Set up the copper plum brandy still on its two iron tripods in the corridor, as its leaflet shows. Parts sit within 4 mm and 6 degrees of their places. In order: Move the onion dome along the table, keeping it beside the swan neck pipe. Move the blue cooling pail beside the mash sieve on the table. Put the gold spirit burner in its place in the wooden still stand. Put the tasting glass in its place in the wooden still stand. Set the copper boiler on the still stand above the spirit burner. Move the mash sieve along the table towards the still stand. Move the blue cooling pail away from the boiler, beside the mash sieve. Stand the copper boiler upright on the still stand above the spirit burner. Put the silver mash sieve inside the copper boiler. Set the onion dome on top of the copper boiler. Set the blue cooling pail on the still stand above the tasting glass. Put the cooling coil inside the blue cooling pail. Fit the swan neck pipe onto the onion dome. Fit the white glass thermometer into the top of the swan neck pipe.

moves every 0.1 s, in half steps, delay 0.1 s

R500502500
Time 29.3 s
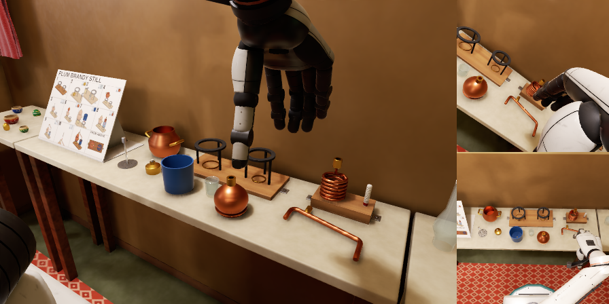C524 R514541358499600500551501586136t521485675i530648677m506649678r482650673l460647646e400481317

B500504500
B501515498
B503530497
B504544495
B504554494
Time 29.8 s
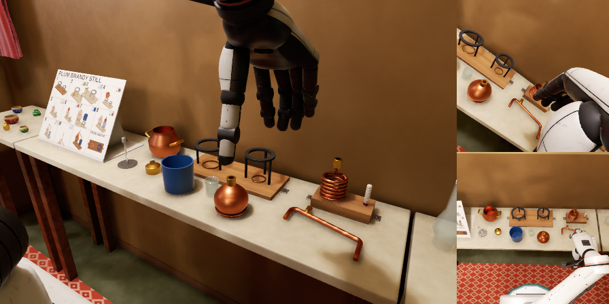C524 R508541362499600500551500586136t521485675i530648677m506649678r482650673l460647646e395481320

B505558494
B505558494
B505554494
B504547495
B503533497
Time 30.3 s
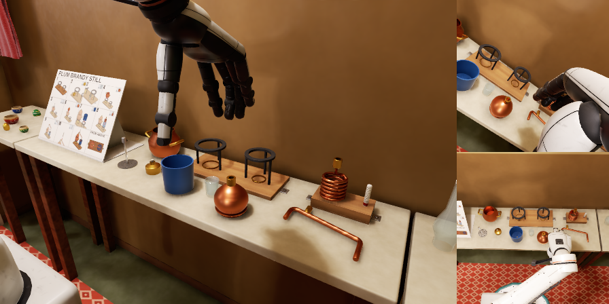C524 R484541378499600500553501585136t521484675i530648677m506649678r482650673l460647646e370481338

B501519498
hold
hold
hold
hold
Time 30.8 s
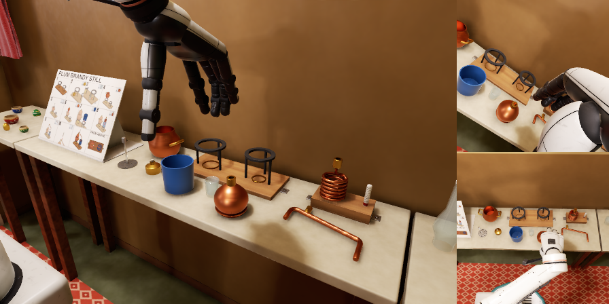C524 R479541381499600500554501584136t521484675i530648677m506649678r482650673l460647646e363481344

hold
Rr500499500
Ri502500500m501500500r500474501l501492504
Ri503500500m502500500r501432485l504456508
Ri503500500m503500500r503413443l509416484
Rr503440428l509420443
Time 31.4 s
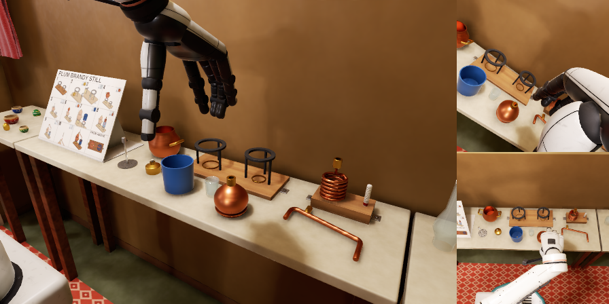C524 R479541381499600500554501584136t521485675i532648677m507649678r482618672l462632652e363481344

Rr502477445l506459436
Rr501497479l501494461
Rr501499496l500502485
R500504502t500502501i500495501m500498500r500501494l501500493
R505514509t500507501i500489501m500492500r500501494
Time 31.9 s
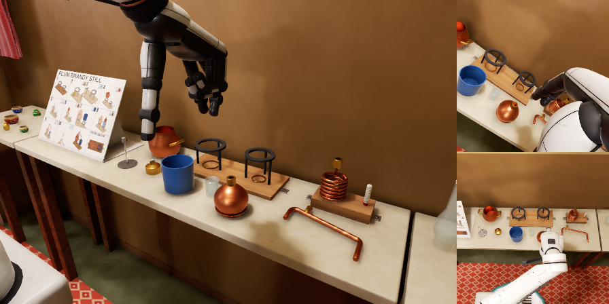C524 R479541381499600500554501584136t521484675i533648677m509649678r486556600l470556589e363481344

R513526522t500512502i500486501m500488500
R521540535t500514501i501489500m500488500
R529552548i501489500m500488500
R535564558i500489500m500488500
R536568564502500498500t500503498i500489500m500488500
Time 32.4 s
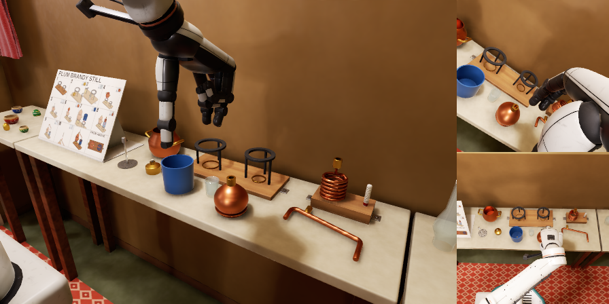C524 R483549388499600499554501584111t522501678i534630678m509634678r486557594l470556584e369480343

R536570564t500508500i500489500m500488500
R538570565t500512500i500489500m500488500
R537570563t500512500i500489500m500488500
R537570563t500510500i500488500m500488500
R533562558503500495500t500510500i500488500m500488500
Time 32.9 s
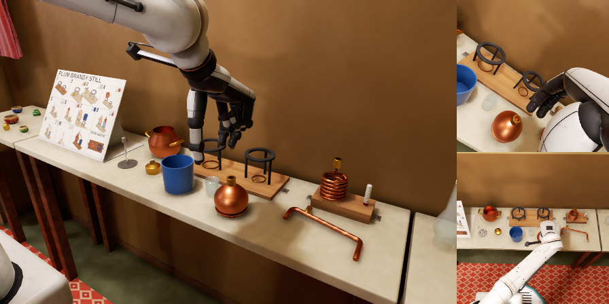C524 R494567405498600499553502584080t522512677i534612678m509615678r486557594l470556584e385479346

R530554552t500511500i500494500m500488500
R522542539t500510500i500494500m500495500
R516528526t500511500m500495500
R508514513t500505500i500499500m500499500
Rt500507499i499494499m500493499r500500498l500500499
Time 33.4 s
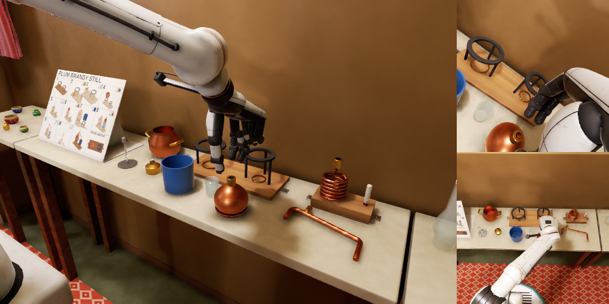C524 R501580417499600499553501585052t522527677i534599678m509601678r486557594l470556584e398480351

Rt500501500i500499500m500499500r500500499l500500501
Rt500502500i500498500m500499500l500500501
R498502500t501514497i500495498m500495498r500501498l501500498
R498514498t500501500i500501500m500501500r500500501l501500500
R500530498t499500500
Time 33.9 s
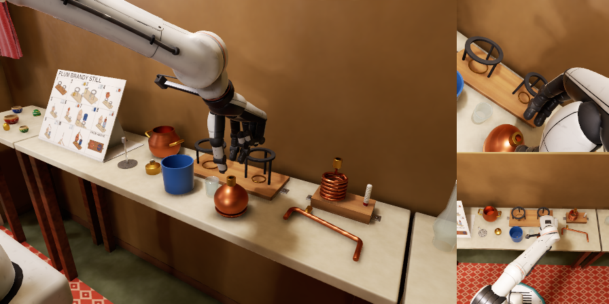C524 R501581418500600500553500584040t522535676i533596678m509596677r486557593l470556584e398480351

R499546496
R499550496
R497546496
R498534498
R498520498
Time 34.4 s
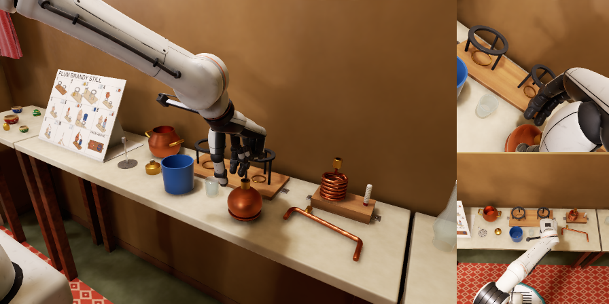C524 R501591417500600500553500585041t521535676i533598678m509598678r486557594l470555585e402481353

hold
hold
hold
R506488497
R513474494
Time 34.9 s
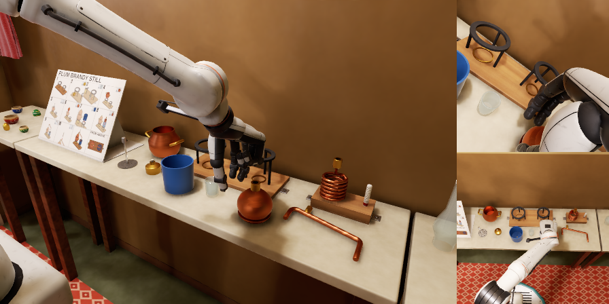C524 R501593417500600500553500585041t521535676i533598678m509598678r486557594l470555585e403481353

R527464488
R538462484
R548476481
R551492478
R542502482
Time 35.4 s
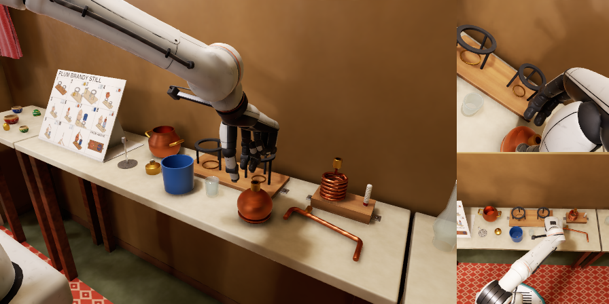C524 R509585414500600500553500585041t521535676i533598678m509598678r486557594l470555585e406481353

R529500488
R513500494
hold
hold
hold
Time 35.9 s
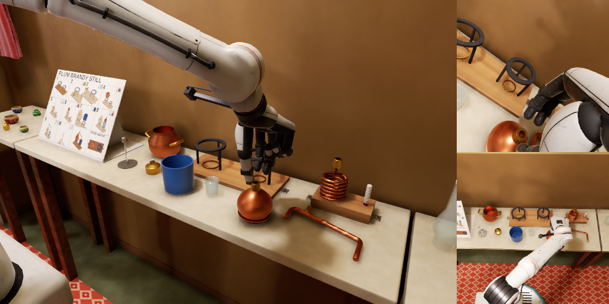C524 R516585411500600500553500585041t521535676i533598678m509598678r486557594l470555585e411483353

hold
R498520500
R498536500
R498544500
R498534498
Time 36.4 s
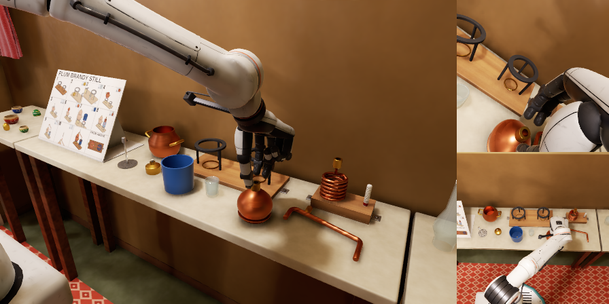C524 R516589411500600500553500585041t521535676i533598678m509598678r486557594l470555585e412484354

R498522498500500498500
hold
hold
hold
R498502498t500502500i500497500m500498500
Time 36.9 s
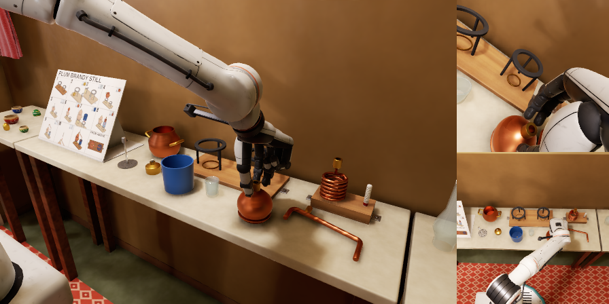C524 R516594411500600500553500585041t521535676i533598678m509598678r486557594l470555585e414484354

R500504498502500500500t500507500i500491500m500492500
Rt500511500i500488500m500488500
Rt500510501i500487500m500488500
Rt500509501i500494500m500490500
Rt500504500i500500499m500495500
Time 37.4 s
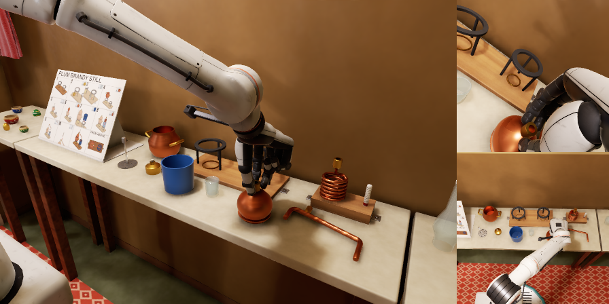C524 R516594411501600501553499585018t521546677i534585679m509585678r486557594l470555585e414484354

Ri500496499m500499499
Rt501509496i499492498m500496497r500501497l500500497
Rt501514495i499491498m500494497r500500496l501500496
Rr500500496
Rt501514496i498492498m500494498r500500496l501501496
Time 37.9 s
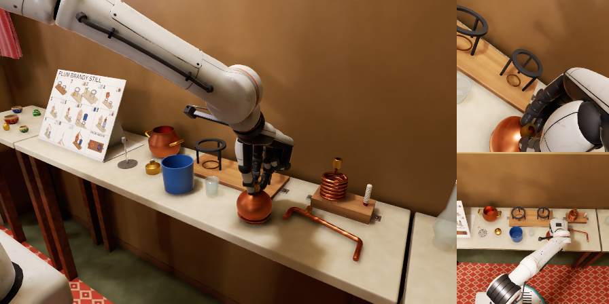C524 R516594411501600501553499585015t521547676i534583678m509583677r486557591l470556582e414484354

Rr500500496
Rt502515496r500500496l501501497
Ri498492497r500501496l500501497
R496502499r500501496l500501497
Rt502516495i499491497r499501496l500501497
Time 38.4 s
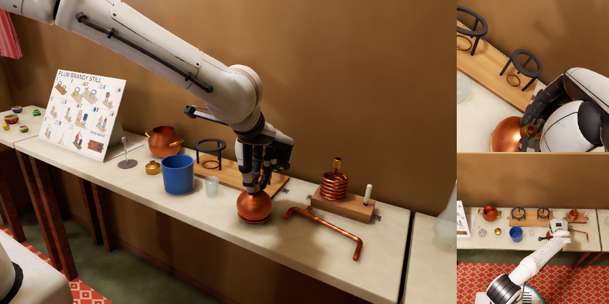C524 R516594411501600501553499584014t521547676i534583678m509583677r486557585l470557576e414484354

Rt502517495m500494498r499501496l500501497
hold
Ri498491497r500502498l500501498
Rt502518495m499493497l500501499
R500494498t502518494i497490497r500502499
R501478496t502519494r499502499
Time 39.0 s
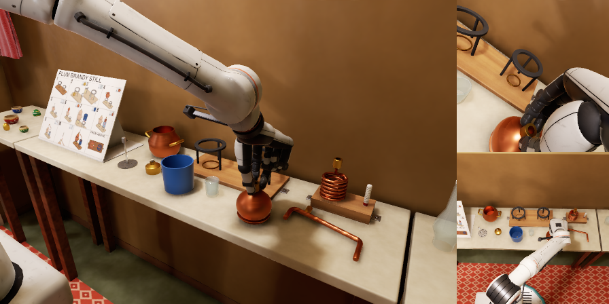C524 R516594411501600501554499584014t521547676i534582678m509583677r486559580l469559572e414484354

R514464484t503519494i497488496
R536460467
R554468452
R568480440
R571492435
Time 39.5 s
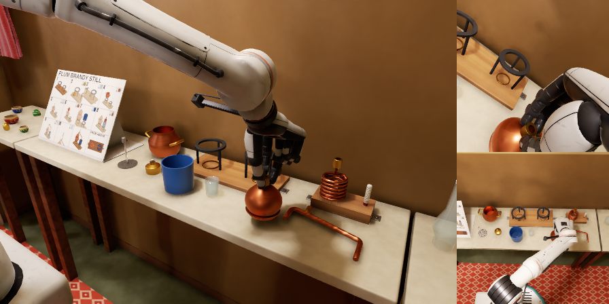C524 R523586405501600501553499585013t521549676i534583679m508582677r485561579l469560572e415485352

R573498433
R566508438
R551520450
R532530469
R514532488
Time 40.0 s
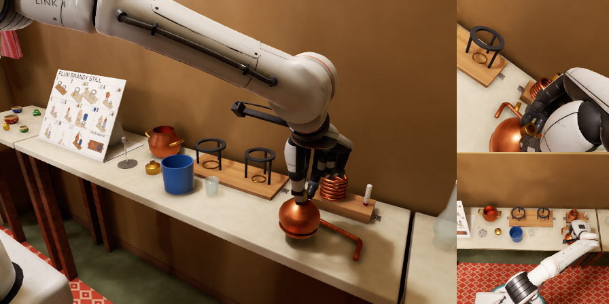C524 R541587388500600501553499585013t520549676i534583679m508582677r485561579l469559572e430491349

R502524498
R496512501
hold
hold
hold
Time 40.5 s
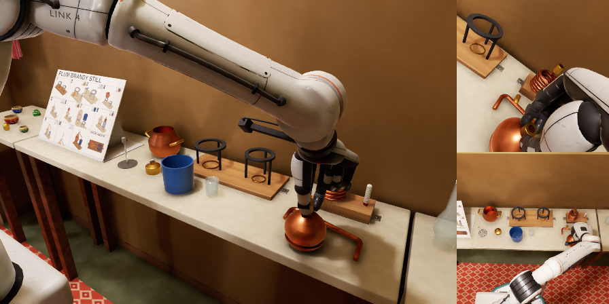C524 R543592387500600501553499585013t520549676i534583679m508582677r485561579l469560572e432493349

Ri497487495
R498498500
hold
hold
R496498501
hold
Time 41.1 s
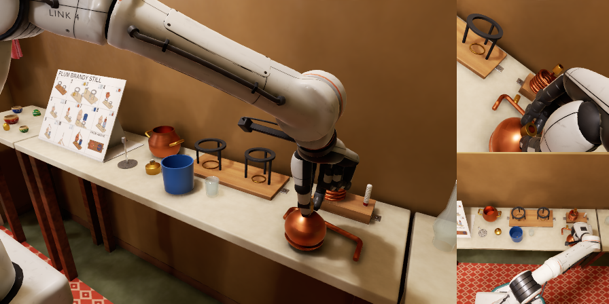C524 R543592387500600501553499585012t520549676i534583678m508582677r485561579l469559572e432493349

hold
R498502500502500500500
R500504500504500499500t505518494i497486495m500495498
R500504498506500497500
R498504498506500497500
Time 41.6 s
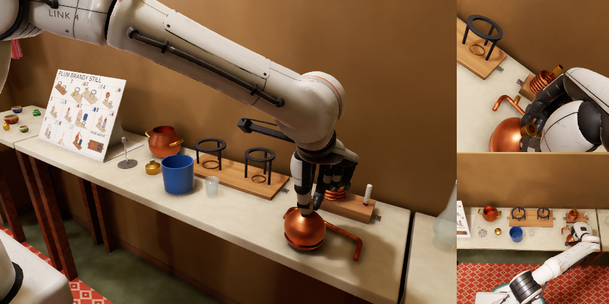C524 R543592387501600502553498584013t520549676i534583678m508582677r485561579l469560572e432493349

R498506500506500499500
R498510500
R498508500
R498500500
hold
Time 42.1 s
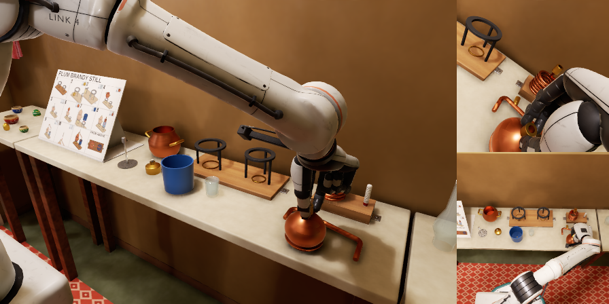C524 R543594387502600506553494584013t521548676i534583678m508581677r485561579l469560572e433493348

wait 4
R498498498t504516495i498487495m500496499
Rt502507498i499494498m500498499
Rt500499500i500501500m500500499
R498496500t500499500m500501500
R498492500t500499500i499502500m500502500
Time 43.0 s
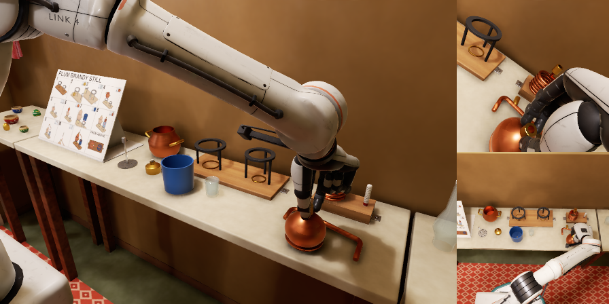C524 R543594387501600506553494584015t521547676i534584679m508582677r485561579l469560572e433493348

R496490501t500499500i499502500m500503500
R496480501t500497500i500504500m500504500
R494470503t501490500i500511500m500510501r500498506l501498505
R478466515496504503500t501485500i500515499m500515501r500498505l500498504
R458474530493508507500t501482500i500517499m501519500r500497510l501497508
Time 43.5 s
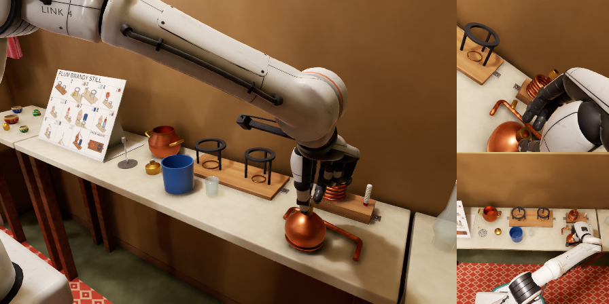C524 R542588387501600506554494584030t521540676i534593679m508590677r485559583l469558575e431492348

R440486545490510512500t500482500i500517500m501519500r500500506l500500505
R429498553488512514500t500482500i500517500m501518500r500500505l500501504
R423502558486514514500t500482500i500517500m500517500r500500503l501500502
R423502558486516512500t500482500i500517500m500517500r500500503l501500502
R423502558485516510500t500483500i500517500m500518500r500500502
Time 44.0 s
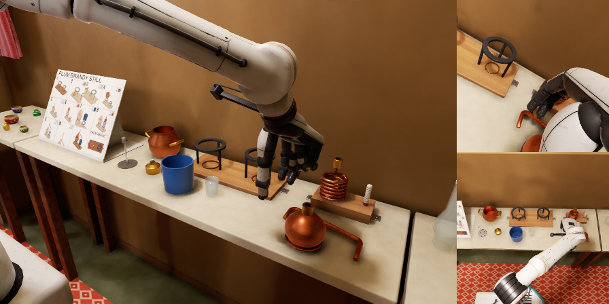C524 R525586400490599495563510577087t521512676i534620678m509620678r486558591l469557582e420486353

R423502558487518508500t500490500r500499502l500499502
R423502556488518504500t500495500
R420502558488520502500
R419502556492520497500l501499501
R419502556493518495500
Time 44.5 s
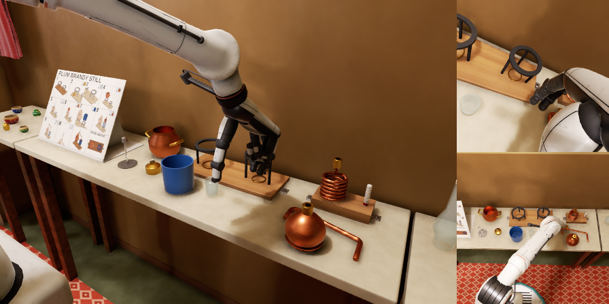C524 R504586415484598486575521562115t521498676i534634678m509635678r486557594l469556584e407482356

R419502554497516492500
R417502554501514492500
R417502554505512491500
R419502552507510491500
R419504552507506491500
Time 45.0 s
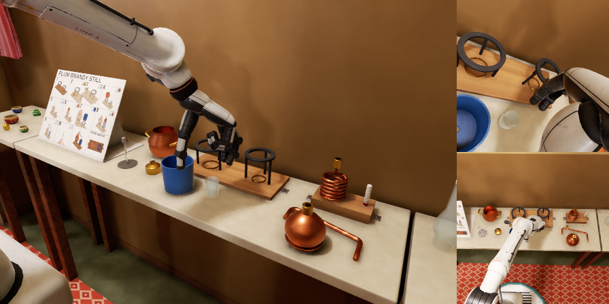C524 R483586430491599487585514551115t521498677i534634678m509635678r486557594l470555585e393479353

R420504550509504493500
R428504545511504494500
R441502537513502494500
R455504527512504496500
R468504517512506498500
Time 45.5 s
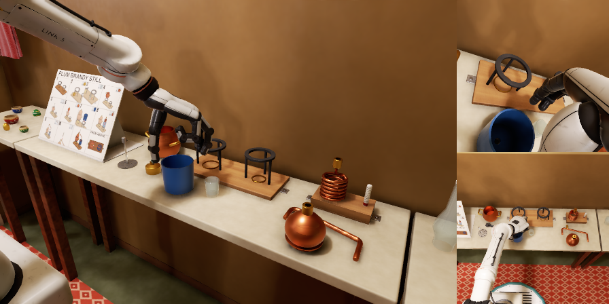C524 R465587443500600496587502549115t521498677i534634678m509635678r486557594l470555585e386479348

R485504508
R496502501
hold
R500502498
hold
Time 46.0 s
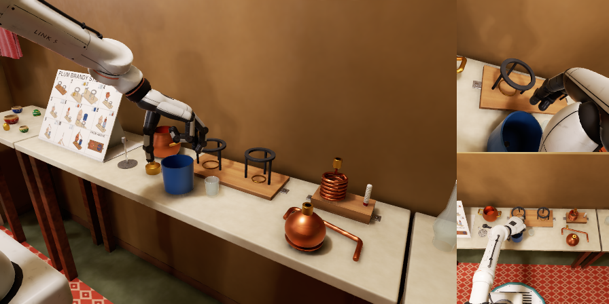C524 R462587445500600500589500546115t521498677i534634678m509635678r486557594l470555585e385479346

hold
R502502498
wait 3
R504510497
R506520497
R506532499
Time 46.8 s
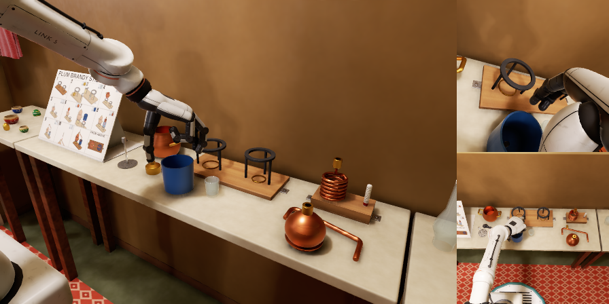C524 R462588445500600500589500546115t521498677i534634678m509635678r486557594l470555585e385479347

R504540499
R502540500
R500532498
R498520498
hold
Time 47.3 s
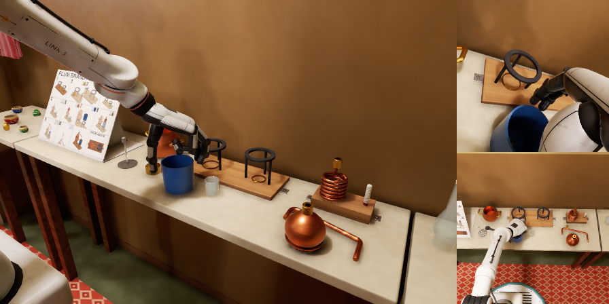C524 R463596445500600499589500546115t521498677i534634678m509635678r486557594l470555585e388479351

hold
hold
Rt500506500i500494500m500494500
R502502498t500512500i500489500m500488500
Rt500512500i500488500m500488500
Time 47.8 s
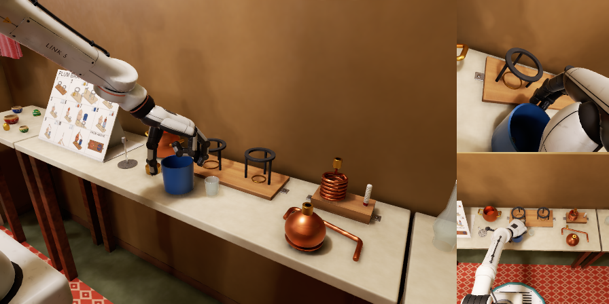C524 R463597445500600500589500546109t521501677i534631678m509632678r486557594l470555585e388479351

Rt500512500i500488500m500488500
Rt500505500i500497500m500495500
Rt500504500i500498500m500498500r500500499l500500499
Rt501513500i499494500m500496499r500500496l501501497
Rt501523499i499489500m500491499l501501496
Rt501523499i499489500m500490499r500500496l501501496
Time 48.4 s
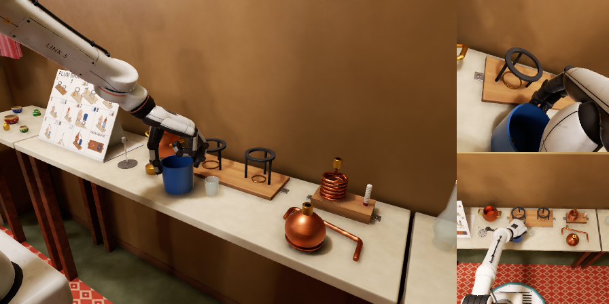C524 R463597445500600500589500546086t522513677i534621678m509620678r486557593l470555584e388479351

R500502500t501526497i499485499m499487498r500500496l501501496
R500500500r500501496
R496486499r500501496l501501497
R486472498r500501496l500501497
R457474496
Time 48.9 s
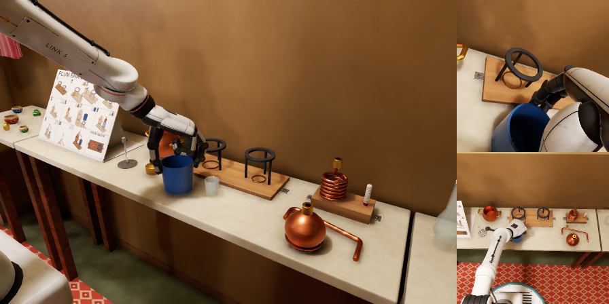C524 R463596444500600499589500546084t521514677i534619678m508619678r486558586l470557578e388479351

R428486492r500501496l500501497
R410496491
R400500494r500501497l500501497
R400504506r499502498
R400504523
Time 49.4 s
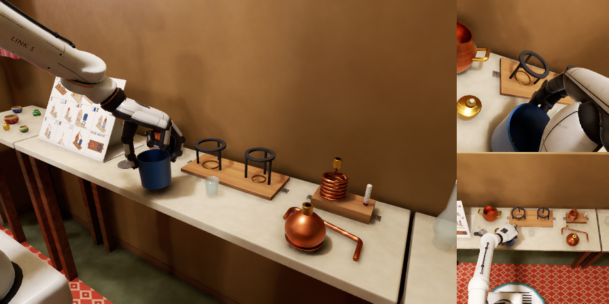C524 R445592444502600500589498546084t521514677i534619678m508619678r486559581l469559573e382479340

R409504543
R418502558
R430504563
R446506556
R465514539
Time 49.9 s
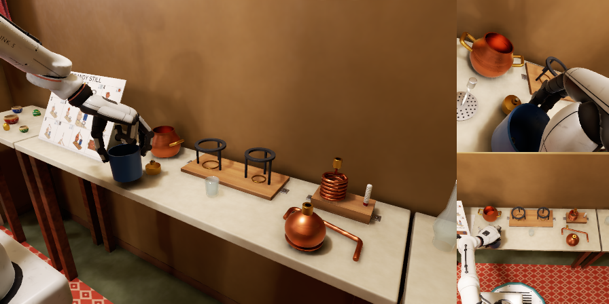C524 R422592456502600500589498546084t521514677i534619678m508619678r486560580l469559572e384479346

R483520521
R495516507
hold
hold
R500502498
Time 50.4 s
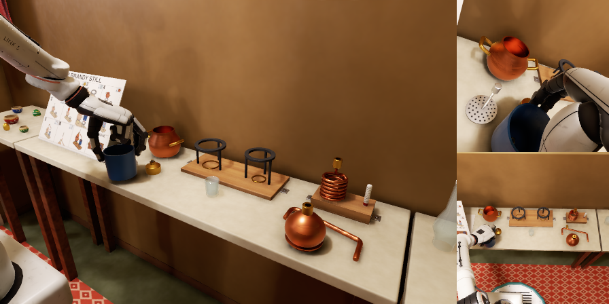C524 R417595461501600499589499546084t521514677i534619678m508619678r486560580l469559572e385479353

R502506500
R504508501
R504510501
R502510500
R502508498
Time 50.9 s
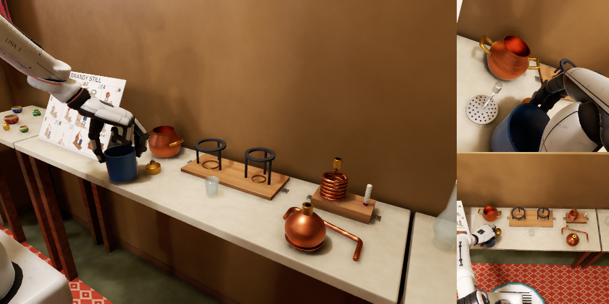C524 R417597462501600500589499547084t521514677i534619678m508619678r486560580l469559572e385479354

R500500498
hold
hold
R502500498
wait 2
Rt501521499i499489500m501490499r500501499
Rt500508500i499496500m500496500
R502498498t500499500i500501500m500501500r500499500
Rt500499500i500501500r500499500
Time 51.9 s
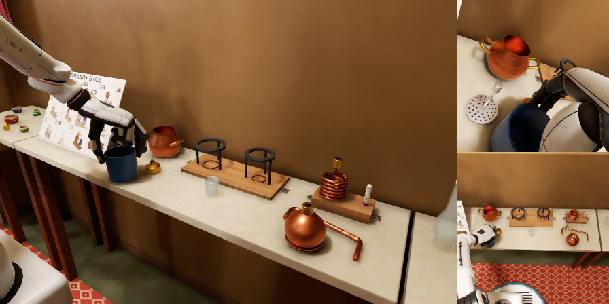C524 R417597462501600500589499546085t521513677i534620678m509619678r486560579l469559572e385479354

R500494498t500499500i500502500m500502500
R500490500t500498500i500502500m500502500
R500478498t500495500i500505500m500505500r500500502l500499501
R502468498t500492500i500508500m500508500r500497504l501498505
R502464498i500506500r500498508l501496506
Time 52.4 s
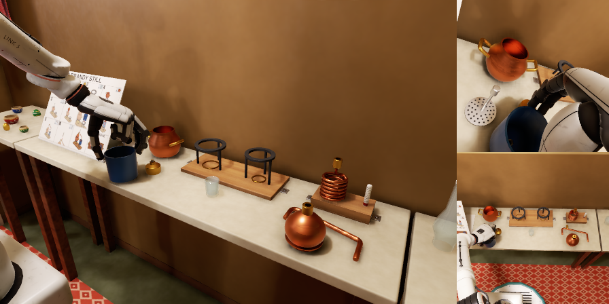C524 R417593462501600500589499546094t521509677i534624678m508624678r486559581l469558573e385479353

R502470498r500499506l501498507
R500484498t500499500r500500504l500499504
Rr500500503l501500502
Rr500500503l501500502
Rr500500503l501500502
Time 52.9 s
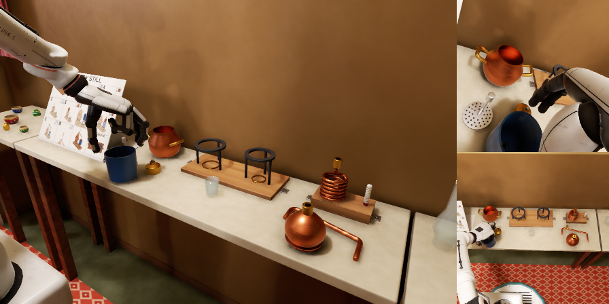C524 R417588462501600500589499546104t521503677i534629678m508629678r486557589l470555580e384479349

Rl500500502
Rt500498500i498503500m500492499
Rt500492500i494510500m499463486r500500501
Rt500486499i491512500m499443461r500500502l501500501
Rt500484499i491510500m500447439
Ri494510498m503471450r500500502l500500502
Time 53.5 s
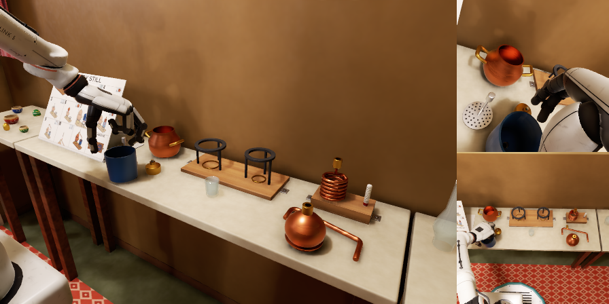C524 R417588462501600500589499546098t521495677i528639678m505591662r486557592l470555583e384479349

Rt501495499i497506498m502490474l500500501
Rm500497490
Rm500500492
hold
hold
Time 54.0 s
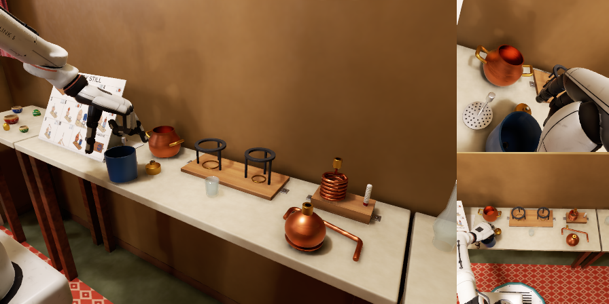C524 R417588462501600500589499546099t522485675i522648676m509561608r486557594l470555584e384479349

hold
R508500501497498507500t500508501i500490502
R512496502492498513500t500513501i500485502
R519494503490496518500t499515501i499483501
R521494505491496520500t499513500i499488500
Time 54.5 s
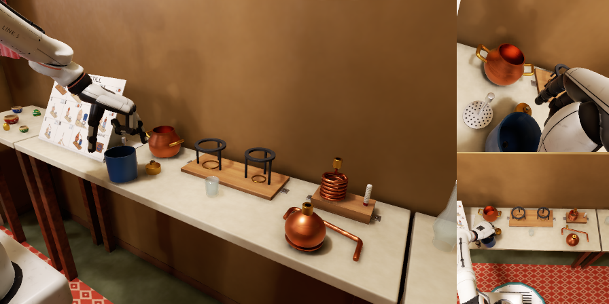C524 R418587462496600497588505547087t522492676i522639678m509562605r486557594l470555584e385479350

R527494506491494522500t500513500i500489500
R531494506491492523500t500513500i500488500
R535494505496488527500t500513500i500488500
R535494507500486528500t500511500i500490500
R537496505504484528500t500503500i500495500
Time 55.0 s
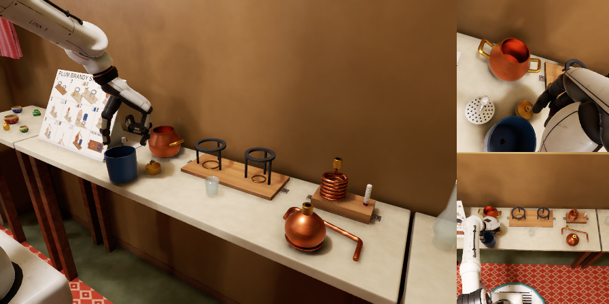C524 R424585463475596488581527552056t521513677i521618678m509562605r486557594l470555584e388479356

R535498505508484527500t500503500i500497500
R535500503514482526500t500501500i500498500
R535502503518480526500t501509499i501490499m500500498r500500498l500500498
R535508501522480523500t500501500i500499500m500499500r499500500l501500500
R535514501526482523500t500501500i500502500
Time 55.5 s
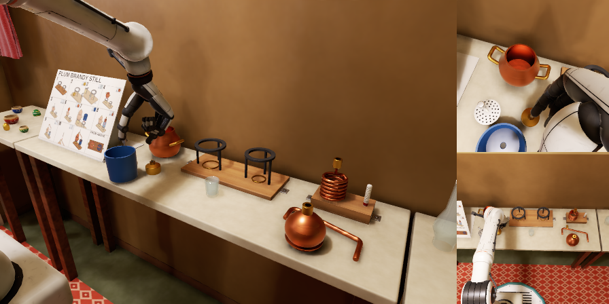C524 R432584465453588490561541568045t521520676i522610678m509562605r486557594l470555584e394481362

R532520499529484520500r500500501l500500501
R532526499531488516500m500500501
R530536500530490514500
R528542500530492512500
R526546498529496508500
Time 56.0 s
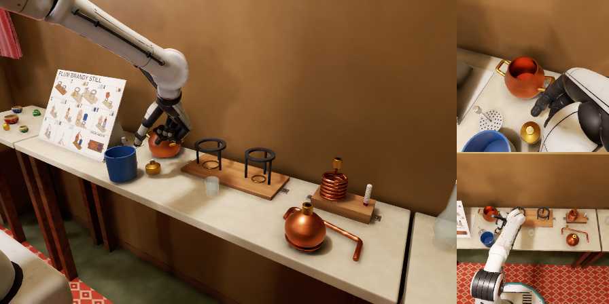C524 R440589467440580503543529585044t522521676i522611678m509561606r486557594l469555584e405484367

R522546497527498504500
R513542494525500502500
R509534495524502501500
R505526495522504497500
R501520496518504495500
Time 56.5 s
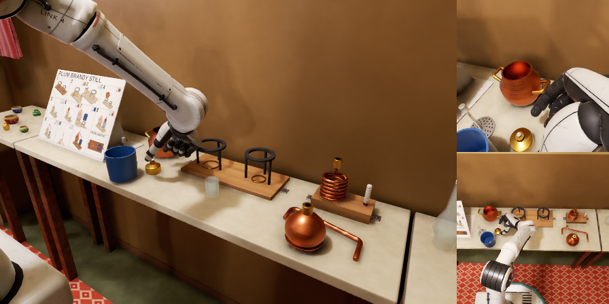C524 R446599468437575521540508591044t522521676i522611678m509561606r486557594l469555584e414488371

R499512496510502497500
hold
hold
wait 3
R498500498
hold
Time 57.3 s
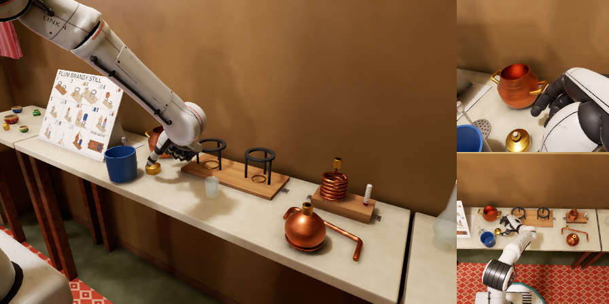C524 R446601468439574528542500591044t522521676i522611678m509561606r486557594l469555584e415488371

hold
hold
R490516503
R481530507
R475542510
R475542510
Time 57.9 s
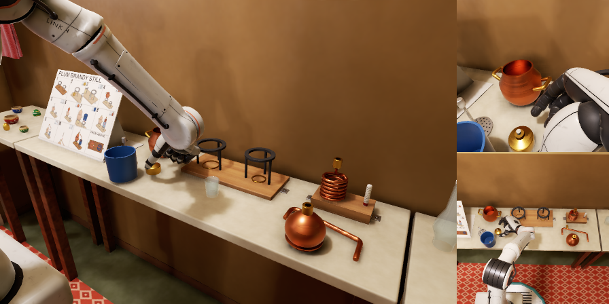C524 R443605470439574528542500591044t522521676i522611678m509561606r486557594l469555584e416489372

R477538509
R481530507
R490516503
R496506499
hold
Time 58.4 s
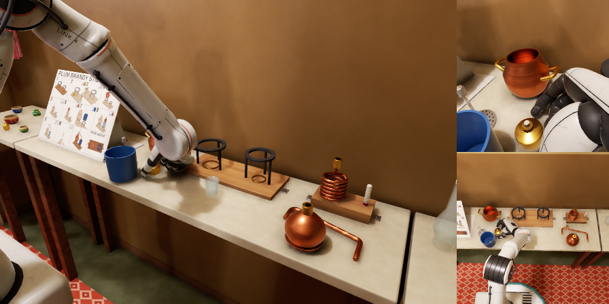C524 R439613472439574528542500591044t522521676i522611678m509561606r486557594l469555584e418491376

hold
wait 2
R500502500t500507500i500495500
R498504500t500512500i500489500
Rt500513500i500488500
Rt500501500i500499500
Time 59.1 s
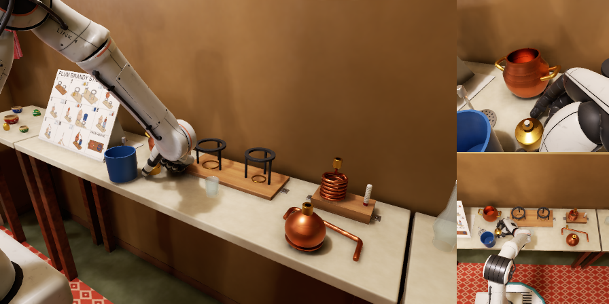C524 R439613472439574528542500591032t522530677i522604678m509561606r486557594l469555584e418491377

Rt500503499i500497499m500500498r500500499l501500499
Rt500508499i500492499m500500495r500500496l501501496
Rt501512498i501488498
Rm500500495r500500496l501501496
Rt501510498i501490498m500500495r500500496l501501496
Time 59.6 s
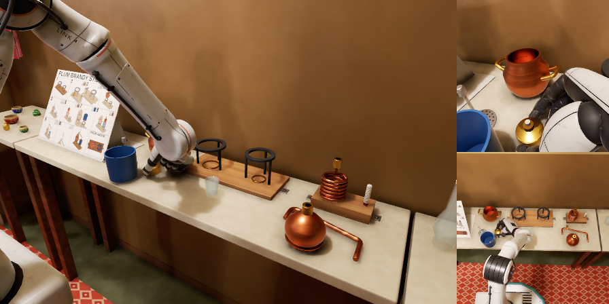C524 R439613472439574528542500591025t522534676i522600678m509561601r486557590l470556581e418491377

Rr500500496
Rm500500496r500501496l500501497
Rm500500496r500501496l500501497
R500498498
R499482496500502500500m500500496r499501496l500501497
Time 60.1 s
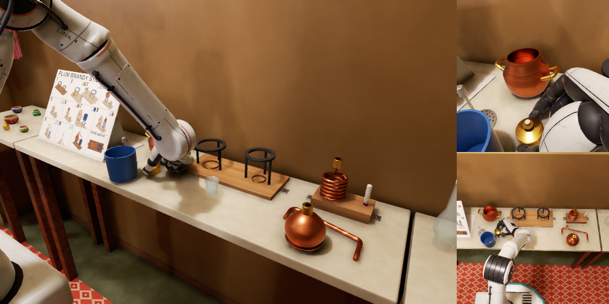C524 R439613472439574528542500591025t522534676i522599678m509562594r486558584l470558575e418491377

R501466490500506500500
R503464477498514498500t500510498m500501497r499501497l500501498
R503474467494520499500m500502498r500502498
R505482463492524501500
R509486462490528501500
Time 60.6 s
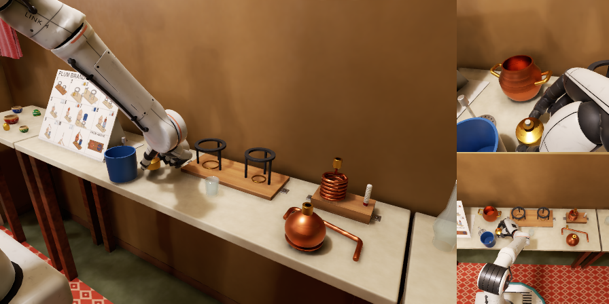C524 R440606467443575533552502585026t521535676i522599678m509563590r486559580l469559573e411486369

R511488464490530499500
R511488466490532499500
R512490470490534499500
R514492474490534499500
R515496478492536499500
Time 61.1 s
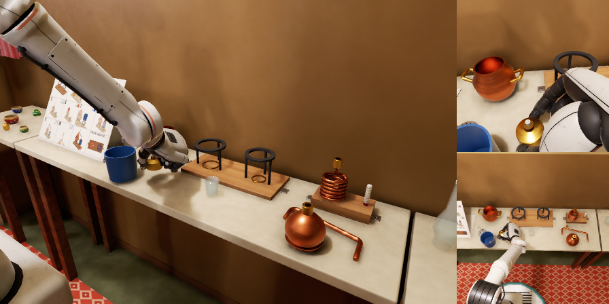C524 R443602459454578542575510565026t521535676i522599678m509564589r486560580l469559572e398481358

R517498481492538501500
R520500483492538501500
R522500487492538501500
R519502489494536501500
R517502491496532499500
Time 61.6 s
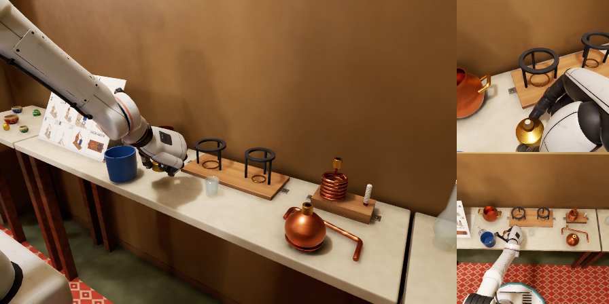C524 R449601454469580550593515534026t521535676i522599678m509564589r486560580l469559572e389479350

R517504491498532498500
R519506493498534498500
R521508493500536498500
R523510495501536496500
R528510500503536493500
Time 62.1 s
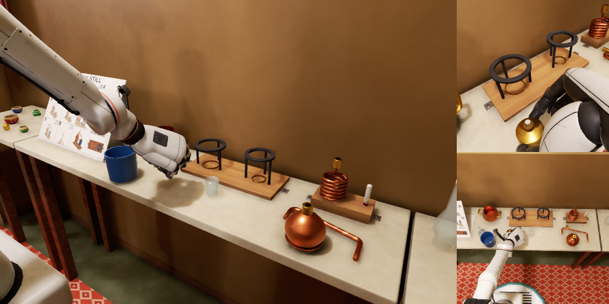C524 R456601452487581557599514503026t521535676i522599678m509564589r486560580l469559572e387479348

R531510508503534493500
R534512511503534493500
R537514517503534492500
R540514523503532492500
R543516530503530492500
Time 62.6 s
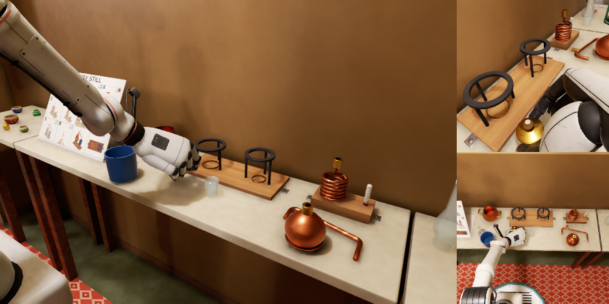C524 R466604455511580559596508471026t521535676i522599678m509564589r486560580l469559572e391480357

R544516538503528492500
R539514549505524489500
R536512553505522489500
R525510545505518489500
R514506530505514491500
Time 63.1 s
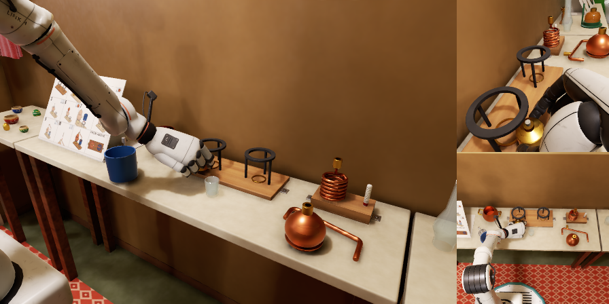C524 R479607467531576557587502450026t521535676i522599678m509564589r486560580l469559572e398485377

R506502513
hold
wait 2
R500502498
R504504501500500502500
R506506501501500504500
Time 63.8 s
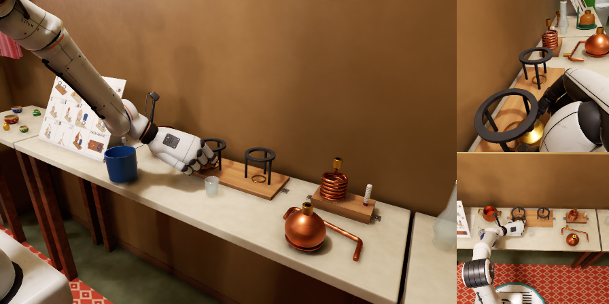C524 R480607470536574557585500447026t521535676i522599678m509564589r486560580l469559572e399488383

R506508501499500504500t502510498r499502499
R504508499
R502508500
hold
hold
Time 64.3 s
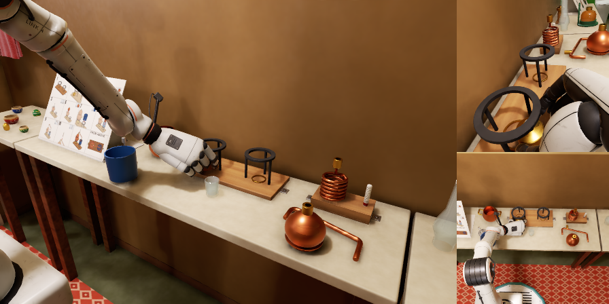C524 R481609470534576556585502447026t522535676i522599678m509564589r485561579l469559572e401489384

hold
hold
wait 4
Rt500506499i500494499
R497502496t500502500i500498500
Rt500499500i500501500l500500501
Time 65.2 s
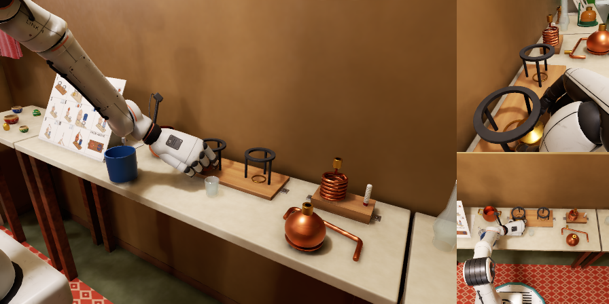C524 R481609470534575556585501447026t522534676i522599678m509564589r485561579l469559572e401489384

Rt500499500i500501500l500500501
R499500496t500498500i500502500l501500500
R497500492t500497500i500502500l501500500
R489500481t500497500i500503500
R482502470t500496500m500499504r500499502l500499502
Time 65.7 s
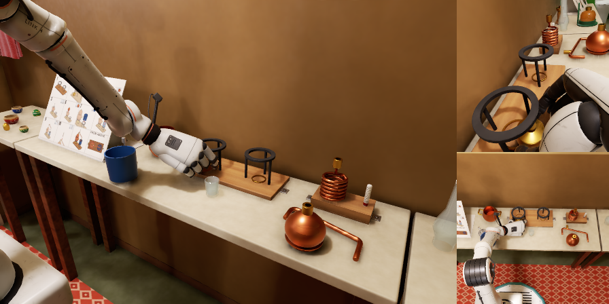C524 R481609470534576556585502447030t522532676i521602678m509564589r485561579l469559573e400489383

R481502468501500496500m500499508r501497508l501496504
R484504472i500501500m500499508r500498506l502496505
R489504483m500500509r500498509l501498508
Rt500499500i500501500m500500508r500499507
Rm500500506r500499506
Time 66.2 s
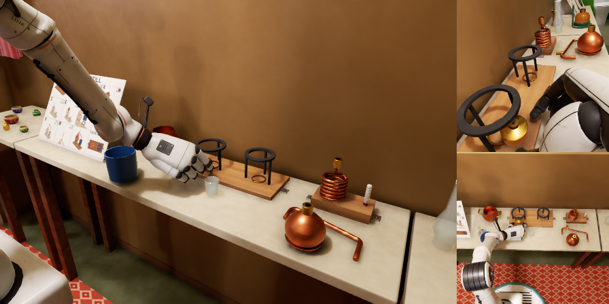C524 R477609463535574557585500447034t522528676i521605678m509562599r486559587l470555579e398487380

Rl501500503
Rm500500502r500499502
hold
hold
R502502498
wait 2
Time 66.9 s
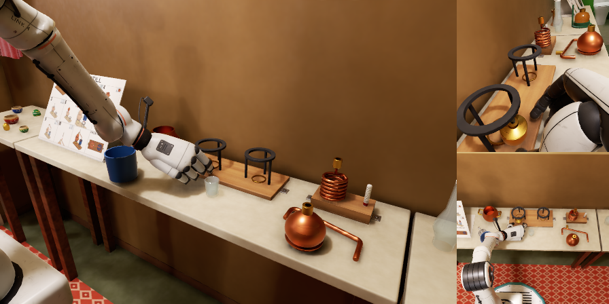C524 R477609463535575556585500447035t522527676i521606678m509562605r486557594l470555584e398487380

hold
R500500500t500505500i500495500
R503500504t500511500i500490500
R505500509t500511500i500489500
R508502511t500506500i500493500
R510502513502500498500i500497499m500500499r500500499l500500499
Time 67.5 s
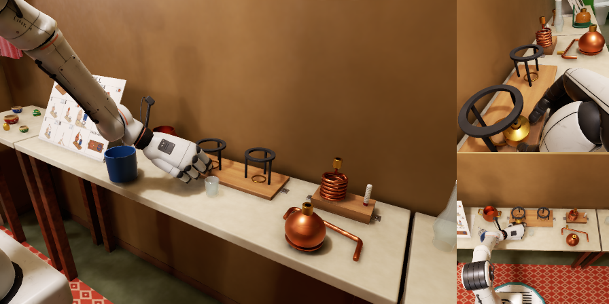C524 R478609465535575556585500447020t522538676i522596678m509562605r486557594l470555584e398487380

R510500515t500499500i500499500m499500500r500501500l501500500
R510500515500500500500t500503500i500496500
R510500515i500497500m500500501l500500501
R510500515t499500500i499500500
R510500513t500504499i500496499m500500499r500500499l500500499
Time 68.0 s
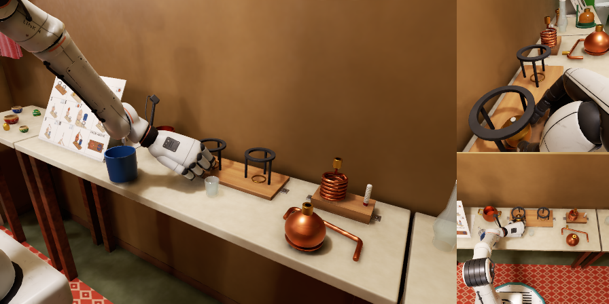C524 R480609469536574556585500447016t522540676i522593678m509562605r486557594l470555585e400489383

R505500507t500504499i500496499m500499495r500500496l501501496
hold
Rm500500495r500500496l501501496
Ri500499500m500500495r500500496l500501497
Rm500500497
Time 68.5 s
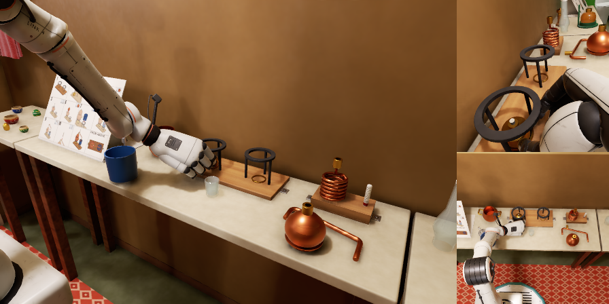C524 R481609471536574556585500447011t522544676i522589677m509561600r486557589l470556580e401489385

R497500492t500496501i500504501m500499500r500500499l501500500
R494500487t500488501i499512501m500500503r500500503l501499503
R491500481t500483501i499517501m500501507r500498504l500499506
R489498479i499514500m500501507r500499504l500499505
R487496478m500500503r500500503
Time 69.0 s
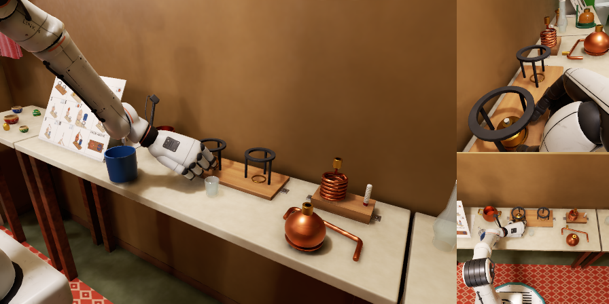C524 R480609468536574557585500447030t522530677i522603678m509562603r486556591l470556583e400489383

R484492476t500497500m500500502
R486484476r500501502
R488476473
R496472470503496495500
R504472469506492489500
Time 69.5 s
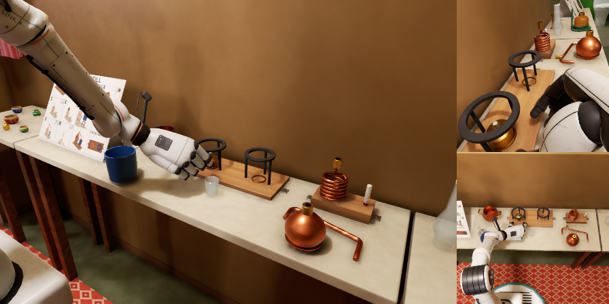C524 R476604462536574557585500447038t522526677i521607678m509562606r486557594l470555585e397485376

R515474465506490487500
R523476466508490487500
R527478466510490486500
R529478465510490486500
R529476465510490486500
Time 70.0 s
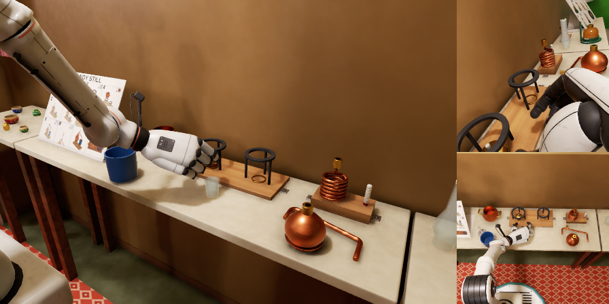C524 R482597453538565566589493455038t522526677i521607678m509562606r486557594l470555585e395482367

R529476465512490488500
R527478466513488490500
R529478465513486492500
R531478463513486494500
R531478463516488496500
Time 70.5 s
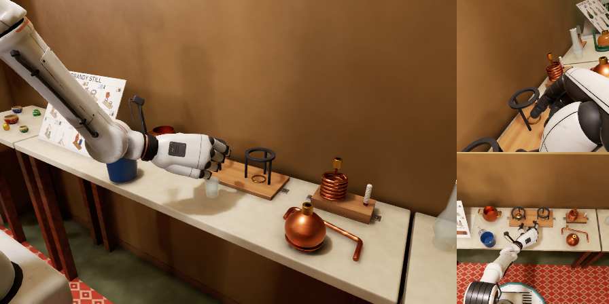C524 R489590445535554577593489465038t522526677i521607678m509562606r486557594l470555585e395480359

R529478465514486498500
R530478467512486498500
R531476465510486499500
R532476467508484501500
R532476467507484503500
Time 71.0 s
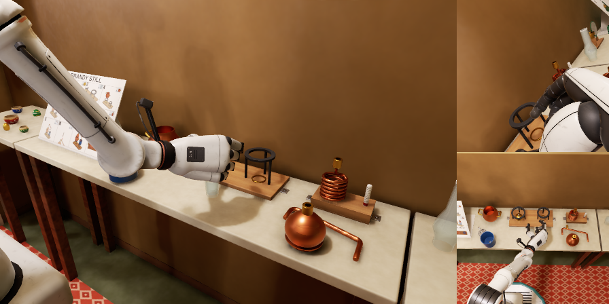C524 R497582436524544586597491477038t522526677i521607678m509562606r486557594l470555585e397480354

R532476467505484503500
R532474467500482502500
R530474469498482502500
R530474469494482503500
R530476469490482501500
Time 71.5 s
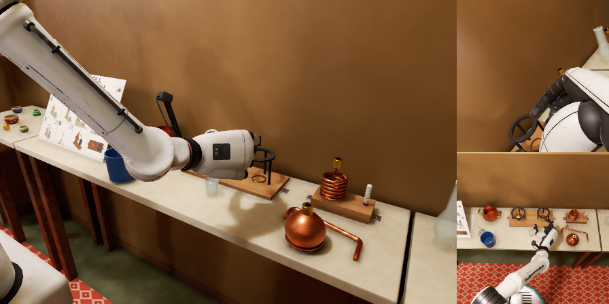C524 R505575428508543590600495493038t522526677i521607678m509562606r486557594l470555585e398480350

R532474469488484500500
R530472471484484500500
R529474474482484501500
R527476476480486499500
R523478478478488499500
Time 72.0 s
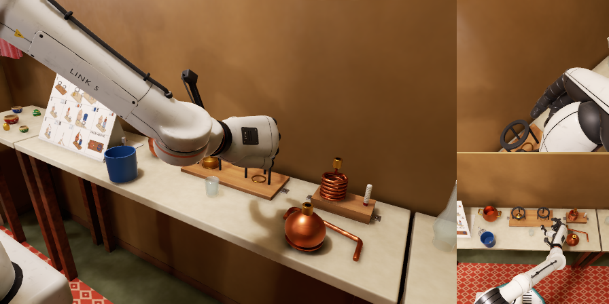C524 R512568420494554584600497509038t522526677i521607678m509562606r486557594l470555585e400480348

R520478483478488499500
R516484486478490499500
R512486488477492497500
R509490493479492497500
R506494497482494499500
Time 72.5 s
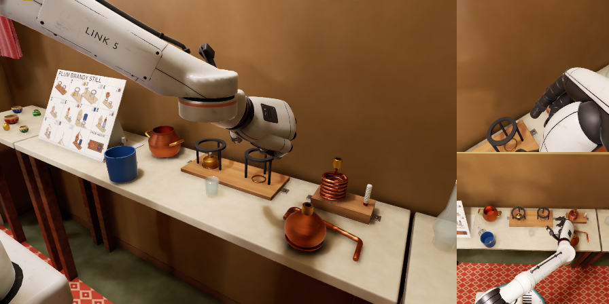C524 R517564415487569571598499519038t522526677i521607678m509562606r486557594l470555585e401480347

R492510503490496499500
R477526509496498499500
R464544517
R455556523
R449566526
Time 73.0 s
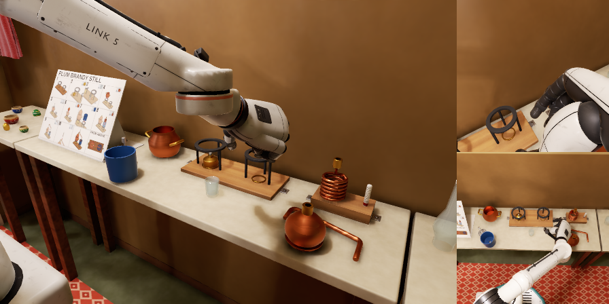C524 R512570417485574565598500522038t522526677i521607678m509562606r486557594l470555585e399480348

R443572526
R439576527
R441576527
R449568526
R455560523
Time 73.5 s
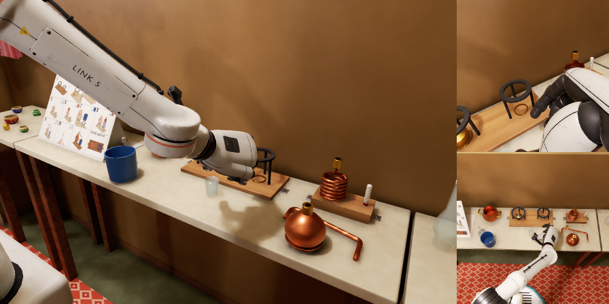C524 R497589425485575565598500522038t522526677i521607678m509562606r486557594l470555585e398480349

R466544515
R475530510
R486516504
hold
R500502500
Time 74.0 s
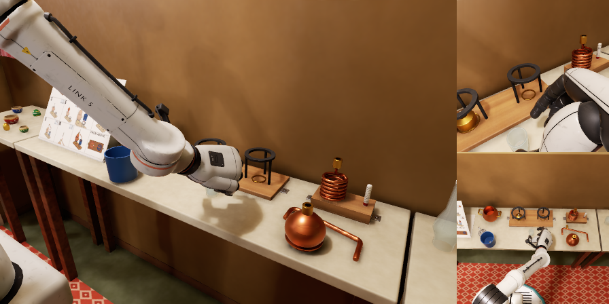C524 R490598428485574565598500522038t522526677i521607678m509562606r486557594l470555585e400480351

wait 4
R498502500
hold
hold
R500502500
hold
R499510504
R495522511
R495536519502500500500
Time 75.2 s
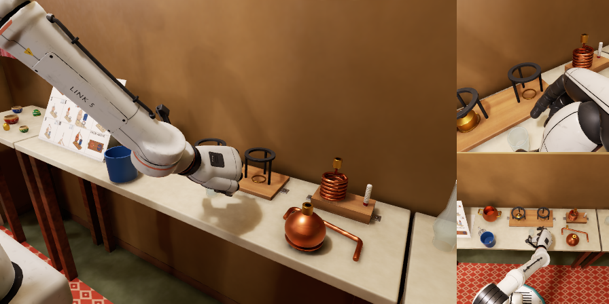C524 R490599429485575565598500522038t522526677i521607678m509562606r486557594l470555585e401480351

R493544523
R493544523
R495536519
R497522510
R499510504
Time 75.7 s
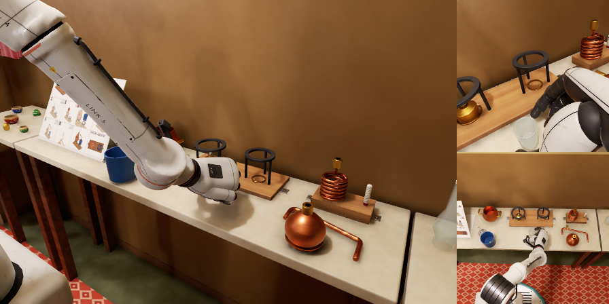C524 R489609435485574565597500522038t522526677i521607678m509562606r486557594l470555585e409483356

hold
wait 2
Rt500506500i500495500
R498502500t500512500i500489500
Rt500512500i500489500
Rt500501500i500499500
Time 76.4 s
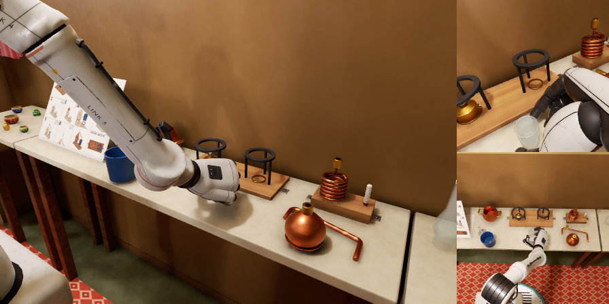C524 R489609435485574566598500522030t522531677i521603678m509562606r486557594l470555585e410483357

Rt500504499i500496499m500500498r500500498l500500499
Rt500501500i500498500m499500500r499500500l501500500
Rt500503500i500496500l501500500
Rt500502500i500497500m500500501r500500501l500500501
Rt500501500i500499500
Rt500505499i500495499m500500497r500500498l500500498
Rt500509498i501491498m500499495r500500496l501500496
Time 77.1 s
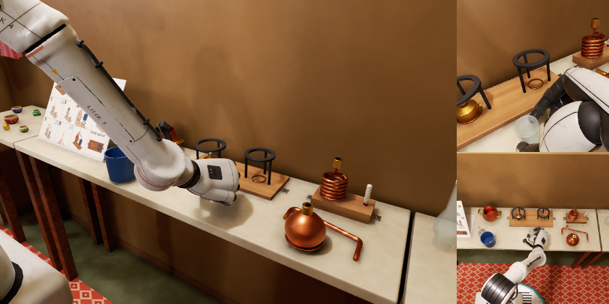C524 R489609435485574566598500522020t522538677i522596678m509561605r486557594l470555585e410483357

Rt500510498r500500496l501501496
Rt501511498i501490498m500500495r500500496l501501496
R500490500500502498500m500500495r500500496l501501496
R502476500r500500496
R506466499503506495500m500500496r500501496l500501497
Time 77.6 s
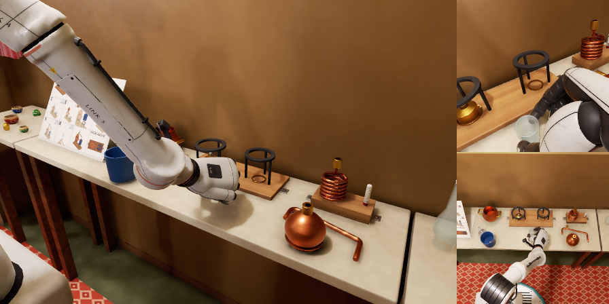C524 R489608435486574566598499521017t521540676i522595678m509561597r486557587l470557578e409483357

R512468496507512493500m500500496r500501496l500501497
R516472498507516491500
R520478501507520491500m500501496r499501496l500501497
R524484501507522493500
R524490499505522493500
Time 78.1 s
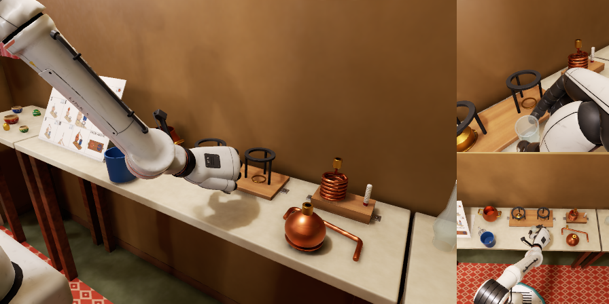C524 R494600435501571570599492507017t521540676i522595678m509562591r486558582l469558574e403481355

R524494501503524493500m500502498r500502499l500501499
R524498501501526496500
R524502501501526496500
R526502500500526498500r499502499
R527504502498528500500
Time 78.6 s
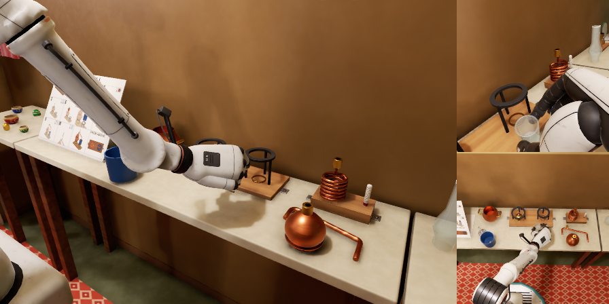C524 R502598435519569570598488485018t521540676i521595678m509564589r486560580l469560573e403481357

R527508502496528503500
R527514502497526505500
R527516506497526505500
R531518520497524507500
R537516533499522508500
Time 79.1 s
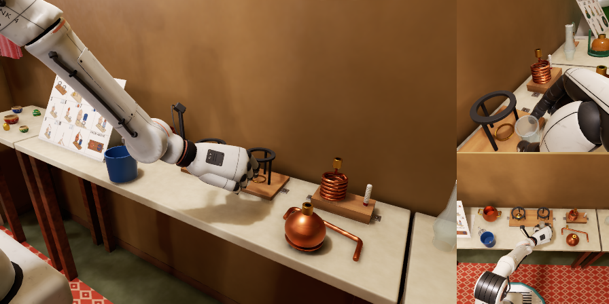C524 R511601436533572561592491462018t521540676i521595678m509564589r485561580l469560573e405483362

R534512540499518508500
R526508539501516508500
R519506532503514508500
R513504522503512508500
R506502511
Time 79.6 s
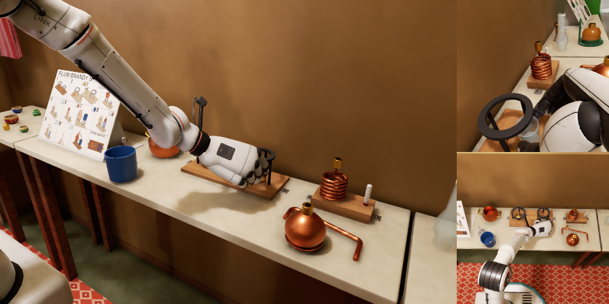C524 R518604445536574557585499448018t521540676i521595678m509564589r485561580l469560573e412487372

hold
hold
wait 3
R499500496
hold
hold
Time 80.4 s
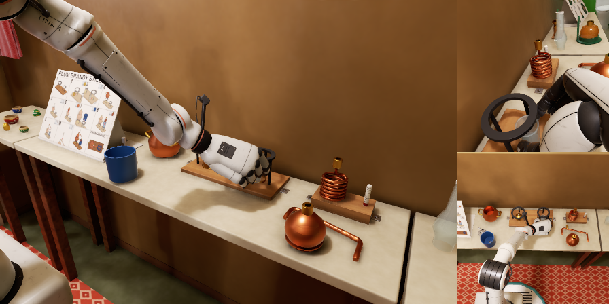C524 R519603446536574557585500447018t521540676i521595678m509564589r485561580l469560573e412488373

hold
R500502500
R503506504
R503508506
R501510504
R500510500
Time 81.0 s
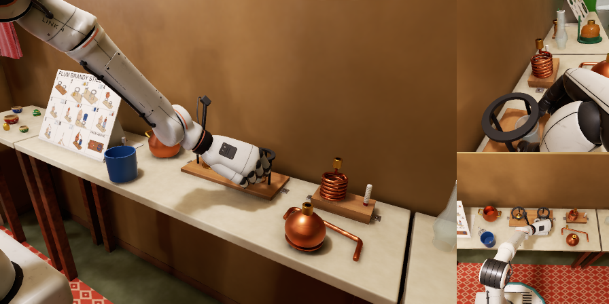C524 R520604447536574557585500447018t521540676i521595678m509564589r485561580l469560573e413488374

R500508498
R500500498
R498500498
hold
hold
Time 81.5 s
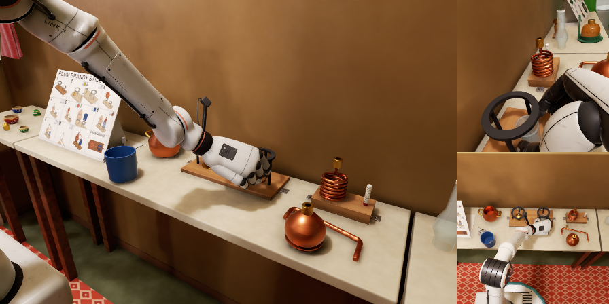C524 R520605447536574557585500447018t522540676i522595678m509564589r485561580l469560573e414489374

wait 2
Rt500509498i501491498
R499502496t500504499i500496499
Rt500499500i500501500
R497502496t500499500
R497502496t500498500i500502500
R495502493t500498500i500502500
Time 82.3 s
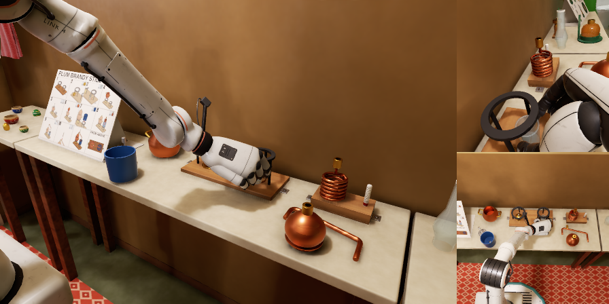C524 R519605447536574557585500447021t522538676i521596678m509564589r485561580l469560573e414489374

R489506481t500496500i500504500
R482514472t500496500i500502500m500499503r500499502l500499502
R482520472498500500500m500499508r501496505l501497504
R487522478m500499508r500497509l501497508
R492516485t500499500m500500509r500499505l501499505
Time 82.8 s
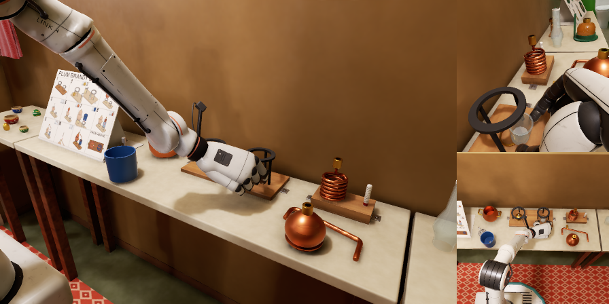C524 R516608442536574556585499447026t521534676i521600678m509563592r486559582l468558575e412488373

Rm500502505r500500503l500500505
Ri500501500m499501505r500500503
hold
Rt500502500i500497500m500498505r500500505l501499503
R500502502t500508500i500491500
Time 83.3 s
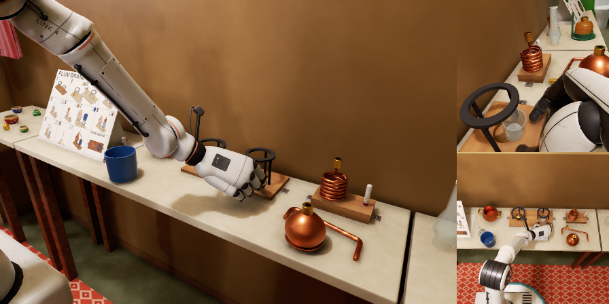C524 R515609440536575556585499447028t521533676i521601678m509563602r486558590l469557582e413488373

R503502504t500512500i500488500l501499502
R503502506t500503500i500496500
R505502507t500503499i500496499m500500499r500500499l501500499
R506502511t500499500i500497500m499500500r500500501l501500500
R508500513t500503500i500496500
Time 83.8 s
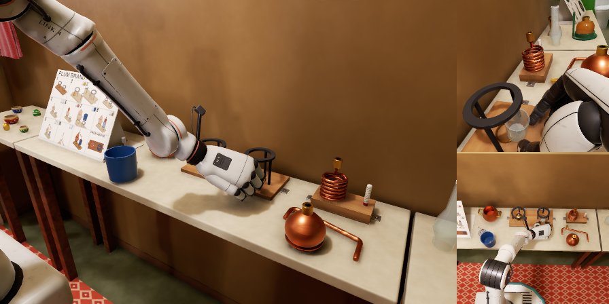C524 R516610442536575556585499447014t521541676i522591678m509562605r486557593l470555584e413488374

R508500513l500500501
R508500513t500504500
R508502513t500502499i500496499r500500499
R508502513t500505499i501493498m500500496r500500496l500500497
Rt500500501i499500500m500501500r500499500l501500500
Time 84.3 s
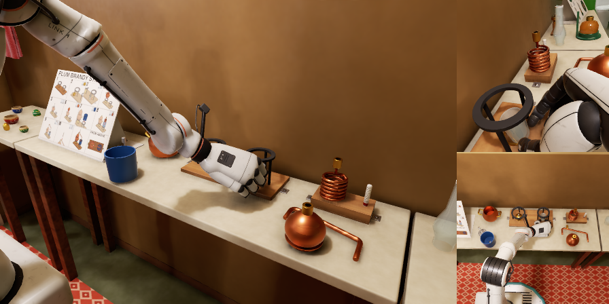C524 R519610446536575556585499447008t522545676i522587678m508561605r486557594l470556585e415490376

Rt500500501i500501500r500500501
R498500498t500504499i500497499m500500499r500500499l500500499
Rt499500500i500502501m500500501r500500501l500500501
Rt500499500
Ri499504501l500500501
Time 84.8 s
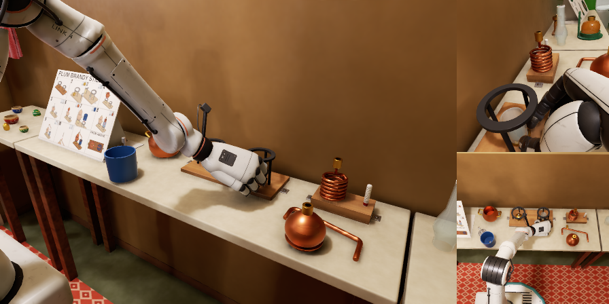C524 R519610447536575556585499447003t521548676i523583677m509562603r486557592l470555583e416490376

hold
hold
R502502498
R506502497
R506500497
R503500495
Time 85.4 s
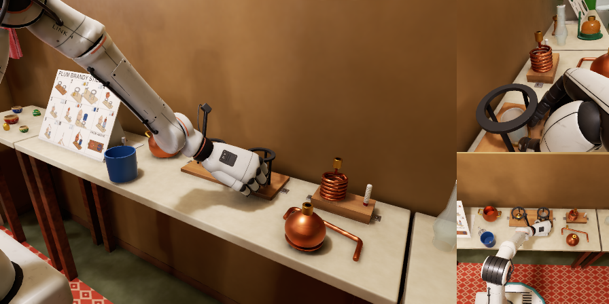C524 R520610447536575556585499447008t521546676i522587678m509562605r486557594l469555585e416490376

hold
hold
hold
R493500491t500494500i500506500
R485498482t500489500i500512500
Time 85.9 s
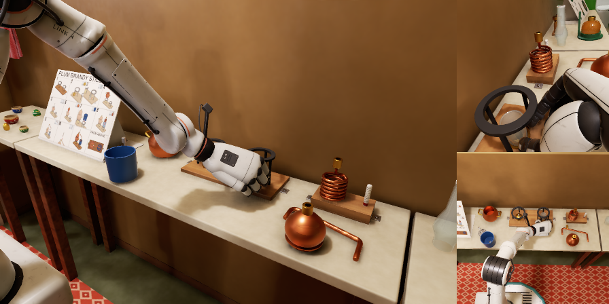C524 R520610446536575556585499447008t521545676i522587678m509562605r486557594l469555585e416490376

R478496475t500484500i500517500m499500500
R478492471t500482500i500518500
R475482467t500482500i500518500
R473468468502500502500t500482500i499517500m501500500
R470456474507496503500t500482500i499517500
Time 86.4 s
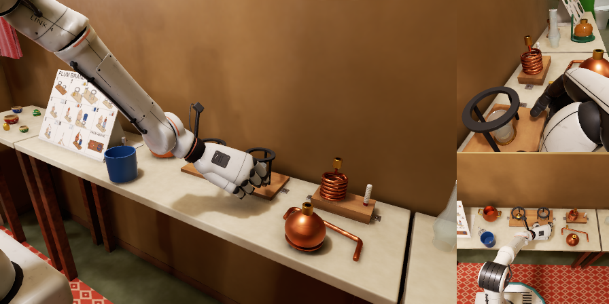C524 R514606439536574556585499447045t521521676i522613678m508562605r486557594l469555585e411487371

R465448485512490502500t500486500i499514500
R461448496517486504500t500491500
R456448502517482506500i500503500
R454452507515482506500
R451454513513480508500
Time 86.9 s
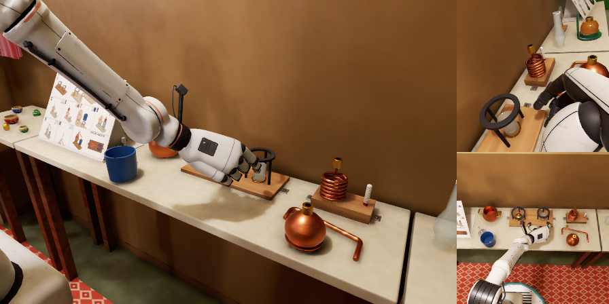C524 R504592438527567569590508456071t521504677i521629678m509562605r486557594l469555585e398481358

R450458519510478511500
R451460523506478511500
R455470525504478512500
R459476526504478512500
R462480528504476514500
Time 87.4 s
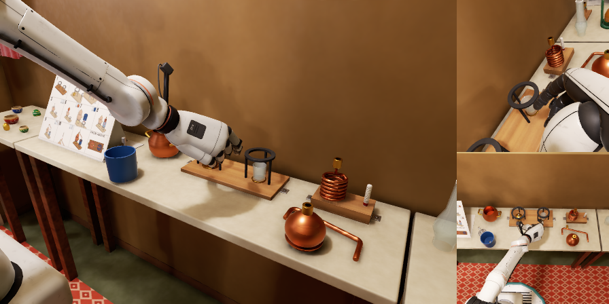C524 R490581444508564576595519474071t521503677i521629678m509562605r486557594l469555585e387479348

R457482537502474516500
R454486543500470516500
R452492547499468518500
R453492551497468519500
R451494556491468520500
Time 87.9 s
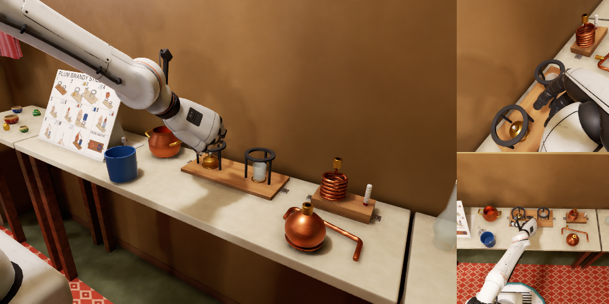C524 R477577455480563575594533498071t521503677i521629678m509562605r486557594l469555585e387479347

R452496558483468519500
R452498560474470516500
R454500559469474513500
R452500561467476507500
R453502563466480501500
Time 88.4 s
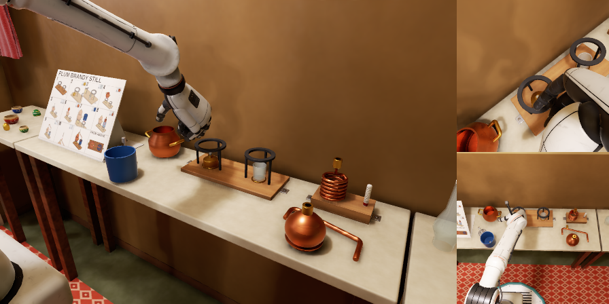C524 R462577469453572552587548512071t521503677i521629678m509562605r486557594l469555585e395480356

R453502565465484495500
R453504569464488491500
R455506569465494485500
R455508569469498478500
R455510569472502476500
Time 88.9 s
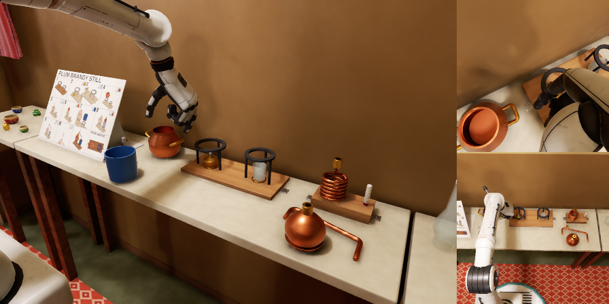C524 R451578486456588520590544504071t521503677i521629678m509562605r486557594l469555585e401485375

R457512569476504473500
R463516566482506472500
R466516559486510472500
R473516550488512471500
R477514540492512471500
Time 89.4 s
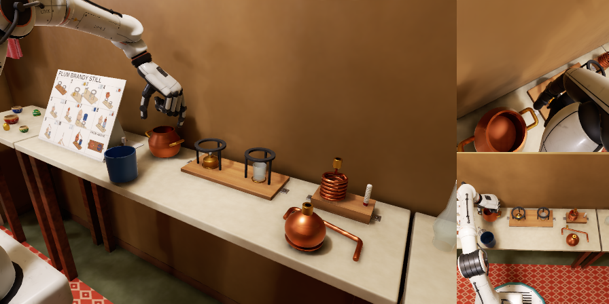C524 R443582502482598504598519491071t521503677i521629678m509562605r486557594l469555585e398496396

R482512527496512472500
R486508518497510478500
R495506507499504490500
hold
hold
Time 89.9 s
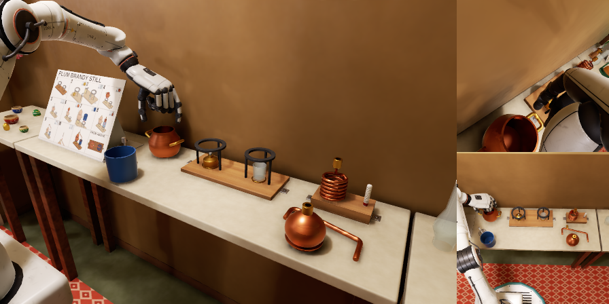C524 R441584508500600500598500482071t521503677i521629678m509562605r486557594l469555585e392504407

hold
Ri500501500
Rt500497500i502505500m499500511
Rt500490500i507512500m498513541
Rt500484500i508515500m498551566
Rt500485499i508509500m501582557
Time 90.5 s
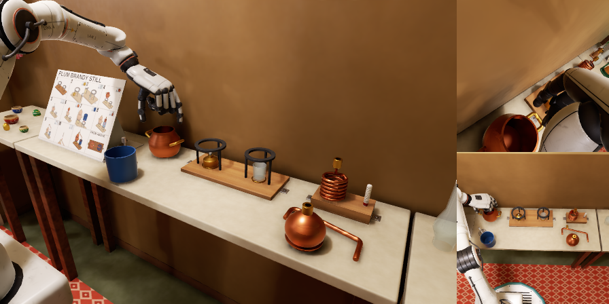C524 R441584508500600500598500483084t521497677i526638678m507566634r486557594l469555585e392504407

Ri506507499m502562530
Rm502535504
Rm501515499
Ri501503499
Rm500506500
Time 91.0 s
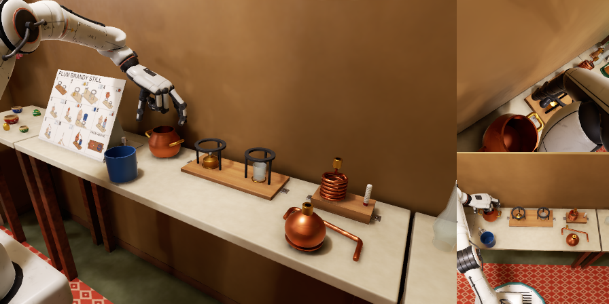C524 R441584508500600500598500483136t521485675i533647677m509646678r486557594l469555585e392504407

hold
hold
R502512498t500509501i500495500m500495500
R501524496t500514501i500489500m500489500
R501536496t500515501i500490500m500488500
R503536495t500510500i500494498m500488500
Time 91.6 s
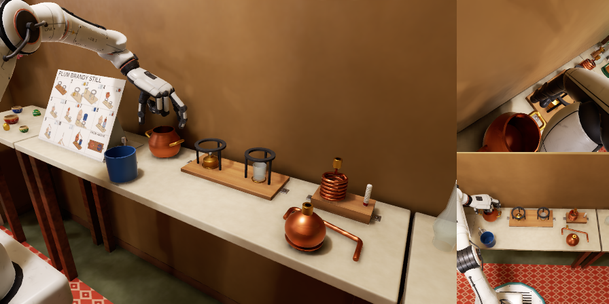C524 R441587508500600500598500483122t521496677i533637680m509642678r486557594l469555585e393504407

R503532495i500494499m500490500
R501524496i500496500m500495500
R500514498t500503500i500499500m500499500
Rt500506500i500498500m500499500r500501498l501500499
Rt500501500m500498500r500501500l501500500
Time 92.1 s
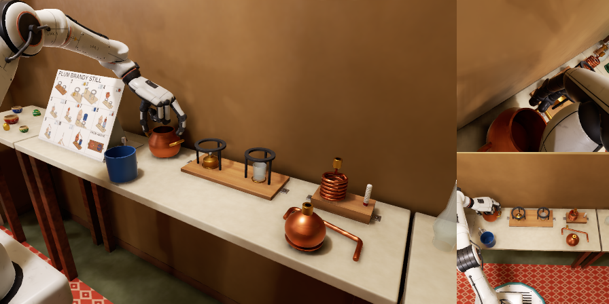C524 R441594507500600500598500483106t521504677i533631678m509631678r486557594l469555585e393505408

Rt500498500
Rr500500501
hold
R501500496
hold
hold
R502500498
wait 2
R501502496t500506500i500494500m500494500
Rt500511500i500488500m500489500
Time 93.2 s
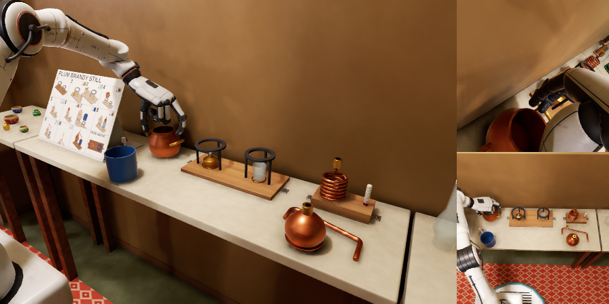C524 R441593507500600500598500483104t521504677i533629678m509629678r486557594l470555585e393505408

R501502496t500512500i500487500m500488500
Rt500511500i500488500m500488500
Rt500509500i500495500m500495500
Rt500503500i500501500m500495500
Rt500503500i500498500m500498500r500500499
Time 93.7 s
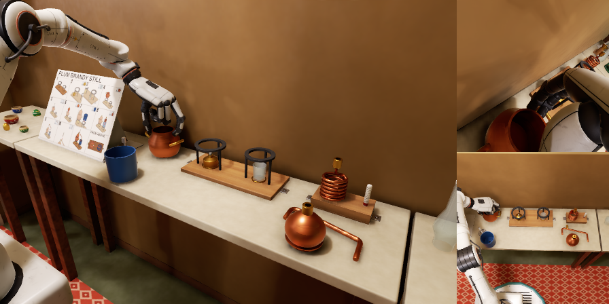C524 R442594507500600500598500483077t521517677i533616678m509614678r486557594l470555585e393505408

Rt501513499i500492500m500493499r500500496l500501497
Rt502524497i499486499m500488497l501500496
Rt502526497i499486499m500487497r500500496l501501496
R502498498t502528496i499484498m500485497r500500496l501501496
R502482498500498500500i499484498r500500496
R505462495r499501496l500501497
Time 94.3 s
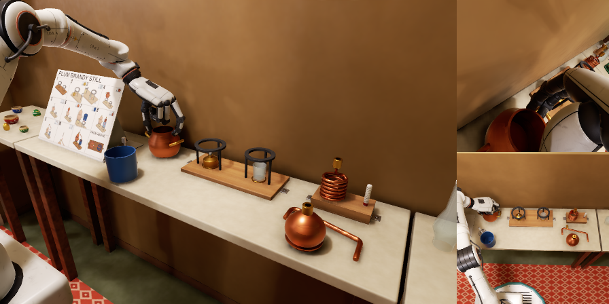C524 R442593507500600500599500483073t521519677i534614678m509613678r486557588l470557579e393505408

R516436488r499501496l500501497
R529420478500498500500
R540410472t502529495r500501496l500501497
R548414467500498500500
R560428457500496500500r500501497l500501497
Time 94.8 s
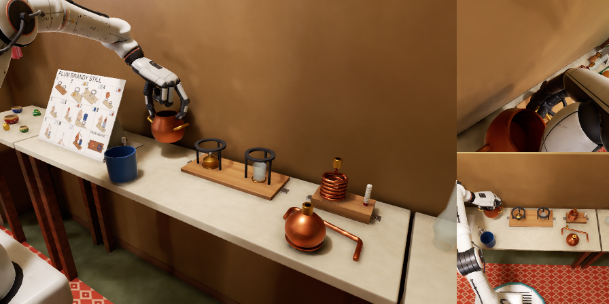C524 R448575503500600500599500485073t521519677i534614678m509613678r486558582l469559575e394500402

R570446451500494500500r500502498
R581466446
R586482441500496498500
R586494439500494498500r499502499
R584496439500494498500
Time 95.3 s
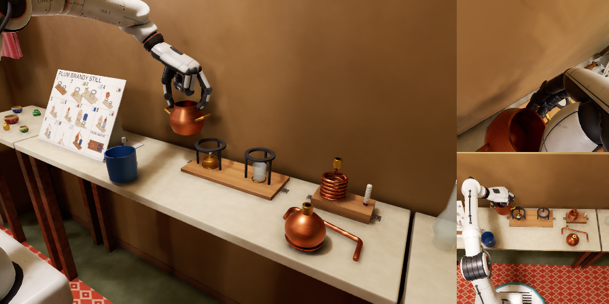C524 R469565489499600500599501489073t521519677i534614678m509613678r486560580l469559572e399493391

R577498444500496500500
R568500452500496500500
R546508467
R522516483
R507514493
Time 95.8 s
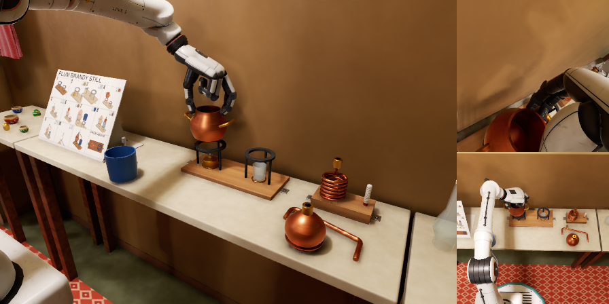C524 R485566477498600500600502493073t521519677i534614678m509613678r485561579l469559572e404490383

hold
R498498498502500498500
hold
hold
R500500498
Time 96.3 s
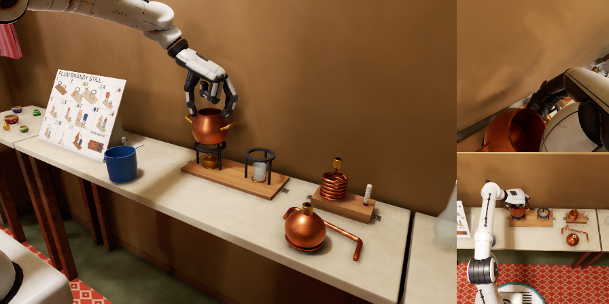C524 R486568477500600500600500493073t521519677i534614678m509613678r485561579l469559572e404489383

R500504498
R500508498498502498500
R499510496
R498510498
R497508496
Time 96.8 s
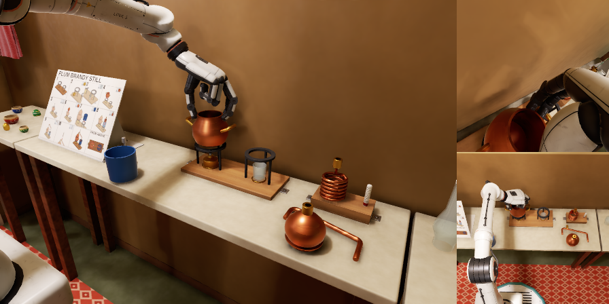C524 R486570476500600499600500492073t521519677i534614678m509613678r485561579l469559572e404490384

R500508498
R500508498
R500506498
R500506498
R500504498500500500500
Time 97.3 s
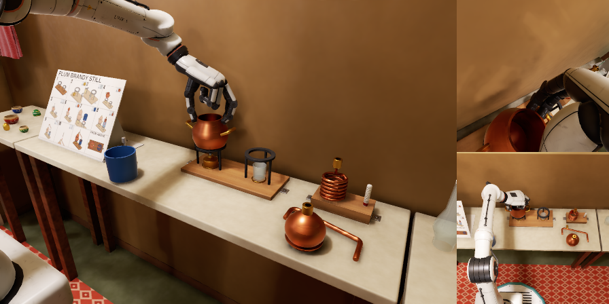C524 R486572476500600499600500492073t521519677i534614678m509613678r485561579l469559572e404490384

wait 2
Rt501516498i499491499m500492498
Rt500501500i500499500m500499500
R499500496t500499500i500501500m500501500
R499498496t500499500i500502500m500502500
R500496498t500499500i500502500m500502500
R500490498t500498500i500502500m500503500
R498476498t500493500i500507500m500507500r500499502l500499502
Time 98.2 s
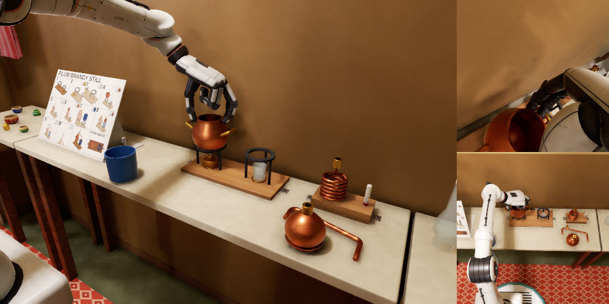C524 R486572476500600499600500492078t521516677i534616678m509615678r485561579l469559572e404490384

R494466499t500489500i499510500m500511500r500500505l501497507
R466476501t500492500i499508500r500498506l501498505
R436496503r500497510l502496505
R414514506500498500500m500501500l501498504
R404524508r500498506l501498504
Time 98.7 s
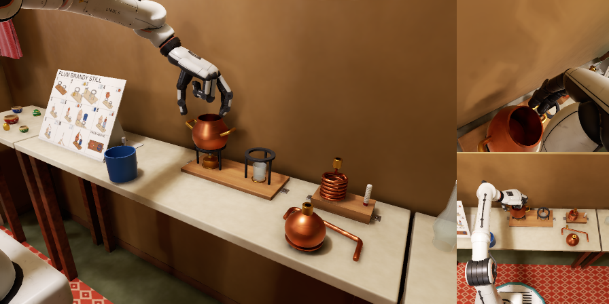C524 R479567477500600499600500492099t521507677i534626678m509626678r486559587l469556578e401488382

R400530508r500500503
R400530508500498502500r500500502l501500502
R400532506i500498500
R398532507l500501502
R400530508498498502500m499498500
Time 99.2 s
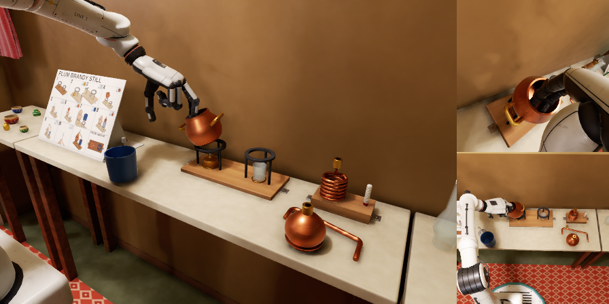C524 R452574480501600500600499494100t521506677i533628678m509627678r486557593l470554583e393486379

R400530508i501498500m500499500
R402530506501498504500
R404530508501498504500i501500500
R412526507i500501500
R424524505
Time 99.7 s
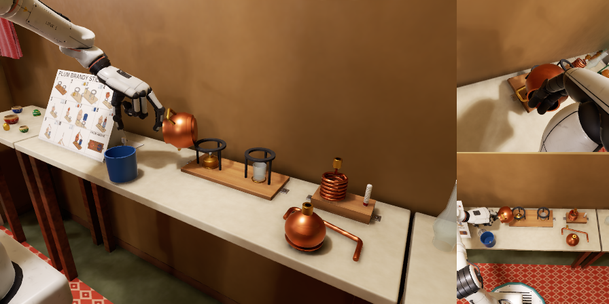C524 R425581483501600500600499495098t521506677i534625678m509625678r486557593l469555584e386486381

R444518504501498504500
R462512502
R482506499
hold
R502502498
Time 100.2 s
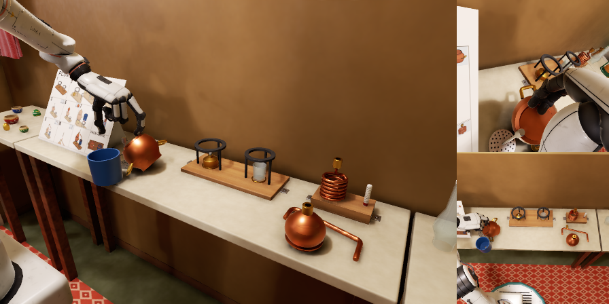C524 R411585484501600500600499496098t521506677i534626678m509625678r486557593l469555584e382487383

Rm499502500
hold
hold
hold
R502502498
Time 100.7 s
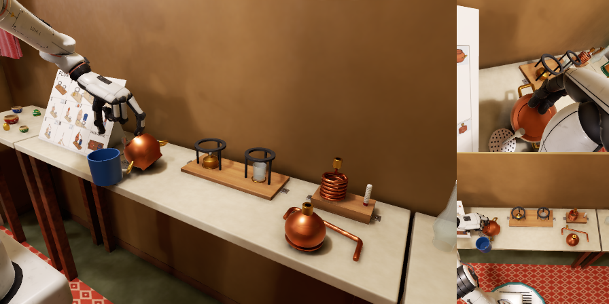C524 R411585484500600500600500496099t521506677i534626678m508626678r486557593l469555584e382487383

hold
hold
R502520500t500506500i500494500m501495500
R504536499t500511500i500489500m501489500
R504542499t500512500i500488500m500488500
R502534502t500511500i500488500m500488500
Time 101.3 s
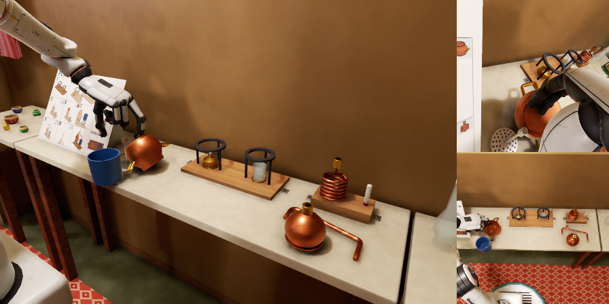C524 R412589485500600499600500496088t521511677i534620678m509621678r486557593l469555584e382488385

R502524498t500510500i500488500m500489501
Rt500509500i500488500m500488500
Rt500509500i500488500m500488500
R500498498t500510500i500488500m500488500
Rt500510500i500495500m500495500
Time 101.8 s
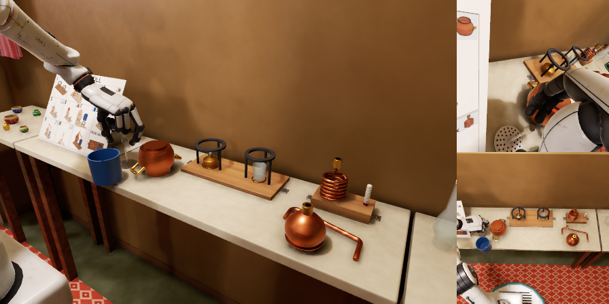C524 R412594485500600500600500496053t522527677i534601678m509601678r486557593l469555584e382489386

Rt500510500i499495500m500495500
Rt500502499m500497499
R500500498t500509498i499491499m500492498r500500497l501501498
Rt500503500i500499500m500499500r500500501l501500500
Rt500507499i500497499m500498499r500500499l501500499
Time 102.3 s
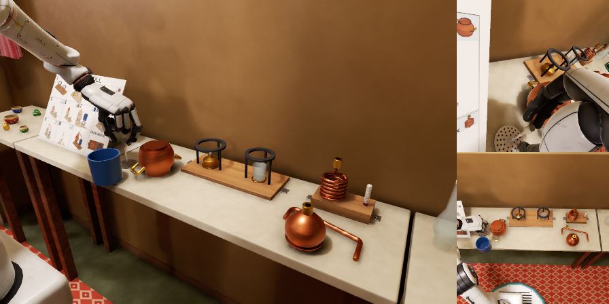C524 R412594485500600500600500496032t522538676i533591678m509591677r486557593l470555584e382489386

Rt500497501i501503500m500503501r500500502l500500502
Rt500499501l500500501
Rt499501501i500497501m500497501
Rt500504500i500497500
R500502498t500506500i500496500m500495500
Rt500505500i500495500m500495500
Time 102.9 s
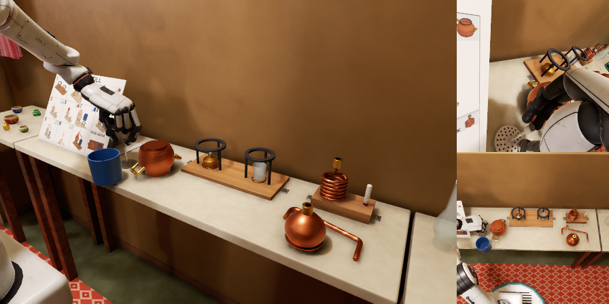C524 R412593485500600500600500496024t521543677i534588678m509588678r486557594l470555585e382489386

Rt500504500m500495500
Rt500504500i500495500m500495500
Rt500504500i500495500m500495500
Rt500504500i500494500m500495500
Rt500504500i500494500m500495500
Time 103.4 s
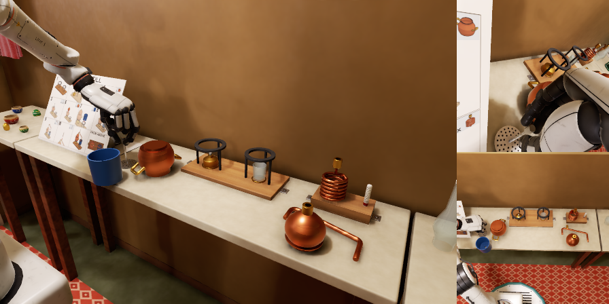C524 R412594485500600500600500496010t522550677i534582678m509581678r486557594l470555585e382489386

Rt500505500i500494500m500495500
Rt500503499i499498499m500499499r500500499
Rt500507497i499497498m500498498r500500497l501501498
Rt501511496i498496498m499496497r500500496l501501496
Ri499495498r500500496
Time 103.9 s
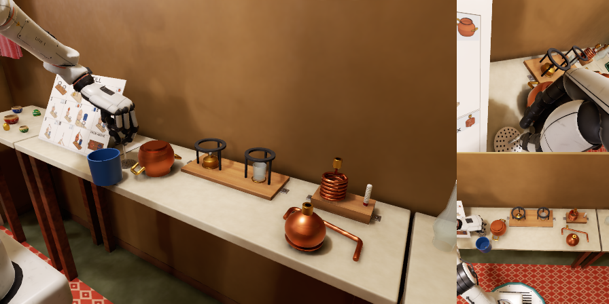C524 R412594485500600500600500496004t522552677i534578678m509578678r486557593l470555584e382489386

Rt501510497i499494498m499495498r500500496l501501496
R502490498m500495498r500500496l501501496
R502472498r500501496
R501448496i498494498r500501496l500501497
R501426496r500501496l500501497
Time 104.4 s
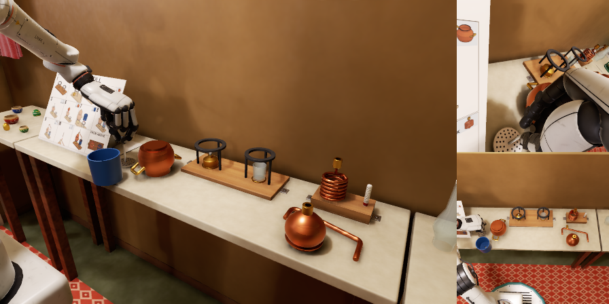C524 R412591485500600500600500496002t522554676i534578678m509576677r486558586l470557578e382488385

R500408498
R500400498r499501496l500501497
R500398498
R502396498
R501396496r500502498l500501499
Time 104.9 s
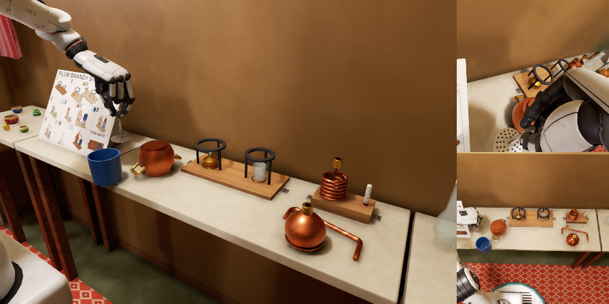C524 R412567485500600500600500496002t522554676i534578678m509576677r486559581l469559573e383485379

R501398496
R502398498
R502398498500500498500
R510396497
R521400495
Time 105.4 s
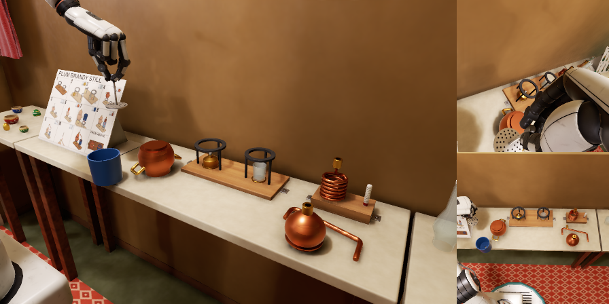C524 R412538485500600501600500496002t522554676i534578678m509576677r486561579l469560572e383485377

R540406494
R557416492
R575432489
R591450489
R599470488
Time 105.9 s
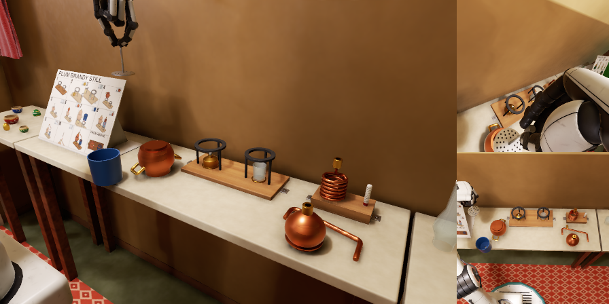C524 R424514484500600500600500496002t522554676i534578678m509576677r486561579l469560572e386487382

R605484487
R603494487
R605498487
R605502487
R607500486
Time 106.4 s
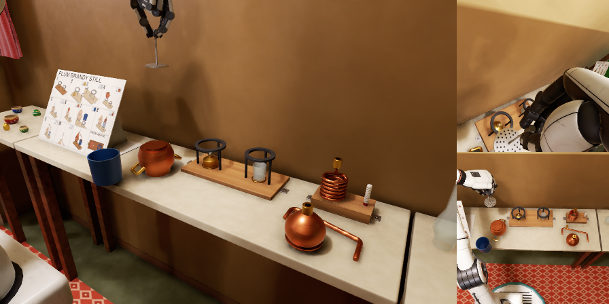C524 R451510481499600500600501496002t522554676i534578678m509576677r486561579l469560572e394489385

R605504489
R602514489
R593536488
R574562491
R548584495
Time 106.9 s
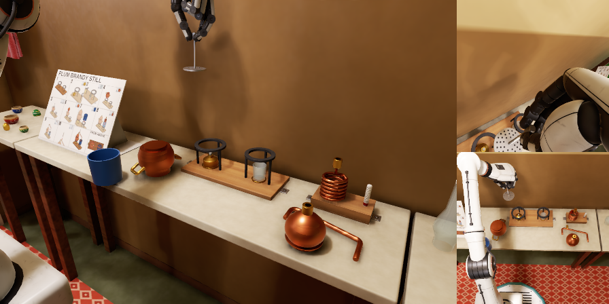C524 R478513478499600500600501496002t522554676i534578678m509576677r486561579l469560572e405493389

R522600497
R506600497
R500592498t500509497i498493497m500497499
R498576500
R496558501
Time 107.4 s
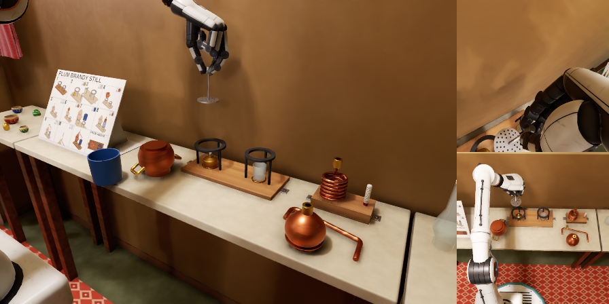C524 R485537477500600500600500496002t522554676i534578678m509576677r486561579l469560572e404489382

R498530498
R497512496
hold
hold
hold
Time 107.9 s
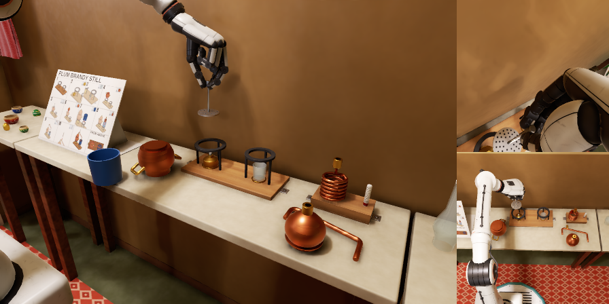C524 R485545477500600500600500496002t521554676i534578678m509576677r486561579l469560572e403488381

R502510500497500496500
R502520500495500495500
R500530500497500494500
R500534498
R499548496
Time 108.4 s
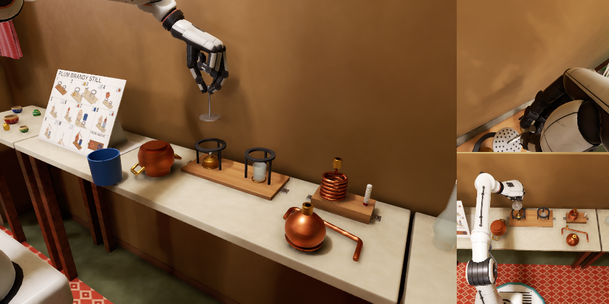C524 R485550477503600498600497496002t521554676i534578678m509576677r486561579l469560572e403489382

R500562498
R500574498
R500570498
R499554496
R500534498
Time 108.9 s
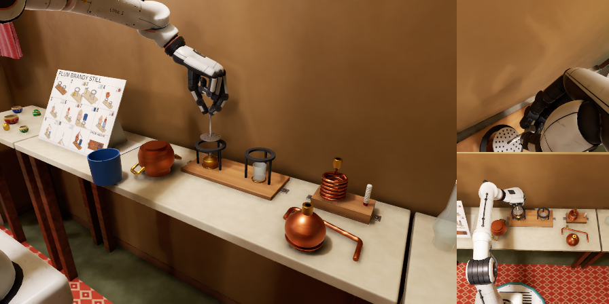C524 R485567477503600498600496496002t521554676i534578678m509576677r486561579l469560572e403489383

R500516498
R500506498
hold
hold
R499484494
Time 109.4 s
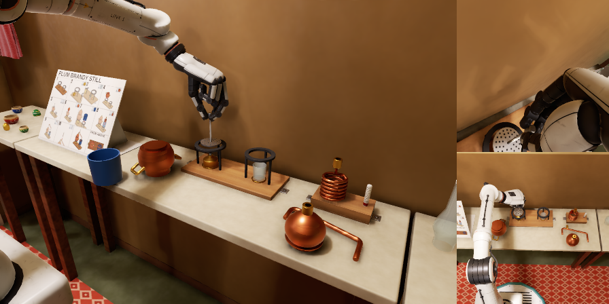C524 R486570477504600498600496496002t521554676i534578678m509576677r486561579l469560572e403489383

R500470484
R504472457
R508486430
R509496412
R508498404
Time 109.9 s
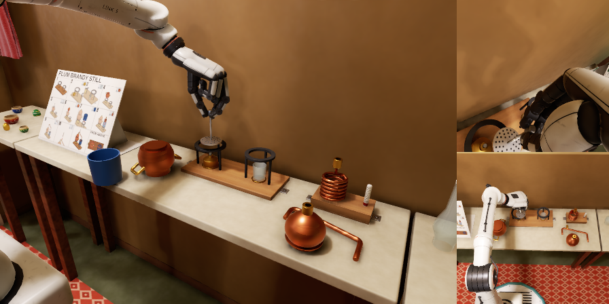C524 R486565467504600499600496496002t521554676i534578678m509576677r486561579l469560572e401486376

R510504400498500500500
R510512402
R509530408
R508548416
R506568430
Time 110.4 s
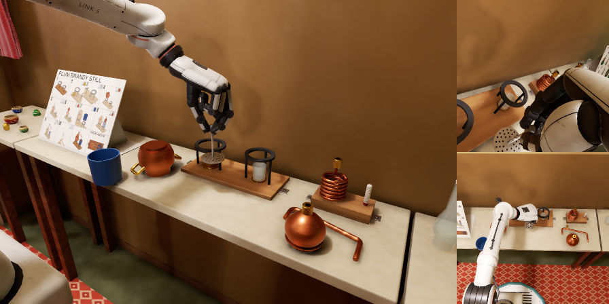C524 R489569441503600498600497497002t521554676i534578678m509576677r486561579l469560572e394480359

R504580443
R504578457
R503570465
R501552480
R501536490
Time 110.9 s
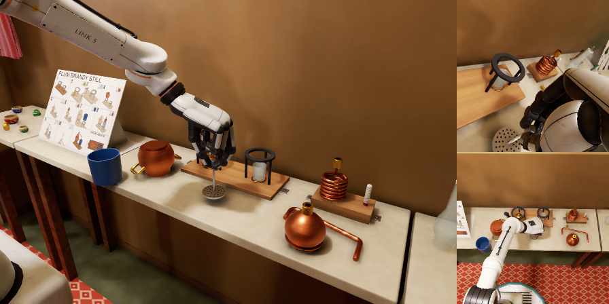C524 R490589428503600498600497496002t521554676i534578678m509576677r486561579l469560572e393480356

R499518496
hold
R500500500500500500500
R500500498
hold
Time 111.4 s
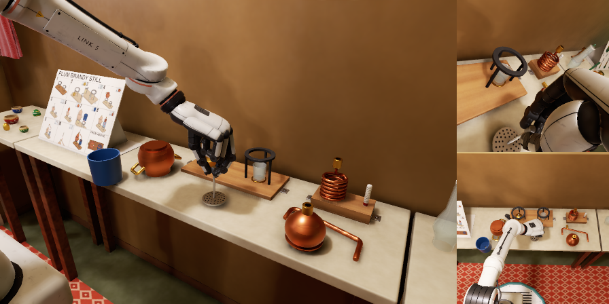C524 R490592428503600498600497496002t521554676i534578678m509576677r486561579l469560572e394480357

hold
R498506498
R498510498498500500500
R498512498
R498510500
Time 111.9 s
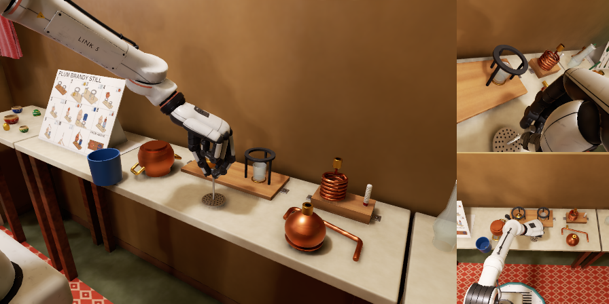C524 R489593428503600497600497496002t521554676i534578678m509576677r486561579l469560572e395480357

R498508500
hold
R500504498
hold
Rt500508498
Rt500504499i499497499m500499499
R500502498t500499500i500501500m500501500
hold
R500500498t500498500i500502500m500502500
R500498498t500498500i500502500m500503500
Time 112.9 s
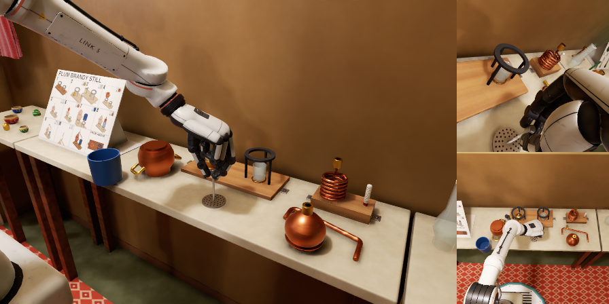C524 R489594428503600497600497496005t521552676i534579678m509577677r486561579l469560572e395480358

R500494498t500497500i500503500m500504500
R500482500t500491500i500510500m500512500r500497504l500500503
R498468500t500486500i500514500m500516500r500497509l501497507
R480460505t500482500i500518500m500518500r500497509l502495507
R451462513500502500500t500481500i500518500m500517500r500499504l501497506
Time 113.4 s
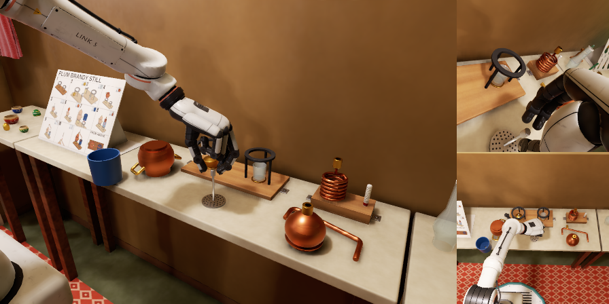C524 R489589428503600497600497496030t521541676i534592678m509592677r486558586l469558577e394480356

R425470523500504500500t500481501i500518500m500517501r500500503l500500504
R409482529502504502500t500482501i500517500m500518501r500500503l500500504
R403490530501504504500t500482500i500517500m500518500
R397496531501504504500t500482500i500517500m500518500r500500503
R398498533501504504500t500482500i499517500m500517500r500500503l501500501
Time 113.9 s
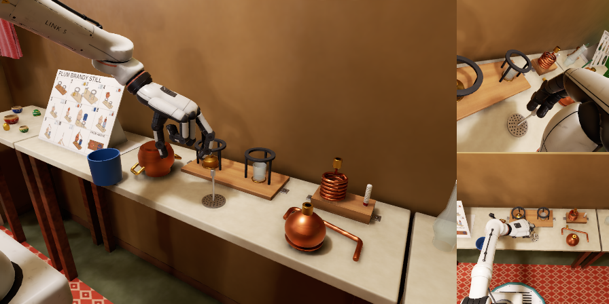C524 R467582435504600498600496492087t521512677i534620678m509621678r486557591l469556584e387479350

R400502533501504504500t500486500i499514500m500514500
R400504533501504506500t500493500
R401504530501504506500i500503500
R400506533501504506500
R398508533501504506500
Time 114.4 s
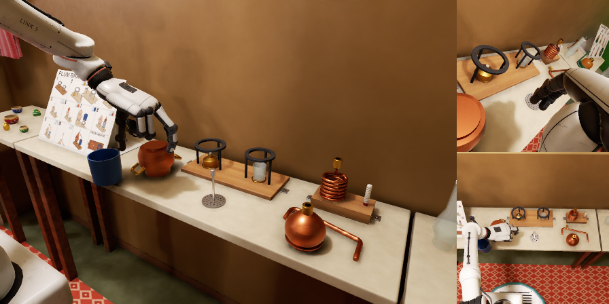C524 R440582444503600499599497488120t521495677i533637678m509637678r486557594l470556585e385479350

R399512531
R401514530501504506500
R405518530
R417520526501504504500
R432520520
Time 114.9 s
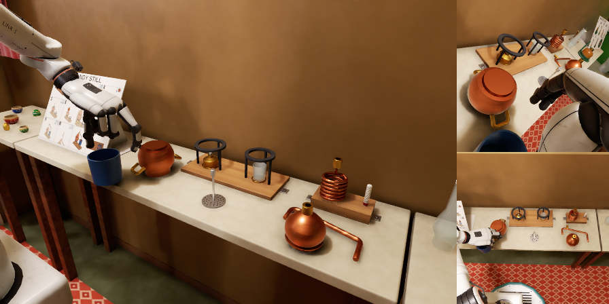C524 R414584453502600500599498484120t521495677i533637678m509637678r486557594l470556585e384479358

R454516515
R473510508501500506500
hold
hold
R502504500t501498500m500499500
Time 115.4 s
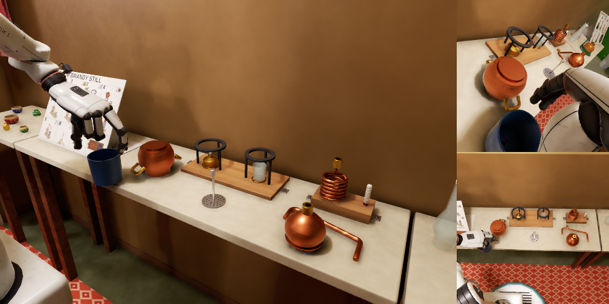C524 R405587456500600500599500483120t521495677i533637678m509637678r486557594l470556585e382480363

R502514500t501500500i500501500m501500500
R502524500t500503500i500499500m500498500r500500499l500500499
R504534499t500501500m500498500r499500500l500499500
R504538499t500499500i500501500m500499500l500500501
R504534499t500503500i500498500m500497500r500500499l500500499
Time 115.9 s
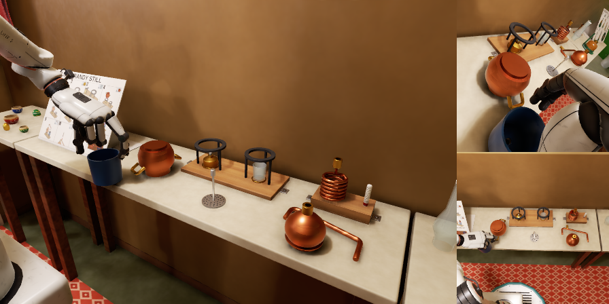C524 R406593457500600500599500483118t521496677i533636678m509635678r486557593l470555584e382481365

R502524500t500501500i500498500m500499500r500501500l501500500
R502514498t500500499i500499500m500499500
Rt500504500i500498500m500498500r500501499l500500499
Rt500499500i501500500m500501500r500500501l500501500
Rt500501500l500500501
Rt500501500i500498500m500497500l500500501
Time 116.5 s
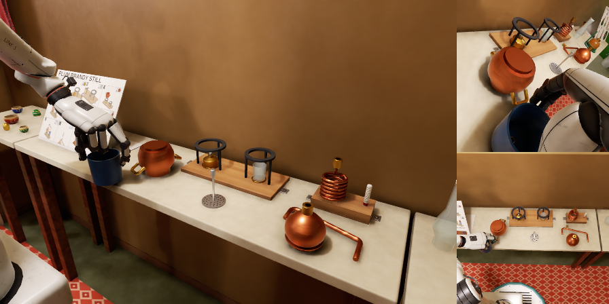C524 R406597457500600500599500483114t521498677i534634678m509634678r486557593l470556584e382482368

Rt500509500i500492500m500490500
R502502500t500511500i500489500m500488500
Rt500510500i500489500m500488500
Rt500510500i500489500m500489500l501500500
R500502498t500510500i500491500m500495500
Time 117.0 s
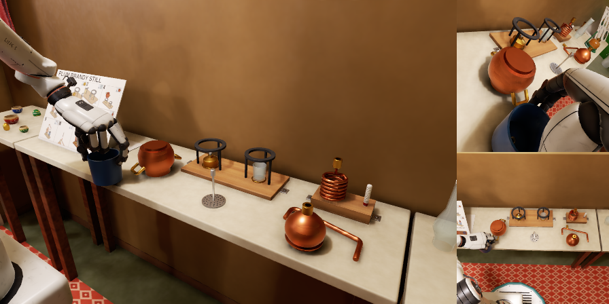C524 R406597457500600500599500483091t522510677i534622678m509621678r486557594l469555585e382482368

Rt500497500i500496500m500502500
Rt500506500m500496499r500500498l500500499
Rt501516499i499493499m500490498r500500496l500500496
Rt501526498i499489499m500487498r500500496l501500496
Rr500500496l501501496
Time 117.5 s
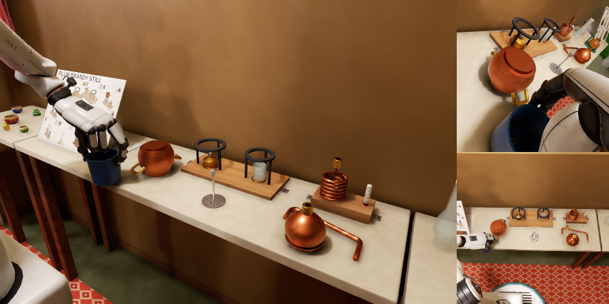C524 R406597457500600500599500483084t522512677i534618678m509618678r486557591l470556582e382482368

R502498498t501526497i499486499m500485498r500500496l501501496
R503484493r500500496
R510468486r500501496l501501497
R525466464i498487499r500501496l500501497
R544472439
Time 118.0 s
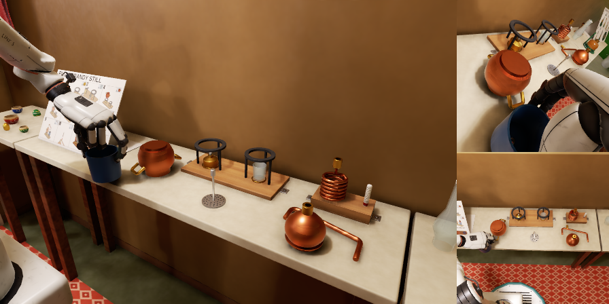C524 R407593455500600500599500483083t522513677i534617678m509617678r486557585l470557577e382481365

R560482425r500501496l500501497
R570486425
R579492434
R587494443r499502498l500501498
R594496450
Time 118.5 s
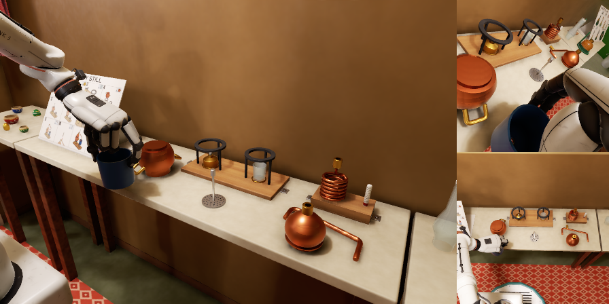C524 R425589437498600501599502483083t522513677i534617678m509617678r486558581l469558573e384479346

R597498456
R599500457
R597500460
R599500461
R597500462
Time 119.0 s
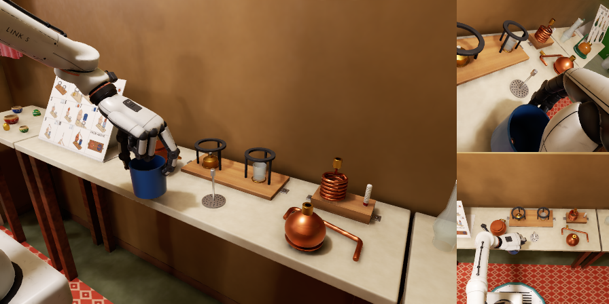C524 R450588425497600500599503483083t522513677i534617678m509617678r486560580l469559572e382479339

R599500459499502494500
R599500459
R599500461
R598500464
R601502469
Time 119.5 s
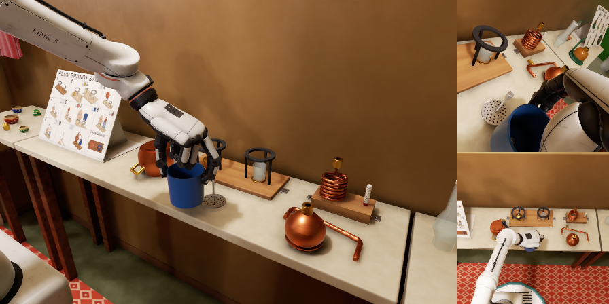C524 R477588414498600500599502483083t522513677i534617678m509617678r486560580l469559572e383479343

R602504479
R604508491
R603512501
R596514508
R580514511
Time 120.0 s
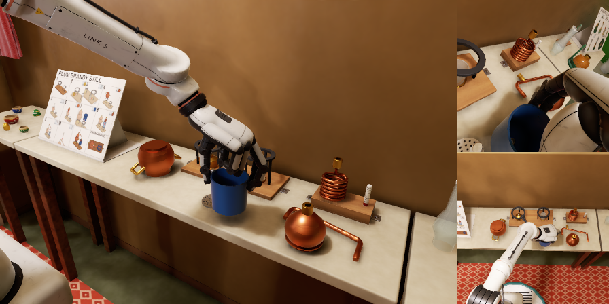C524 R503590410498600500599502483083t522513677i534617678m509617678r486560580l469559572e395480354

R554520510
R527524506
R510516503
hold
hold
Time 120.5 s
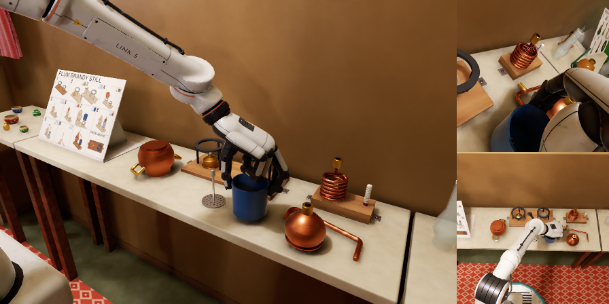C524 R514595412499600500598501483083t522513677i534617678m509617678r486560580l469559572e406482360

R500500500
R500500500500500498500
R500502500
R498506498498500500500
R498512498496500501500
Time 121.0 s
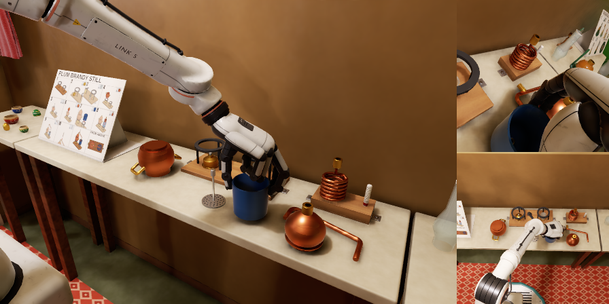C524 R514595412500600500598500483083t522513677i534617678m509617678r486560580l469559572e406482360

R500512498496500501500
R500510498
R498506500
R498504500
hold
R498500498
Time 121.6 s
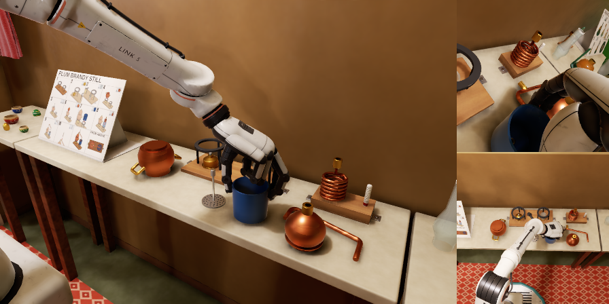C524 R514597411499600498598500483083t521513677i534617678m509617678r486560580l469559572e407483362

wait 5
Rt501521499i499490500m500489498r500501499
Rt500508500i500496500m500496500
R500498498t500499500i500501500m500501500r500499500
R500496498t500499500i500501500m500501500r500499500
R500494500t500499500i500502500m500502500
R498490500t500498500i500502500m500502500
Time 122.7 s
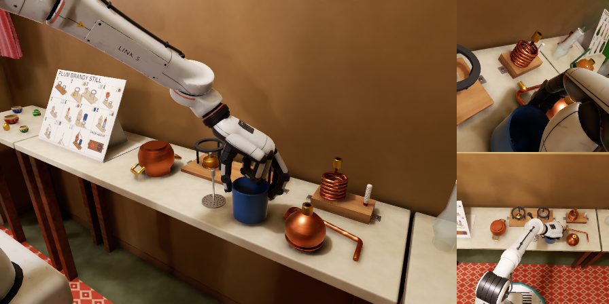C524 R514597411499600498598500483088t521510677i534619678m509619678r486559580l469559572e407483361

R498482498t500496500i500506500m500506500r500500502l500499501
R498470500502498500500t500491500i500510500m500511500r500497504l501498505
R494456511508490501500t500487500i499514500m500515500r500498508l501496506
R487450524514480500500t500485500i499516500m500516500r500499505l501498507
R478448542516470498500t500484499i500517500m500517500r500500504
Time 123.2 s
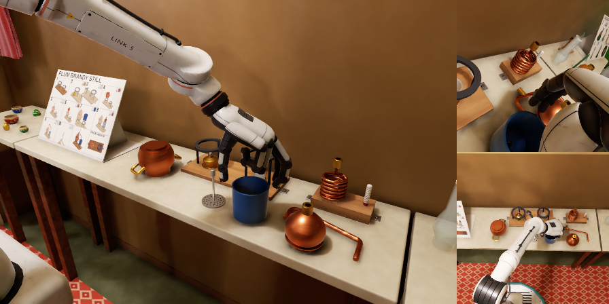C524 R513589414499600502599501488113t521498677i534633678m509633678r486557586l469556577e404482359

R470452555518464497500t500488498i500512499m500514499r500501505l501500503
R465456562519460493500i500507499r500501505l501500502
R461460562519458489500r500501504l500500502
R454468559518460485500r500500503l500500503
R452472558517462481500
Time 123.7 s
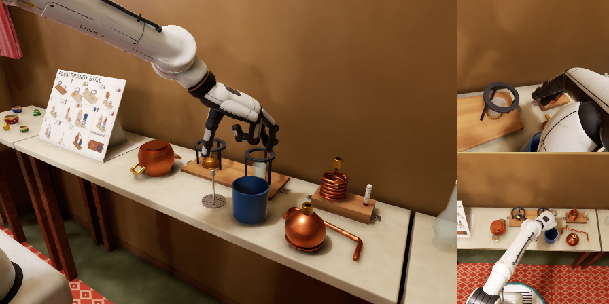C524 R505576430503599517597493523136t521484675i534649677m509649677r486558592l469556582e394479352

R449480552515464478500r500499501
R447486550510468472500
R451494539506474475500
R455500535505478479500
R460504530505482481500
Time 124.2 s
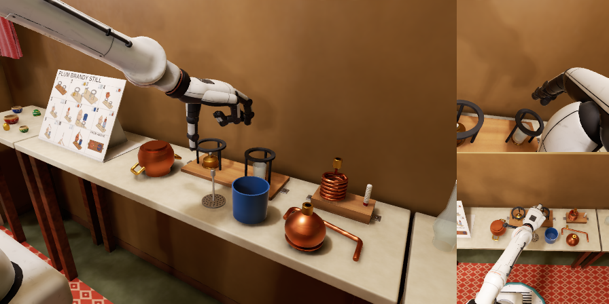C524 R494571443519594527582470549136t521484675i534649677m509650677r486557593l470556584e385479346

R453506535507478479500
R439506541508472473500
R432506546507470467500
R434506546505474465500
R436508546500480462500
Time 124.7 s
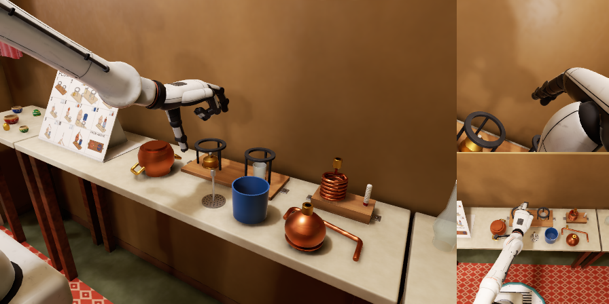C524 R481571454536586537557448563136t521484675i534649677m509650677r486557593l470556584e382479343

R440508543496486460500
R440510543492490457500
R438510543487492453500
R433510542479496451500
R431510538473500451500
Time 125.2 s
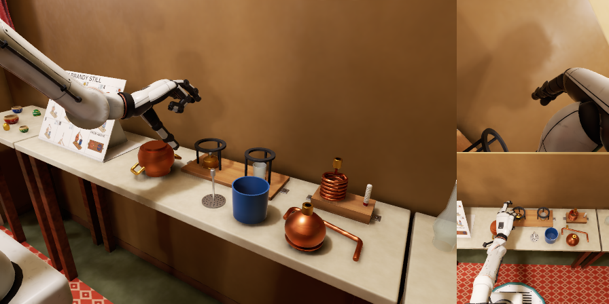C524 R466571465564568536526437573136t521484675i534649677m509650677r486557593l470556584e385479346

R424510533469502452500
R421512524467504452500
R419516516461506455500
R421524511457506458500
R435536509454510460500
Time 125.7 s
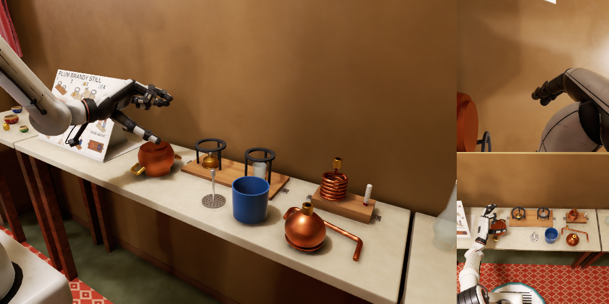C524 R447572471590541514505458591136t521484675i534649677m509650677r486557593l470556584e386480359

R457552510452516462500
R475560510450520465500
R491550507455522470500
R497532505469516478500
R498514500487508492500
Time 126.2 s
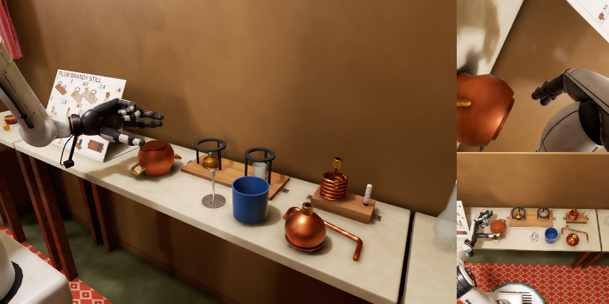C524 R439583472599511487513497599136t521484675i534649677m509650677r486557593l470556584e380488384

R500504498
hold
hold
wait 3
R504502499
hold
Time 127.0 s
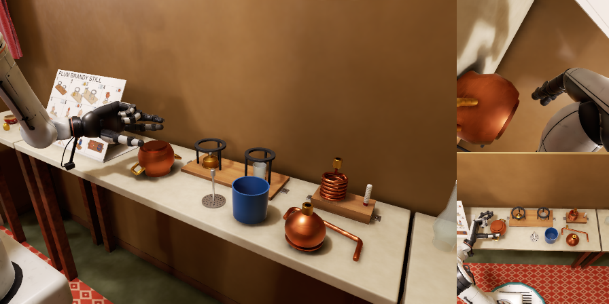C524 R439583472599509485515500599136t521484675i534649677m509650677r486557593l470556584e379490388

R502500498
hold
hold
R500502498
hold
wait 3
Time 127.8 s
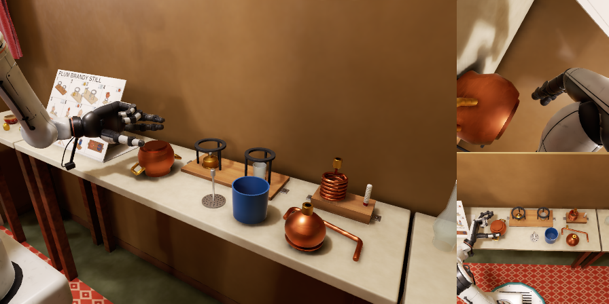C524 R439583472599509485515500599136t521484675i534649677m509650677r486557593l470556584e379490388

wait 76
Rr500500501
Ri499500500m499500501r500496511l500500503
Ri497500500m498500501r498507546l502497529
Ri497500500m497499500r494552575l497524562
Rr495588564l489572562
Ri499500500r498584529l488583534
Rr501539503l493561501
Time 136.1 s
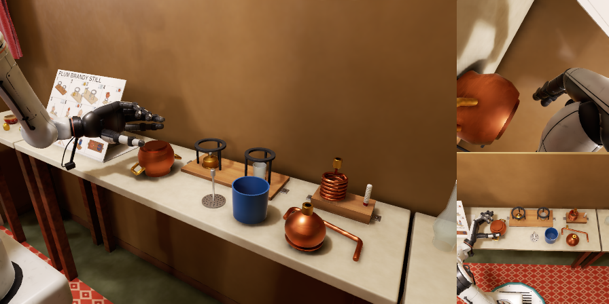C524 R439583472598509485515500599136t521484675i531649677m506649678r481602671l466580648e379490388

Rr501516498l500527491
Rl501512494
hold
hold
R502516500t500503501i500497501m500497500r500497500l500501500
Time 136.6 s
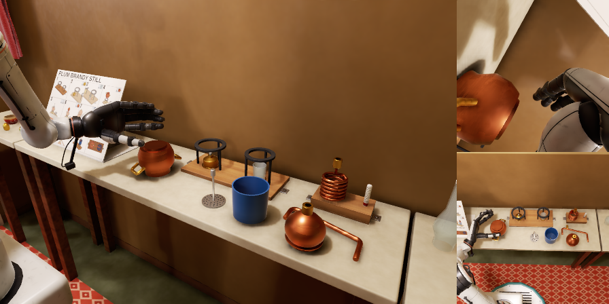C524 R439583472599509485515500599136t521484675i530649677m506649678r482650673l460645647e379490388

R504534499l500499501
R506544501m500498500
R504546501
R504548501
R504548501
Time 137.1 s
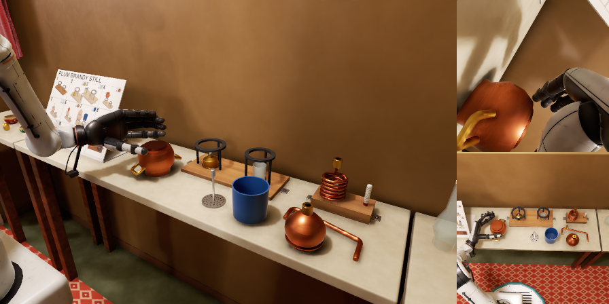C524 R440592473598509485515500599136t521487676i530646678m506646678r482647673l460644648e378494395

R504540501
R502534500
R502526498
R500522498500498500500
R500514498
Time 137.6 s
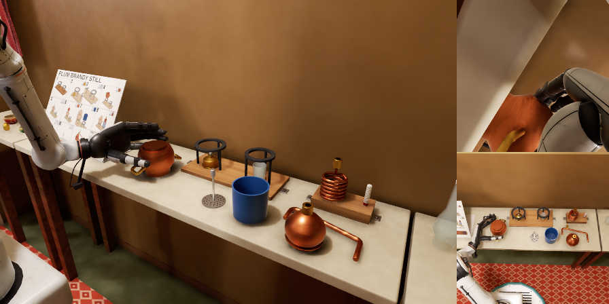C524 R440602473598509485515500599136t521487676i530646678m506646678r482647673l460643648e378500402

hold
hold
Rt502511501i500506498m500490500
Rt504522503i501496501m499483501
Rt505535503i502483504m499483500
Rt504534501i501483504m499486501
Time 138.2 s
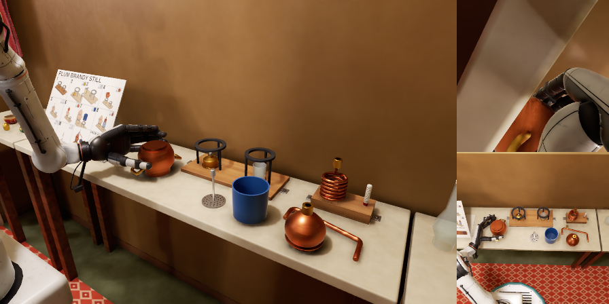C524 R440603474599509486514500599124t523497677i530648677m506637678r482647673l460643648e378501403

Rt505539499i500483503m500487501
Rt505541497i500483503
Rt505539497m500486500
hold
Rt504538497i499481503
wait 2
R502482498
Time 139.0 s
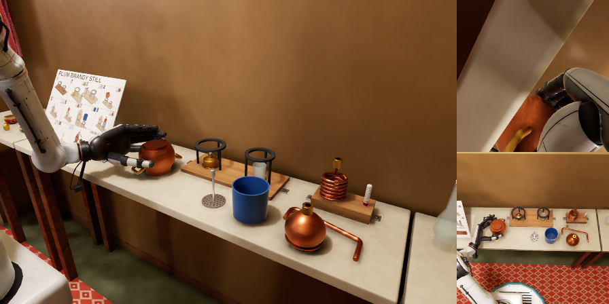C524 R440603473599509486514500599107t525507679i532639680m504633679r482647673l460643648e377500403

R502460498
R500436498
R500422498
R502416498502502500500
R504414497504502499500
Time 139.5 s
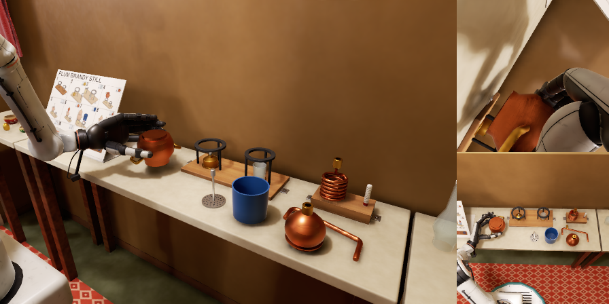C524 R440592473599509486514500599107t530508679i533639680m504632679r482647673l461643648e379494394

R508428497514500502500
R512440496527500502500
R516464498533500501500
R518484499536500501500
R518496501537500503500
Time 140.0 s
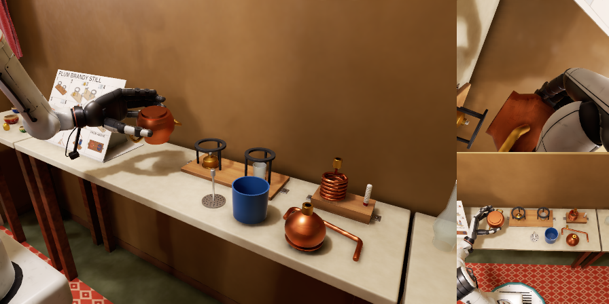C524 R443574473598513488514484598107t530508679i533639680m504632679r482647673l460643648e381487382

R518496499537502503500
R520496497536502501500
R518496499536500501500
R518498499535500503500
R518496497535500503500
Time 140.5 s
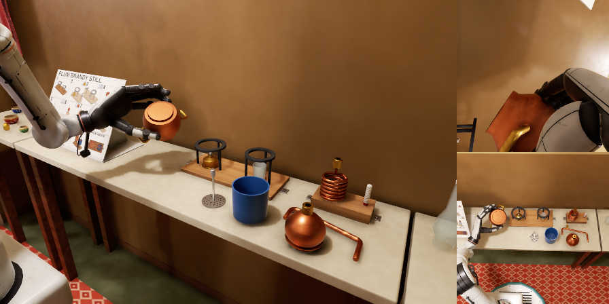C524 R448573474598520494515451586107t530507679i533639680m504632679r482647673l460643648e382489387

R520496497537502503500
R518498497537502503500
R518496499537500503500
R518496499537500503500
R520496499537502503500
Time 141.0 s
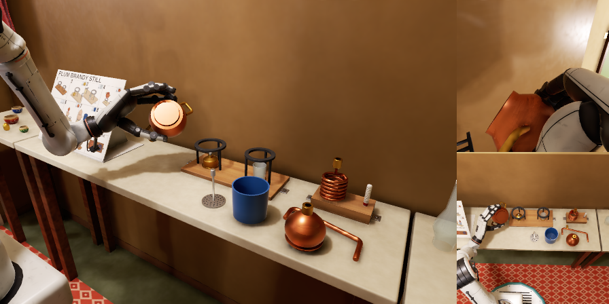C524 R452573475597524501518426564107t530507679i533639680m504632679r482647673l460643648e384492392

R520498497536502501500
R520496497539502502500
R518498497537500503500
R518498499535500503500
R518498499537502503500
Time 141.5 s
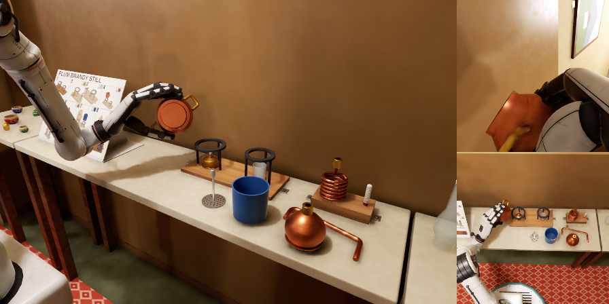C524 R457572475596526510521408534107t530507679i533639680m503632679r482647673l460643648e387497399

R518496497537502503500
R518496497537500503500
R520498497537500503500
R520498499537502503500
R520500499537502503500
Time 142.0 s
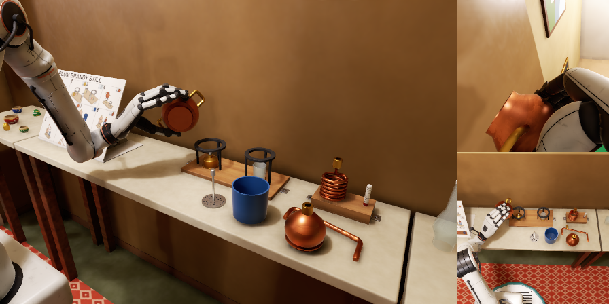C524 R462571476595523519524403501107t530507679i532639680m503632679r482647673l460643648e389501404

R518498499537500503500
R518498497537500505500
R518496497537502505500
R518498497535502503500
R518500499535500503500
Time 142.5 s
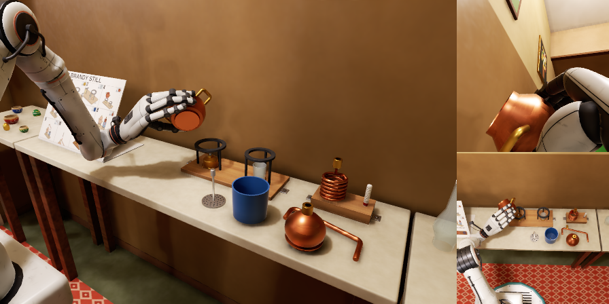C524 R467570476595519526527410466107t529507679i532639680m503632679r482647673l460643648e391505409

R520498499537500503500
R518498497535500503500
R518498497537500505500
R518498499537500505500
R518500499537500505500
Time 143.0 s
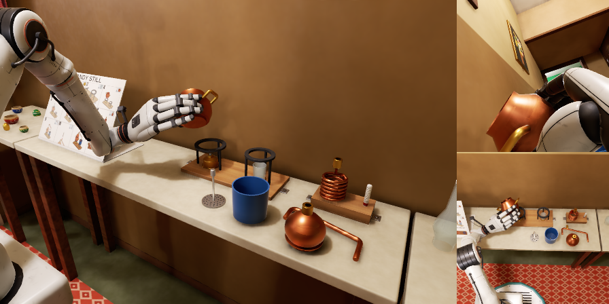C524 R472570477594511531529427438107t529507679i532639680m503632679r482647673l460643648e393509411

R518500499535500505500
R518498499537500505500
R518498499537500505500
R518498499537500503500
R518498499537500503500
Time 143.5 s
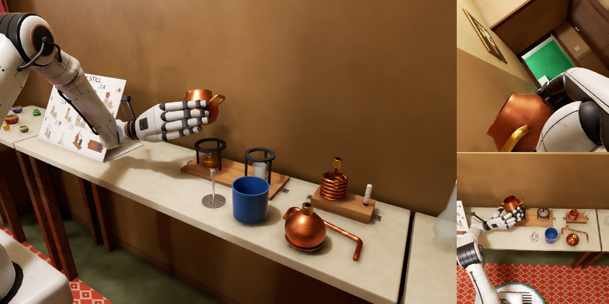C524 R477569477594503534531454417107t528507679i532639680m503632679r482647673l460643648e395511413

R518498499537500505500
R518498497535500505500
R518500499535498505500
R516508500533498505500
R512532500527500504500
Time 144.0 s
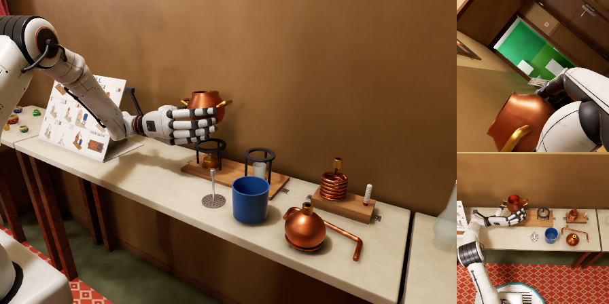C524 R482569478594494533532486406107t528508679i532639680m503632679r482647673l460643648e397512413

R506556499514500502500
R504558499
R502542498
R500520498
R499508496
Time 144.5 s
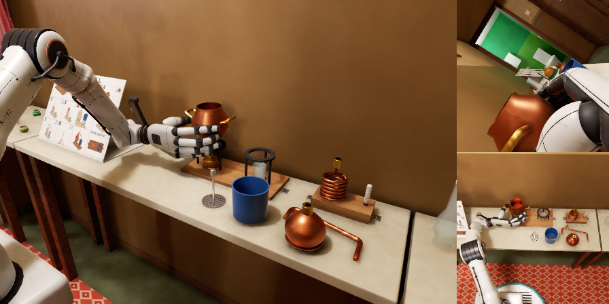C524 R484580478594490532532500405107t528508679i532639680m503632679r482647673l460643648e399519418

hold
hold
R500508500500500502500
R500518500
R500522498498502502500
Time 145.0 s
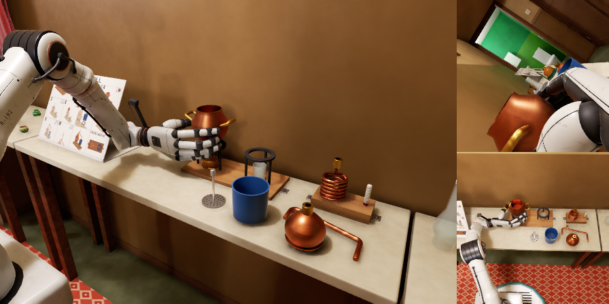C524 R484582478594491532532500405107t527508679i532639680m503632679r482647673l460643648e399519418

R499518496
R500510498
hold
hold
hold
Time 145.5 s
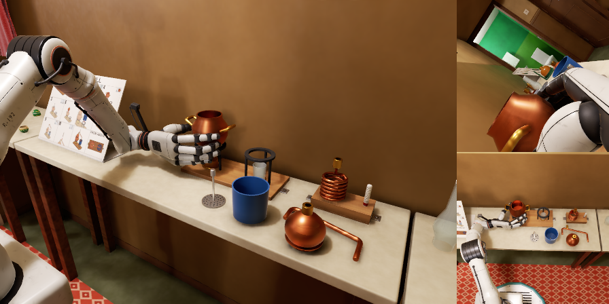C524 R484586478595492531531499405107t527508679i532639680m503632679r482647673l460643648e399522420

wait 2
R502504498
R502510498
R500512498
R500508498
R500508498
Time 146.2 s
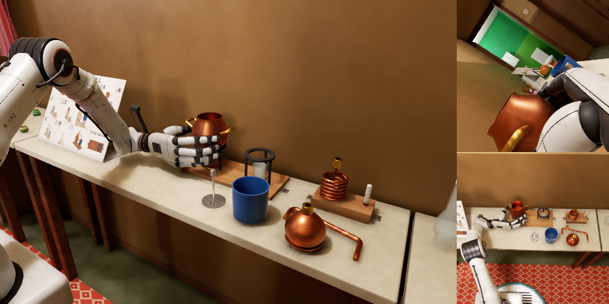C524 R484588478595493531531499405107t527508679i532639680m503632679r482647673l460643648e399523421

R500508498
hold
hold
Rt498503501i500498501m500511500r500503500l500504498
Rt496500502i499493502m500517499
Rt496505503i499493502m500517499
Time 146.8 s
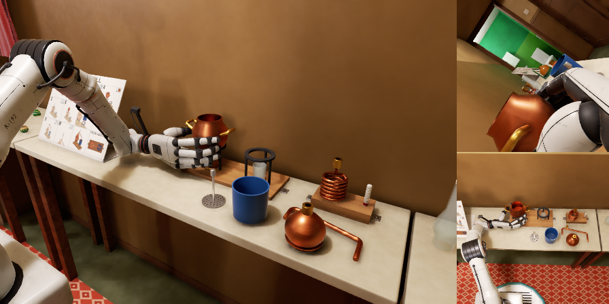C524 R484589478595492532532499405108t527507679i533640679m503633679r482647673l460644647e399524421

R502502498t496506502i499491502m500514498
Rt496496498m500504500
Rt496484495m500499501
Rt496476493i499493502m500496501
R500502500t499487497i498493502
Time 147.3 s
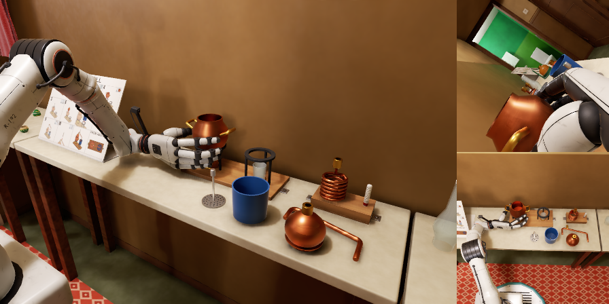C524 R484589478595493531531499405124t522500679i533639680m503652679r482650673l460647646e399523421

Rt501501501
Rt502507503i498494501
Ri499495501
Ri500493501
R500502500i500493502
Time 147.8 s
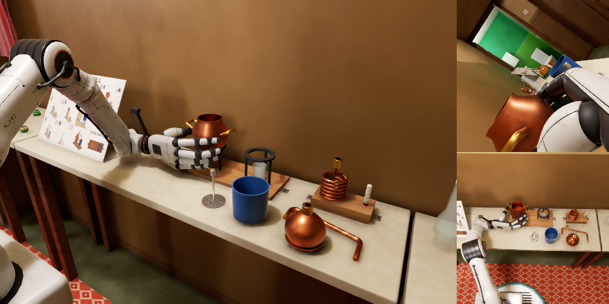C524 R484589478595493531531499405132t522490677i532638680m503649679r482650673l460647646e399524421

R500502498i501493502
R499502496i500493502
R499502494i500494501
R497500494i499498500
Ri499501500
Ri498497501
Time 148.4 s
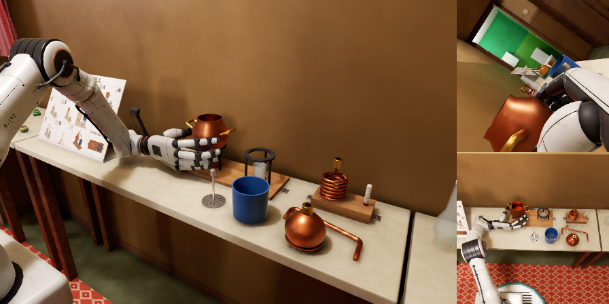C524 R484589477595492532532499405130t522491677i533635681m503649679r482650673l460647646e399523421

Ri498495501
Ri500502500
R502502498t500493498i498513496m502500499
Ri498516495
Rm502500499
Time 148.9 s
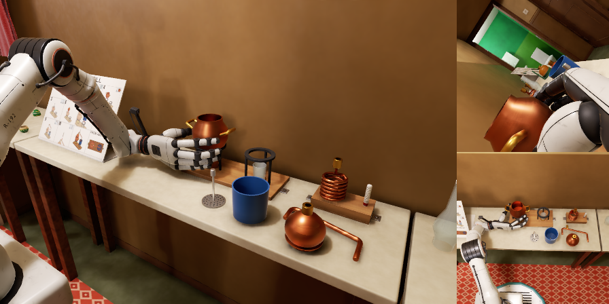C524 R484589477595492531532499405133t522490677i531639680m504649679r482650673l460647646e399523421

Ri500503499
hold
hold
Ri500499501
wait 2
R488500490500496500500
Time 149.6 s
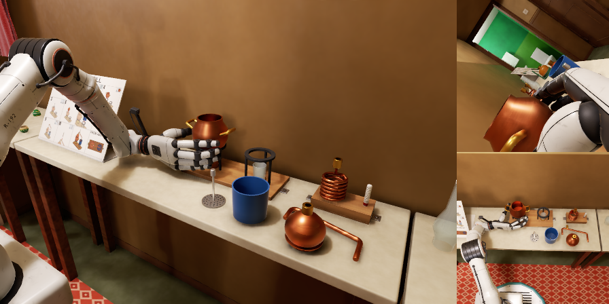C524 R484589477595492531531499405136t522484675i530649677m506649678r482650673l460647646e399523421

R475500479500490500500
R461500467500486500500
R456500460500482500500
R451500455500480500500
R446498451500482500500
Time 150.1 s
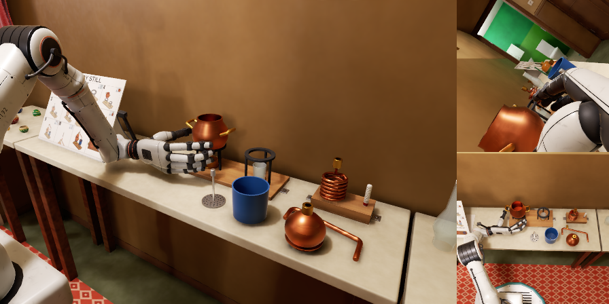C524 R476589471591493541541499409136t522484675i530647677m506649678r482650673l460647646e395515417

R445490453500484500500
R447484455500486500500
R456486464502490500500
R470490476502494500500
R486494486
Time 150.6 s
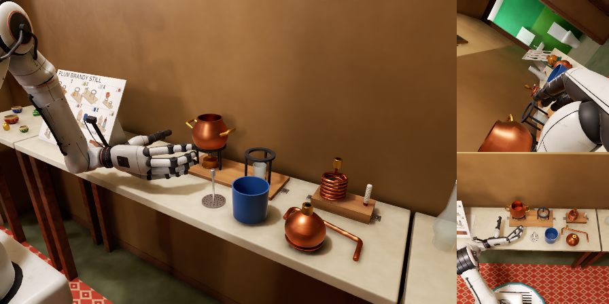C524 R461586461583493555555499417136t522484675i530647677m506649678r482650673l460647646e387504408

R495498495500500500500
hold
hold
hold
Ri501502500r500498500
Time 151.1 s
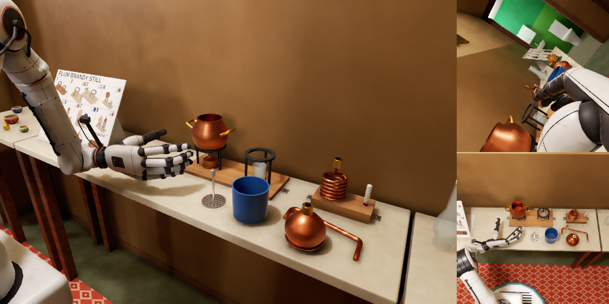C524 R459585459582493556556499417136t522484675i530647677m506649678r482650673l460647646e386503406

Ri502502500m501500500r500471500l501489506
Ri503501500m502500500r501426479l503454508
Ri503500500m503500500r503416444l509415481
Rr503443426l509422441
Rr502481445l504461436
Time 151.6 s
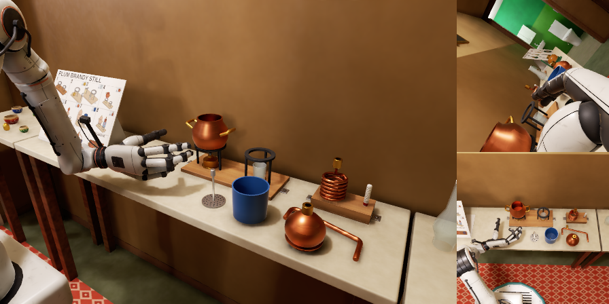C524 R459585459582493556556499417136t522484675i533648677m508649678r484564634l468576643e386503406

Rr501498476l501493461
Rr501500493l501501490
R502498498502498500500t500502501i500494501m500497500l501500494
R508488497507490503500t499508501i500488501m500492500
R512476496511480508500t499513501i500486501m500488500
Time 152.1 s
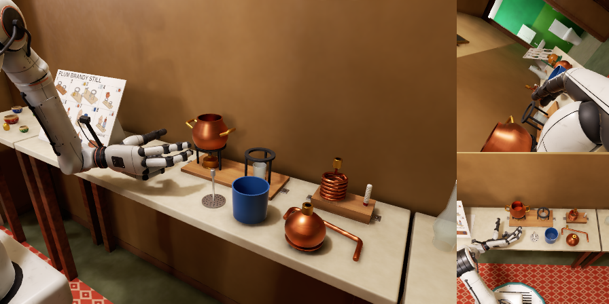C524 R459585459582493557557500418136t522485675i533644678m509647678r486557594l469555587e386503406

R517462493516476512500t500514501i500488500m500488500
R520450495520474511500i500489500m500488500
R526438496522472513500i500489500m500488500
R528430498524472515500t500500498i500489500m500488500
R532426495524470515500t499500498i500489500m500488500
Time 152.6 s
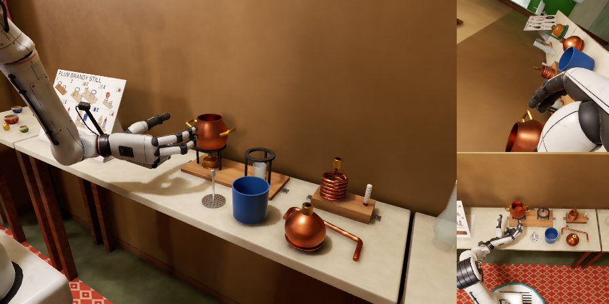C524 R464572460567488573574520436103t522502678i533624678m509628678r486557594l469555585e389490389

R532428495522470513500t499507499i500489500m500488500
R533428491518470510500t500511500i500488500m500488500
R537430489513472508500t500511500i500488500m500488500
R536440485507472507500t500512500i500488500m500488500
R534448485501472506500t500511500i500487500m500488500
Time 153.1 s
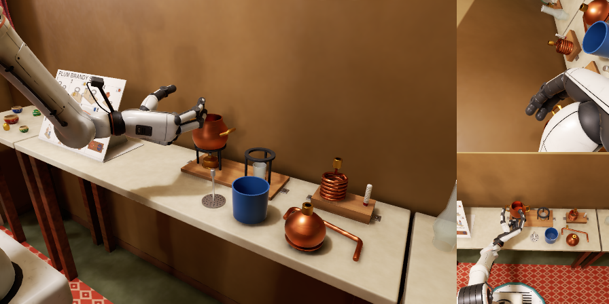C524 R472552460547478586585537463074t521512677i533605678m509608678r486557594l469555585e389480360

R532458481492474503500t500511500i500489500m500488500
R531468477486476502500t500511500i500494500m500490500
R531476475478480499500t500511500i500497500m500495500
R531482475471482498500t500512500m500497500
R529488474465484497500t500512500
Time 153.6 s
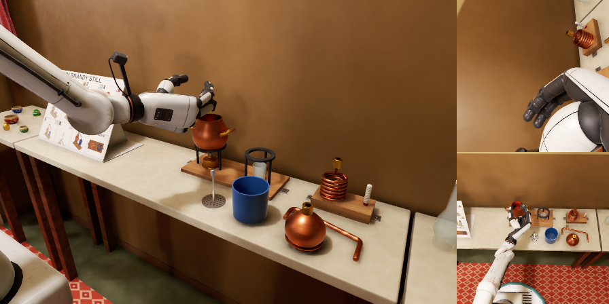C524 R479543456526489596591536480043t521529677i533593678m509593678r486557594l469555585e381479341

R526494472461486494500t500503499i500497499m500497499r500500499
R524500472456488490500t501514497i499492498m500492498r500501497l501501497
R524504472450492489500t500503500i501500500m501500500r500501500l501500500
R524514470446494490500t501509498i500497499m500498499r500500499l501500499
R520520471446496490500t500497501i501505501m500505501r500500502l500500502
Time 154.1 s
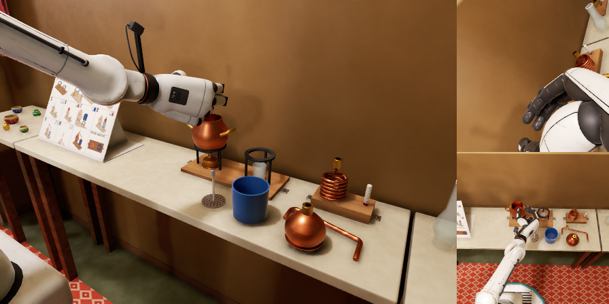C524 R485545449515526595595522479025t522543676i533589677m509589677r486557593l470556584e372480335

R518528473452496493500t500498501r500500501l500500501
R513532478459494496500m500503501
R511536478462490500500
R513546476456486504500
R512560474449484507500
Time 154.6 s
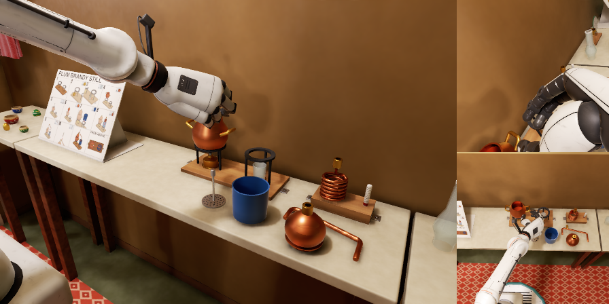C524 R488555441510562578597510479030t522541677i534592678m509592678r486557594l470555585e372480335

R508566475446484506500
R507570477444486504500
R505570479444488502500
R503566481445488500500
R502558486451488497500
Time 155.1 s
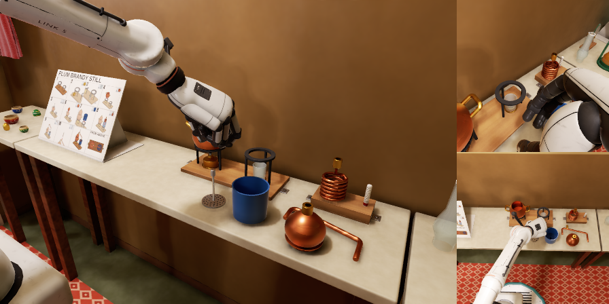C524 R490574432497593538599508488030t522541677i534592678m509592678r486557594l470555585e383479344

R501550490455490494500
R499538496458490492500
R500526500467492493500
R498514500481494495500
R498506500
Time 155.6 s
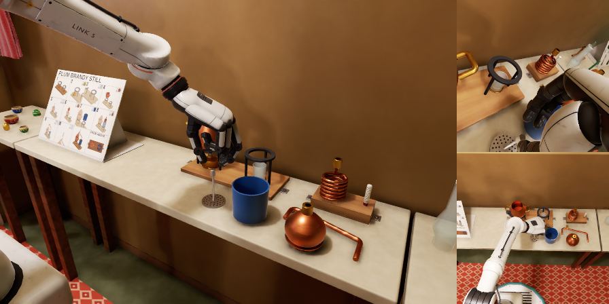C524 R490585428499600501600501495030t522541677i534592678m509592678r486557594l470555585e392479354

hold
hold
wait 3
R498502498
hold
hold
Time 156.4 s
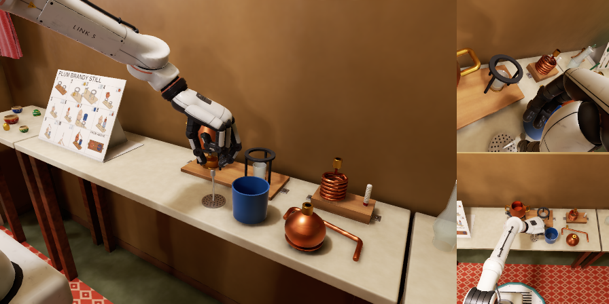C524 R490585428500600500600500496030t522541677i534592678m509592678r486557594l470555585e392479354

hold
R498506498
R493514497
R493526495
R495534497
R497534496
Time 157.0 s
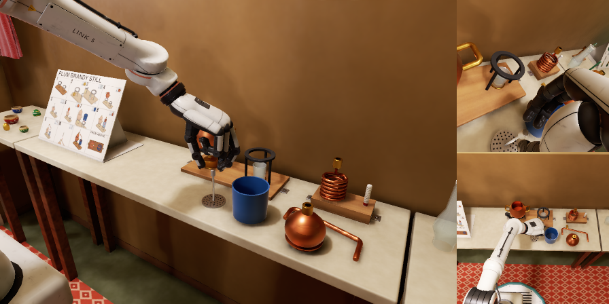C524 R489588428500600500600500496030t522541677i534592678m509592678r486557594l470555585e393479354

R500528498
R500516498
hold
hold
hold
R498504500t500503500i500497500m500498500
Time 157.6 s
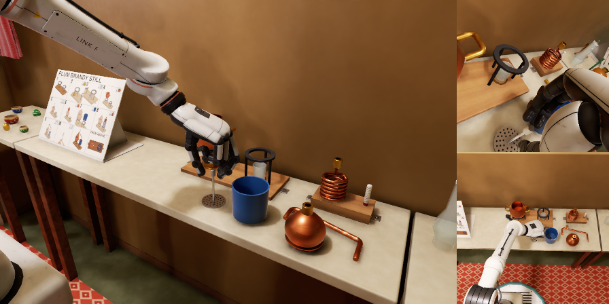C524 R489593427500600500600500496030t522541677i534592678m509592678r486557594l470555585e394480356

R498506498t500506500i500495500m500495500
Ri500495500
Rt500505500i500495500m500495500
Rt500504500i500495500m500495500
Rt500504500i500495500m500495500
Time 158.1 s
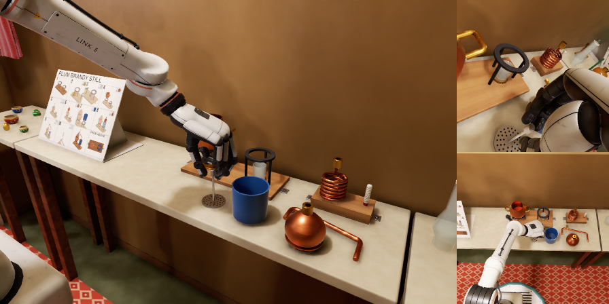C524 R488594427500600500600500496018t522547677i534586678m509586678r486557594l470555585e394480356

R500502500t499504500i500495500m500495500
Rt499504500i500494500m500495500
Rt500504500i500494500m500495500
Rt500504500i499494500m500495500
Rt500502499i499498499m500499499
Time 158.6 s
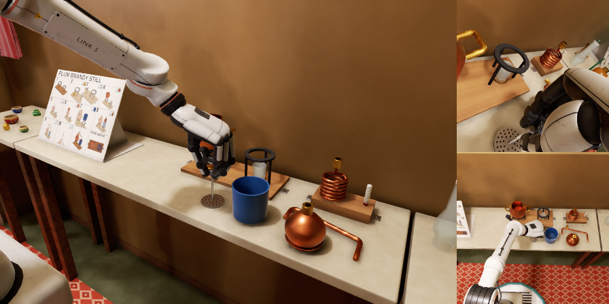C524 R489594428500600500600500496005t521552677i534578679m509579678r486557594l470555585e394480356

Rt501506498i499497498m500498498r500500498l500500498
Rt501510497i499496498m500497498r500500496l501500496
Rt501511496i499495498m500496498r500500496l501501496
R500498498t501511497i498494498m500495498r500500496l501501496
R500482500r500500496l501501496
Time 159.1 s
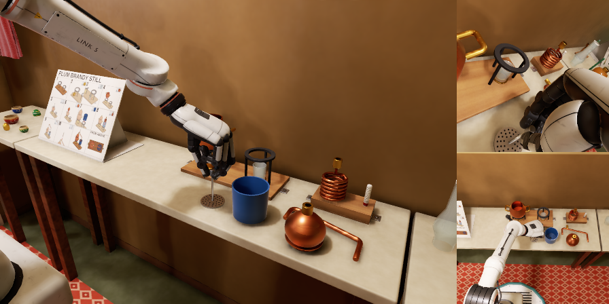C524 R489594428500600500600500496003t521554676i534578678m509579678r486557590l470556581e394480356

R498462502r500500496
R492438511i499494498r500501496l500501497
R485420520r500501496l500501497
R481408525498500500500
R480406527r499501496l500501497
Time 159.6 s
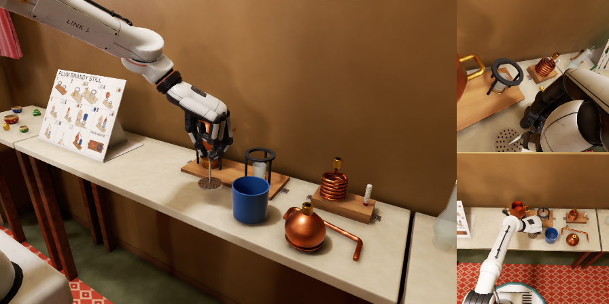C524 R487579431501600500600499496002t521555676i534578678m509579678r486558584l470558576e391479353

R478402531
R481406533
R482408545500500502500r500502498l500501499
R486416559
R493432576
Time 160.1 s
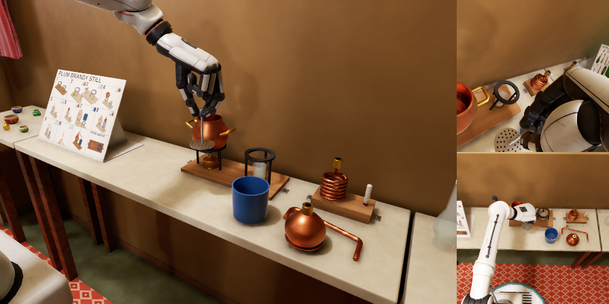C524 R482553441501600500600499496002t521555676i534578678m509579678r486559580l469559573e389479352

R499452589
R506474600
R511488602
R510496594
R508498582
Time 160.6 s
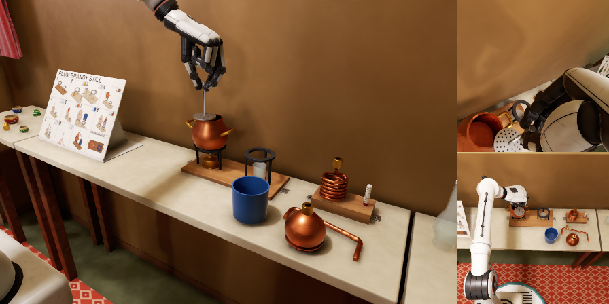C524 R483543466500600499600500496002t521555676i534578678m509579678r486560580l469560572e398483370

R506510554
R504518530
R501516510
hold
hold
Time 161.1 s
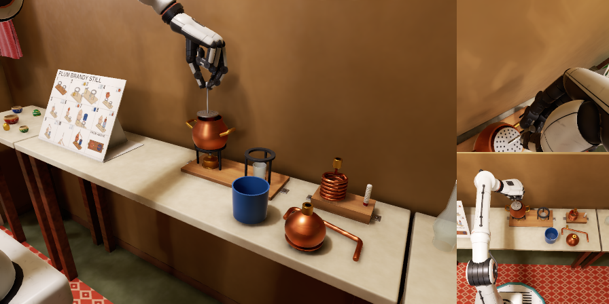C524 R484546477500600499600500496002t521555676i534578678m509579678r486560580l469560572e403489382

hold
hold
hold
R501500496
hold
hold
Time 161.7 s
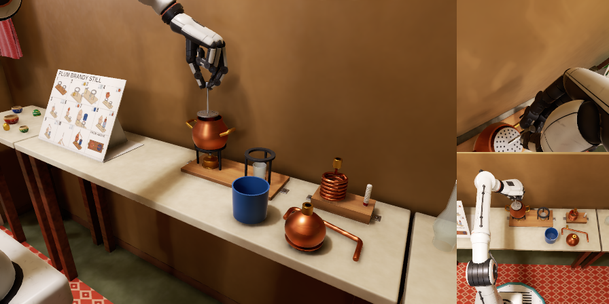C524 R484546477500600500600500496002t521555676i534578678m509579678r486560580l469560572e403488381

hold
R502510500502500498500
R504522501
R504530499502500498500
R502538498
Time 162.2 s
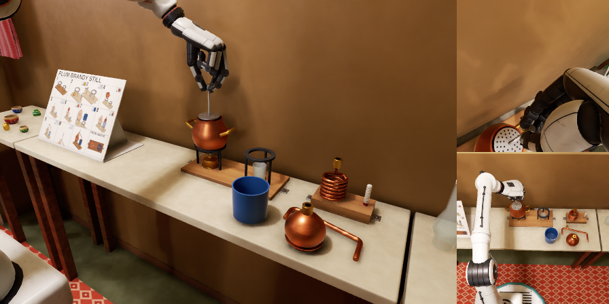C524 R485549477501600500600499496002t521555676i534578678m509579678r486560580l469560572e403488381

R500550498
R500564498
R500570498
R500564498
R499548496
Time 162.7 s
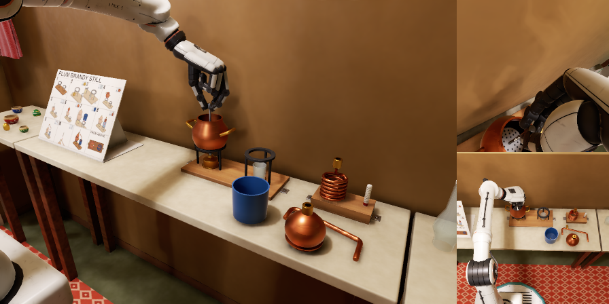C524 R485564477502600500600499496002t521555676i534578678m509579678r486560580l469560572e403489382

R497532496
R500514498
hold
R500500498
hold
Rt500507498i499496499m499496498r500501499
Rt500502499i500499499m500499499r500501500
R500498498t500499500i500501500m500501500r500499500
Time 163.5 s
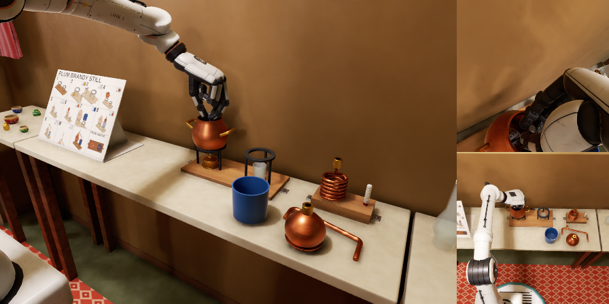C524 R485570477502600501600498496003t521554676i534578678m509579678r486560580l469560572e403489382

Rt500499500i500501500r500499500
R500496498t500498500i500502500m500502500
R500494498t500498500i500502500m500503500
R500490498t500494500i500507500m500506500r500500502l500499502
R499478496t500493500i499508500m500507500r500499502l500500504
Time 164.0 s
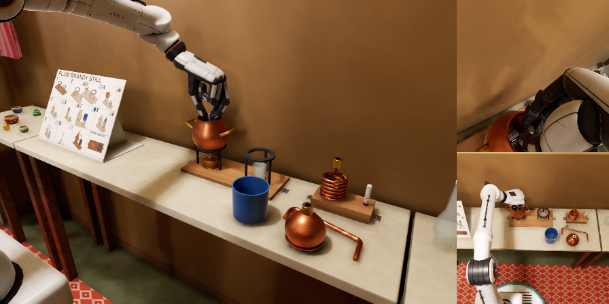C524 R485569477502600501600498496008t521552676i534580678m509581678r486560580l469560572e403489382

R503468492r500498508l500499505
R518472471r500499506l502496506
R533490447r500499504l501497507
R548508426r500500503
R553518418r499500503
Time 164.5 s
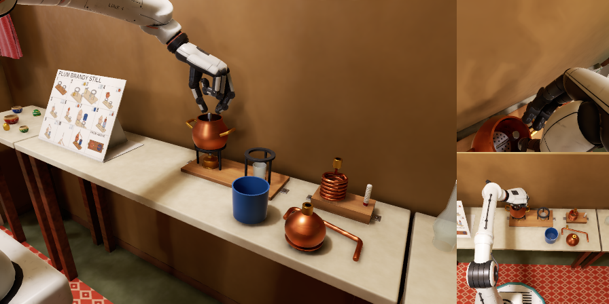C524 R489563472502600501600498496022t521545676i533588678m509588678r486558587l470556580e403487378

R556524413r499500503l501500502
R554524415r500500503
R556524413498502500500r500500503
R554524413r500500503
R554524413
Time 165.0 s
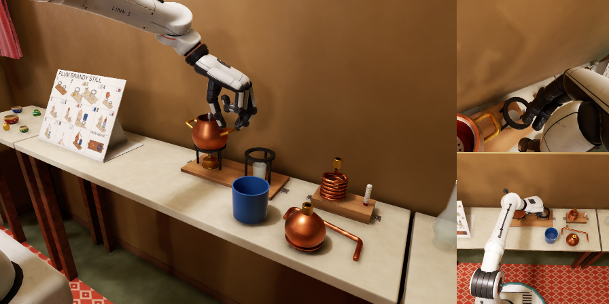C524 R503569449501600501600499496022t521545676i533588678m509588678r486557592l470556584e403484368

R554524413
R554522415
R553522418
R554522415
R556524413
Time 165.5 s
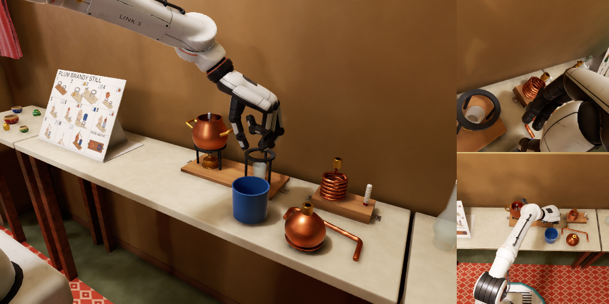C524 R518575426500600501600500496022t521545676i533588678m509588678r486557594l470556584e405483362

R554524413
R552524416498500500500
R554524415
R554524415
R549520422
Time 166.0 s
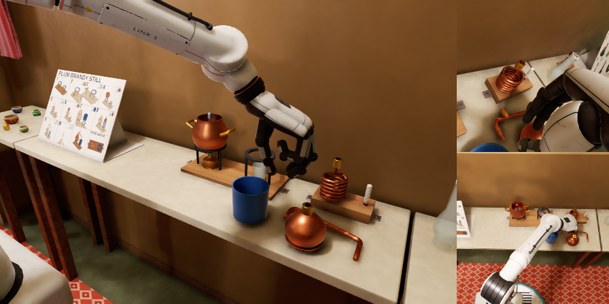C524 R532581403499600500600501496022t521545676i533588678m509588678r486557594l470556584e411484358

R541518433
R529514451
R519510467
R510504482
hold
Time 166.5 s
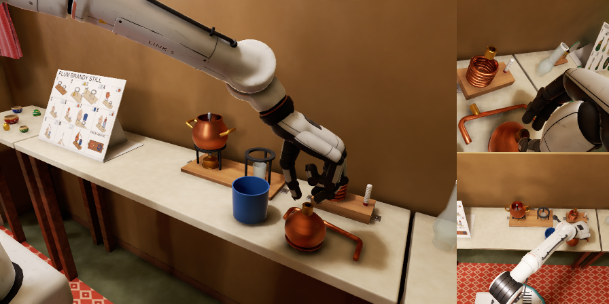C524 R542586387499600500600501496022t521545676i533588678m509588678r486557594l470556584e417485355

hold
hold
hold
hold
R496500503
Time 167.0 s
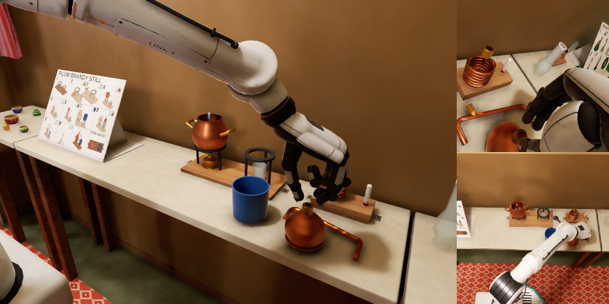C524 R543586387500600500600500496022t521545676i533588678m509588678r486557594l470556584e417485355

hold
hold
hold
R496508499t500494500i500506500m500506500
R494516499t500490500i500510500m500510500
R494526499
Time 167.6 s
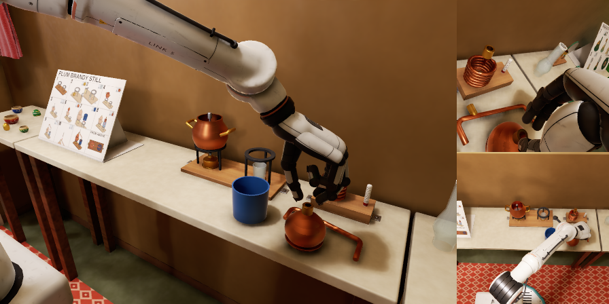C524 R543586387500600500600500496024t521544676i533589678m509589678r486557594l470556584e417485355

R496532499
R496532499
R498526498
R498514500
R498506500
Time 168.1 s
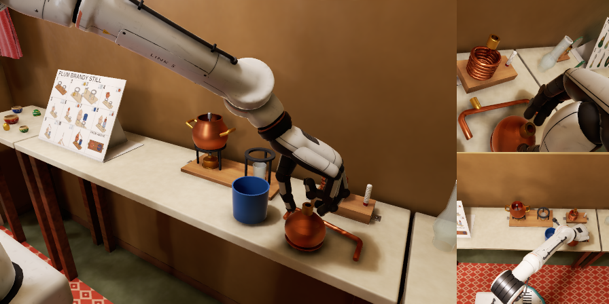C524 R542593387500600500600500496042t521535676i533598678m509598678r486557594l470556584e419486356

hold
hold
R498502498t500506500i500494500m500495500
Rt500512500i500488500m500489500
R500502498t500513500i500488500m500488500
Rt500511500i500488500m500488500
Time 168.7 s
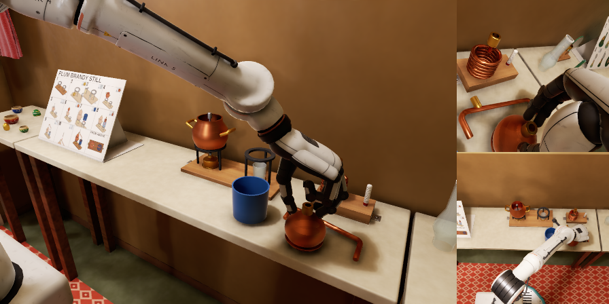C524 R542594387500600500600500496031t521540677i534592678m509593678r486557594l470556584e419486356

Rt501499500i500499500m500501500
Rt501501499i499499499m500501499r500500498l500500499
Rt501503498i499500498r500500496l500500497
Rt501509498i499493498m500494499r500500496l501500496
Ri500492499r500500496l501501496
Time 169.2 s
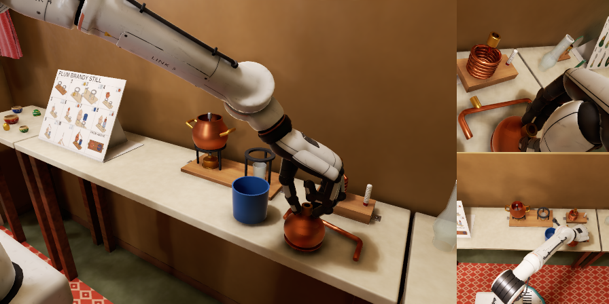C524 R542594387500600500600500496018t522547676i533586678m509587677r486557592l470556583e419486356

Rt500509498m500494499r500500496l501501496
Rt500511497r500501496
Rt501512497i498494498m499495498r500501496l501501497
Rt501513497m499494498r500501496l500501497
Rt501514496i498493498r500501496l500501497
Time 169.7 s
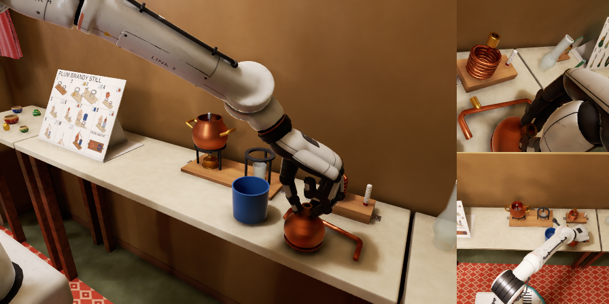C524 R542594387500600500600500496014t521548676i534583678m509584678r486558585l470557577e419486356

R496492501i499493497r499501497l500501497
R496474501t502515495i499492497m500493497r499501497
R493448507t502517495i498490497m500492497r499502498l500501498
R488426516t502517495
R481408525t502518494i498489496m500491496r500502499
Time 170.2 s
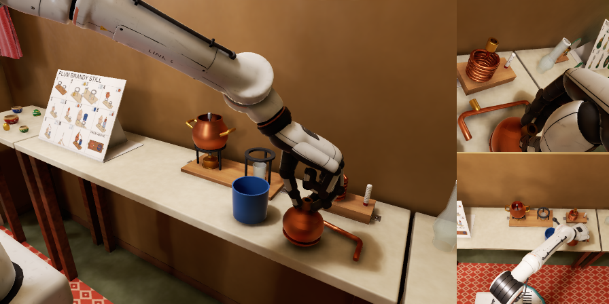C524 R541589387500600500600500496012t521550676i534583678m508584678r486559580l469559573e416485355

R478400529t502519494i498489496
R476398532
R475400534
R472406541
R465412550
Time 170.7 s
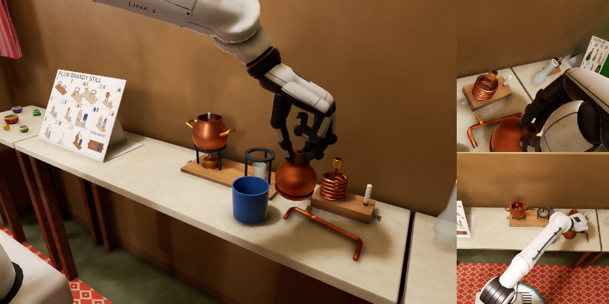C524 R536563395500600500600500496012t521550676i534582678m509583677r486561580l469559572e407482354

R458420559
R453430567
R448446576
R445460581
R440472588
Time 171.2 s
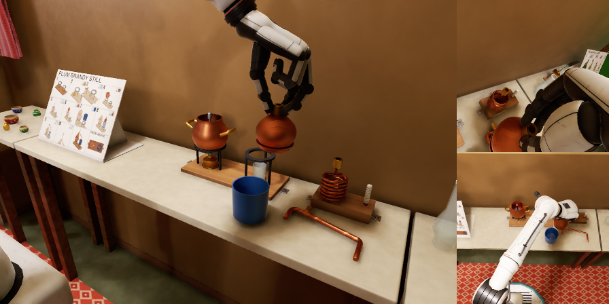C524 R525543412500600500600500496012t521550676i534582678m509583677r486561580l469559572e402481356

R438486588
R440496588
R440500590
R440500590
R438502590
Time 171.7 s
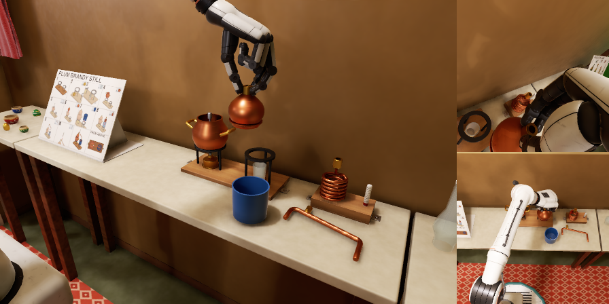C524 R510539436501600499600499495012t521550676i534582678m509583677r486561580l469559572e401482361

R438500588t503519493
R438502588
R440500588
R442500587
R445506581
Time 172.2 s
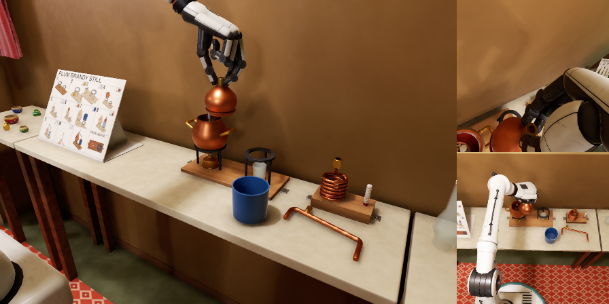C524 R494539461501600499600499495012t522550676i534582678m509583677r486561580l469559572e402485372

R452518570
R468528545
R484534518
R496530501
R501514496
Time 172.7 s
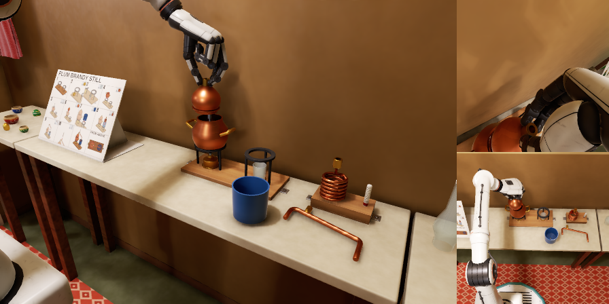C524 R483544477501600499600499496012t522550676i534582678m509583677r486561580l469559572e402488381

hold
hold
hold
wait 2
R501500496
hold
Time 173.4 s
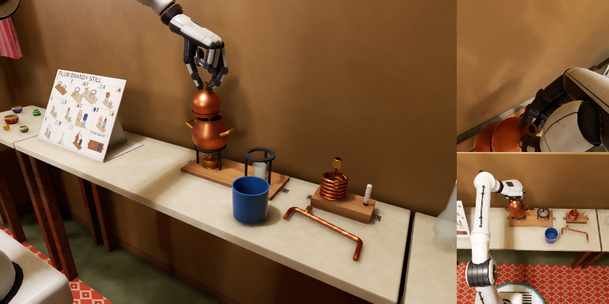C524 R484546477500600500600500496012t522550676i534582678m509583677r486561580l469559572e402488381

hold
hold
R502500498500500498500
R502504500499500496500
R502508502499500494500
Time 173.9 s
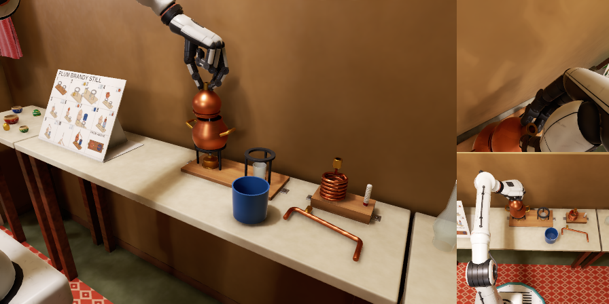C524 R484546476501600499600499496012t522550676i534582678m509583677r486561580l469559572e402488381

R503508504499500492500
R502508502t503518494i497489496m500491496
R502510500499500496500
R502512498
R500512498
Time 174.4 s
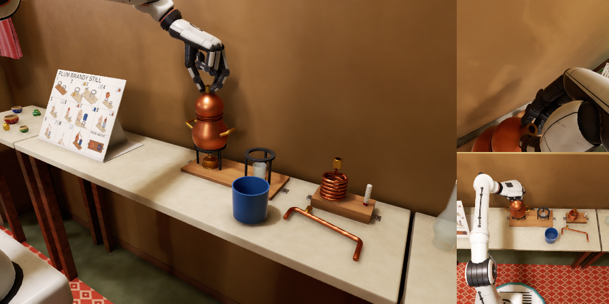C524 R485549477506600498600494496012t522550676i534583678m509583677r486561580l469559572e402488382

R499510496
R499510496
R500508498
hold
R500502498
hold
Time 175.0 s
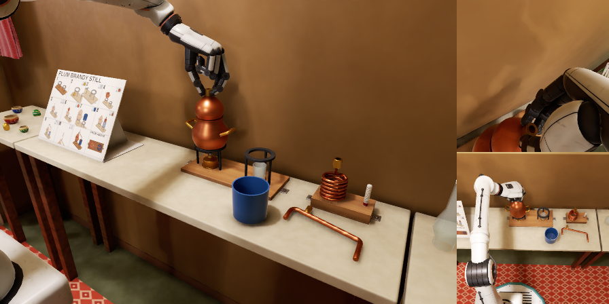C524 R485551477506600498600494496014t522548676i534583678m509583677r486561580l469559572e402488381

hold
Rt501509497i499494498m500496498
Rt500501500i500499500m500499500
R500500498t500499500i500501500m500501500
R500498498t500499500i500502500m500502500
R500496498t500498500i500502500m500502500
R500490498t500498500i500503500m500503500
R499476496t500491500i499510500m500509500r500499502l501498504
R501466492t500486500i499514500m500515500r500497509l500498504
R514470468500500502500t500482500i500517499m500517500r500499507l501498508
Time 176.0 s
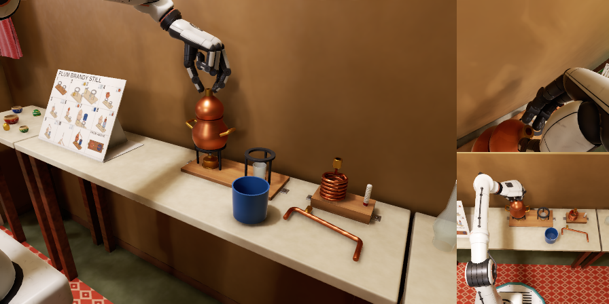C524 R485547477506600498600494496028t522542676i534591678m509591678r486560581l469558574e402488381

R528484439t499482500i500517499m500517500r500499504l501498506
R537500418500500502500t499482500i500517500m500517500r500500503l500500504
R539514409500500502500t500482500i500517500m500517500l500500502
R541526407t500482500i500517500m500517500r500500503l500500503
R541534407500502502500t500482500i500517500m500517500r500500503l501499503
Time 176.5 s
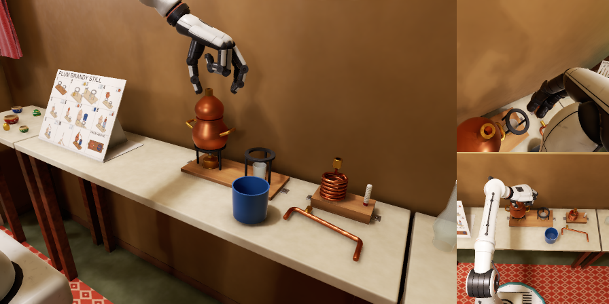C524 R493546459504600499600496496084t521514676i534619678m509619678r486558589l469556582e400484371

R540540411500502502500i500513500m500513500r500500503l501500502
R538546414500500502500r500499502l501500501
R535554420r500499502
R533560422500500500500
R532568427500502500500
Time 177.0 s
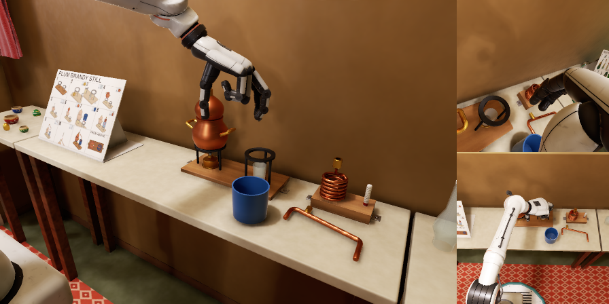C524 R503559436502600499600498497115t521498676i534634678m509634678r486557593l470556584e397481359

R530572431500502500500
R529576435
R527576437500500500500
R524572442
R521564450500500500500
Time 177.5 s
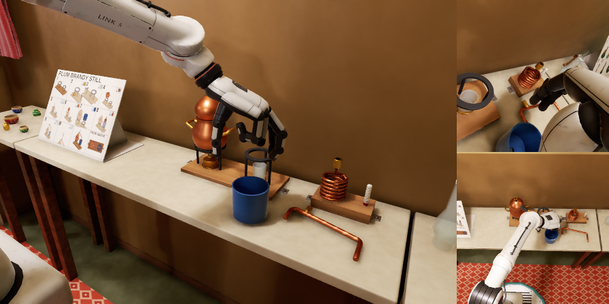C524 R511578418500600500600500496115t521498676i534634678m509634678r486557594l470556584e398480356

R517548463
R511532476
R504516487
hold
hold
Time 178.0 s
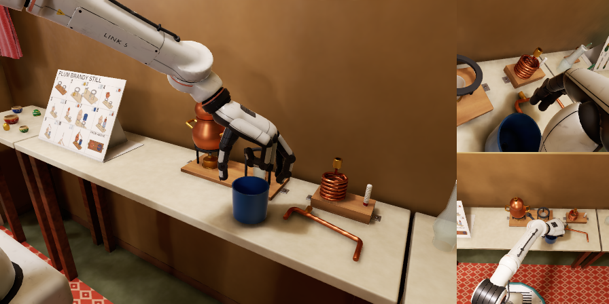C524 R514587411500600500600500497115t521498676i534634678m509634678r486557594l470556584e401481356

hold
hold
hold
R498502500
hold
hold
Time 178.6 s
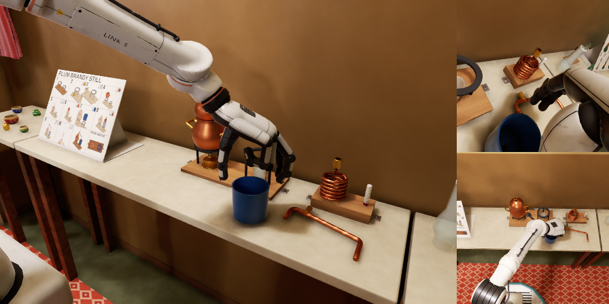C524 R514587411500600500600500496115t521498676i534634678m509634678r486557594l470556584e401481356

hold
R498514498
R496526499
R496536499
R496538499
R496534499
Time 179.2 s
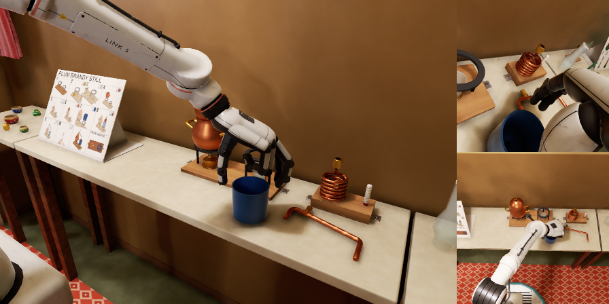C524 R514592411500600500600500496115t521498676i534634678m509634678r486557594l470556584e403481357

R498526498
R498514498
hold
hold
hold
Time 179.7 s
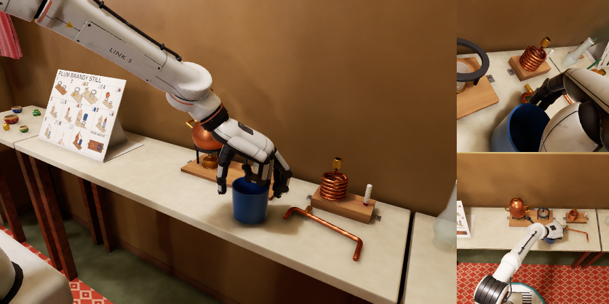C524 R513597411500600500600500496115t521498676i534634678m509634678r486557594l470556584e404482358

R500502498500502500500t500504500i500497500m500497500
Rt500509500i500491500m500491500
Rt500513500i500487500m500488500
R498502500t500513500i500487500m500488500
Rt500512500i500488500m500488500
Rt500502500i500498500m500499500
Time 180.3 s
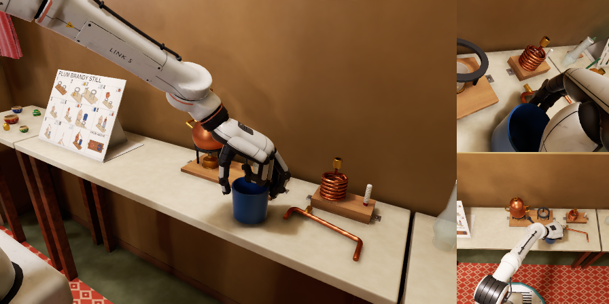C524 R513597411500600500600500496090t521511676i534622678m509623678r486557594l470556584e404482359

Rt501511500i499495500m500497499r500500497l500500498
Rt501521499i499491500m500493499r500500496l501500496
Rt502525498i499489499m500490498r500500496
R500502498t502527497i499485499m500487498r500500496l501501496
Rr500500496l501501496
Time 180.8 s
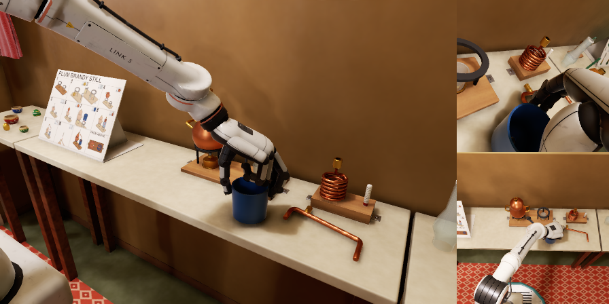C524 R513597411500600500600500496085t521514677i534620678m509620677r486557590l470556581e404482359

Rr500501496
R500492500r500501496l500501497
R500472502r499501496l500501497
R501446510
R503422520r499501497l500501497
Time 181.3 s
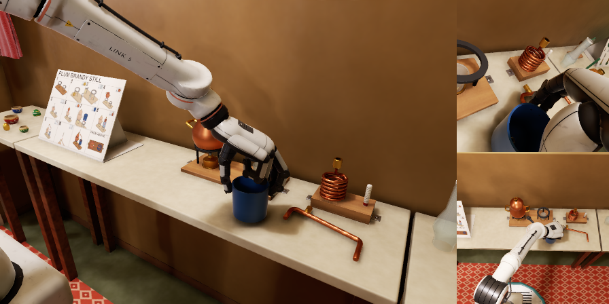C524 R513595411500600500600500496084t521514677i534620678m509619677r486558584l470558576e404482358

R505410532
R506402540
R509412551t501526497r500502498l500501499
R514430571
R519458588
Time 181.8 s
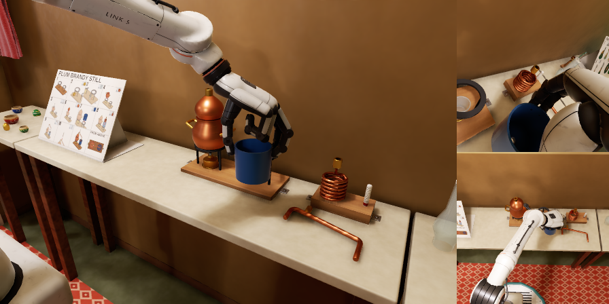C524 R515572421500600500600500495084t521514677i534620678m509619677r486559581l469559573e401481358

R521482602
R521496600
R519500592
R514506571
R508518541
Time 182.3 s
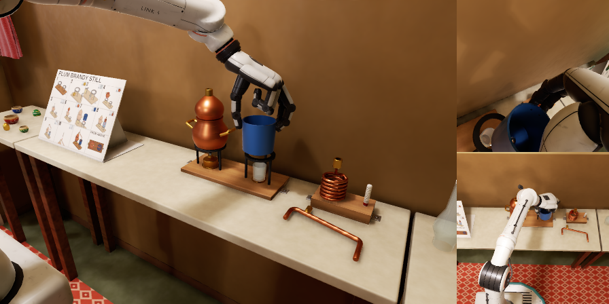C524 R521566446499600499600501495084t521514677i534620678m509619677r486560580l469560572e413488373

R503518518
R501508504
hold
hold
R498500498
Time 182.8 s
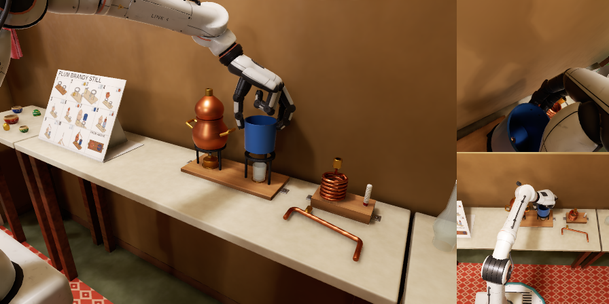C524 R523569452500600500600500496084t521514677i534620678m509619677r486560580l469560572e416491377

R498502498
R500506498
R502510498502500500500
R502512498
R502510498
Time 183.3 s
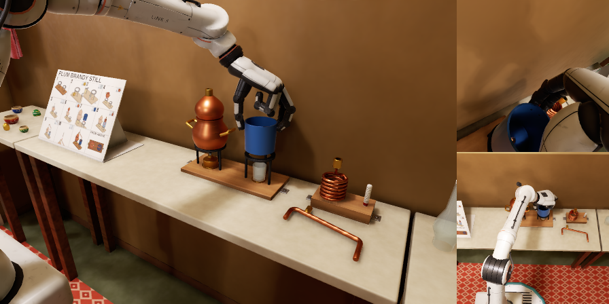C524 R523570452500600500600500496084t521514677i534620678m509619677r486560580l469560572e416491377

R500510498
R500510498
R498508498
R498508498
R498506498
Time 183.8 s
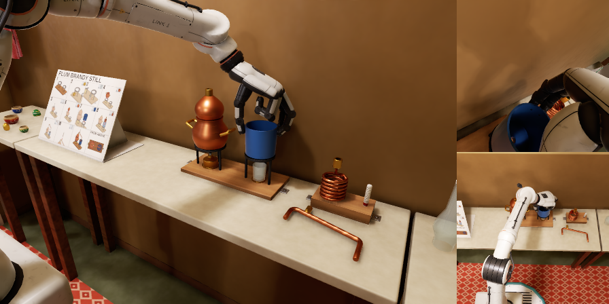C524 R523573452500600501600500496084t521514677i534620678m509619677r486560580l469560572e416491377

R500504498
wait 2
Rt501514499i499492500m500493499
Rt500501500i500499500m500499500
R498500498t500499500i500501500m500501500
R498498498t500499500i500502500m500502500
R498496498t500499500i500502500m500502500
R500490498t500498500i500502500m500502500
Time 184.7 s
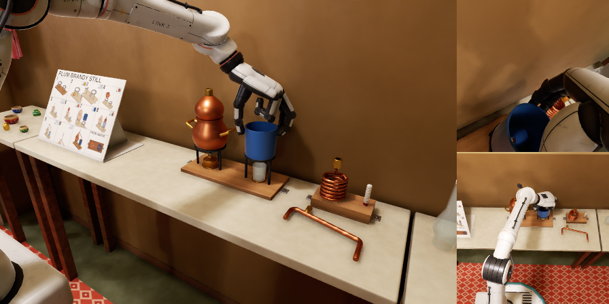C524 R523574452500600500600500496089t521512676i534622678m509621677r486560580l469560572e416491377

R500478498t500492500i500507500m500507500r500498503l500499502
R502466498t500492500m500507500r500498509l501497507
R513458490t500494500l500498505
R529460480t500498500r500499505l501498507
R553476464r500500503l501499506
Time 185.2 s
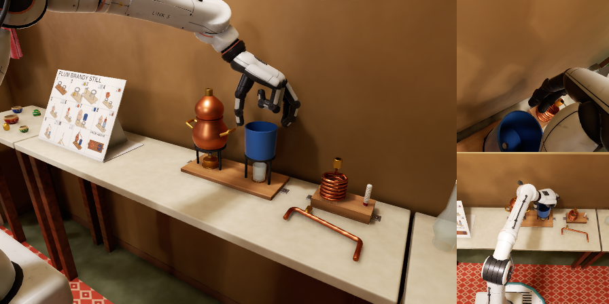C524 R525566451500600501600500496104t521504677i534629678m509629677r486558588l469557578e416491376

R574492453r500500503
R583502447r500500503
R584502449r500500503l500500501
R584506449500500498500r500500503
R583514447r500500502
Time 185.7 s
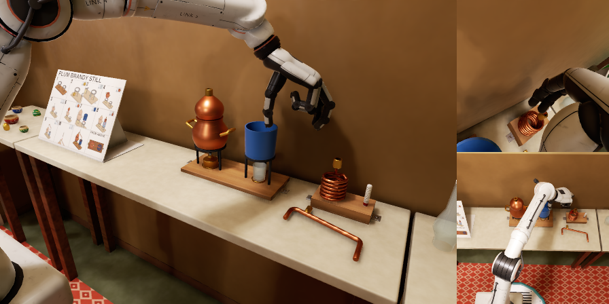C524 R546564439499600500600501496104t521503676i534629678m509629677r486557592l469556584e426495376

R580526450
R576534453
R565540460
R550540468
R533534479
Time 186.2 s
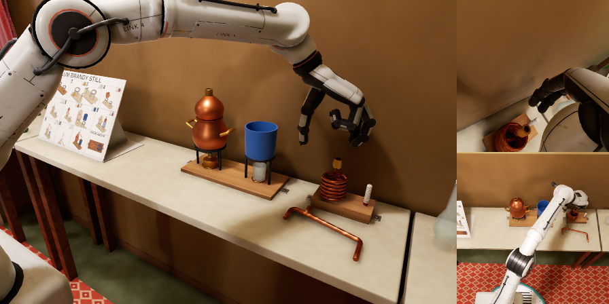C524 R565572426499600500600501496104t521503677i534629678m509629677r486557594l469556584e440505375

R522526485
R509512493
hold
hold
hold
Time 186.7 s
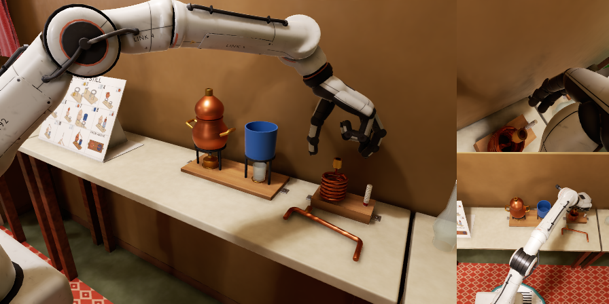C524 R570576424500600500600500496104t521503677i534629678m509629677r486557594l469556584e443508374

R498500500
hold
R498510500t500506500i500494500m500494500
R496526501t500512500i500488500m500489500
R496538501t500512500i500487500m500488500
R496538499t500512500i500487500m500488500
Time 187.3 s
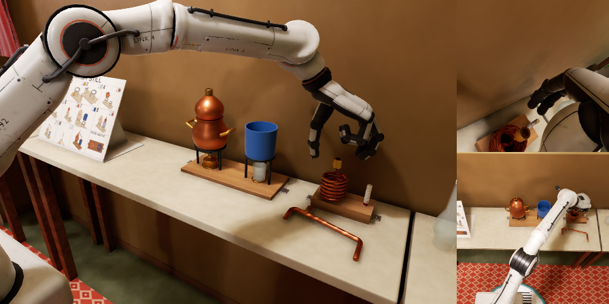C524 R570580424500600500600500496088t521511677i534620678m509621677r486557594l469556584e443508375

R496526499t500510500i500488500m500488500
R498512498t500510500i500488500m500488500
Rt500509500i500488500m500489500
Rt500509500i500495500m500490500
Rt500509500i500495500m500496500
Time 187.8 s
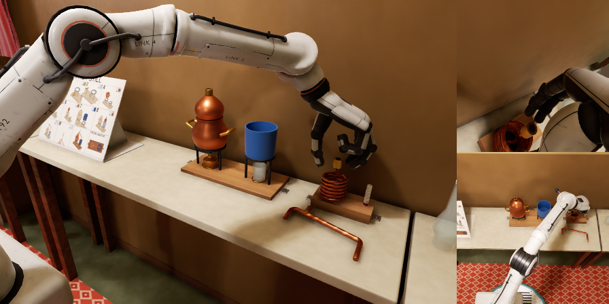C524 R570585424500600500600500496054t521527677i534601678m509603678r486557594l469556584e444508375

Rt500503500i499500500m500500501
Rt500504499i499495499m500498499r500500499
R496498499t500501500i500498500m500498500r500500501
Rt500503500i500499500r500499500
Rt501511498i500496499m500495499r500500497l501500498
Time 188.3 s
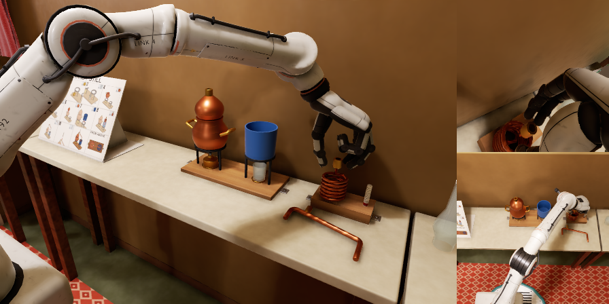C524 R569584424500600500600500496043t521534676i534597678m509598677r486557594l469556584e443508375

Rt499500500i500501500m500500501r499500500l501500500
Rt500507499i500496500m500496499r500501499l501500499
Rt499497501i500501501m500499501r500500502l500500502
R498502500t500505501i500494501m500493500
R498502500498500498500t500508501i500490501m500489501
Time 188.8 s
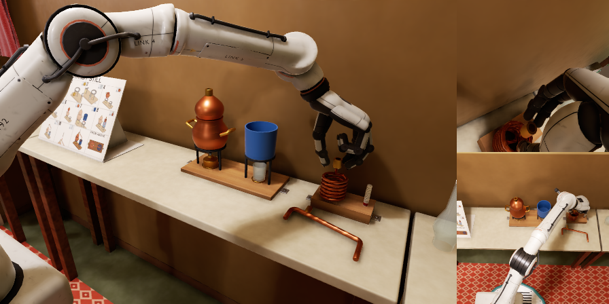C524 R569584424500600500600500496034t521539676i534595678m509594678r486557593l470556584e443508375

R498502500t500510500i500488500m500488500
Rt500511500i500491499m500493500
Rt500504500i500493499m500499499
Rt500501499i500497499m500498499
Rt501506497i499494498m499494498r500500497l501500497
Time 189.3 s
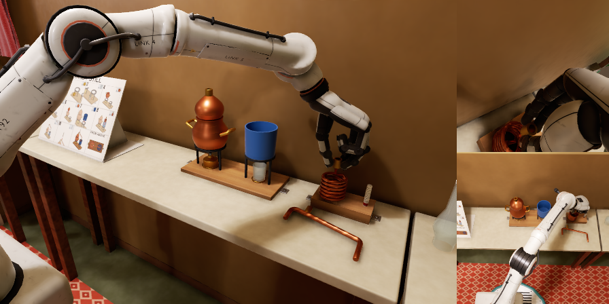C524 R570585424500600499600500496014t521549677i534584679m509584678r486557594l470556585e443508375

Rt501510496i498494497m499493497r500500496
Ri498495498m500495498r500500496l501501496
Rt501511497i499494498r500500496l501501496
R498496498r500500496
R498482498m500496499r500500496l501501497
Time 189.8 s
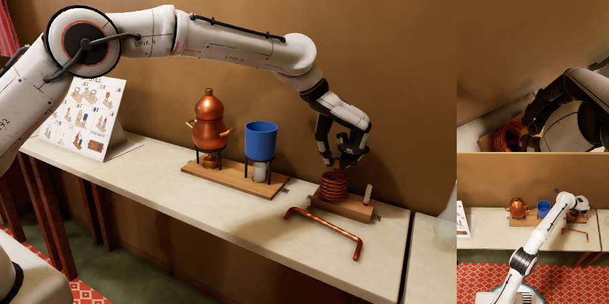C524 R570585424500600499600500496011t522549676i534583678m509581677r486557588l470557580e443508375

R496462499t501511497r500501496l500501497
R494440501t501512497i498493498m499495498r500501496l500501497
R488426504t501514496i498492498m499494497r500501496l500501497
R483412509t502515495i498491497m500493497r499501496l500501497
R475406512m500493497l500501497
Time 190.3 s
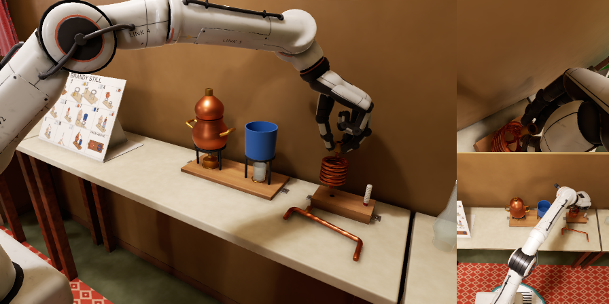C524 R568571424501600500600499496010t521550676i534582678m508581677r486558582l470558575e442506375

R473400512r499502498
R473400512
R473404512
R472402514r500502499
R466406515
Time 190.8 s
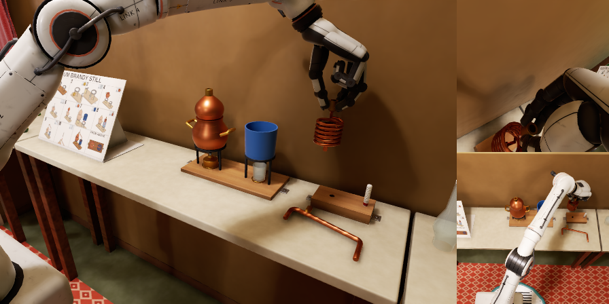C524 R562545428501600500600499496010t521550676i534582678m509581677r486560580l469559573e439505376

R456416520
R440434531
R421454542
R410478545
R410496545
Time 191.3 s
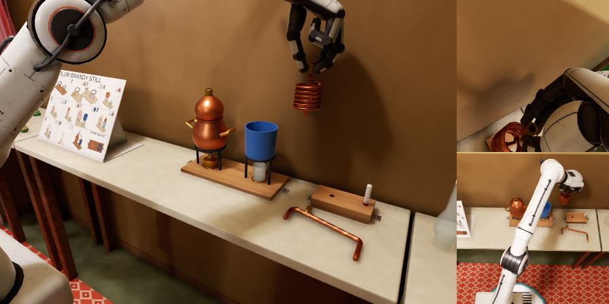C524 R548526437501600500600499496010t521550676i534582678m509581677r486561579l469559572e436504380

R412512547
R414522549
R423532541
R436536534
R460536520
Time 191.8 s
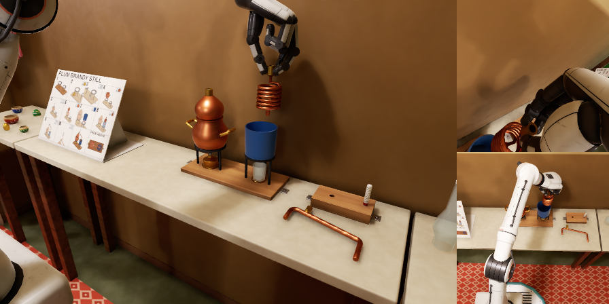C524 R526531450501600499600499496010t521550676i534582678m509581677r486561579l469559572e419492378

R481532509
R494520501
hold
R497498496
hold
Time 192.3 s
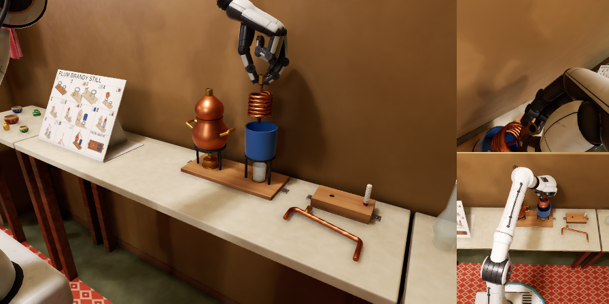C524 R522537452501600499600499496010t521550676i534582678m509581677r486561579l469559572e416490377

R500502498
R502510500500500498500
R502522500501498494500
R500540500501498494500
R500556500
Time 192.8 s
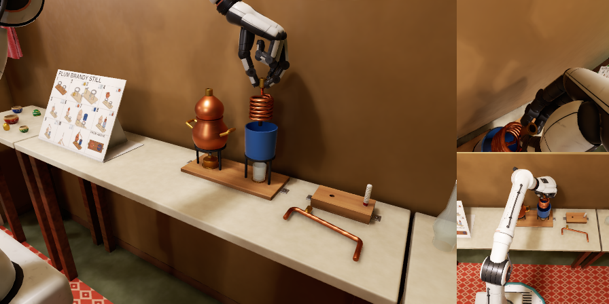C524 R523540452503600499600497497010t521550676i534582678m509581677r486561579l469559572e415490376

R500568500
R498570498
R498554498
R498538498
R498518498
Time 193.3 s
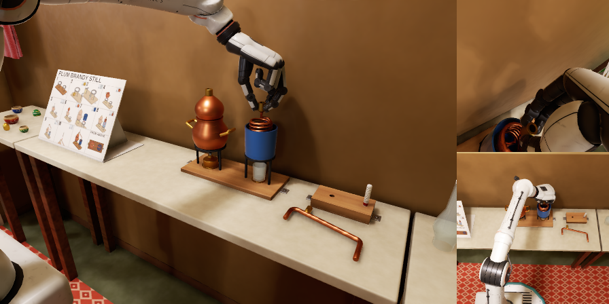C524 R523556453504600499600496497010t521550676i534582678m509581677r486561579l469559572e414489376

hold
R500498498t503514496i497490497
hold
hold
hold
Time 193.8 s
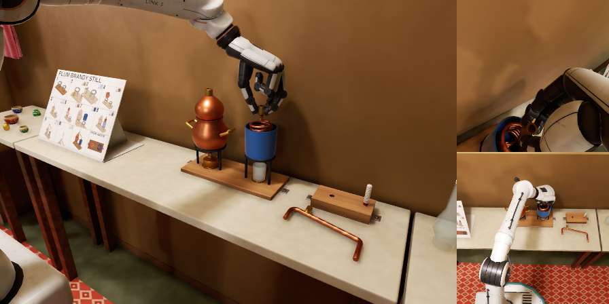C524 R523558453504600499600496497010t522550676i533582678m509580677r486561579l469559572e414489376

hold
R499500496
hold
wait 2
R498502498
R500508498
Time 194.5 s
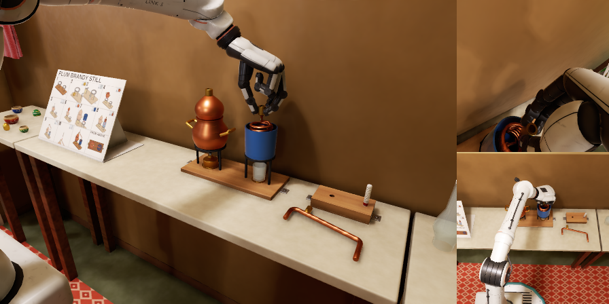C524 R523558452504600499600496497010t522550676i533582678m509580677r486561579l469559572e414489375

R500510498
R500512498
R498510498
R498512498
R498516498
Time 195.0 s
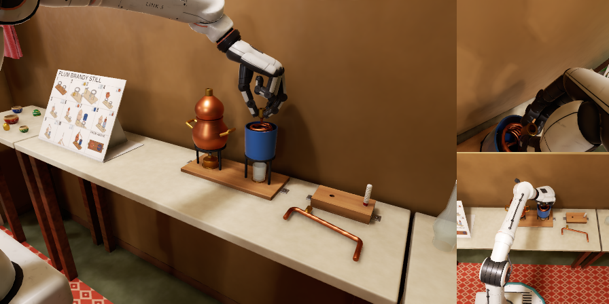C524 R523560452504600499600496497010t522550676i533582678m509580677r486561579l469559572e414489376

R498520498
R498524498t502515495m500495498
R500498498
hold
hold
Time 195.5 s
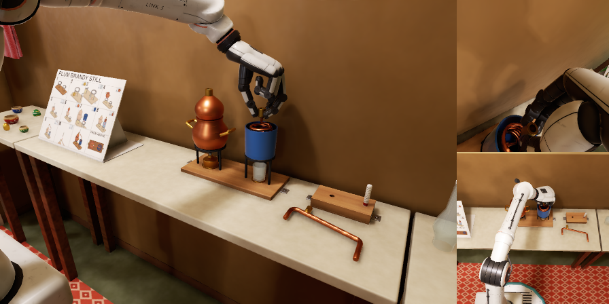C524 R523560453504600499600496496010t522550676i533582678m509580677r486561579l469559572e414489376

hold
hold
hold
R498492498
R497486496
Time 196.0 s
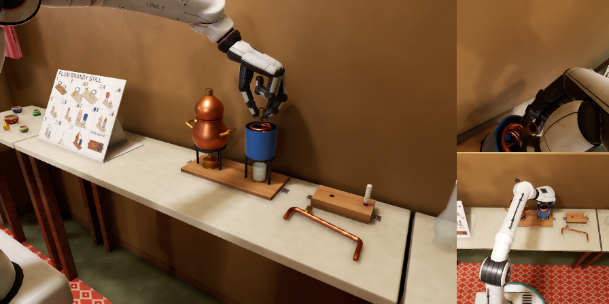C524 R523560452504600499600496497010t522550676i533582678m509580677r486561579l469559572e414490376

R497486496
hold
Rt500515495i498490496
hold
R498500500502502500500
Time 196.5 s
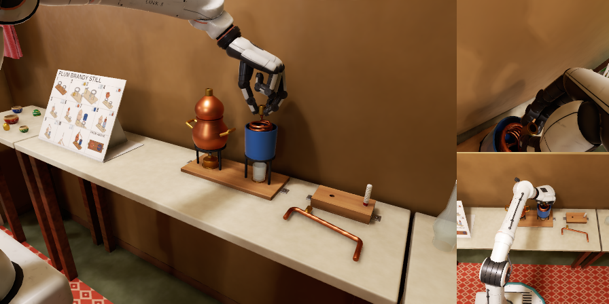C524 R523558452504600499600496496010t522550676i533582678m509580677r486561579l469559572e414489375

R498504500502504498500
R498506498502506498500
R498508498502506498500
R500508498502506498500
R498510498500504498500
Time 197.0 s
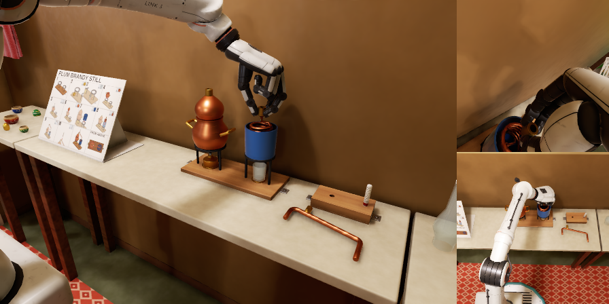C524 R523559452505600501600495492010t521550676i533582678m509580677r486561579l469559572e414489376

R498512498
R498512498
R500516498
R500520498
R500500498500500500500
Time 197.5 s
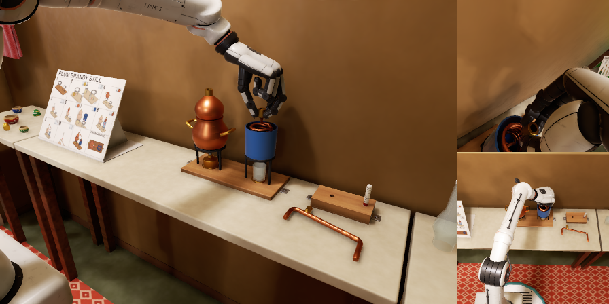C524 R523561452507600501599493491010t521550676i533581678m509580677r486561579l469559572e414489376

R498500498
hold
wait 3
R500500498
R498494498
R498488498
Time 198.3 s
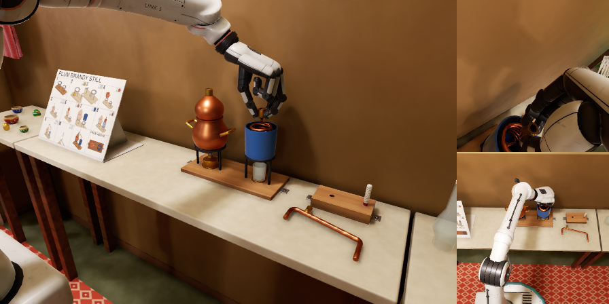C524 R523560452506600500599494491010t521550676i533582678m509580677r486561579l469559572e414489376

R500488498500500500500
R500494498
hold
hold
hold
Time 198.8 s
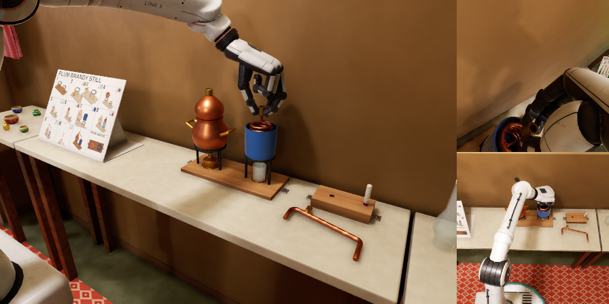C524 R523559452506600500599494491010t521550676i533582678m509580677r486561579l469559572e414489376

R500502498498502500500
R500506500498506502500
R498508500498506502500
R498510500498504500500
R498510498
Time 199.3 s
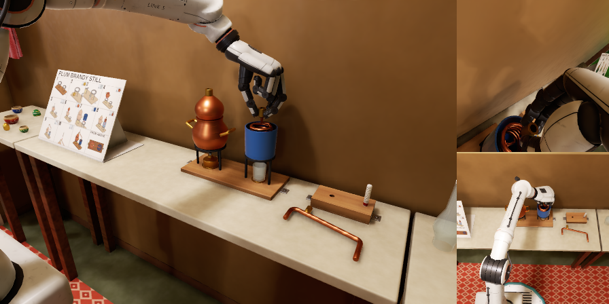C524 R523560453505600499599495488010t521550676i533582678m509580677r486561579l469559572e415490377

R500512498
R500510498
R500510498
R498510498
R498510498
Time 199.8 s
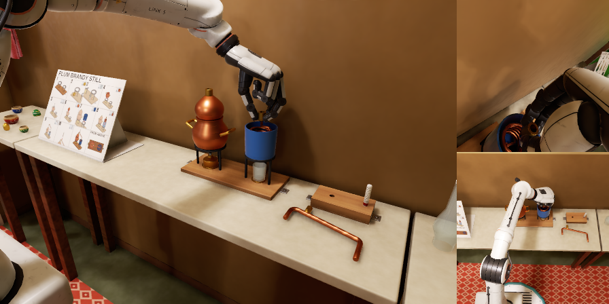C524 R523563453505600498599495487010t521550676i533582678m509580677r486561579l469559572e415491378

R500510498
R500510498
R498512498
R498510498
Rt502515496m500496499
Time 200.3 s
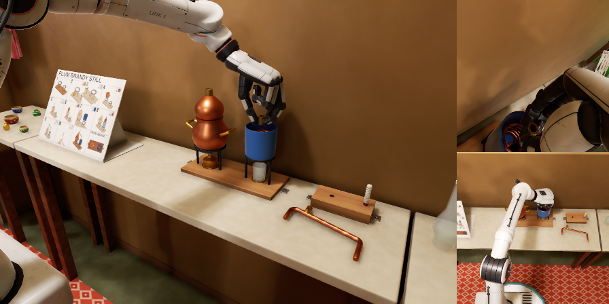C524 R523566453505600498599495487010t521550676i533582678m509580677r486561579l469559572e415491378

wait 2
R500506498t501508498i499495499m500498499
R500504498t500500499i500499500m500500499
Rt500499500i500501500m500501500
R500502498t500498500i500502500m500502500
R498498498t500498500i500502500m500502500
R498492498t500498500i500503500m500503500
R498478498t500493500i500508499m500510500r500498505l500498504
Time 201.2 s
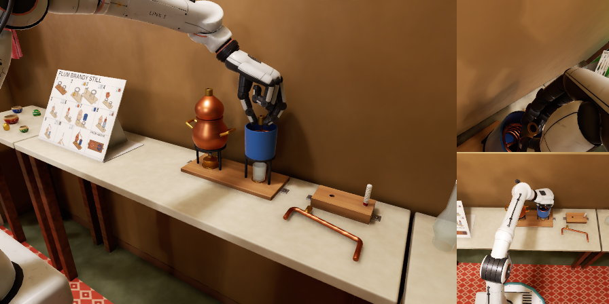C524 R523566453505600498599495487016t521547676i534584678m509583677r486561579l469559572e415491378

R500466498t500495501i500507500
R500462498m500506500r500497510l501497508
R500466498l501499505
R498482498t501500500r500500505l500500504
R498494498r500500503l500500502
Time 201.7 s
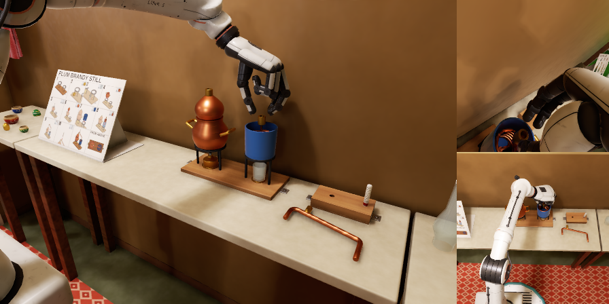C524 R523557453505600498599494487030t521541677i534592678m509592677r486557590l469556580e415491378

Rr500500503l500500502
Rl501500502
Rt500499500i500501500r500500502l501500502
Rt500494501i500509502m500495497
Rt499477503i496527504m498478480
Rt500462502i492543501m499468453
Rt500452498i493543497m501476444
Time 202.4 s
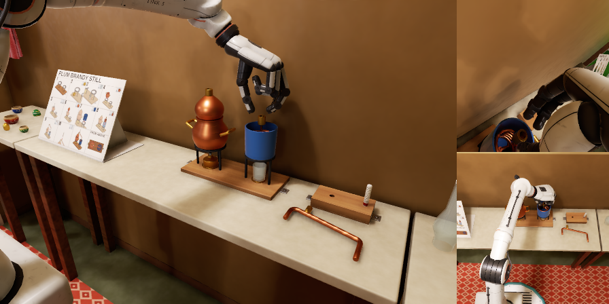C524 R523557453505600498599495487039t521534678i533603681m508584671r486558594l470556584e415491378

Ri492529494m502492456l500499501
Rt500481496i494513496m501500478
Rm500500492
Rm500501494
hold
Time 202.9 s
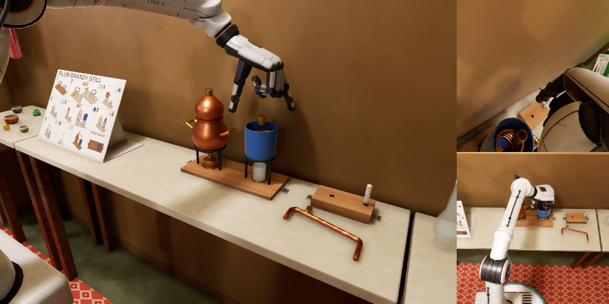C524 R523557453505600498599495487098t521485676i522648676m509560610r486558594l469555585e415491378

hold
hold
R512504482500492500500t500503501i500491502
R525508462500482502500t500508502i500485502
R540514440500472502500t500511501i500484501
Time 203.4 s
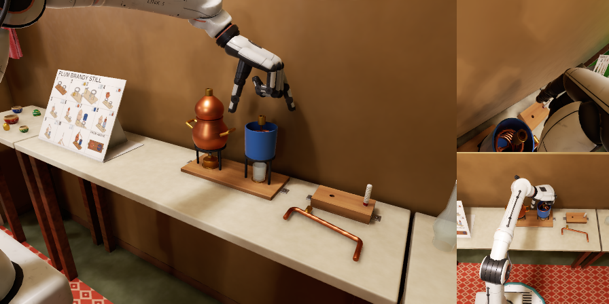C524 R524557452505600498599494489097t521485675i521646677m509562606r486558594l469555585e415490377

R552520426500466502500t500512501i500489500
R557532419500462502500t500510500i500490500
R559542417502460502500t500510500i500489500
R557554419502460500500t500510500i500489500
R554562424502464500500t500509500i500489499
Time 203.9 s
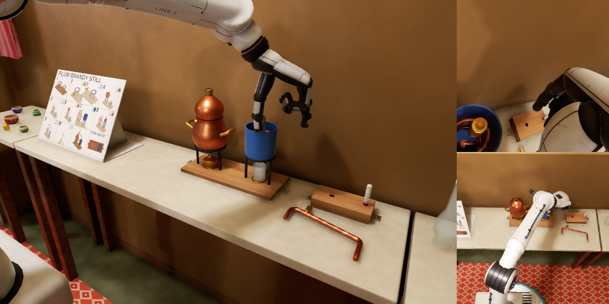C524 R537565433502600498598498522069t521502677i521623678m509562606r486558594l469555585e418488367

R548574430502468500500t500509500i500489491
R547584433502470500500t500509499i501488484
R542590441500472500500t500509499i502489480
R537594446500476500500t500508496i502490487
R533596451502478500500t501509490i502490494
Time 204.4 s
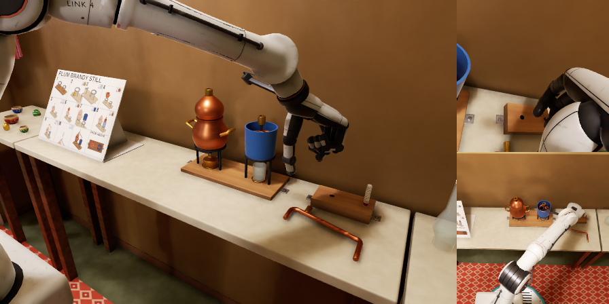C524 R550584415501600499586500551044t521517676i523603662m509562606r486557594l469555585e429492362

R533596451502478500500t501511481i501490499
R530590455502480500500t501509482i500495500
R526580460500482500500t501510488i500496500
R520560471500486500500t501510496
R513540480502490500500t501509499
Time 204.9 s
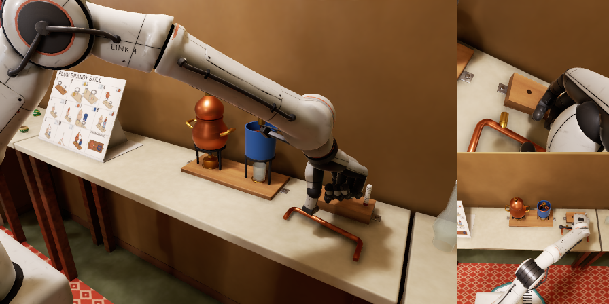C524 R558609403500600499574501567023t523532656i524592657m509561605r486557594l469555585e444503358

R505520489t501506500
R499506496i500499500
Rt501502500
Rt500498500
Rt500502498i501495498m500500498r500500498l501501498
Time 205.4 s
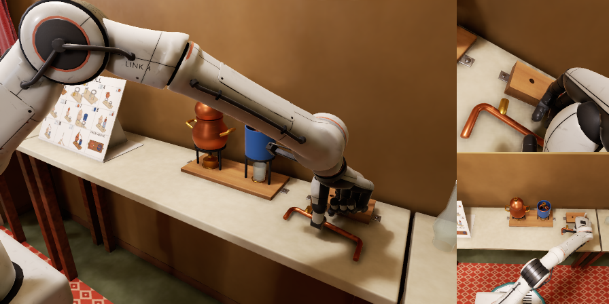C524 R560614401500600500571500571012t524543655i525590657m509561605r486558594l469555585e448507357

Rt500500499i500499499m500501500r500499500l501500500
R496500501t501505498i501496498m500501498r500500498l501500498
Rt500501501i499502501m500501502r500500501l500500501
hold
Rm500500502
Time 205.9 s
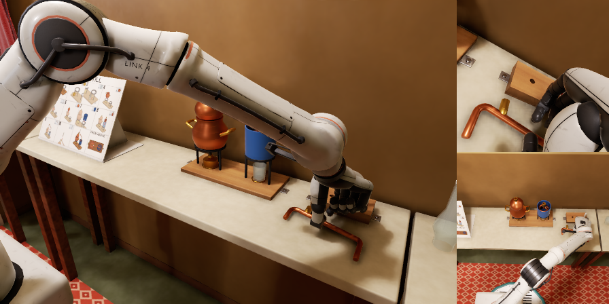C524 R560614401500600500571500571009t525545654i525588656m509562604r486557593l470556584e448506357

hold
hold
R496510501
R496520501
R496524503
R496520501
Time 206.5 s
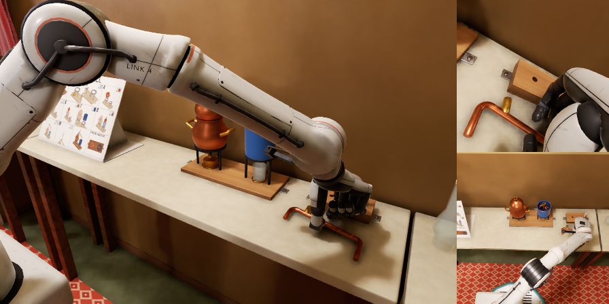C524 R560617401500600500571500571011t524544655i525590656m509562606r486557594l470556584e448507357

R496512501
hold
hold
Rt500504500i500498501
R498506500t500506500i501496501
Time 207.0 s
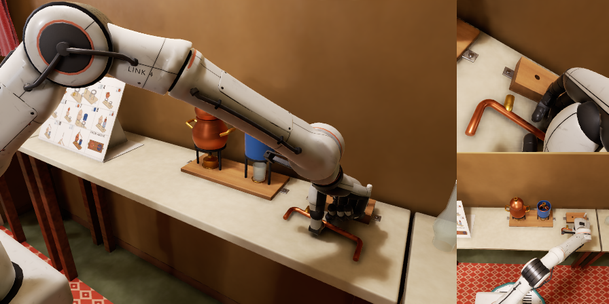C524 R560619401501600501571499570010t524544655i525589656m509562605r486557594l470556584e449508357

R498508500496498503500i501495500
Ri501494500
Rt500502500i500495500
Rt500497500i500495500
Ri500495500
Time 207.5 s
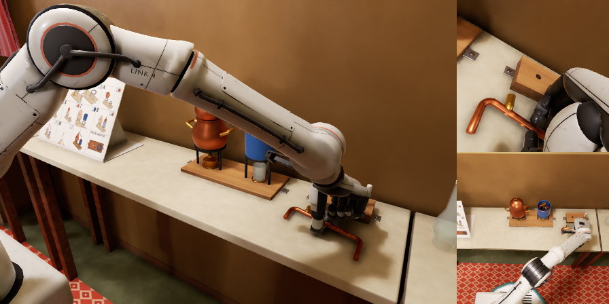C524 R560619401500600500570501571000t524550655i526581656m509562605r486557594l470556584e450508358

Rt500500499i500499500
Rt500506498i500497498m500500498r500500498l500500499
Rt501510497i501495497m500499495r500500496l501500496
Rt501511496i501492496r500500496
R498502500t501509497m500500495r500500496l501501496
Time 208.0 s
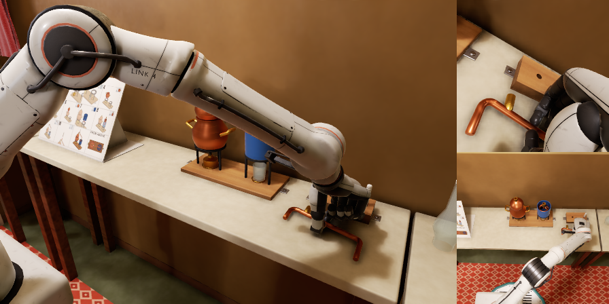C524 R560619401499600499570501571000t524551654i526579655m509561602r486557591l470556582e450509358

Rm500500495r500500496l501501496
Rr500500496
Rm500500496r500501496l500501497
Rm500500496r499501496l500501497
hold
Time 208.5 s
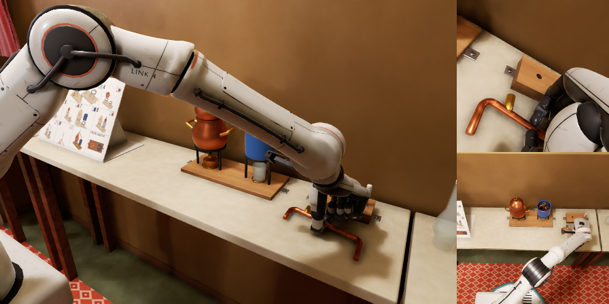C524 R560619401499600499570501571000t524551654i526578655m509562595r486558585l470557577e450509358

Rm500500496r499501496l500501497
R498500500
R498494500m500501497r500502498l500501498
R498488500
R498480498t501509496i501491496m500502498r500502499
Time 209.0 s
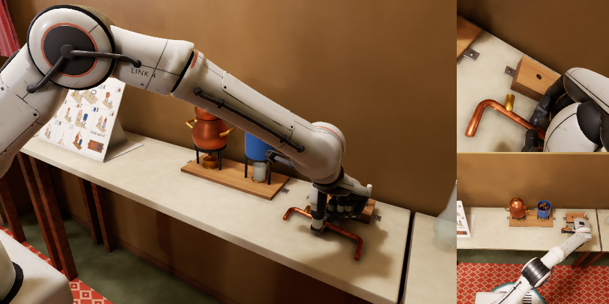C524 R560619401499600499570501571000t524551654i526578656m509562590r486559580l469559573e450508358

R496474499502500498500
R494468501
R486458504499504496500
R479448507499510490500
R467440511498512486500
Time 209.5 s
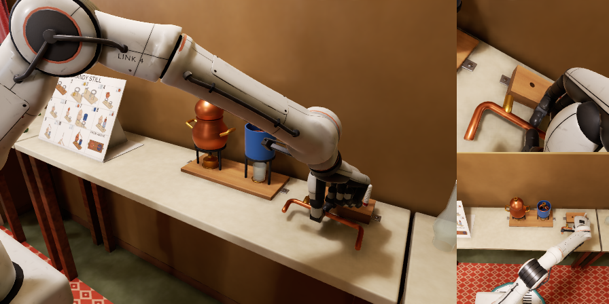C524 R558610402502600500572499570000t524552654i526578656m509564589r486560580l469559573e446504358

R462432514500514484500
R458430516502514484500
R458430516501514482500
R456432517503514479500
R456432515507514479500
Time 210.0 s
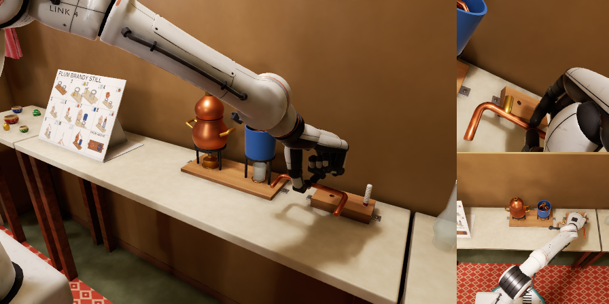C524 R549591406519598499580485559000t524552654i526578656m509564589r486560580l469559573e426490357

R455432513509514477500
R457434512511514476500
R467452509510510482500
R477468505506506487500
R482476503506504489500
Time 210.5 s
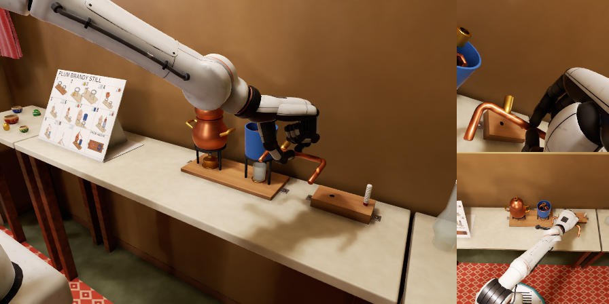C524 R540574410539592504581464547000t524552654i526578656m509564589r486560580l469559573e406482354

R482476503508504489500
R478468503510504486500
R469452507515504480500
R461440508520506473500
R455436513524506470500
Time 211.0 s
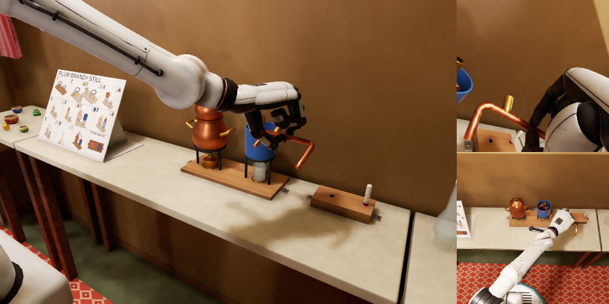C524 R535563413553584511576447538000t524552654i526578656m509564589r486560580l469559573e396479350

R456440515526504472500
R455442521527500474500
R455448527527496474500
R455452535527492476500
R453462541527488478500
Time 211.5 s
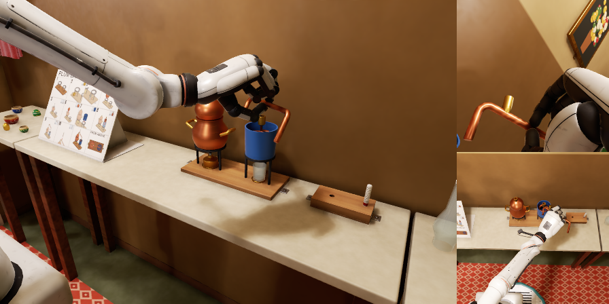C524 R523546419573562528558422521000t524552654i526578656m509564589r486560580l469559573e384479345

R454470547527484480500
R455478553526482482500
R458486557524480484500
R458494559522478485500
R460500560520476487500
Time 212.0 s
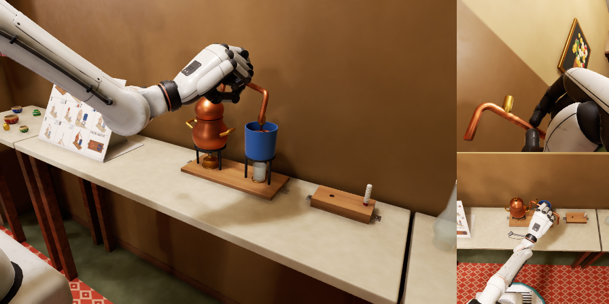C524 R511537435576539552541409509000t524552654i526578656m509564589r486560580l469559573e385479346

R463502562521474489500
R465502564521474489500
R471504565519474489500
R483508565517476491500
R498512559515478492500
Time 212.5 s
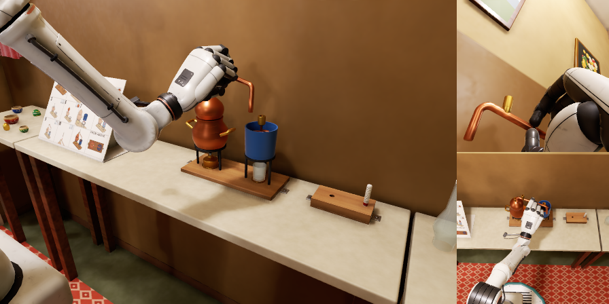C524 R501535453565521573530405501000t524552654i526578656m509564589r486560580l469559573e397480356

R513514551515480492500
R522516539513484492500
R520514527511486492500t502509497i502491495
R512510516509490493500
R505506507505494495500
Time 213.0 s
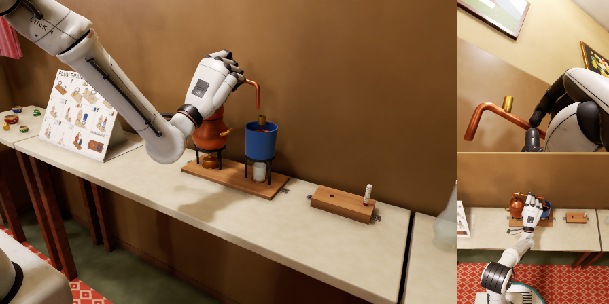C524 R504538465554507584523403494000t524552654i526578656m509564589r486560580l469559573e413487369

R500502500502498500500
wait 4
R500500498
hold
R499502496
R499502496
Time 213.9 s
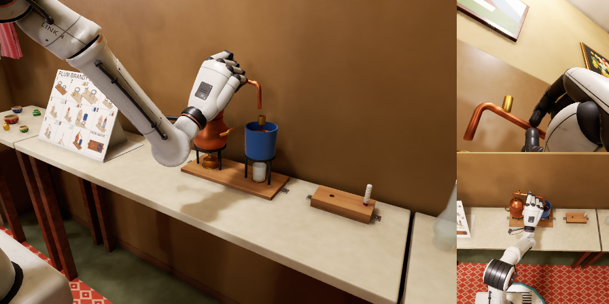C524 R504538466552506585523403493000t525553654i526578656m509564589r486560580l469559573e416489371

hold
hold
R504504499500498502500
R508510501501496506500
R510514501501494508500
R510514501501494506500
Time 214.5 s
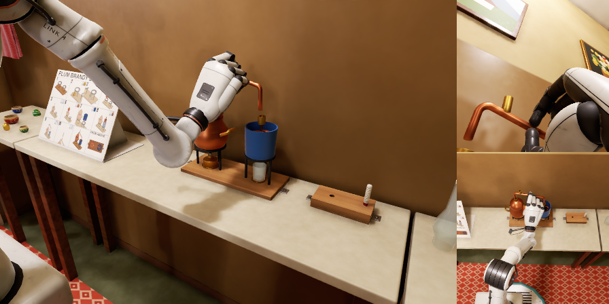C524 R505539466551506586525403493000t525553654i526578656m509564589r486560580l469559573e417489371

R508510501501496504500
hold
R498500498
hold
hold
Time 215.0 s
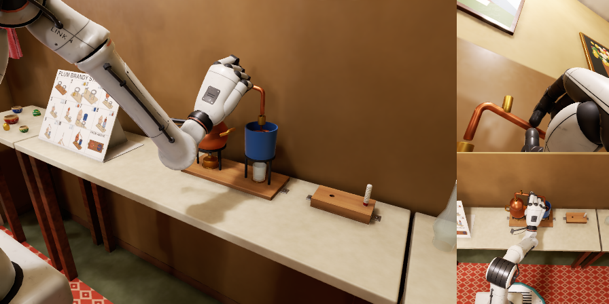C524 R507541466548508587528404493000t525553654i526578656m509564589r486560580l469559573e419490372

R498504498
R498510498502502500500
R498512498
R498510498
R498510498
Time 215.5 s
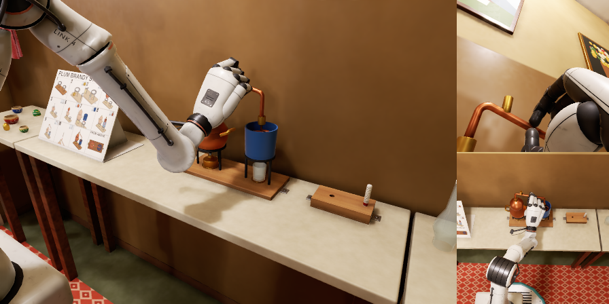C524 R507543466549507587528404492000t525553654i526578656m509564589r486560580l469559573e420491373

R500512498
R500512500
R500510498
R498508498t502508497i502490494
R498510498
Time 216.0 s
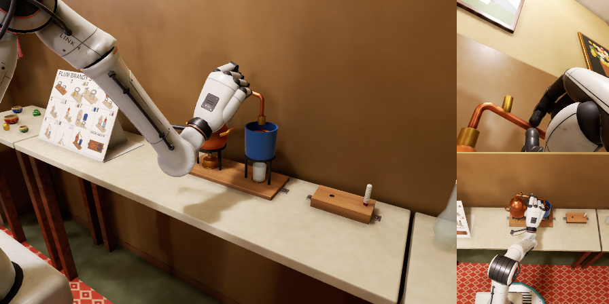C524 R507546466549507587528404492000t525553654i526578656m509564589r486560580l469559573e422492374

R498512500
R500512500
R500508498
hold
R498500498
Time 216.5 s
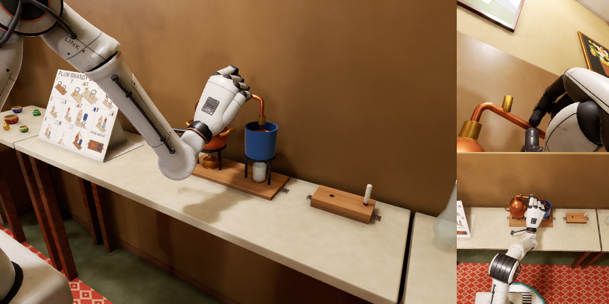C524 R507548466549507587528404492000t525553654i527578656m509564589r486560580l469559573e423493375

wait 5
Rt501506498i501492496
Rt500502499i500497498
R496500499t500499500i500501500
Rt500499500
Rt500498500i500502500
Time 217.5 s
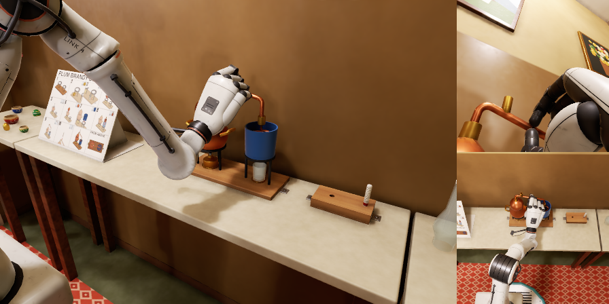C524 R507548466549507587528404492000t525552654i526579657m509564589r486560580l469559573e423493375

R500502498t500497500i500503500
R499502496t500494500i499507500m500499503r500499502l500499502
R499502490t500491500i499511500m500499508r500498506l500499504
R491500481t500493500i498509500m500497511r500498505l500498504
R490500471498500502500m499498510r500498509l501498508
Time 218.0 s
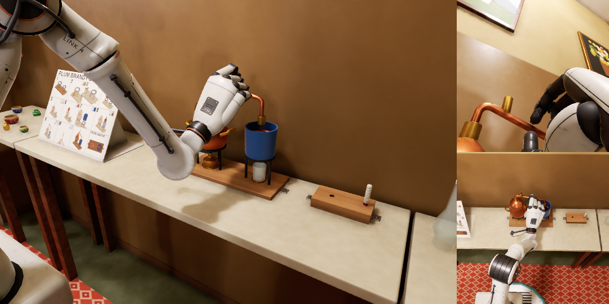C524 R506548466549507587528404492008t525546654i526586657m509563592r486559582l469558574e423493375

R504500461495506509500m499500508r500499507
R526500454494510515500m500501505r500499506l500501504
R548502455491514520500r500500503l501500502
R566506456489516522500m500500502r500500502l501500502
R575506459487516522500
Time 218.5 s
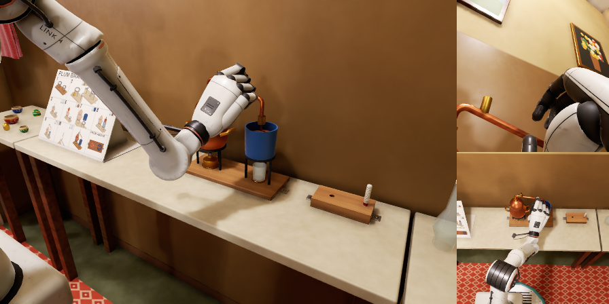C524 R511548456553516583537407494014t525541654i525592657m509562604r486557592l469557582e418488368

R577508459485518524500l500499501
R575510459481518525500l500499501
R573514459480518527500
R577518461476518528500
R575520463474516528500
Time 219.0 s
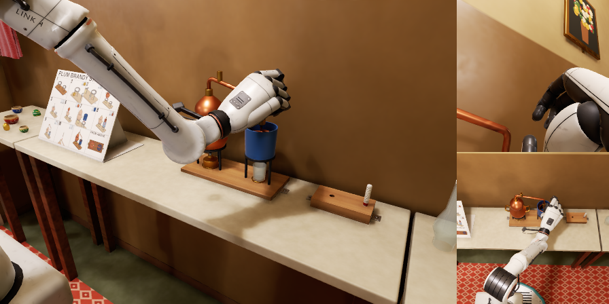C524 R532552444558539572557418499014t525541654i525592657m509561605r486557594l469555584e414485361

R573522461472516528500
R573526463468514529500
R572528465468512529500
R572532465466514529500
R570536468466512527500
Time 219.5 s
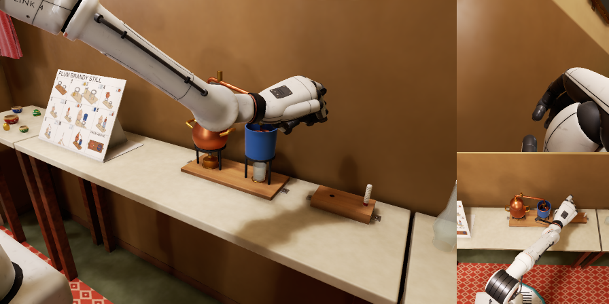C524 R552561434550570551577438510014t525541654i525592657m509561605r486557594l469555585e415485359

R572540469466512527500
R572544467468510529500
R570546470470504529500
R571550463474500528500
R568554464477500526500
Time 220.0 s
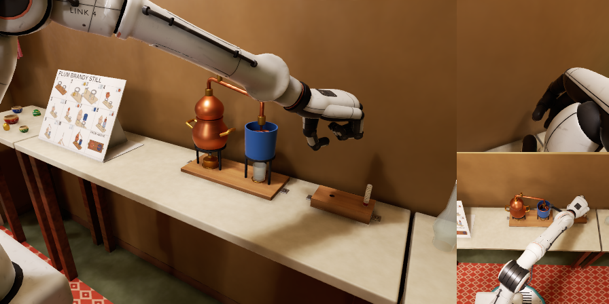C524 R570574425529593523592467519014t525541654i525592657m509561605r486557594l469555585e430494363

R566558468479502523500
R561556473483502519500
R551548478484502514500
R544542482486502512500
R532530487489500510500
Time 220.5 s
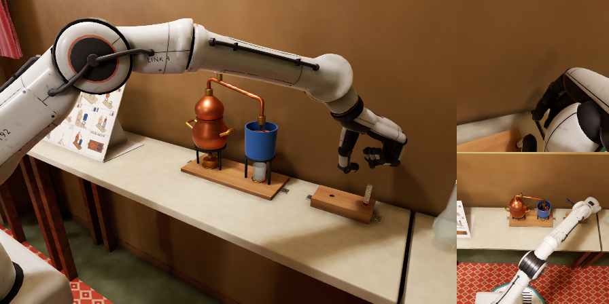C524 R585589415506600506597493522014t525541654i525592657m509561605r486557594l469555585e452515368

R523522491493500507500
R509510495496500503500
hold
R498498500
hold
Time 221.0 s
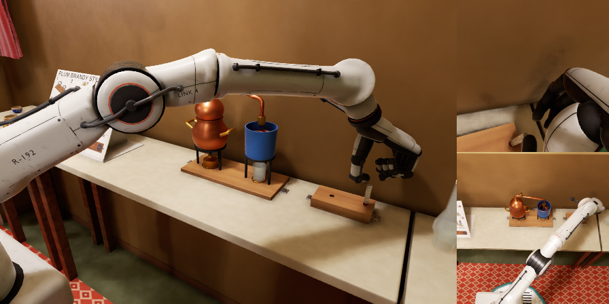C524 R590595412499600500597501522014t525541654i525592657m509561605r486557594l469555585e460528370

hold
R493506497
R489512495
R489520494
R491530495
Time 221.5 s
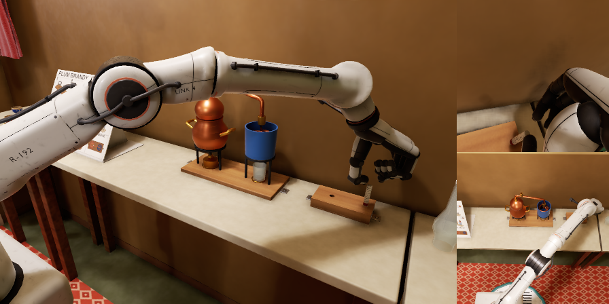C524 R589596412500600500598500522014t525541654i525592657m509561605r486557594l469555585e459526369

R495540497
R496546499
R496544499
R498532500
R498518500
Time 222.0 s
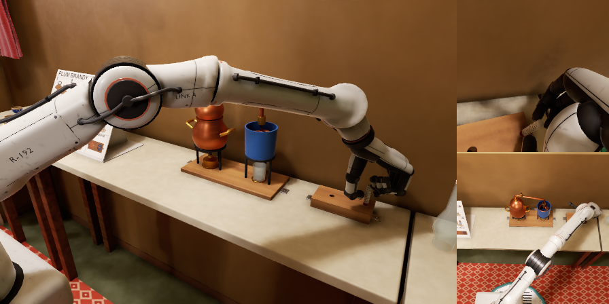C524 R589607412500600500597500522014t525541654i525592657m509561605r486557594l469555585e459526369

hold
hold
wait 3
R496498501
hold
hold
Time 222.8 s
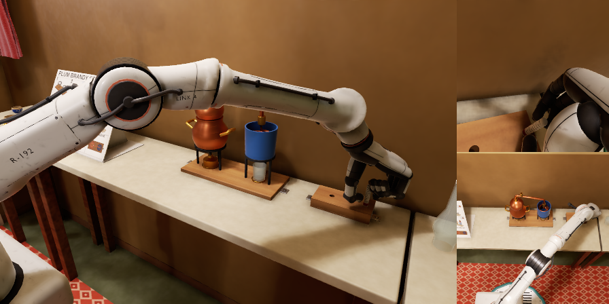C524 R589608412500600500598500522014t525541654i525592657m509561605r486557594l469555585e460527369

R498500498
hold
Rt500505500i501495500
R498502498
R498504498i501495500
Rt500502500i500495500
Rt500502500i500495500
Rt500502500i500495500
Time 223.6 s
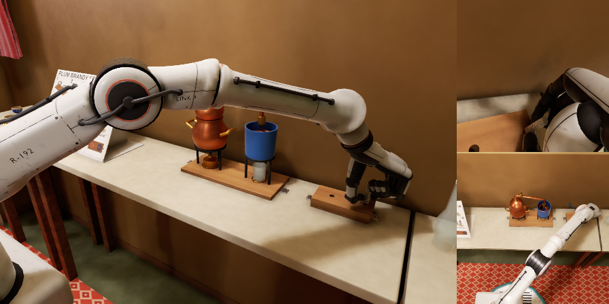C524 R589609412500600500598500522006t525546655i526586657m509561605r486557594l469555585e460527369

Rt500503500i501495500
Rt500504500i501494500
Rt500504500i501494500
Rt500500499i500499499
Rt500502498i500497497m500501498r500500498l501500498
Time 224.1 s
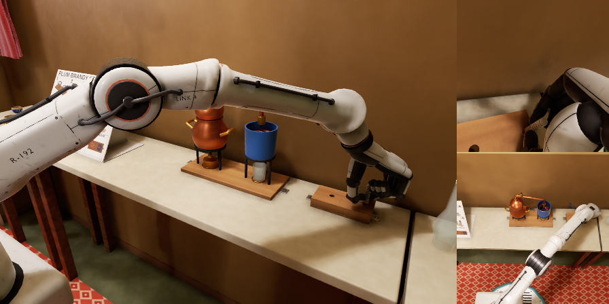C524 R589608412500600500598500522000t525550655i526579658m509561605r486557594l469555585e460527369

Rt501505497i501495496m500500495r500500496l501501496
Rt501506497i501494496r500500496
Rt501507498i501494497m500500495r500500496l501501496
Rm500500496r500500496l501501497
R498488498m500500496r500500496l501501497
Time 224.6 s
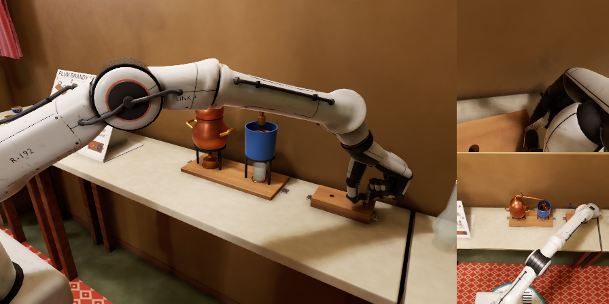C524 R589609412500600500598500522000t525550654i526579656m509562600r486557589l470556580e460527369

R496470499m500500496r500501496l500501497
R496448501500502498500m500500496r500501496l500501497
R492430503499502496500m500500496r499501496l500501497
R488414504501502494500m500500496r499501496l500501497
R484402504503502493500
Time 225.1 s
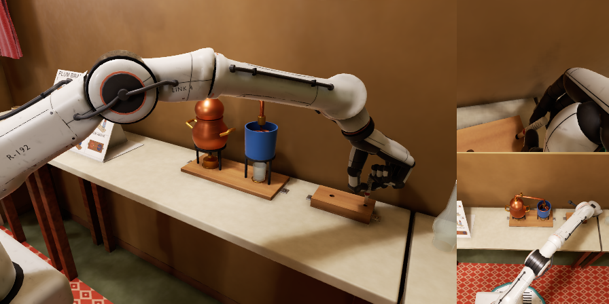C524 R588599412501600500598499521000t525551654i526579656m509562593r486558583l470558575e458523369

R481396507503500493500m500501497r500502498l500501498
R481394507503500492500
R481396507503502492500
R480396505503504492500m500501499r499502499
R483398507503502492500
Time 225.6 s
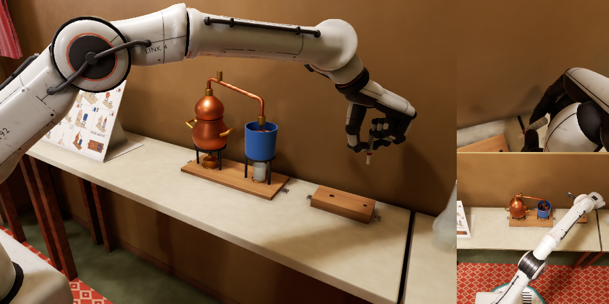C524 R585571414509600503598490520000t525551654i526579656m509563589r486560580l469560572e449511368

R481394507505502491500
R481394507505504491500
R481396507505504489500
R481396507505504489500
R480394505505504489500
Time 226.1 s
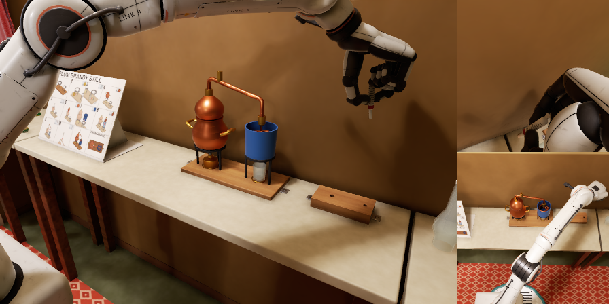C524 R582543416519598506597481516000t525551654i526579656m509564589r485561579l469560572e442503367

R480398505506504489500
R479396505506504489500
R479396505506504487500
R481394507508504487500
R481396507508504487500
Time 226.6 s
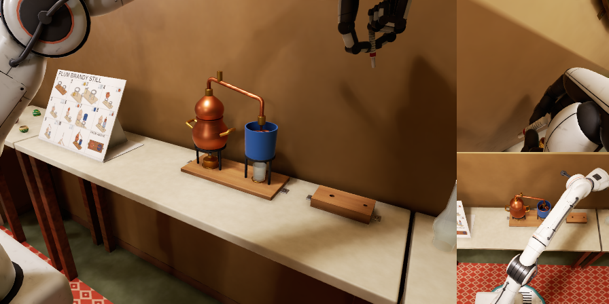C524 R578514418530595511595469511000t525551654i526579656m509564589r485561579l469560572e437499367

R479400505508504487500
R471402510510504486500
R462402516510502486500
R451412521509500491500
R440420529509500493500
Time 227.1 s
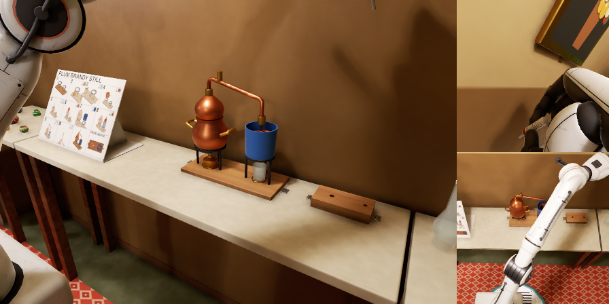C524 R572486422542589517590457504000t525551654i526579656m509564589r485561579l469560572e435498368

R429436539508498497500
R419454544504494501500
R414472547503492504500
R408486550501492506500
R406494550501492508500
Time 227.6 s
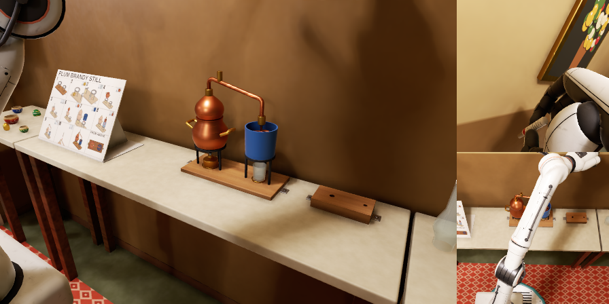C524 R554470433543587524589455505000t525551654i526579656m509564589r485561579l469560572e425492370

R408500552501492510500
R410504551499492510500
R408508552499490510500
R410516549497490510500
R414526549496490513500
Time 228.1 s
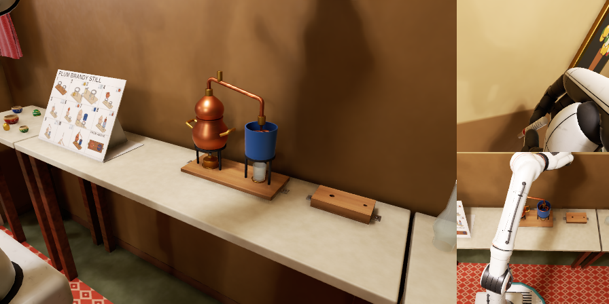C524 R529470449535590527592461511000t525551654i526579656m509564589r485561579l469560572e412486369

R418542548494490515500
R426556545492492515500
R435570540490494516500
R447582536488494516500
R458590528486496516500
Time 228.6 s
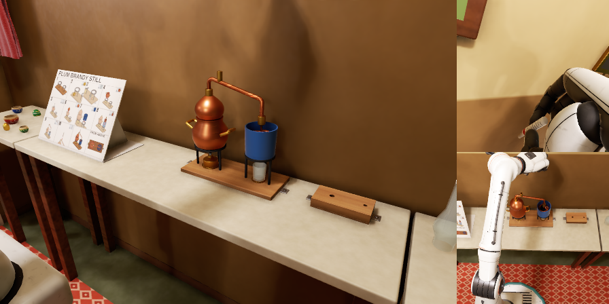C524 R508482462523595523594473519000t525551654i526579656m509564589r485561579l469560572e404484368

R465598523484498518500
R471598520484500516500
R473600520484500514500
R473598520484500514500
R476588516484500512500
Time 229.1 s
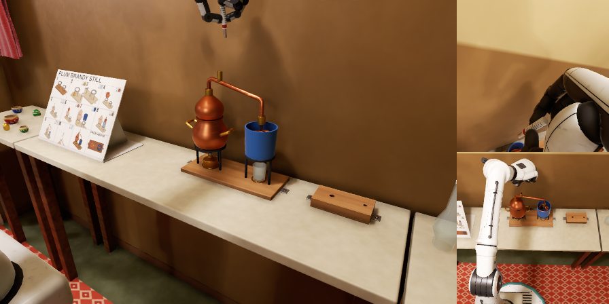C524 R498508468509599510597489523000t525551654i526579656m509564589r485561579l469560572e403484371

R483570511487500510500
R491552505491502507500
R496530501495502505500
R498514500
hold
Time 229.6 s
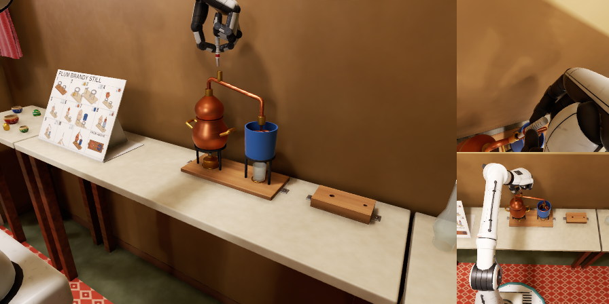C524 R494525471501600500597499522000t525551654i526579656m509564589r485561579l469560572e405486375

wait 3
R499500496
R501502496
hold
R499502496
hold
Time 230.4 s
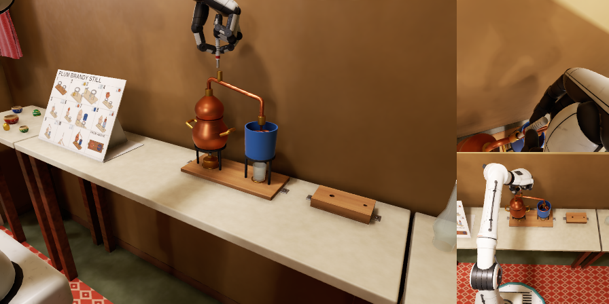C524 R494525471500600500597500522000t525551654i526579656m509564589r485561579l469560572e405487376

hold
hold
R502504500
R504508499
R506510501502500500500
R504512499
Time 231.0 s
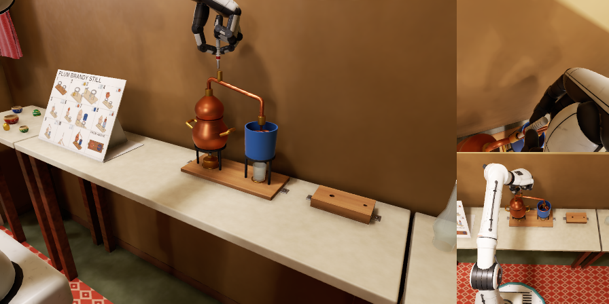C524 R494526471500600500597500522000t525551654i526579656m509564589r485561579l469560572e405487376

R502512498
R500512498
R500510498
R500512498
R500510498
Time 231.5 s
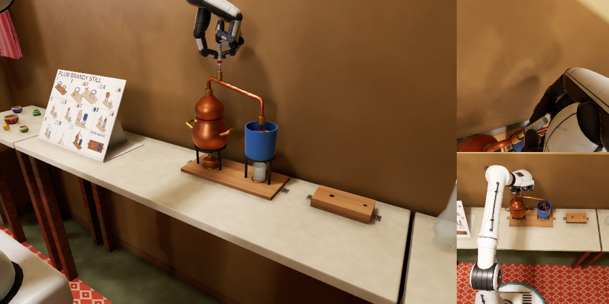C524 R495529471500600500597500522000t525551654i526579656m509564589r485561579l469560572e405486375

R500510498
R497510496
R497512496
R500512498
R500510498
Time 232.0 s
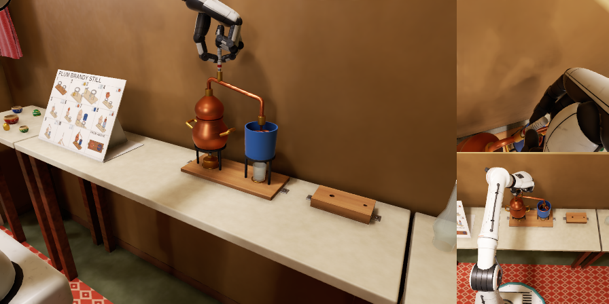C524 R495532471500600501597500522000t525551654i526579656m509564589r485561579l469560572e405486375

hold
hold
hold
Rt500505498i500496499
R500500498t500502499i500498499
Rt500499500i500501500
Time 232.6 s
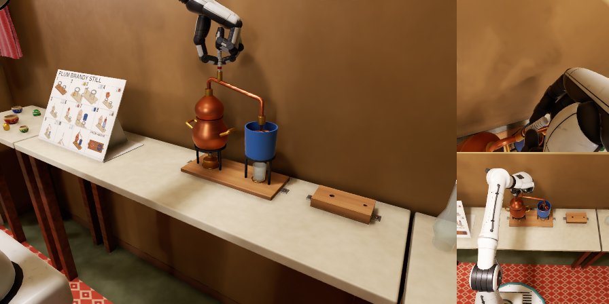C524 R495533471500600501597500522000t525551654i526579656m509564589r485561579l469560572e405486374

Rt500498500
Rt500498500i500502500
Rt500498500i500502500
R500498498t500494500i499508499m500499503r500499502l500499502
R500494498t500489500i499512499m500499508l500500504
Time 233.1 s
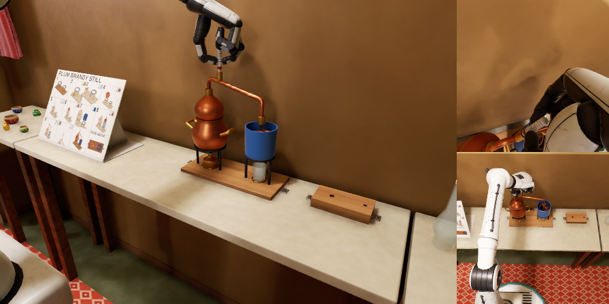C524 R495533471500600501597500522003t524548654i526581657m509564589r485561579l469560572e405486375

R500480498t499487502i498514500m500498512r500497508l500498504
R497464496t500492501m500498510r500498505l501497508
R497448494t500497500m500500508r501496506l501498505
R496442488m500501505r501498505l501500504
R488452461l501500502
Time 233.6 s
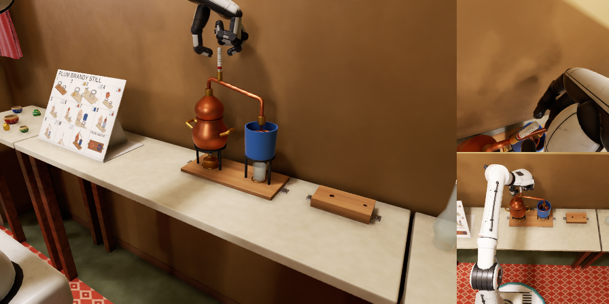C524 R495525471500600501597499522022t524535655i524597656m509561602r486557587l469556580e405487376

R476470429r500500503l500500502
R469480410r499501502
R468484404r499501502l500499502
R471488413r500501502
R475490423l501499501
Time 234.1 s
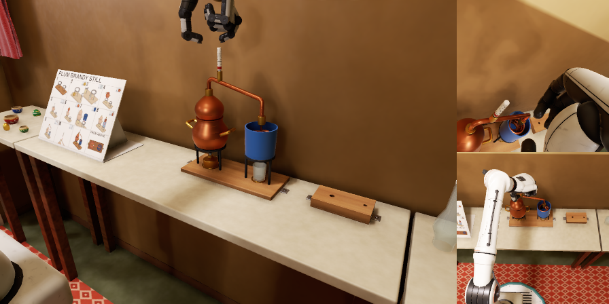C524 R489516453501600502597499522023t524535654i524597656m509562605r486556592l469556583e396481361

R480494442l501500501
R486496460
R495498480
R499500494
hold
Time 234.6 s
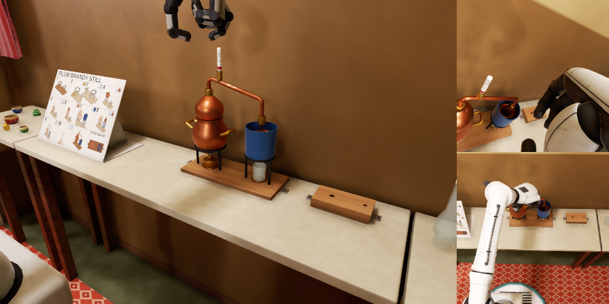C524 R484514440501600502597499522023t524535655i524597656m509562605r486557594l470556585e388479350

hold
hold
hold
hold
hold
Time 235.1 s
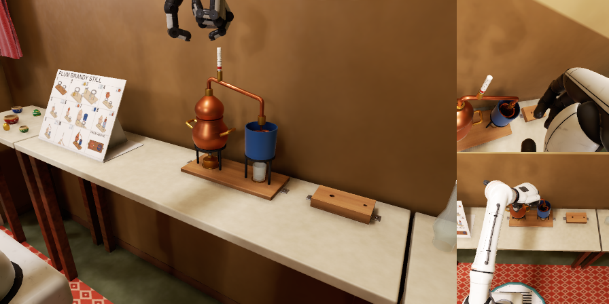C524 R484514440500600501597500522023t524535655i524597656m509562605r486557594l470556585e388479350

hold
hold
hold
hold
hold
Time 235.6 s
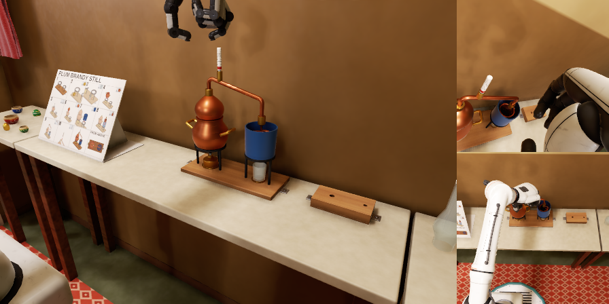C524 R484514440500600501597500522023t524535655i524597656m509562605r486557594l470556585e388479350

done
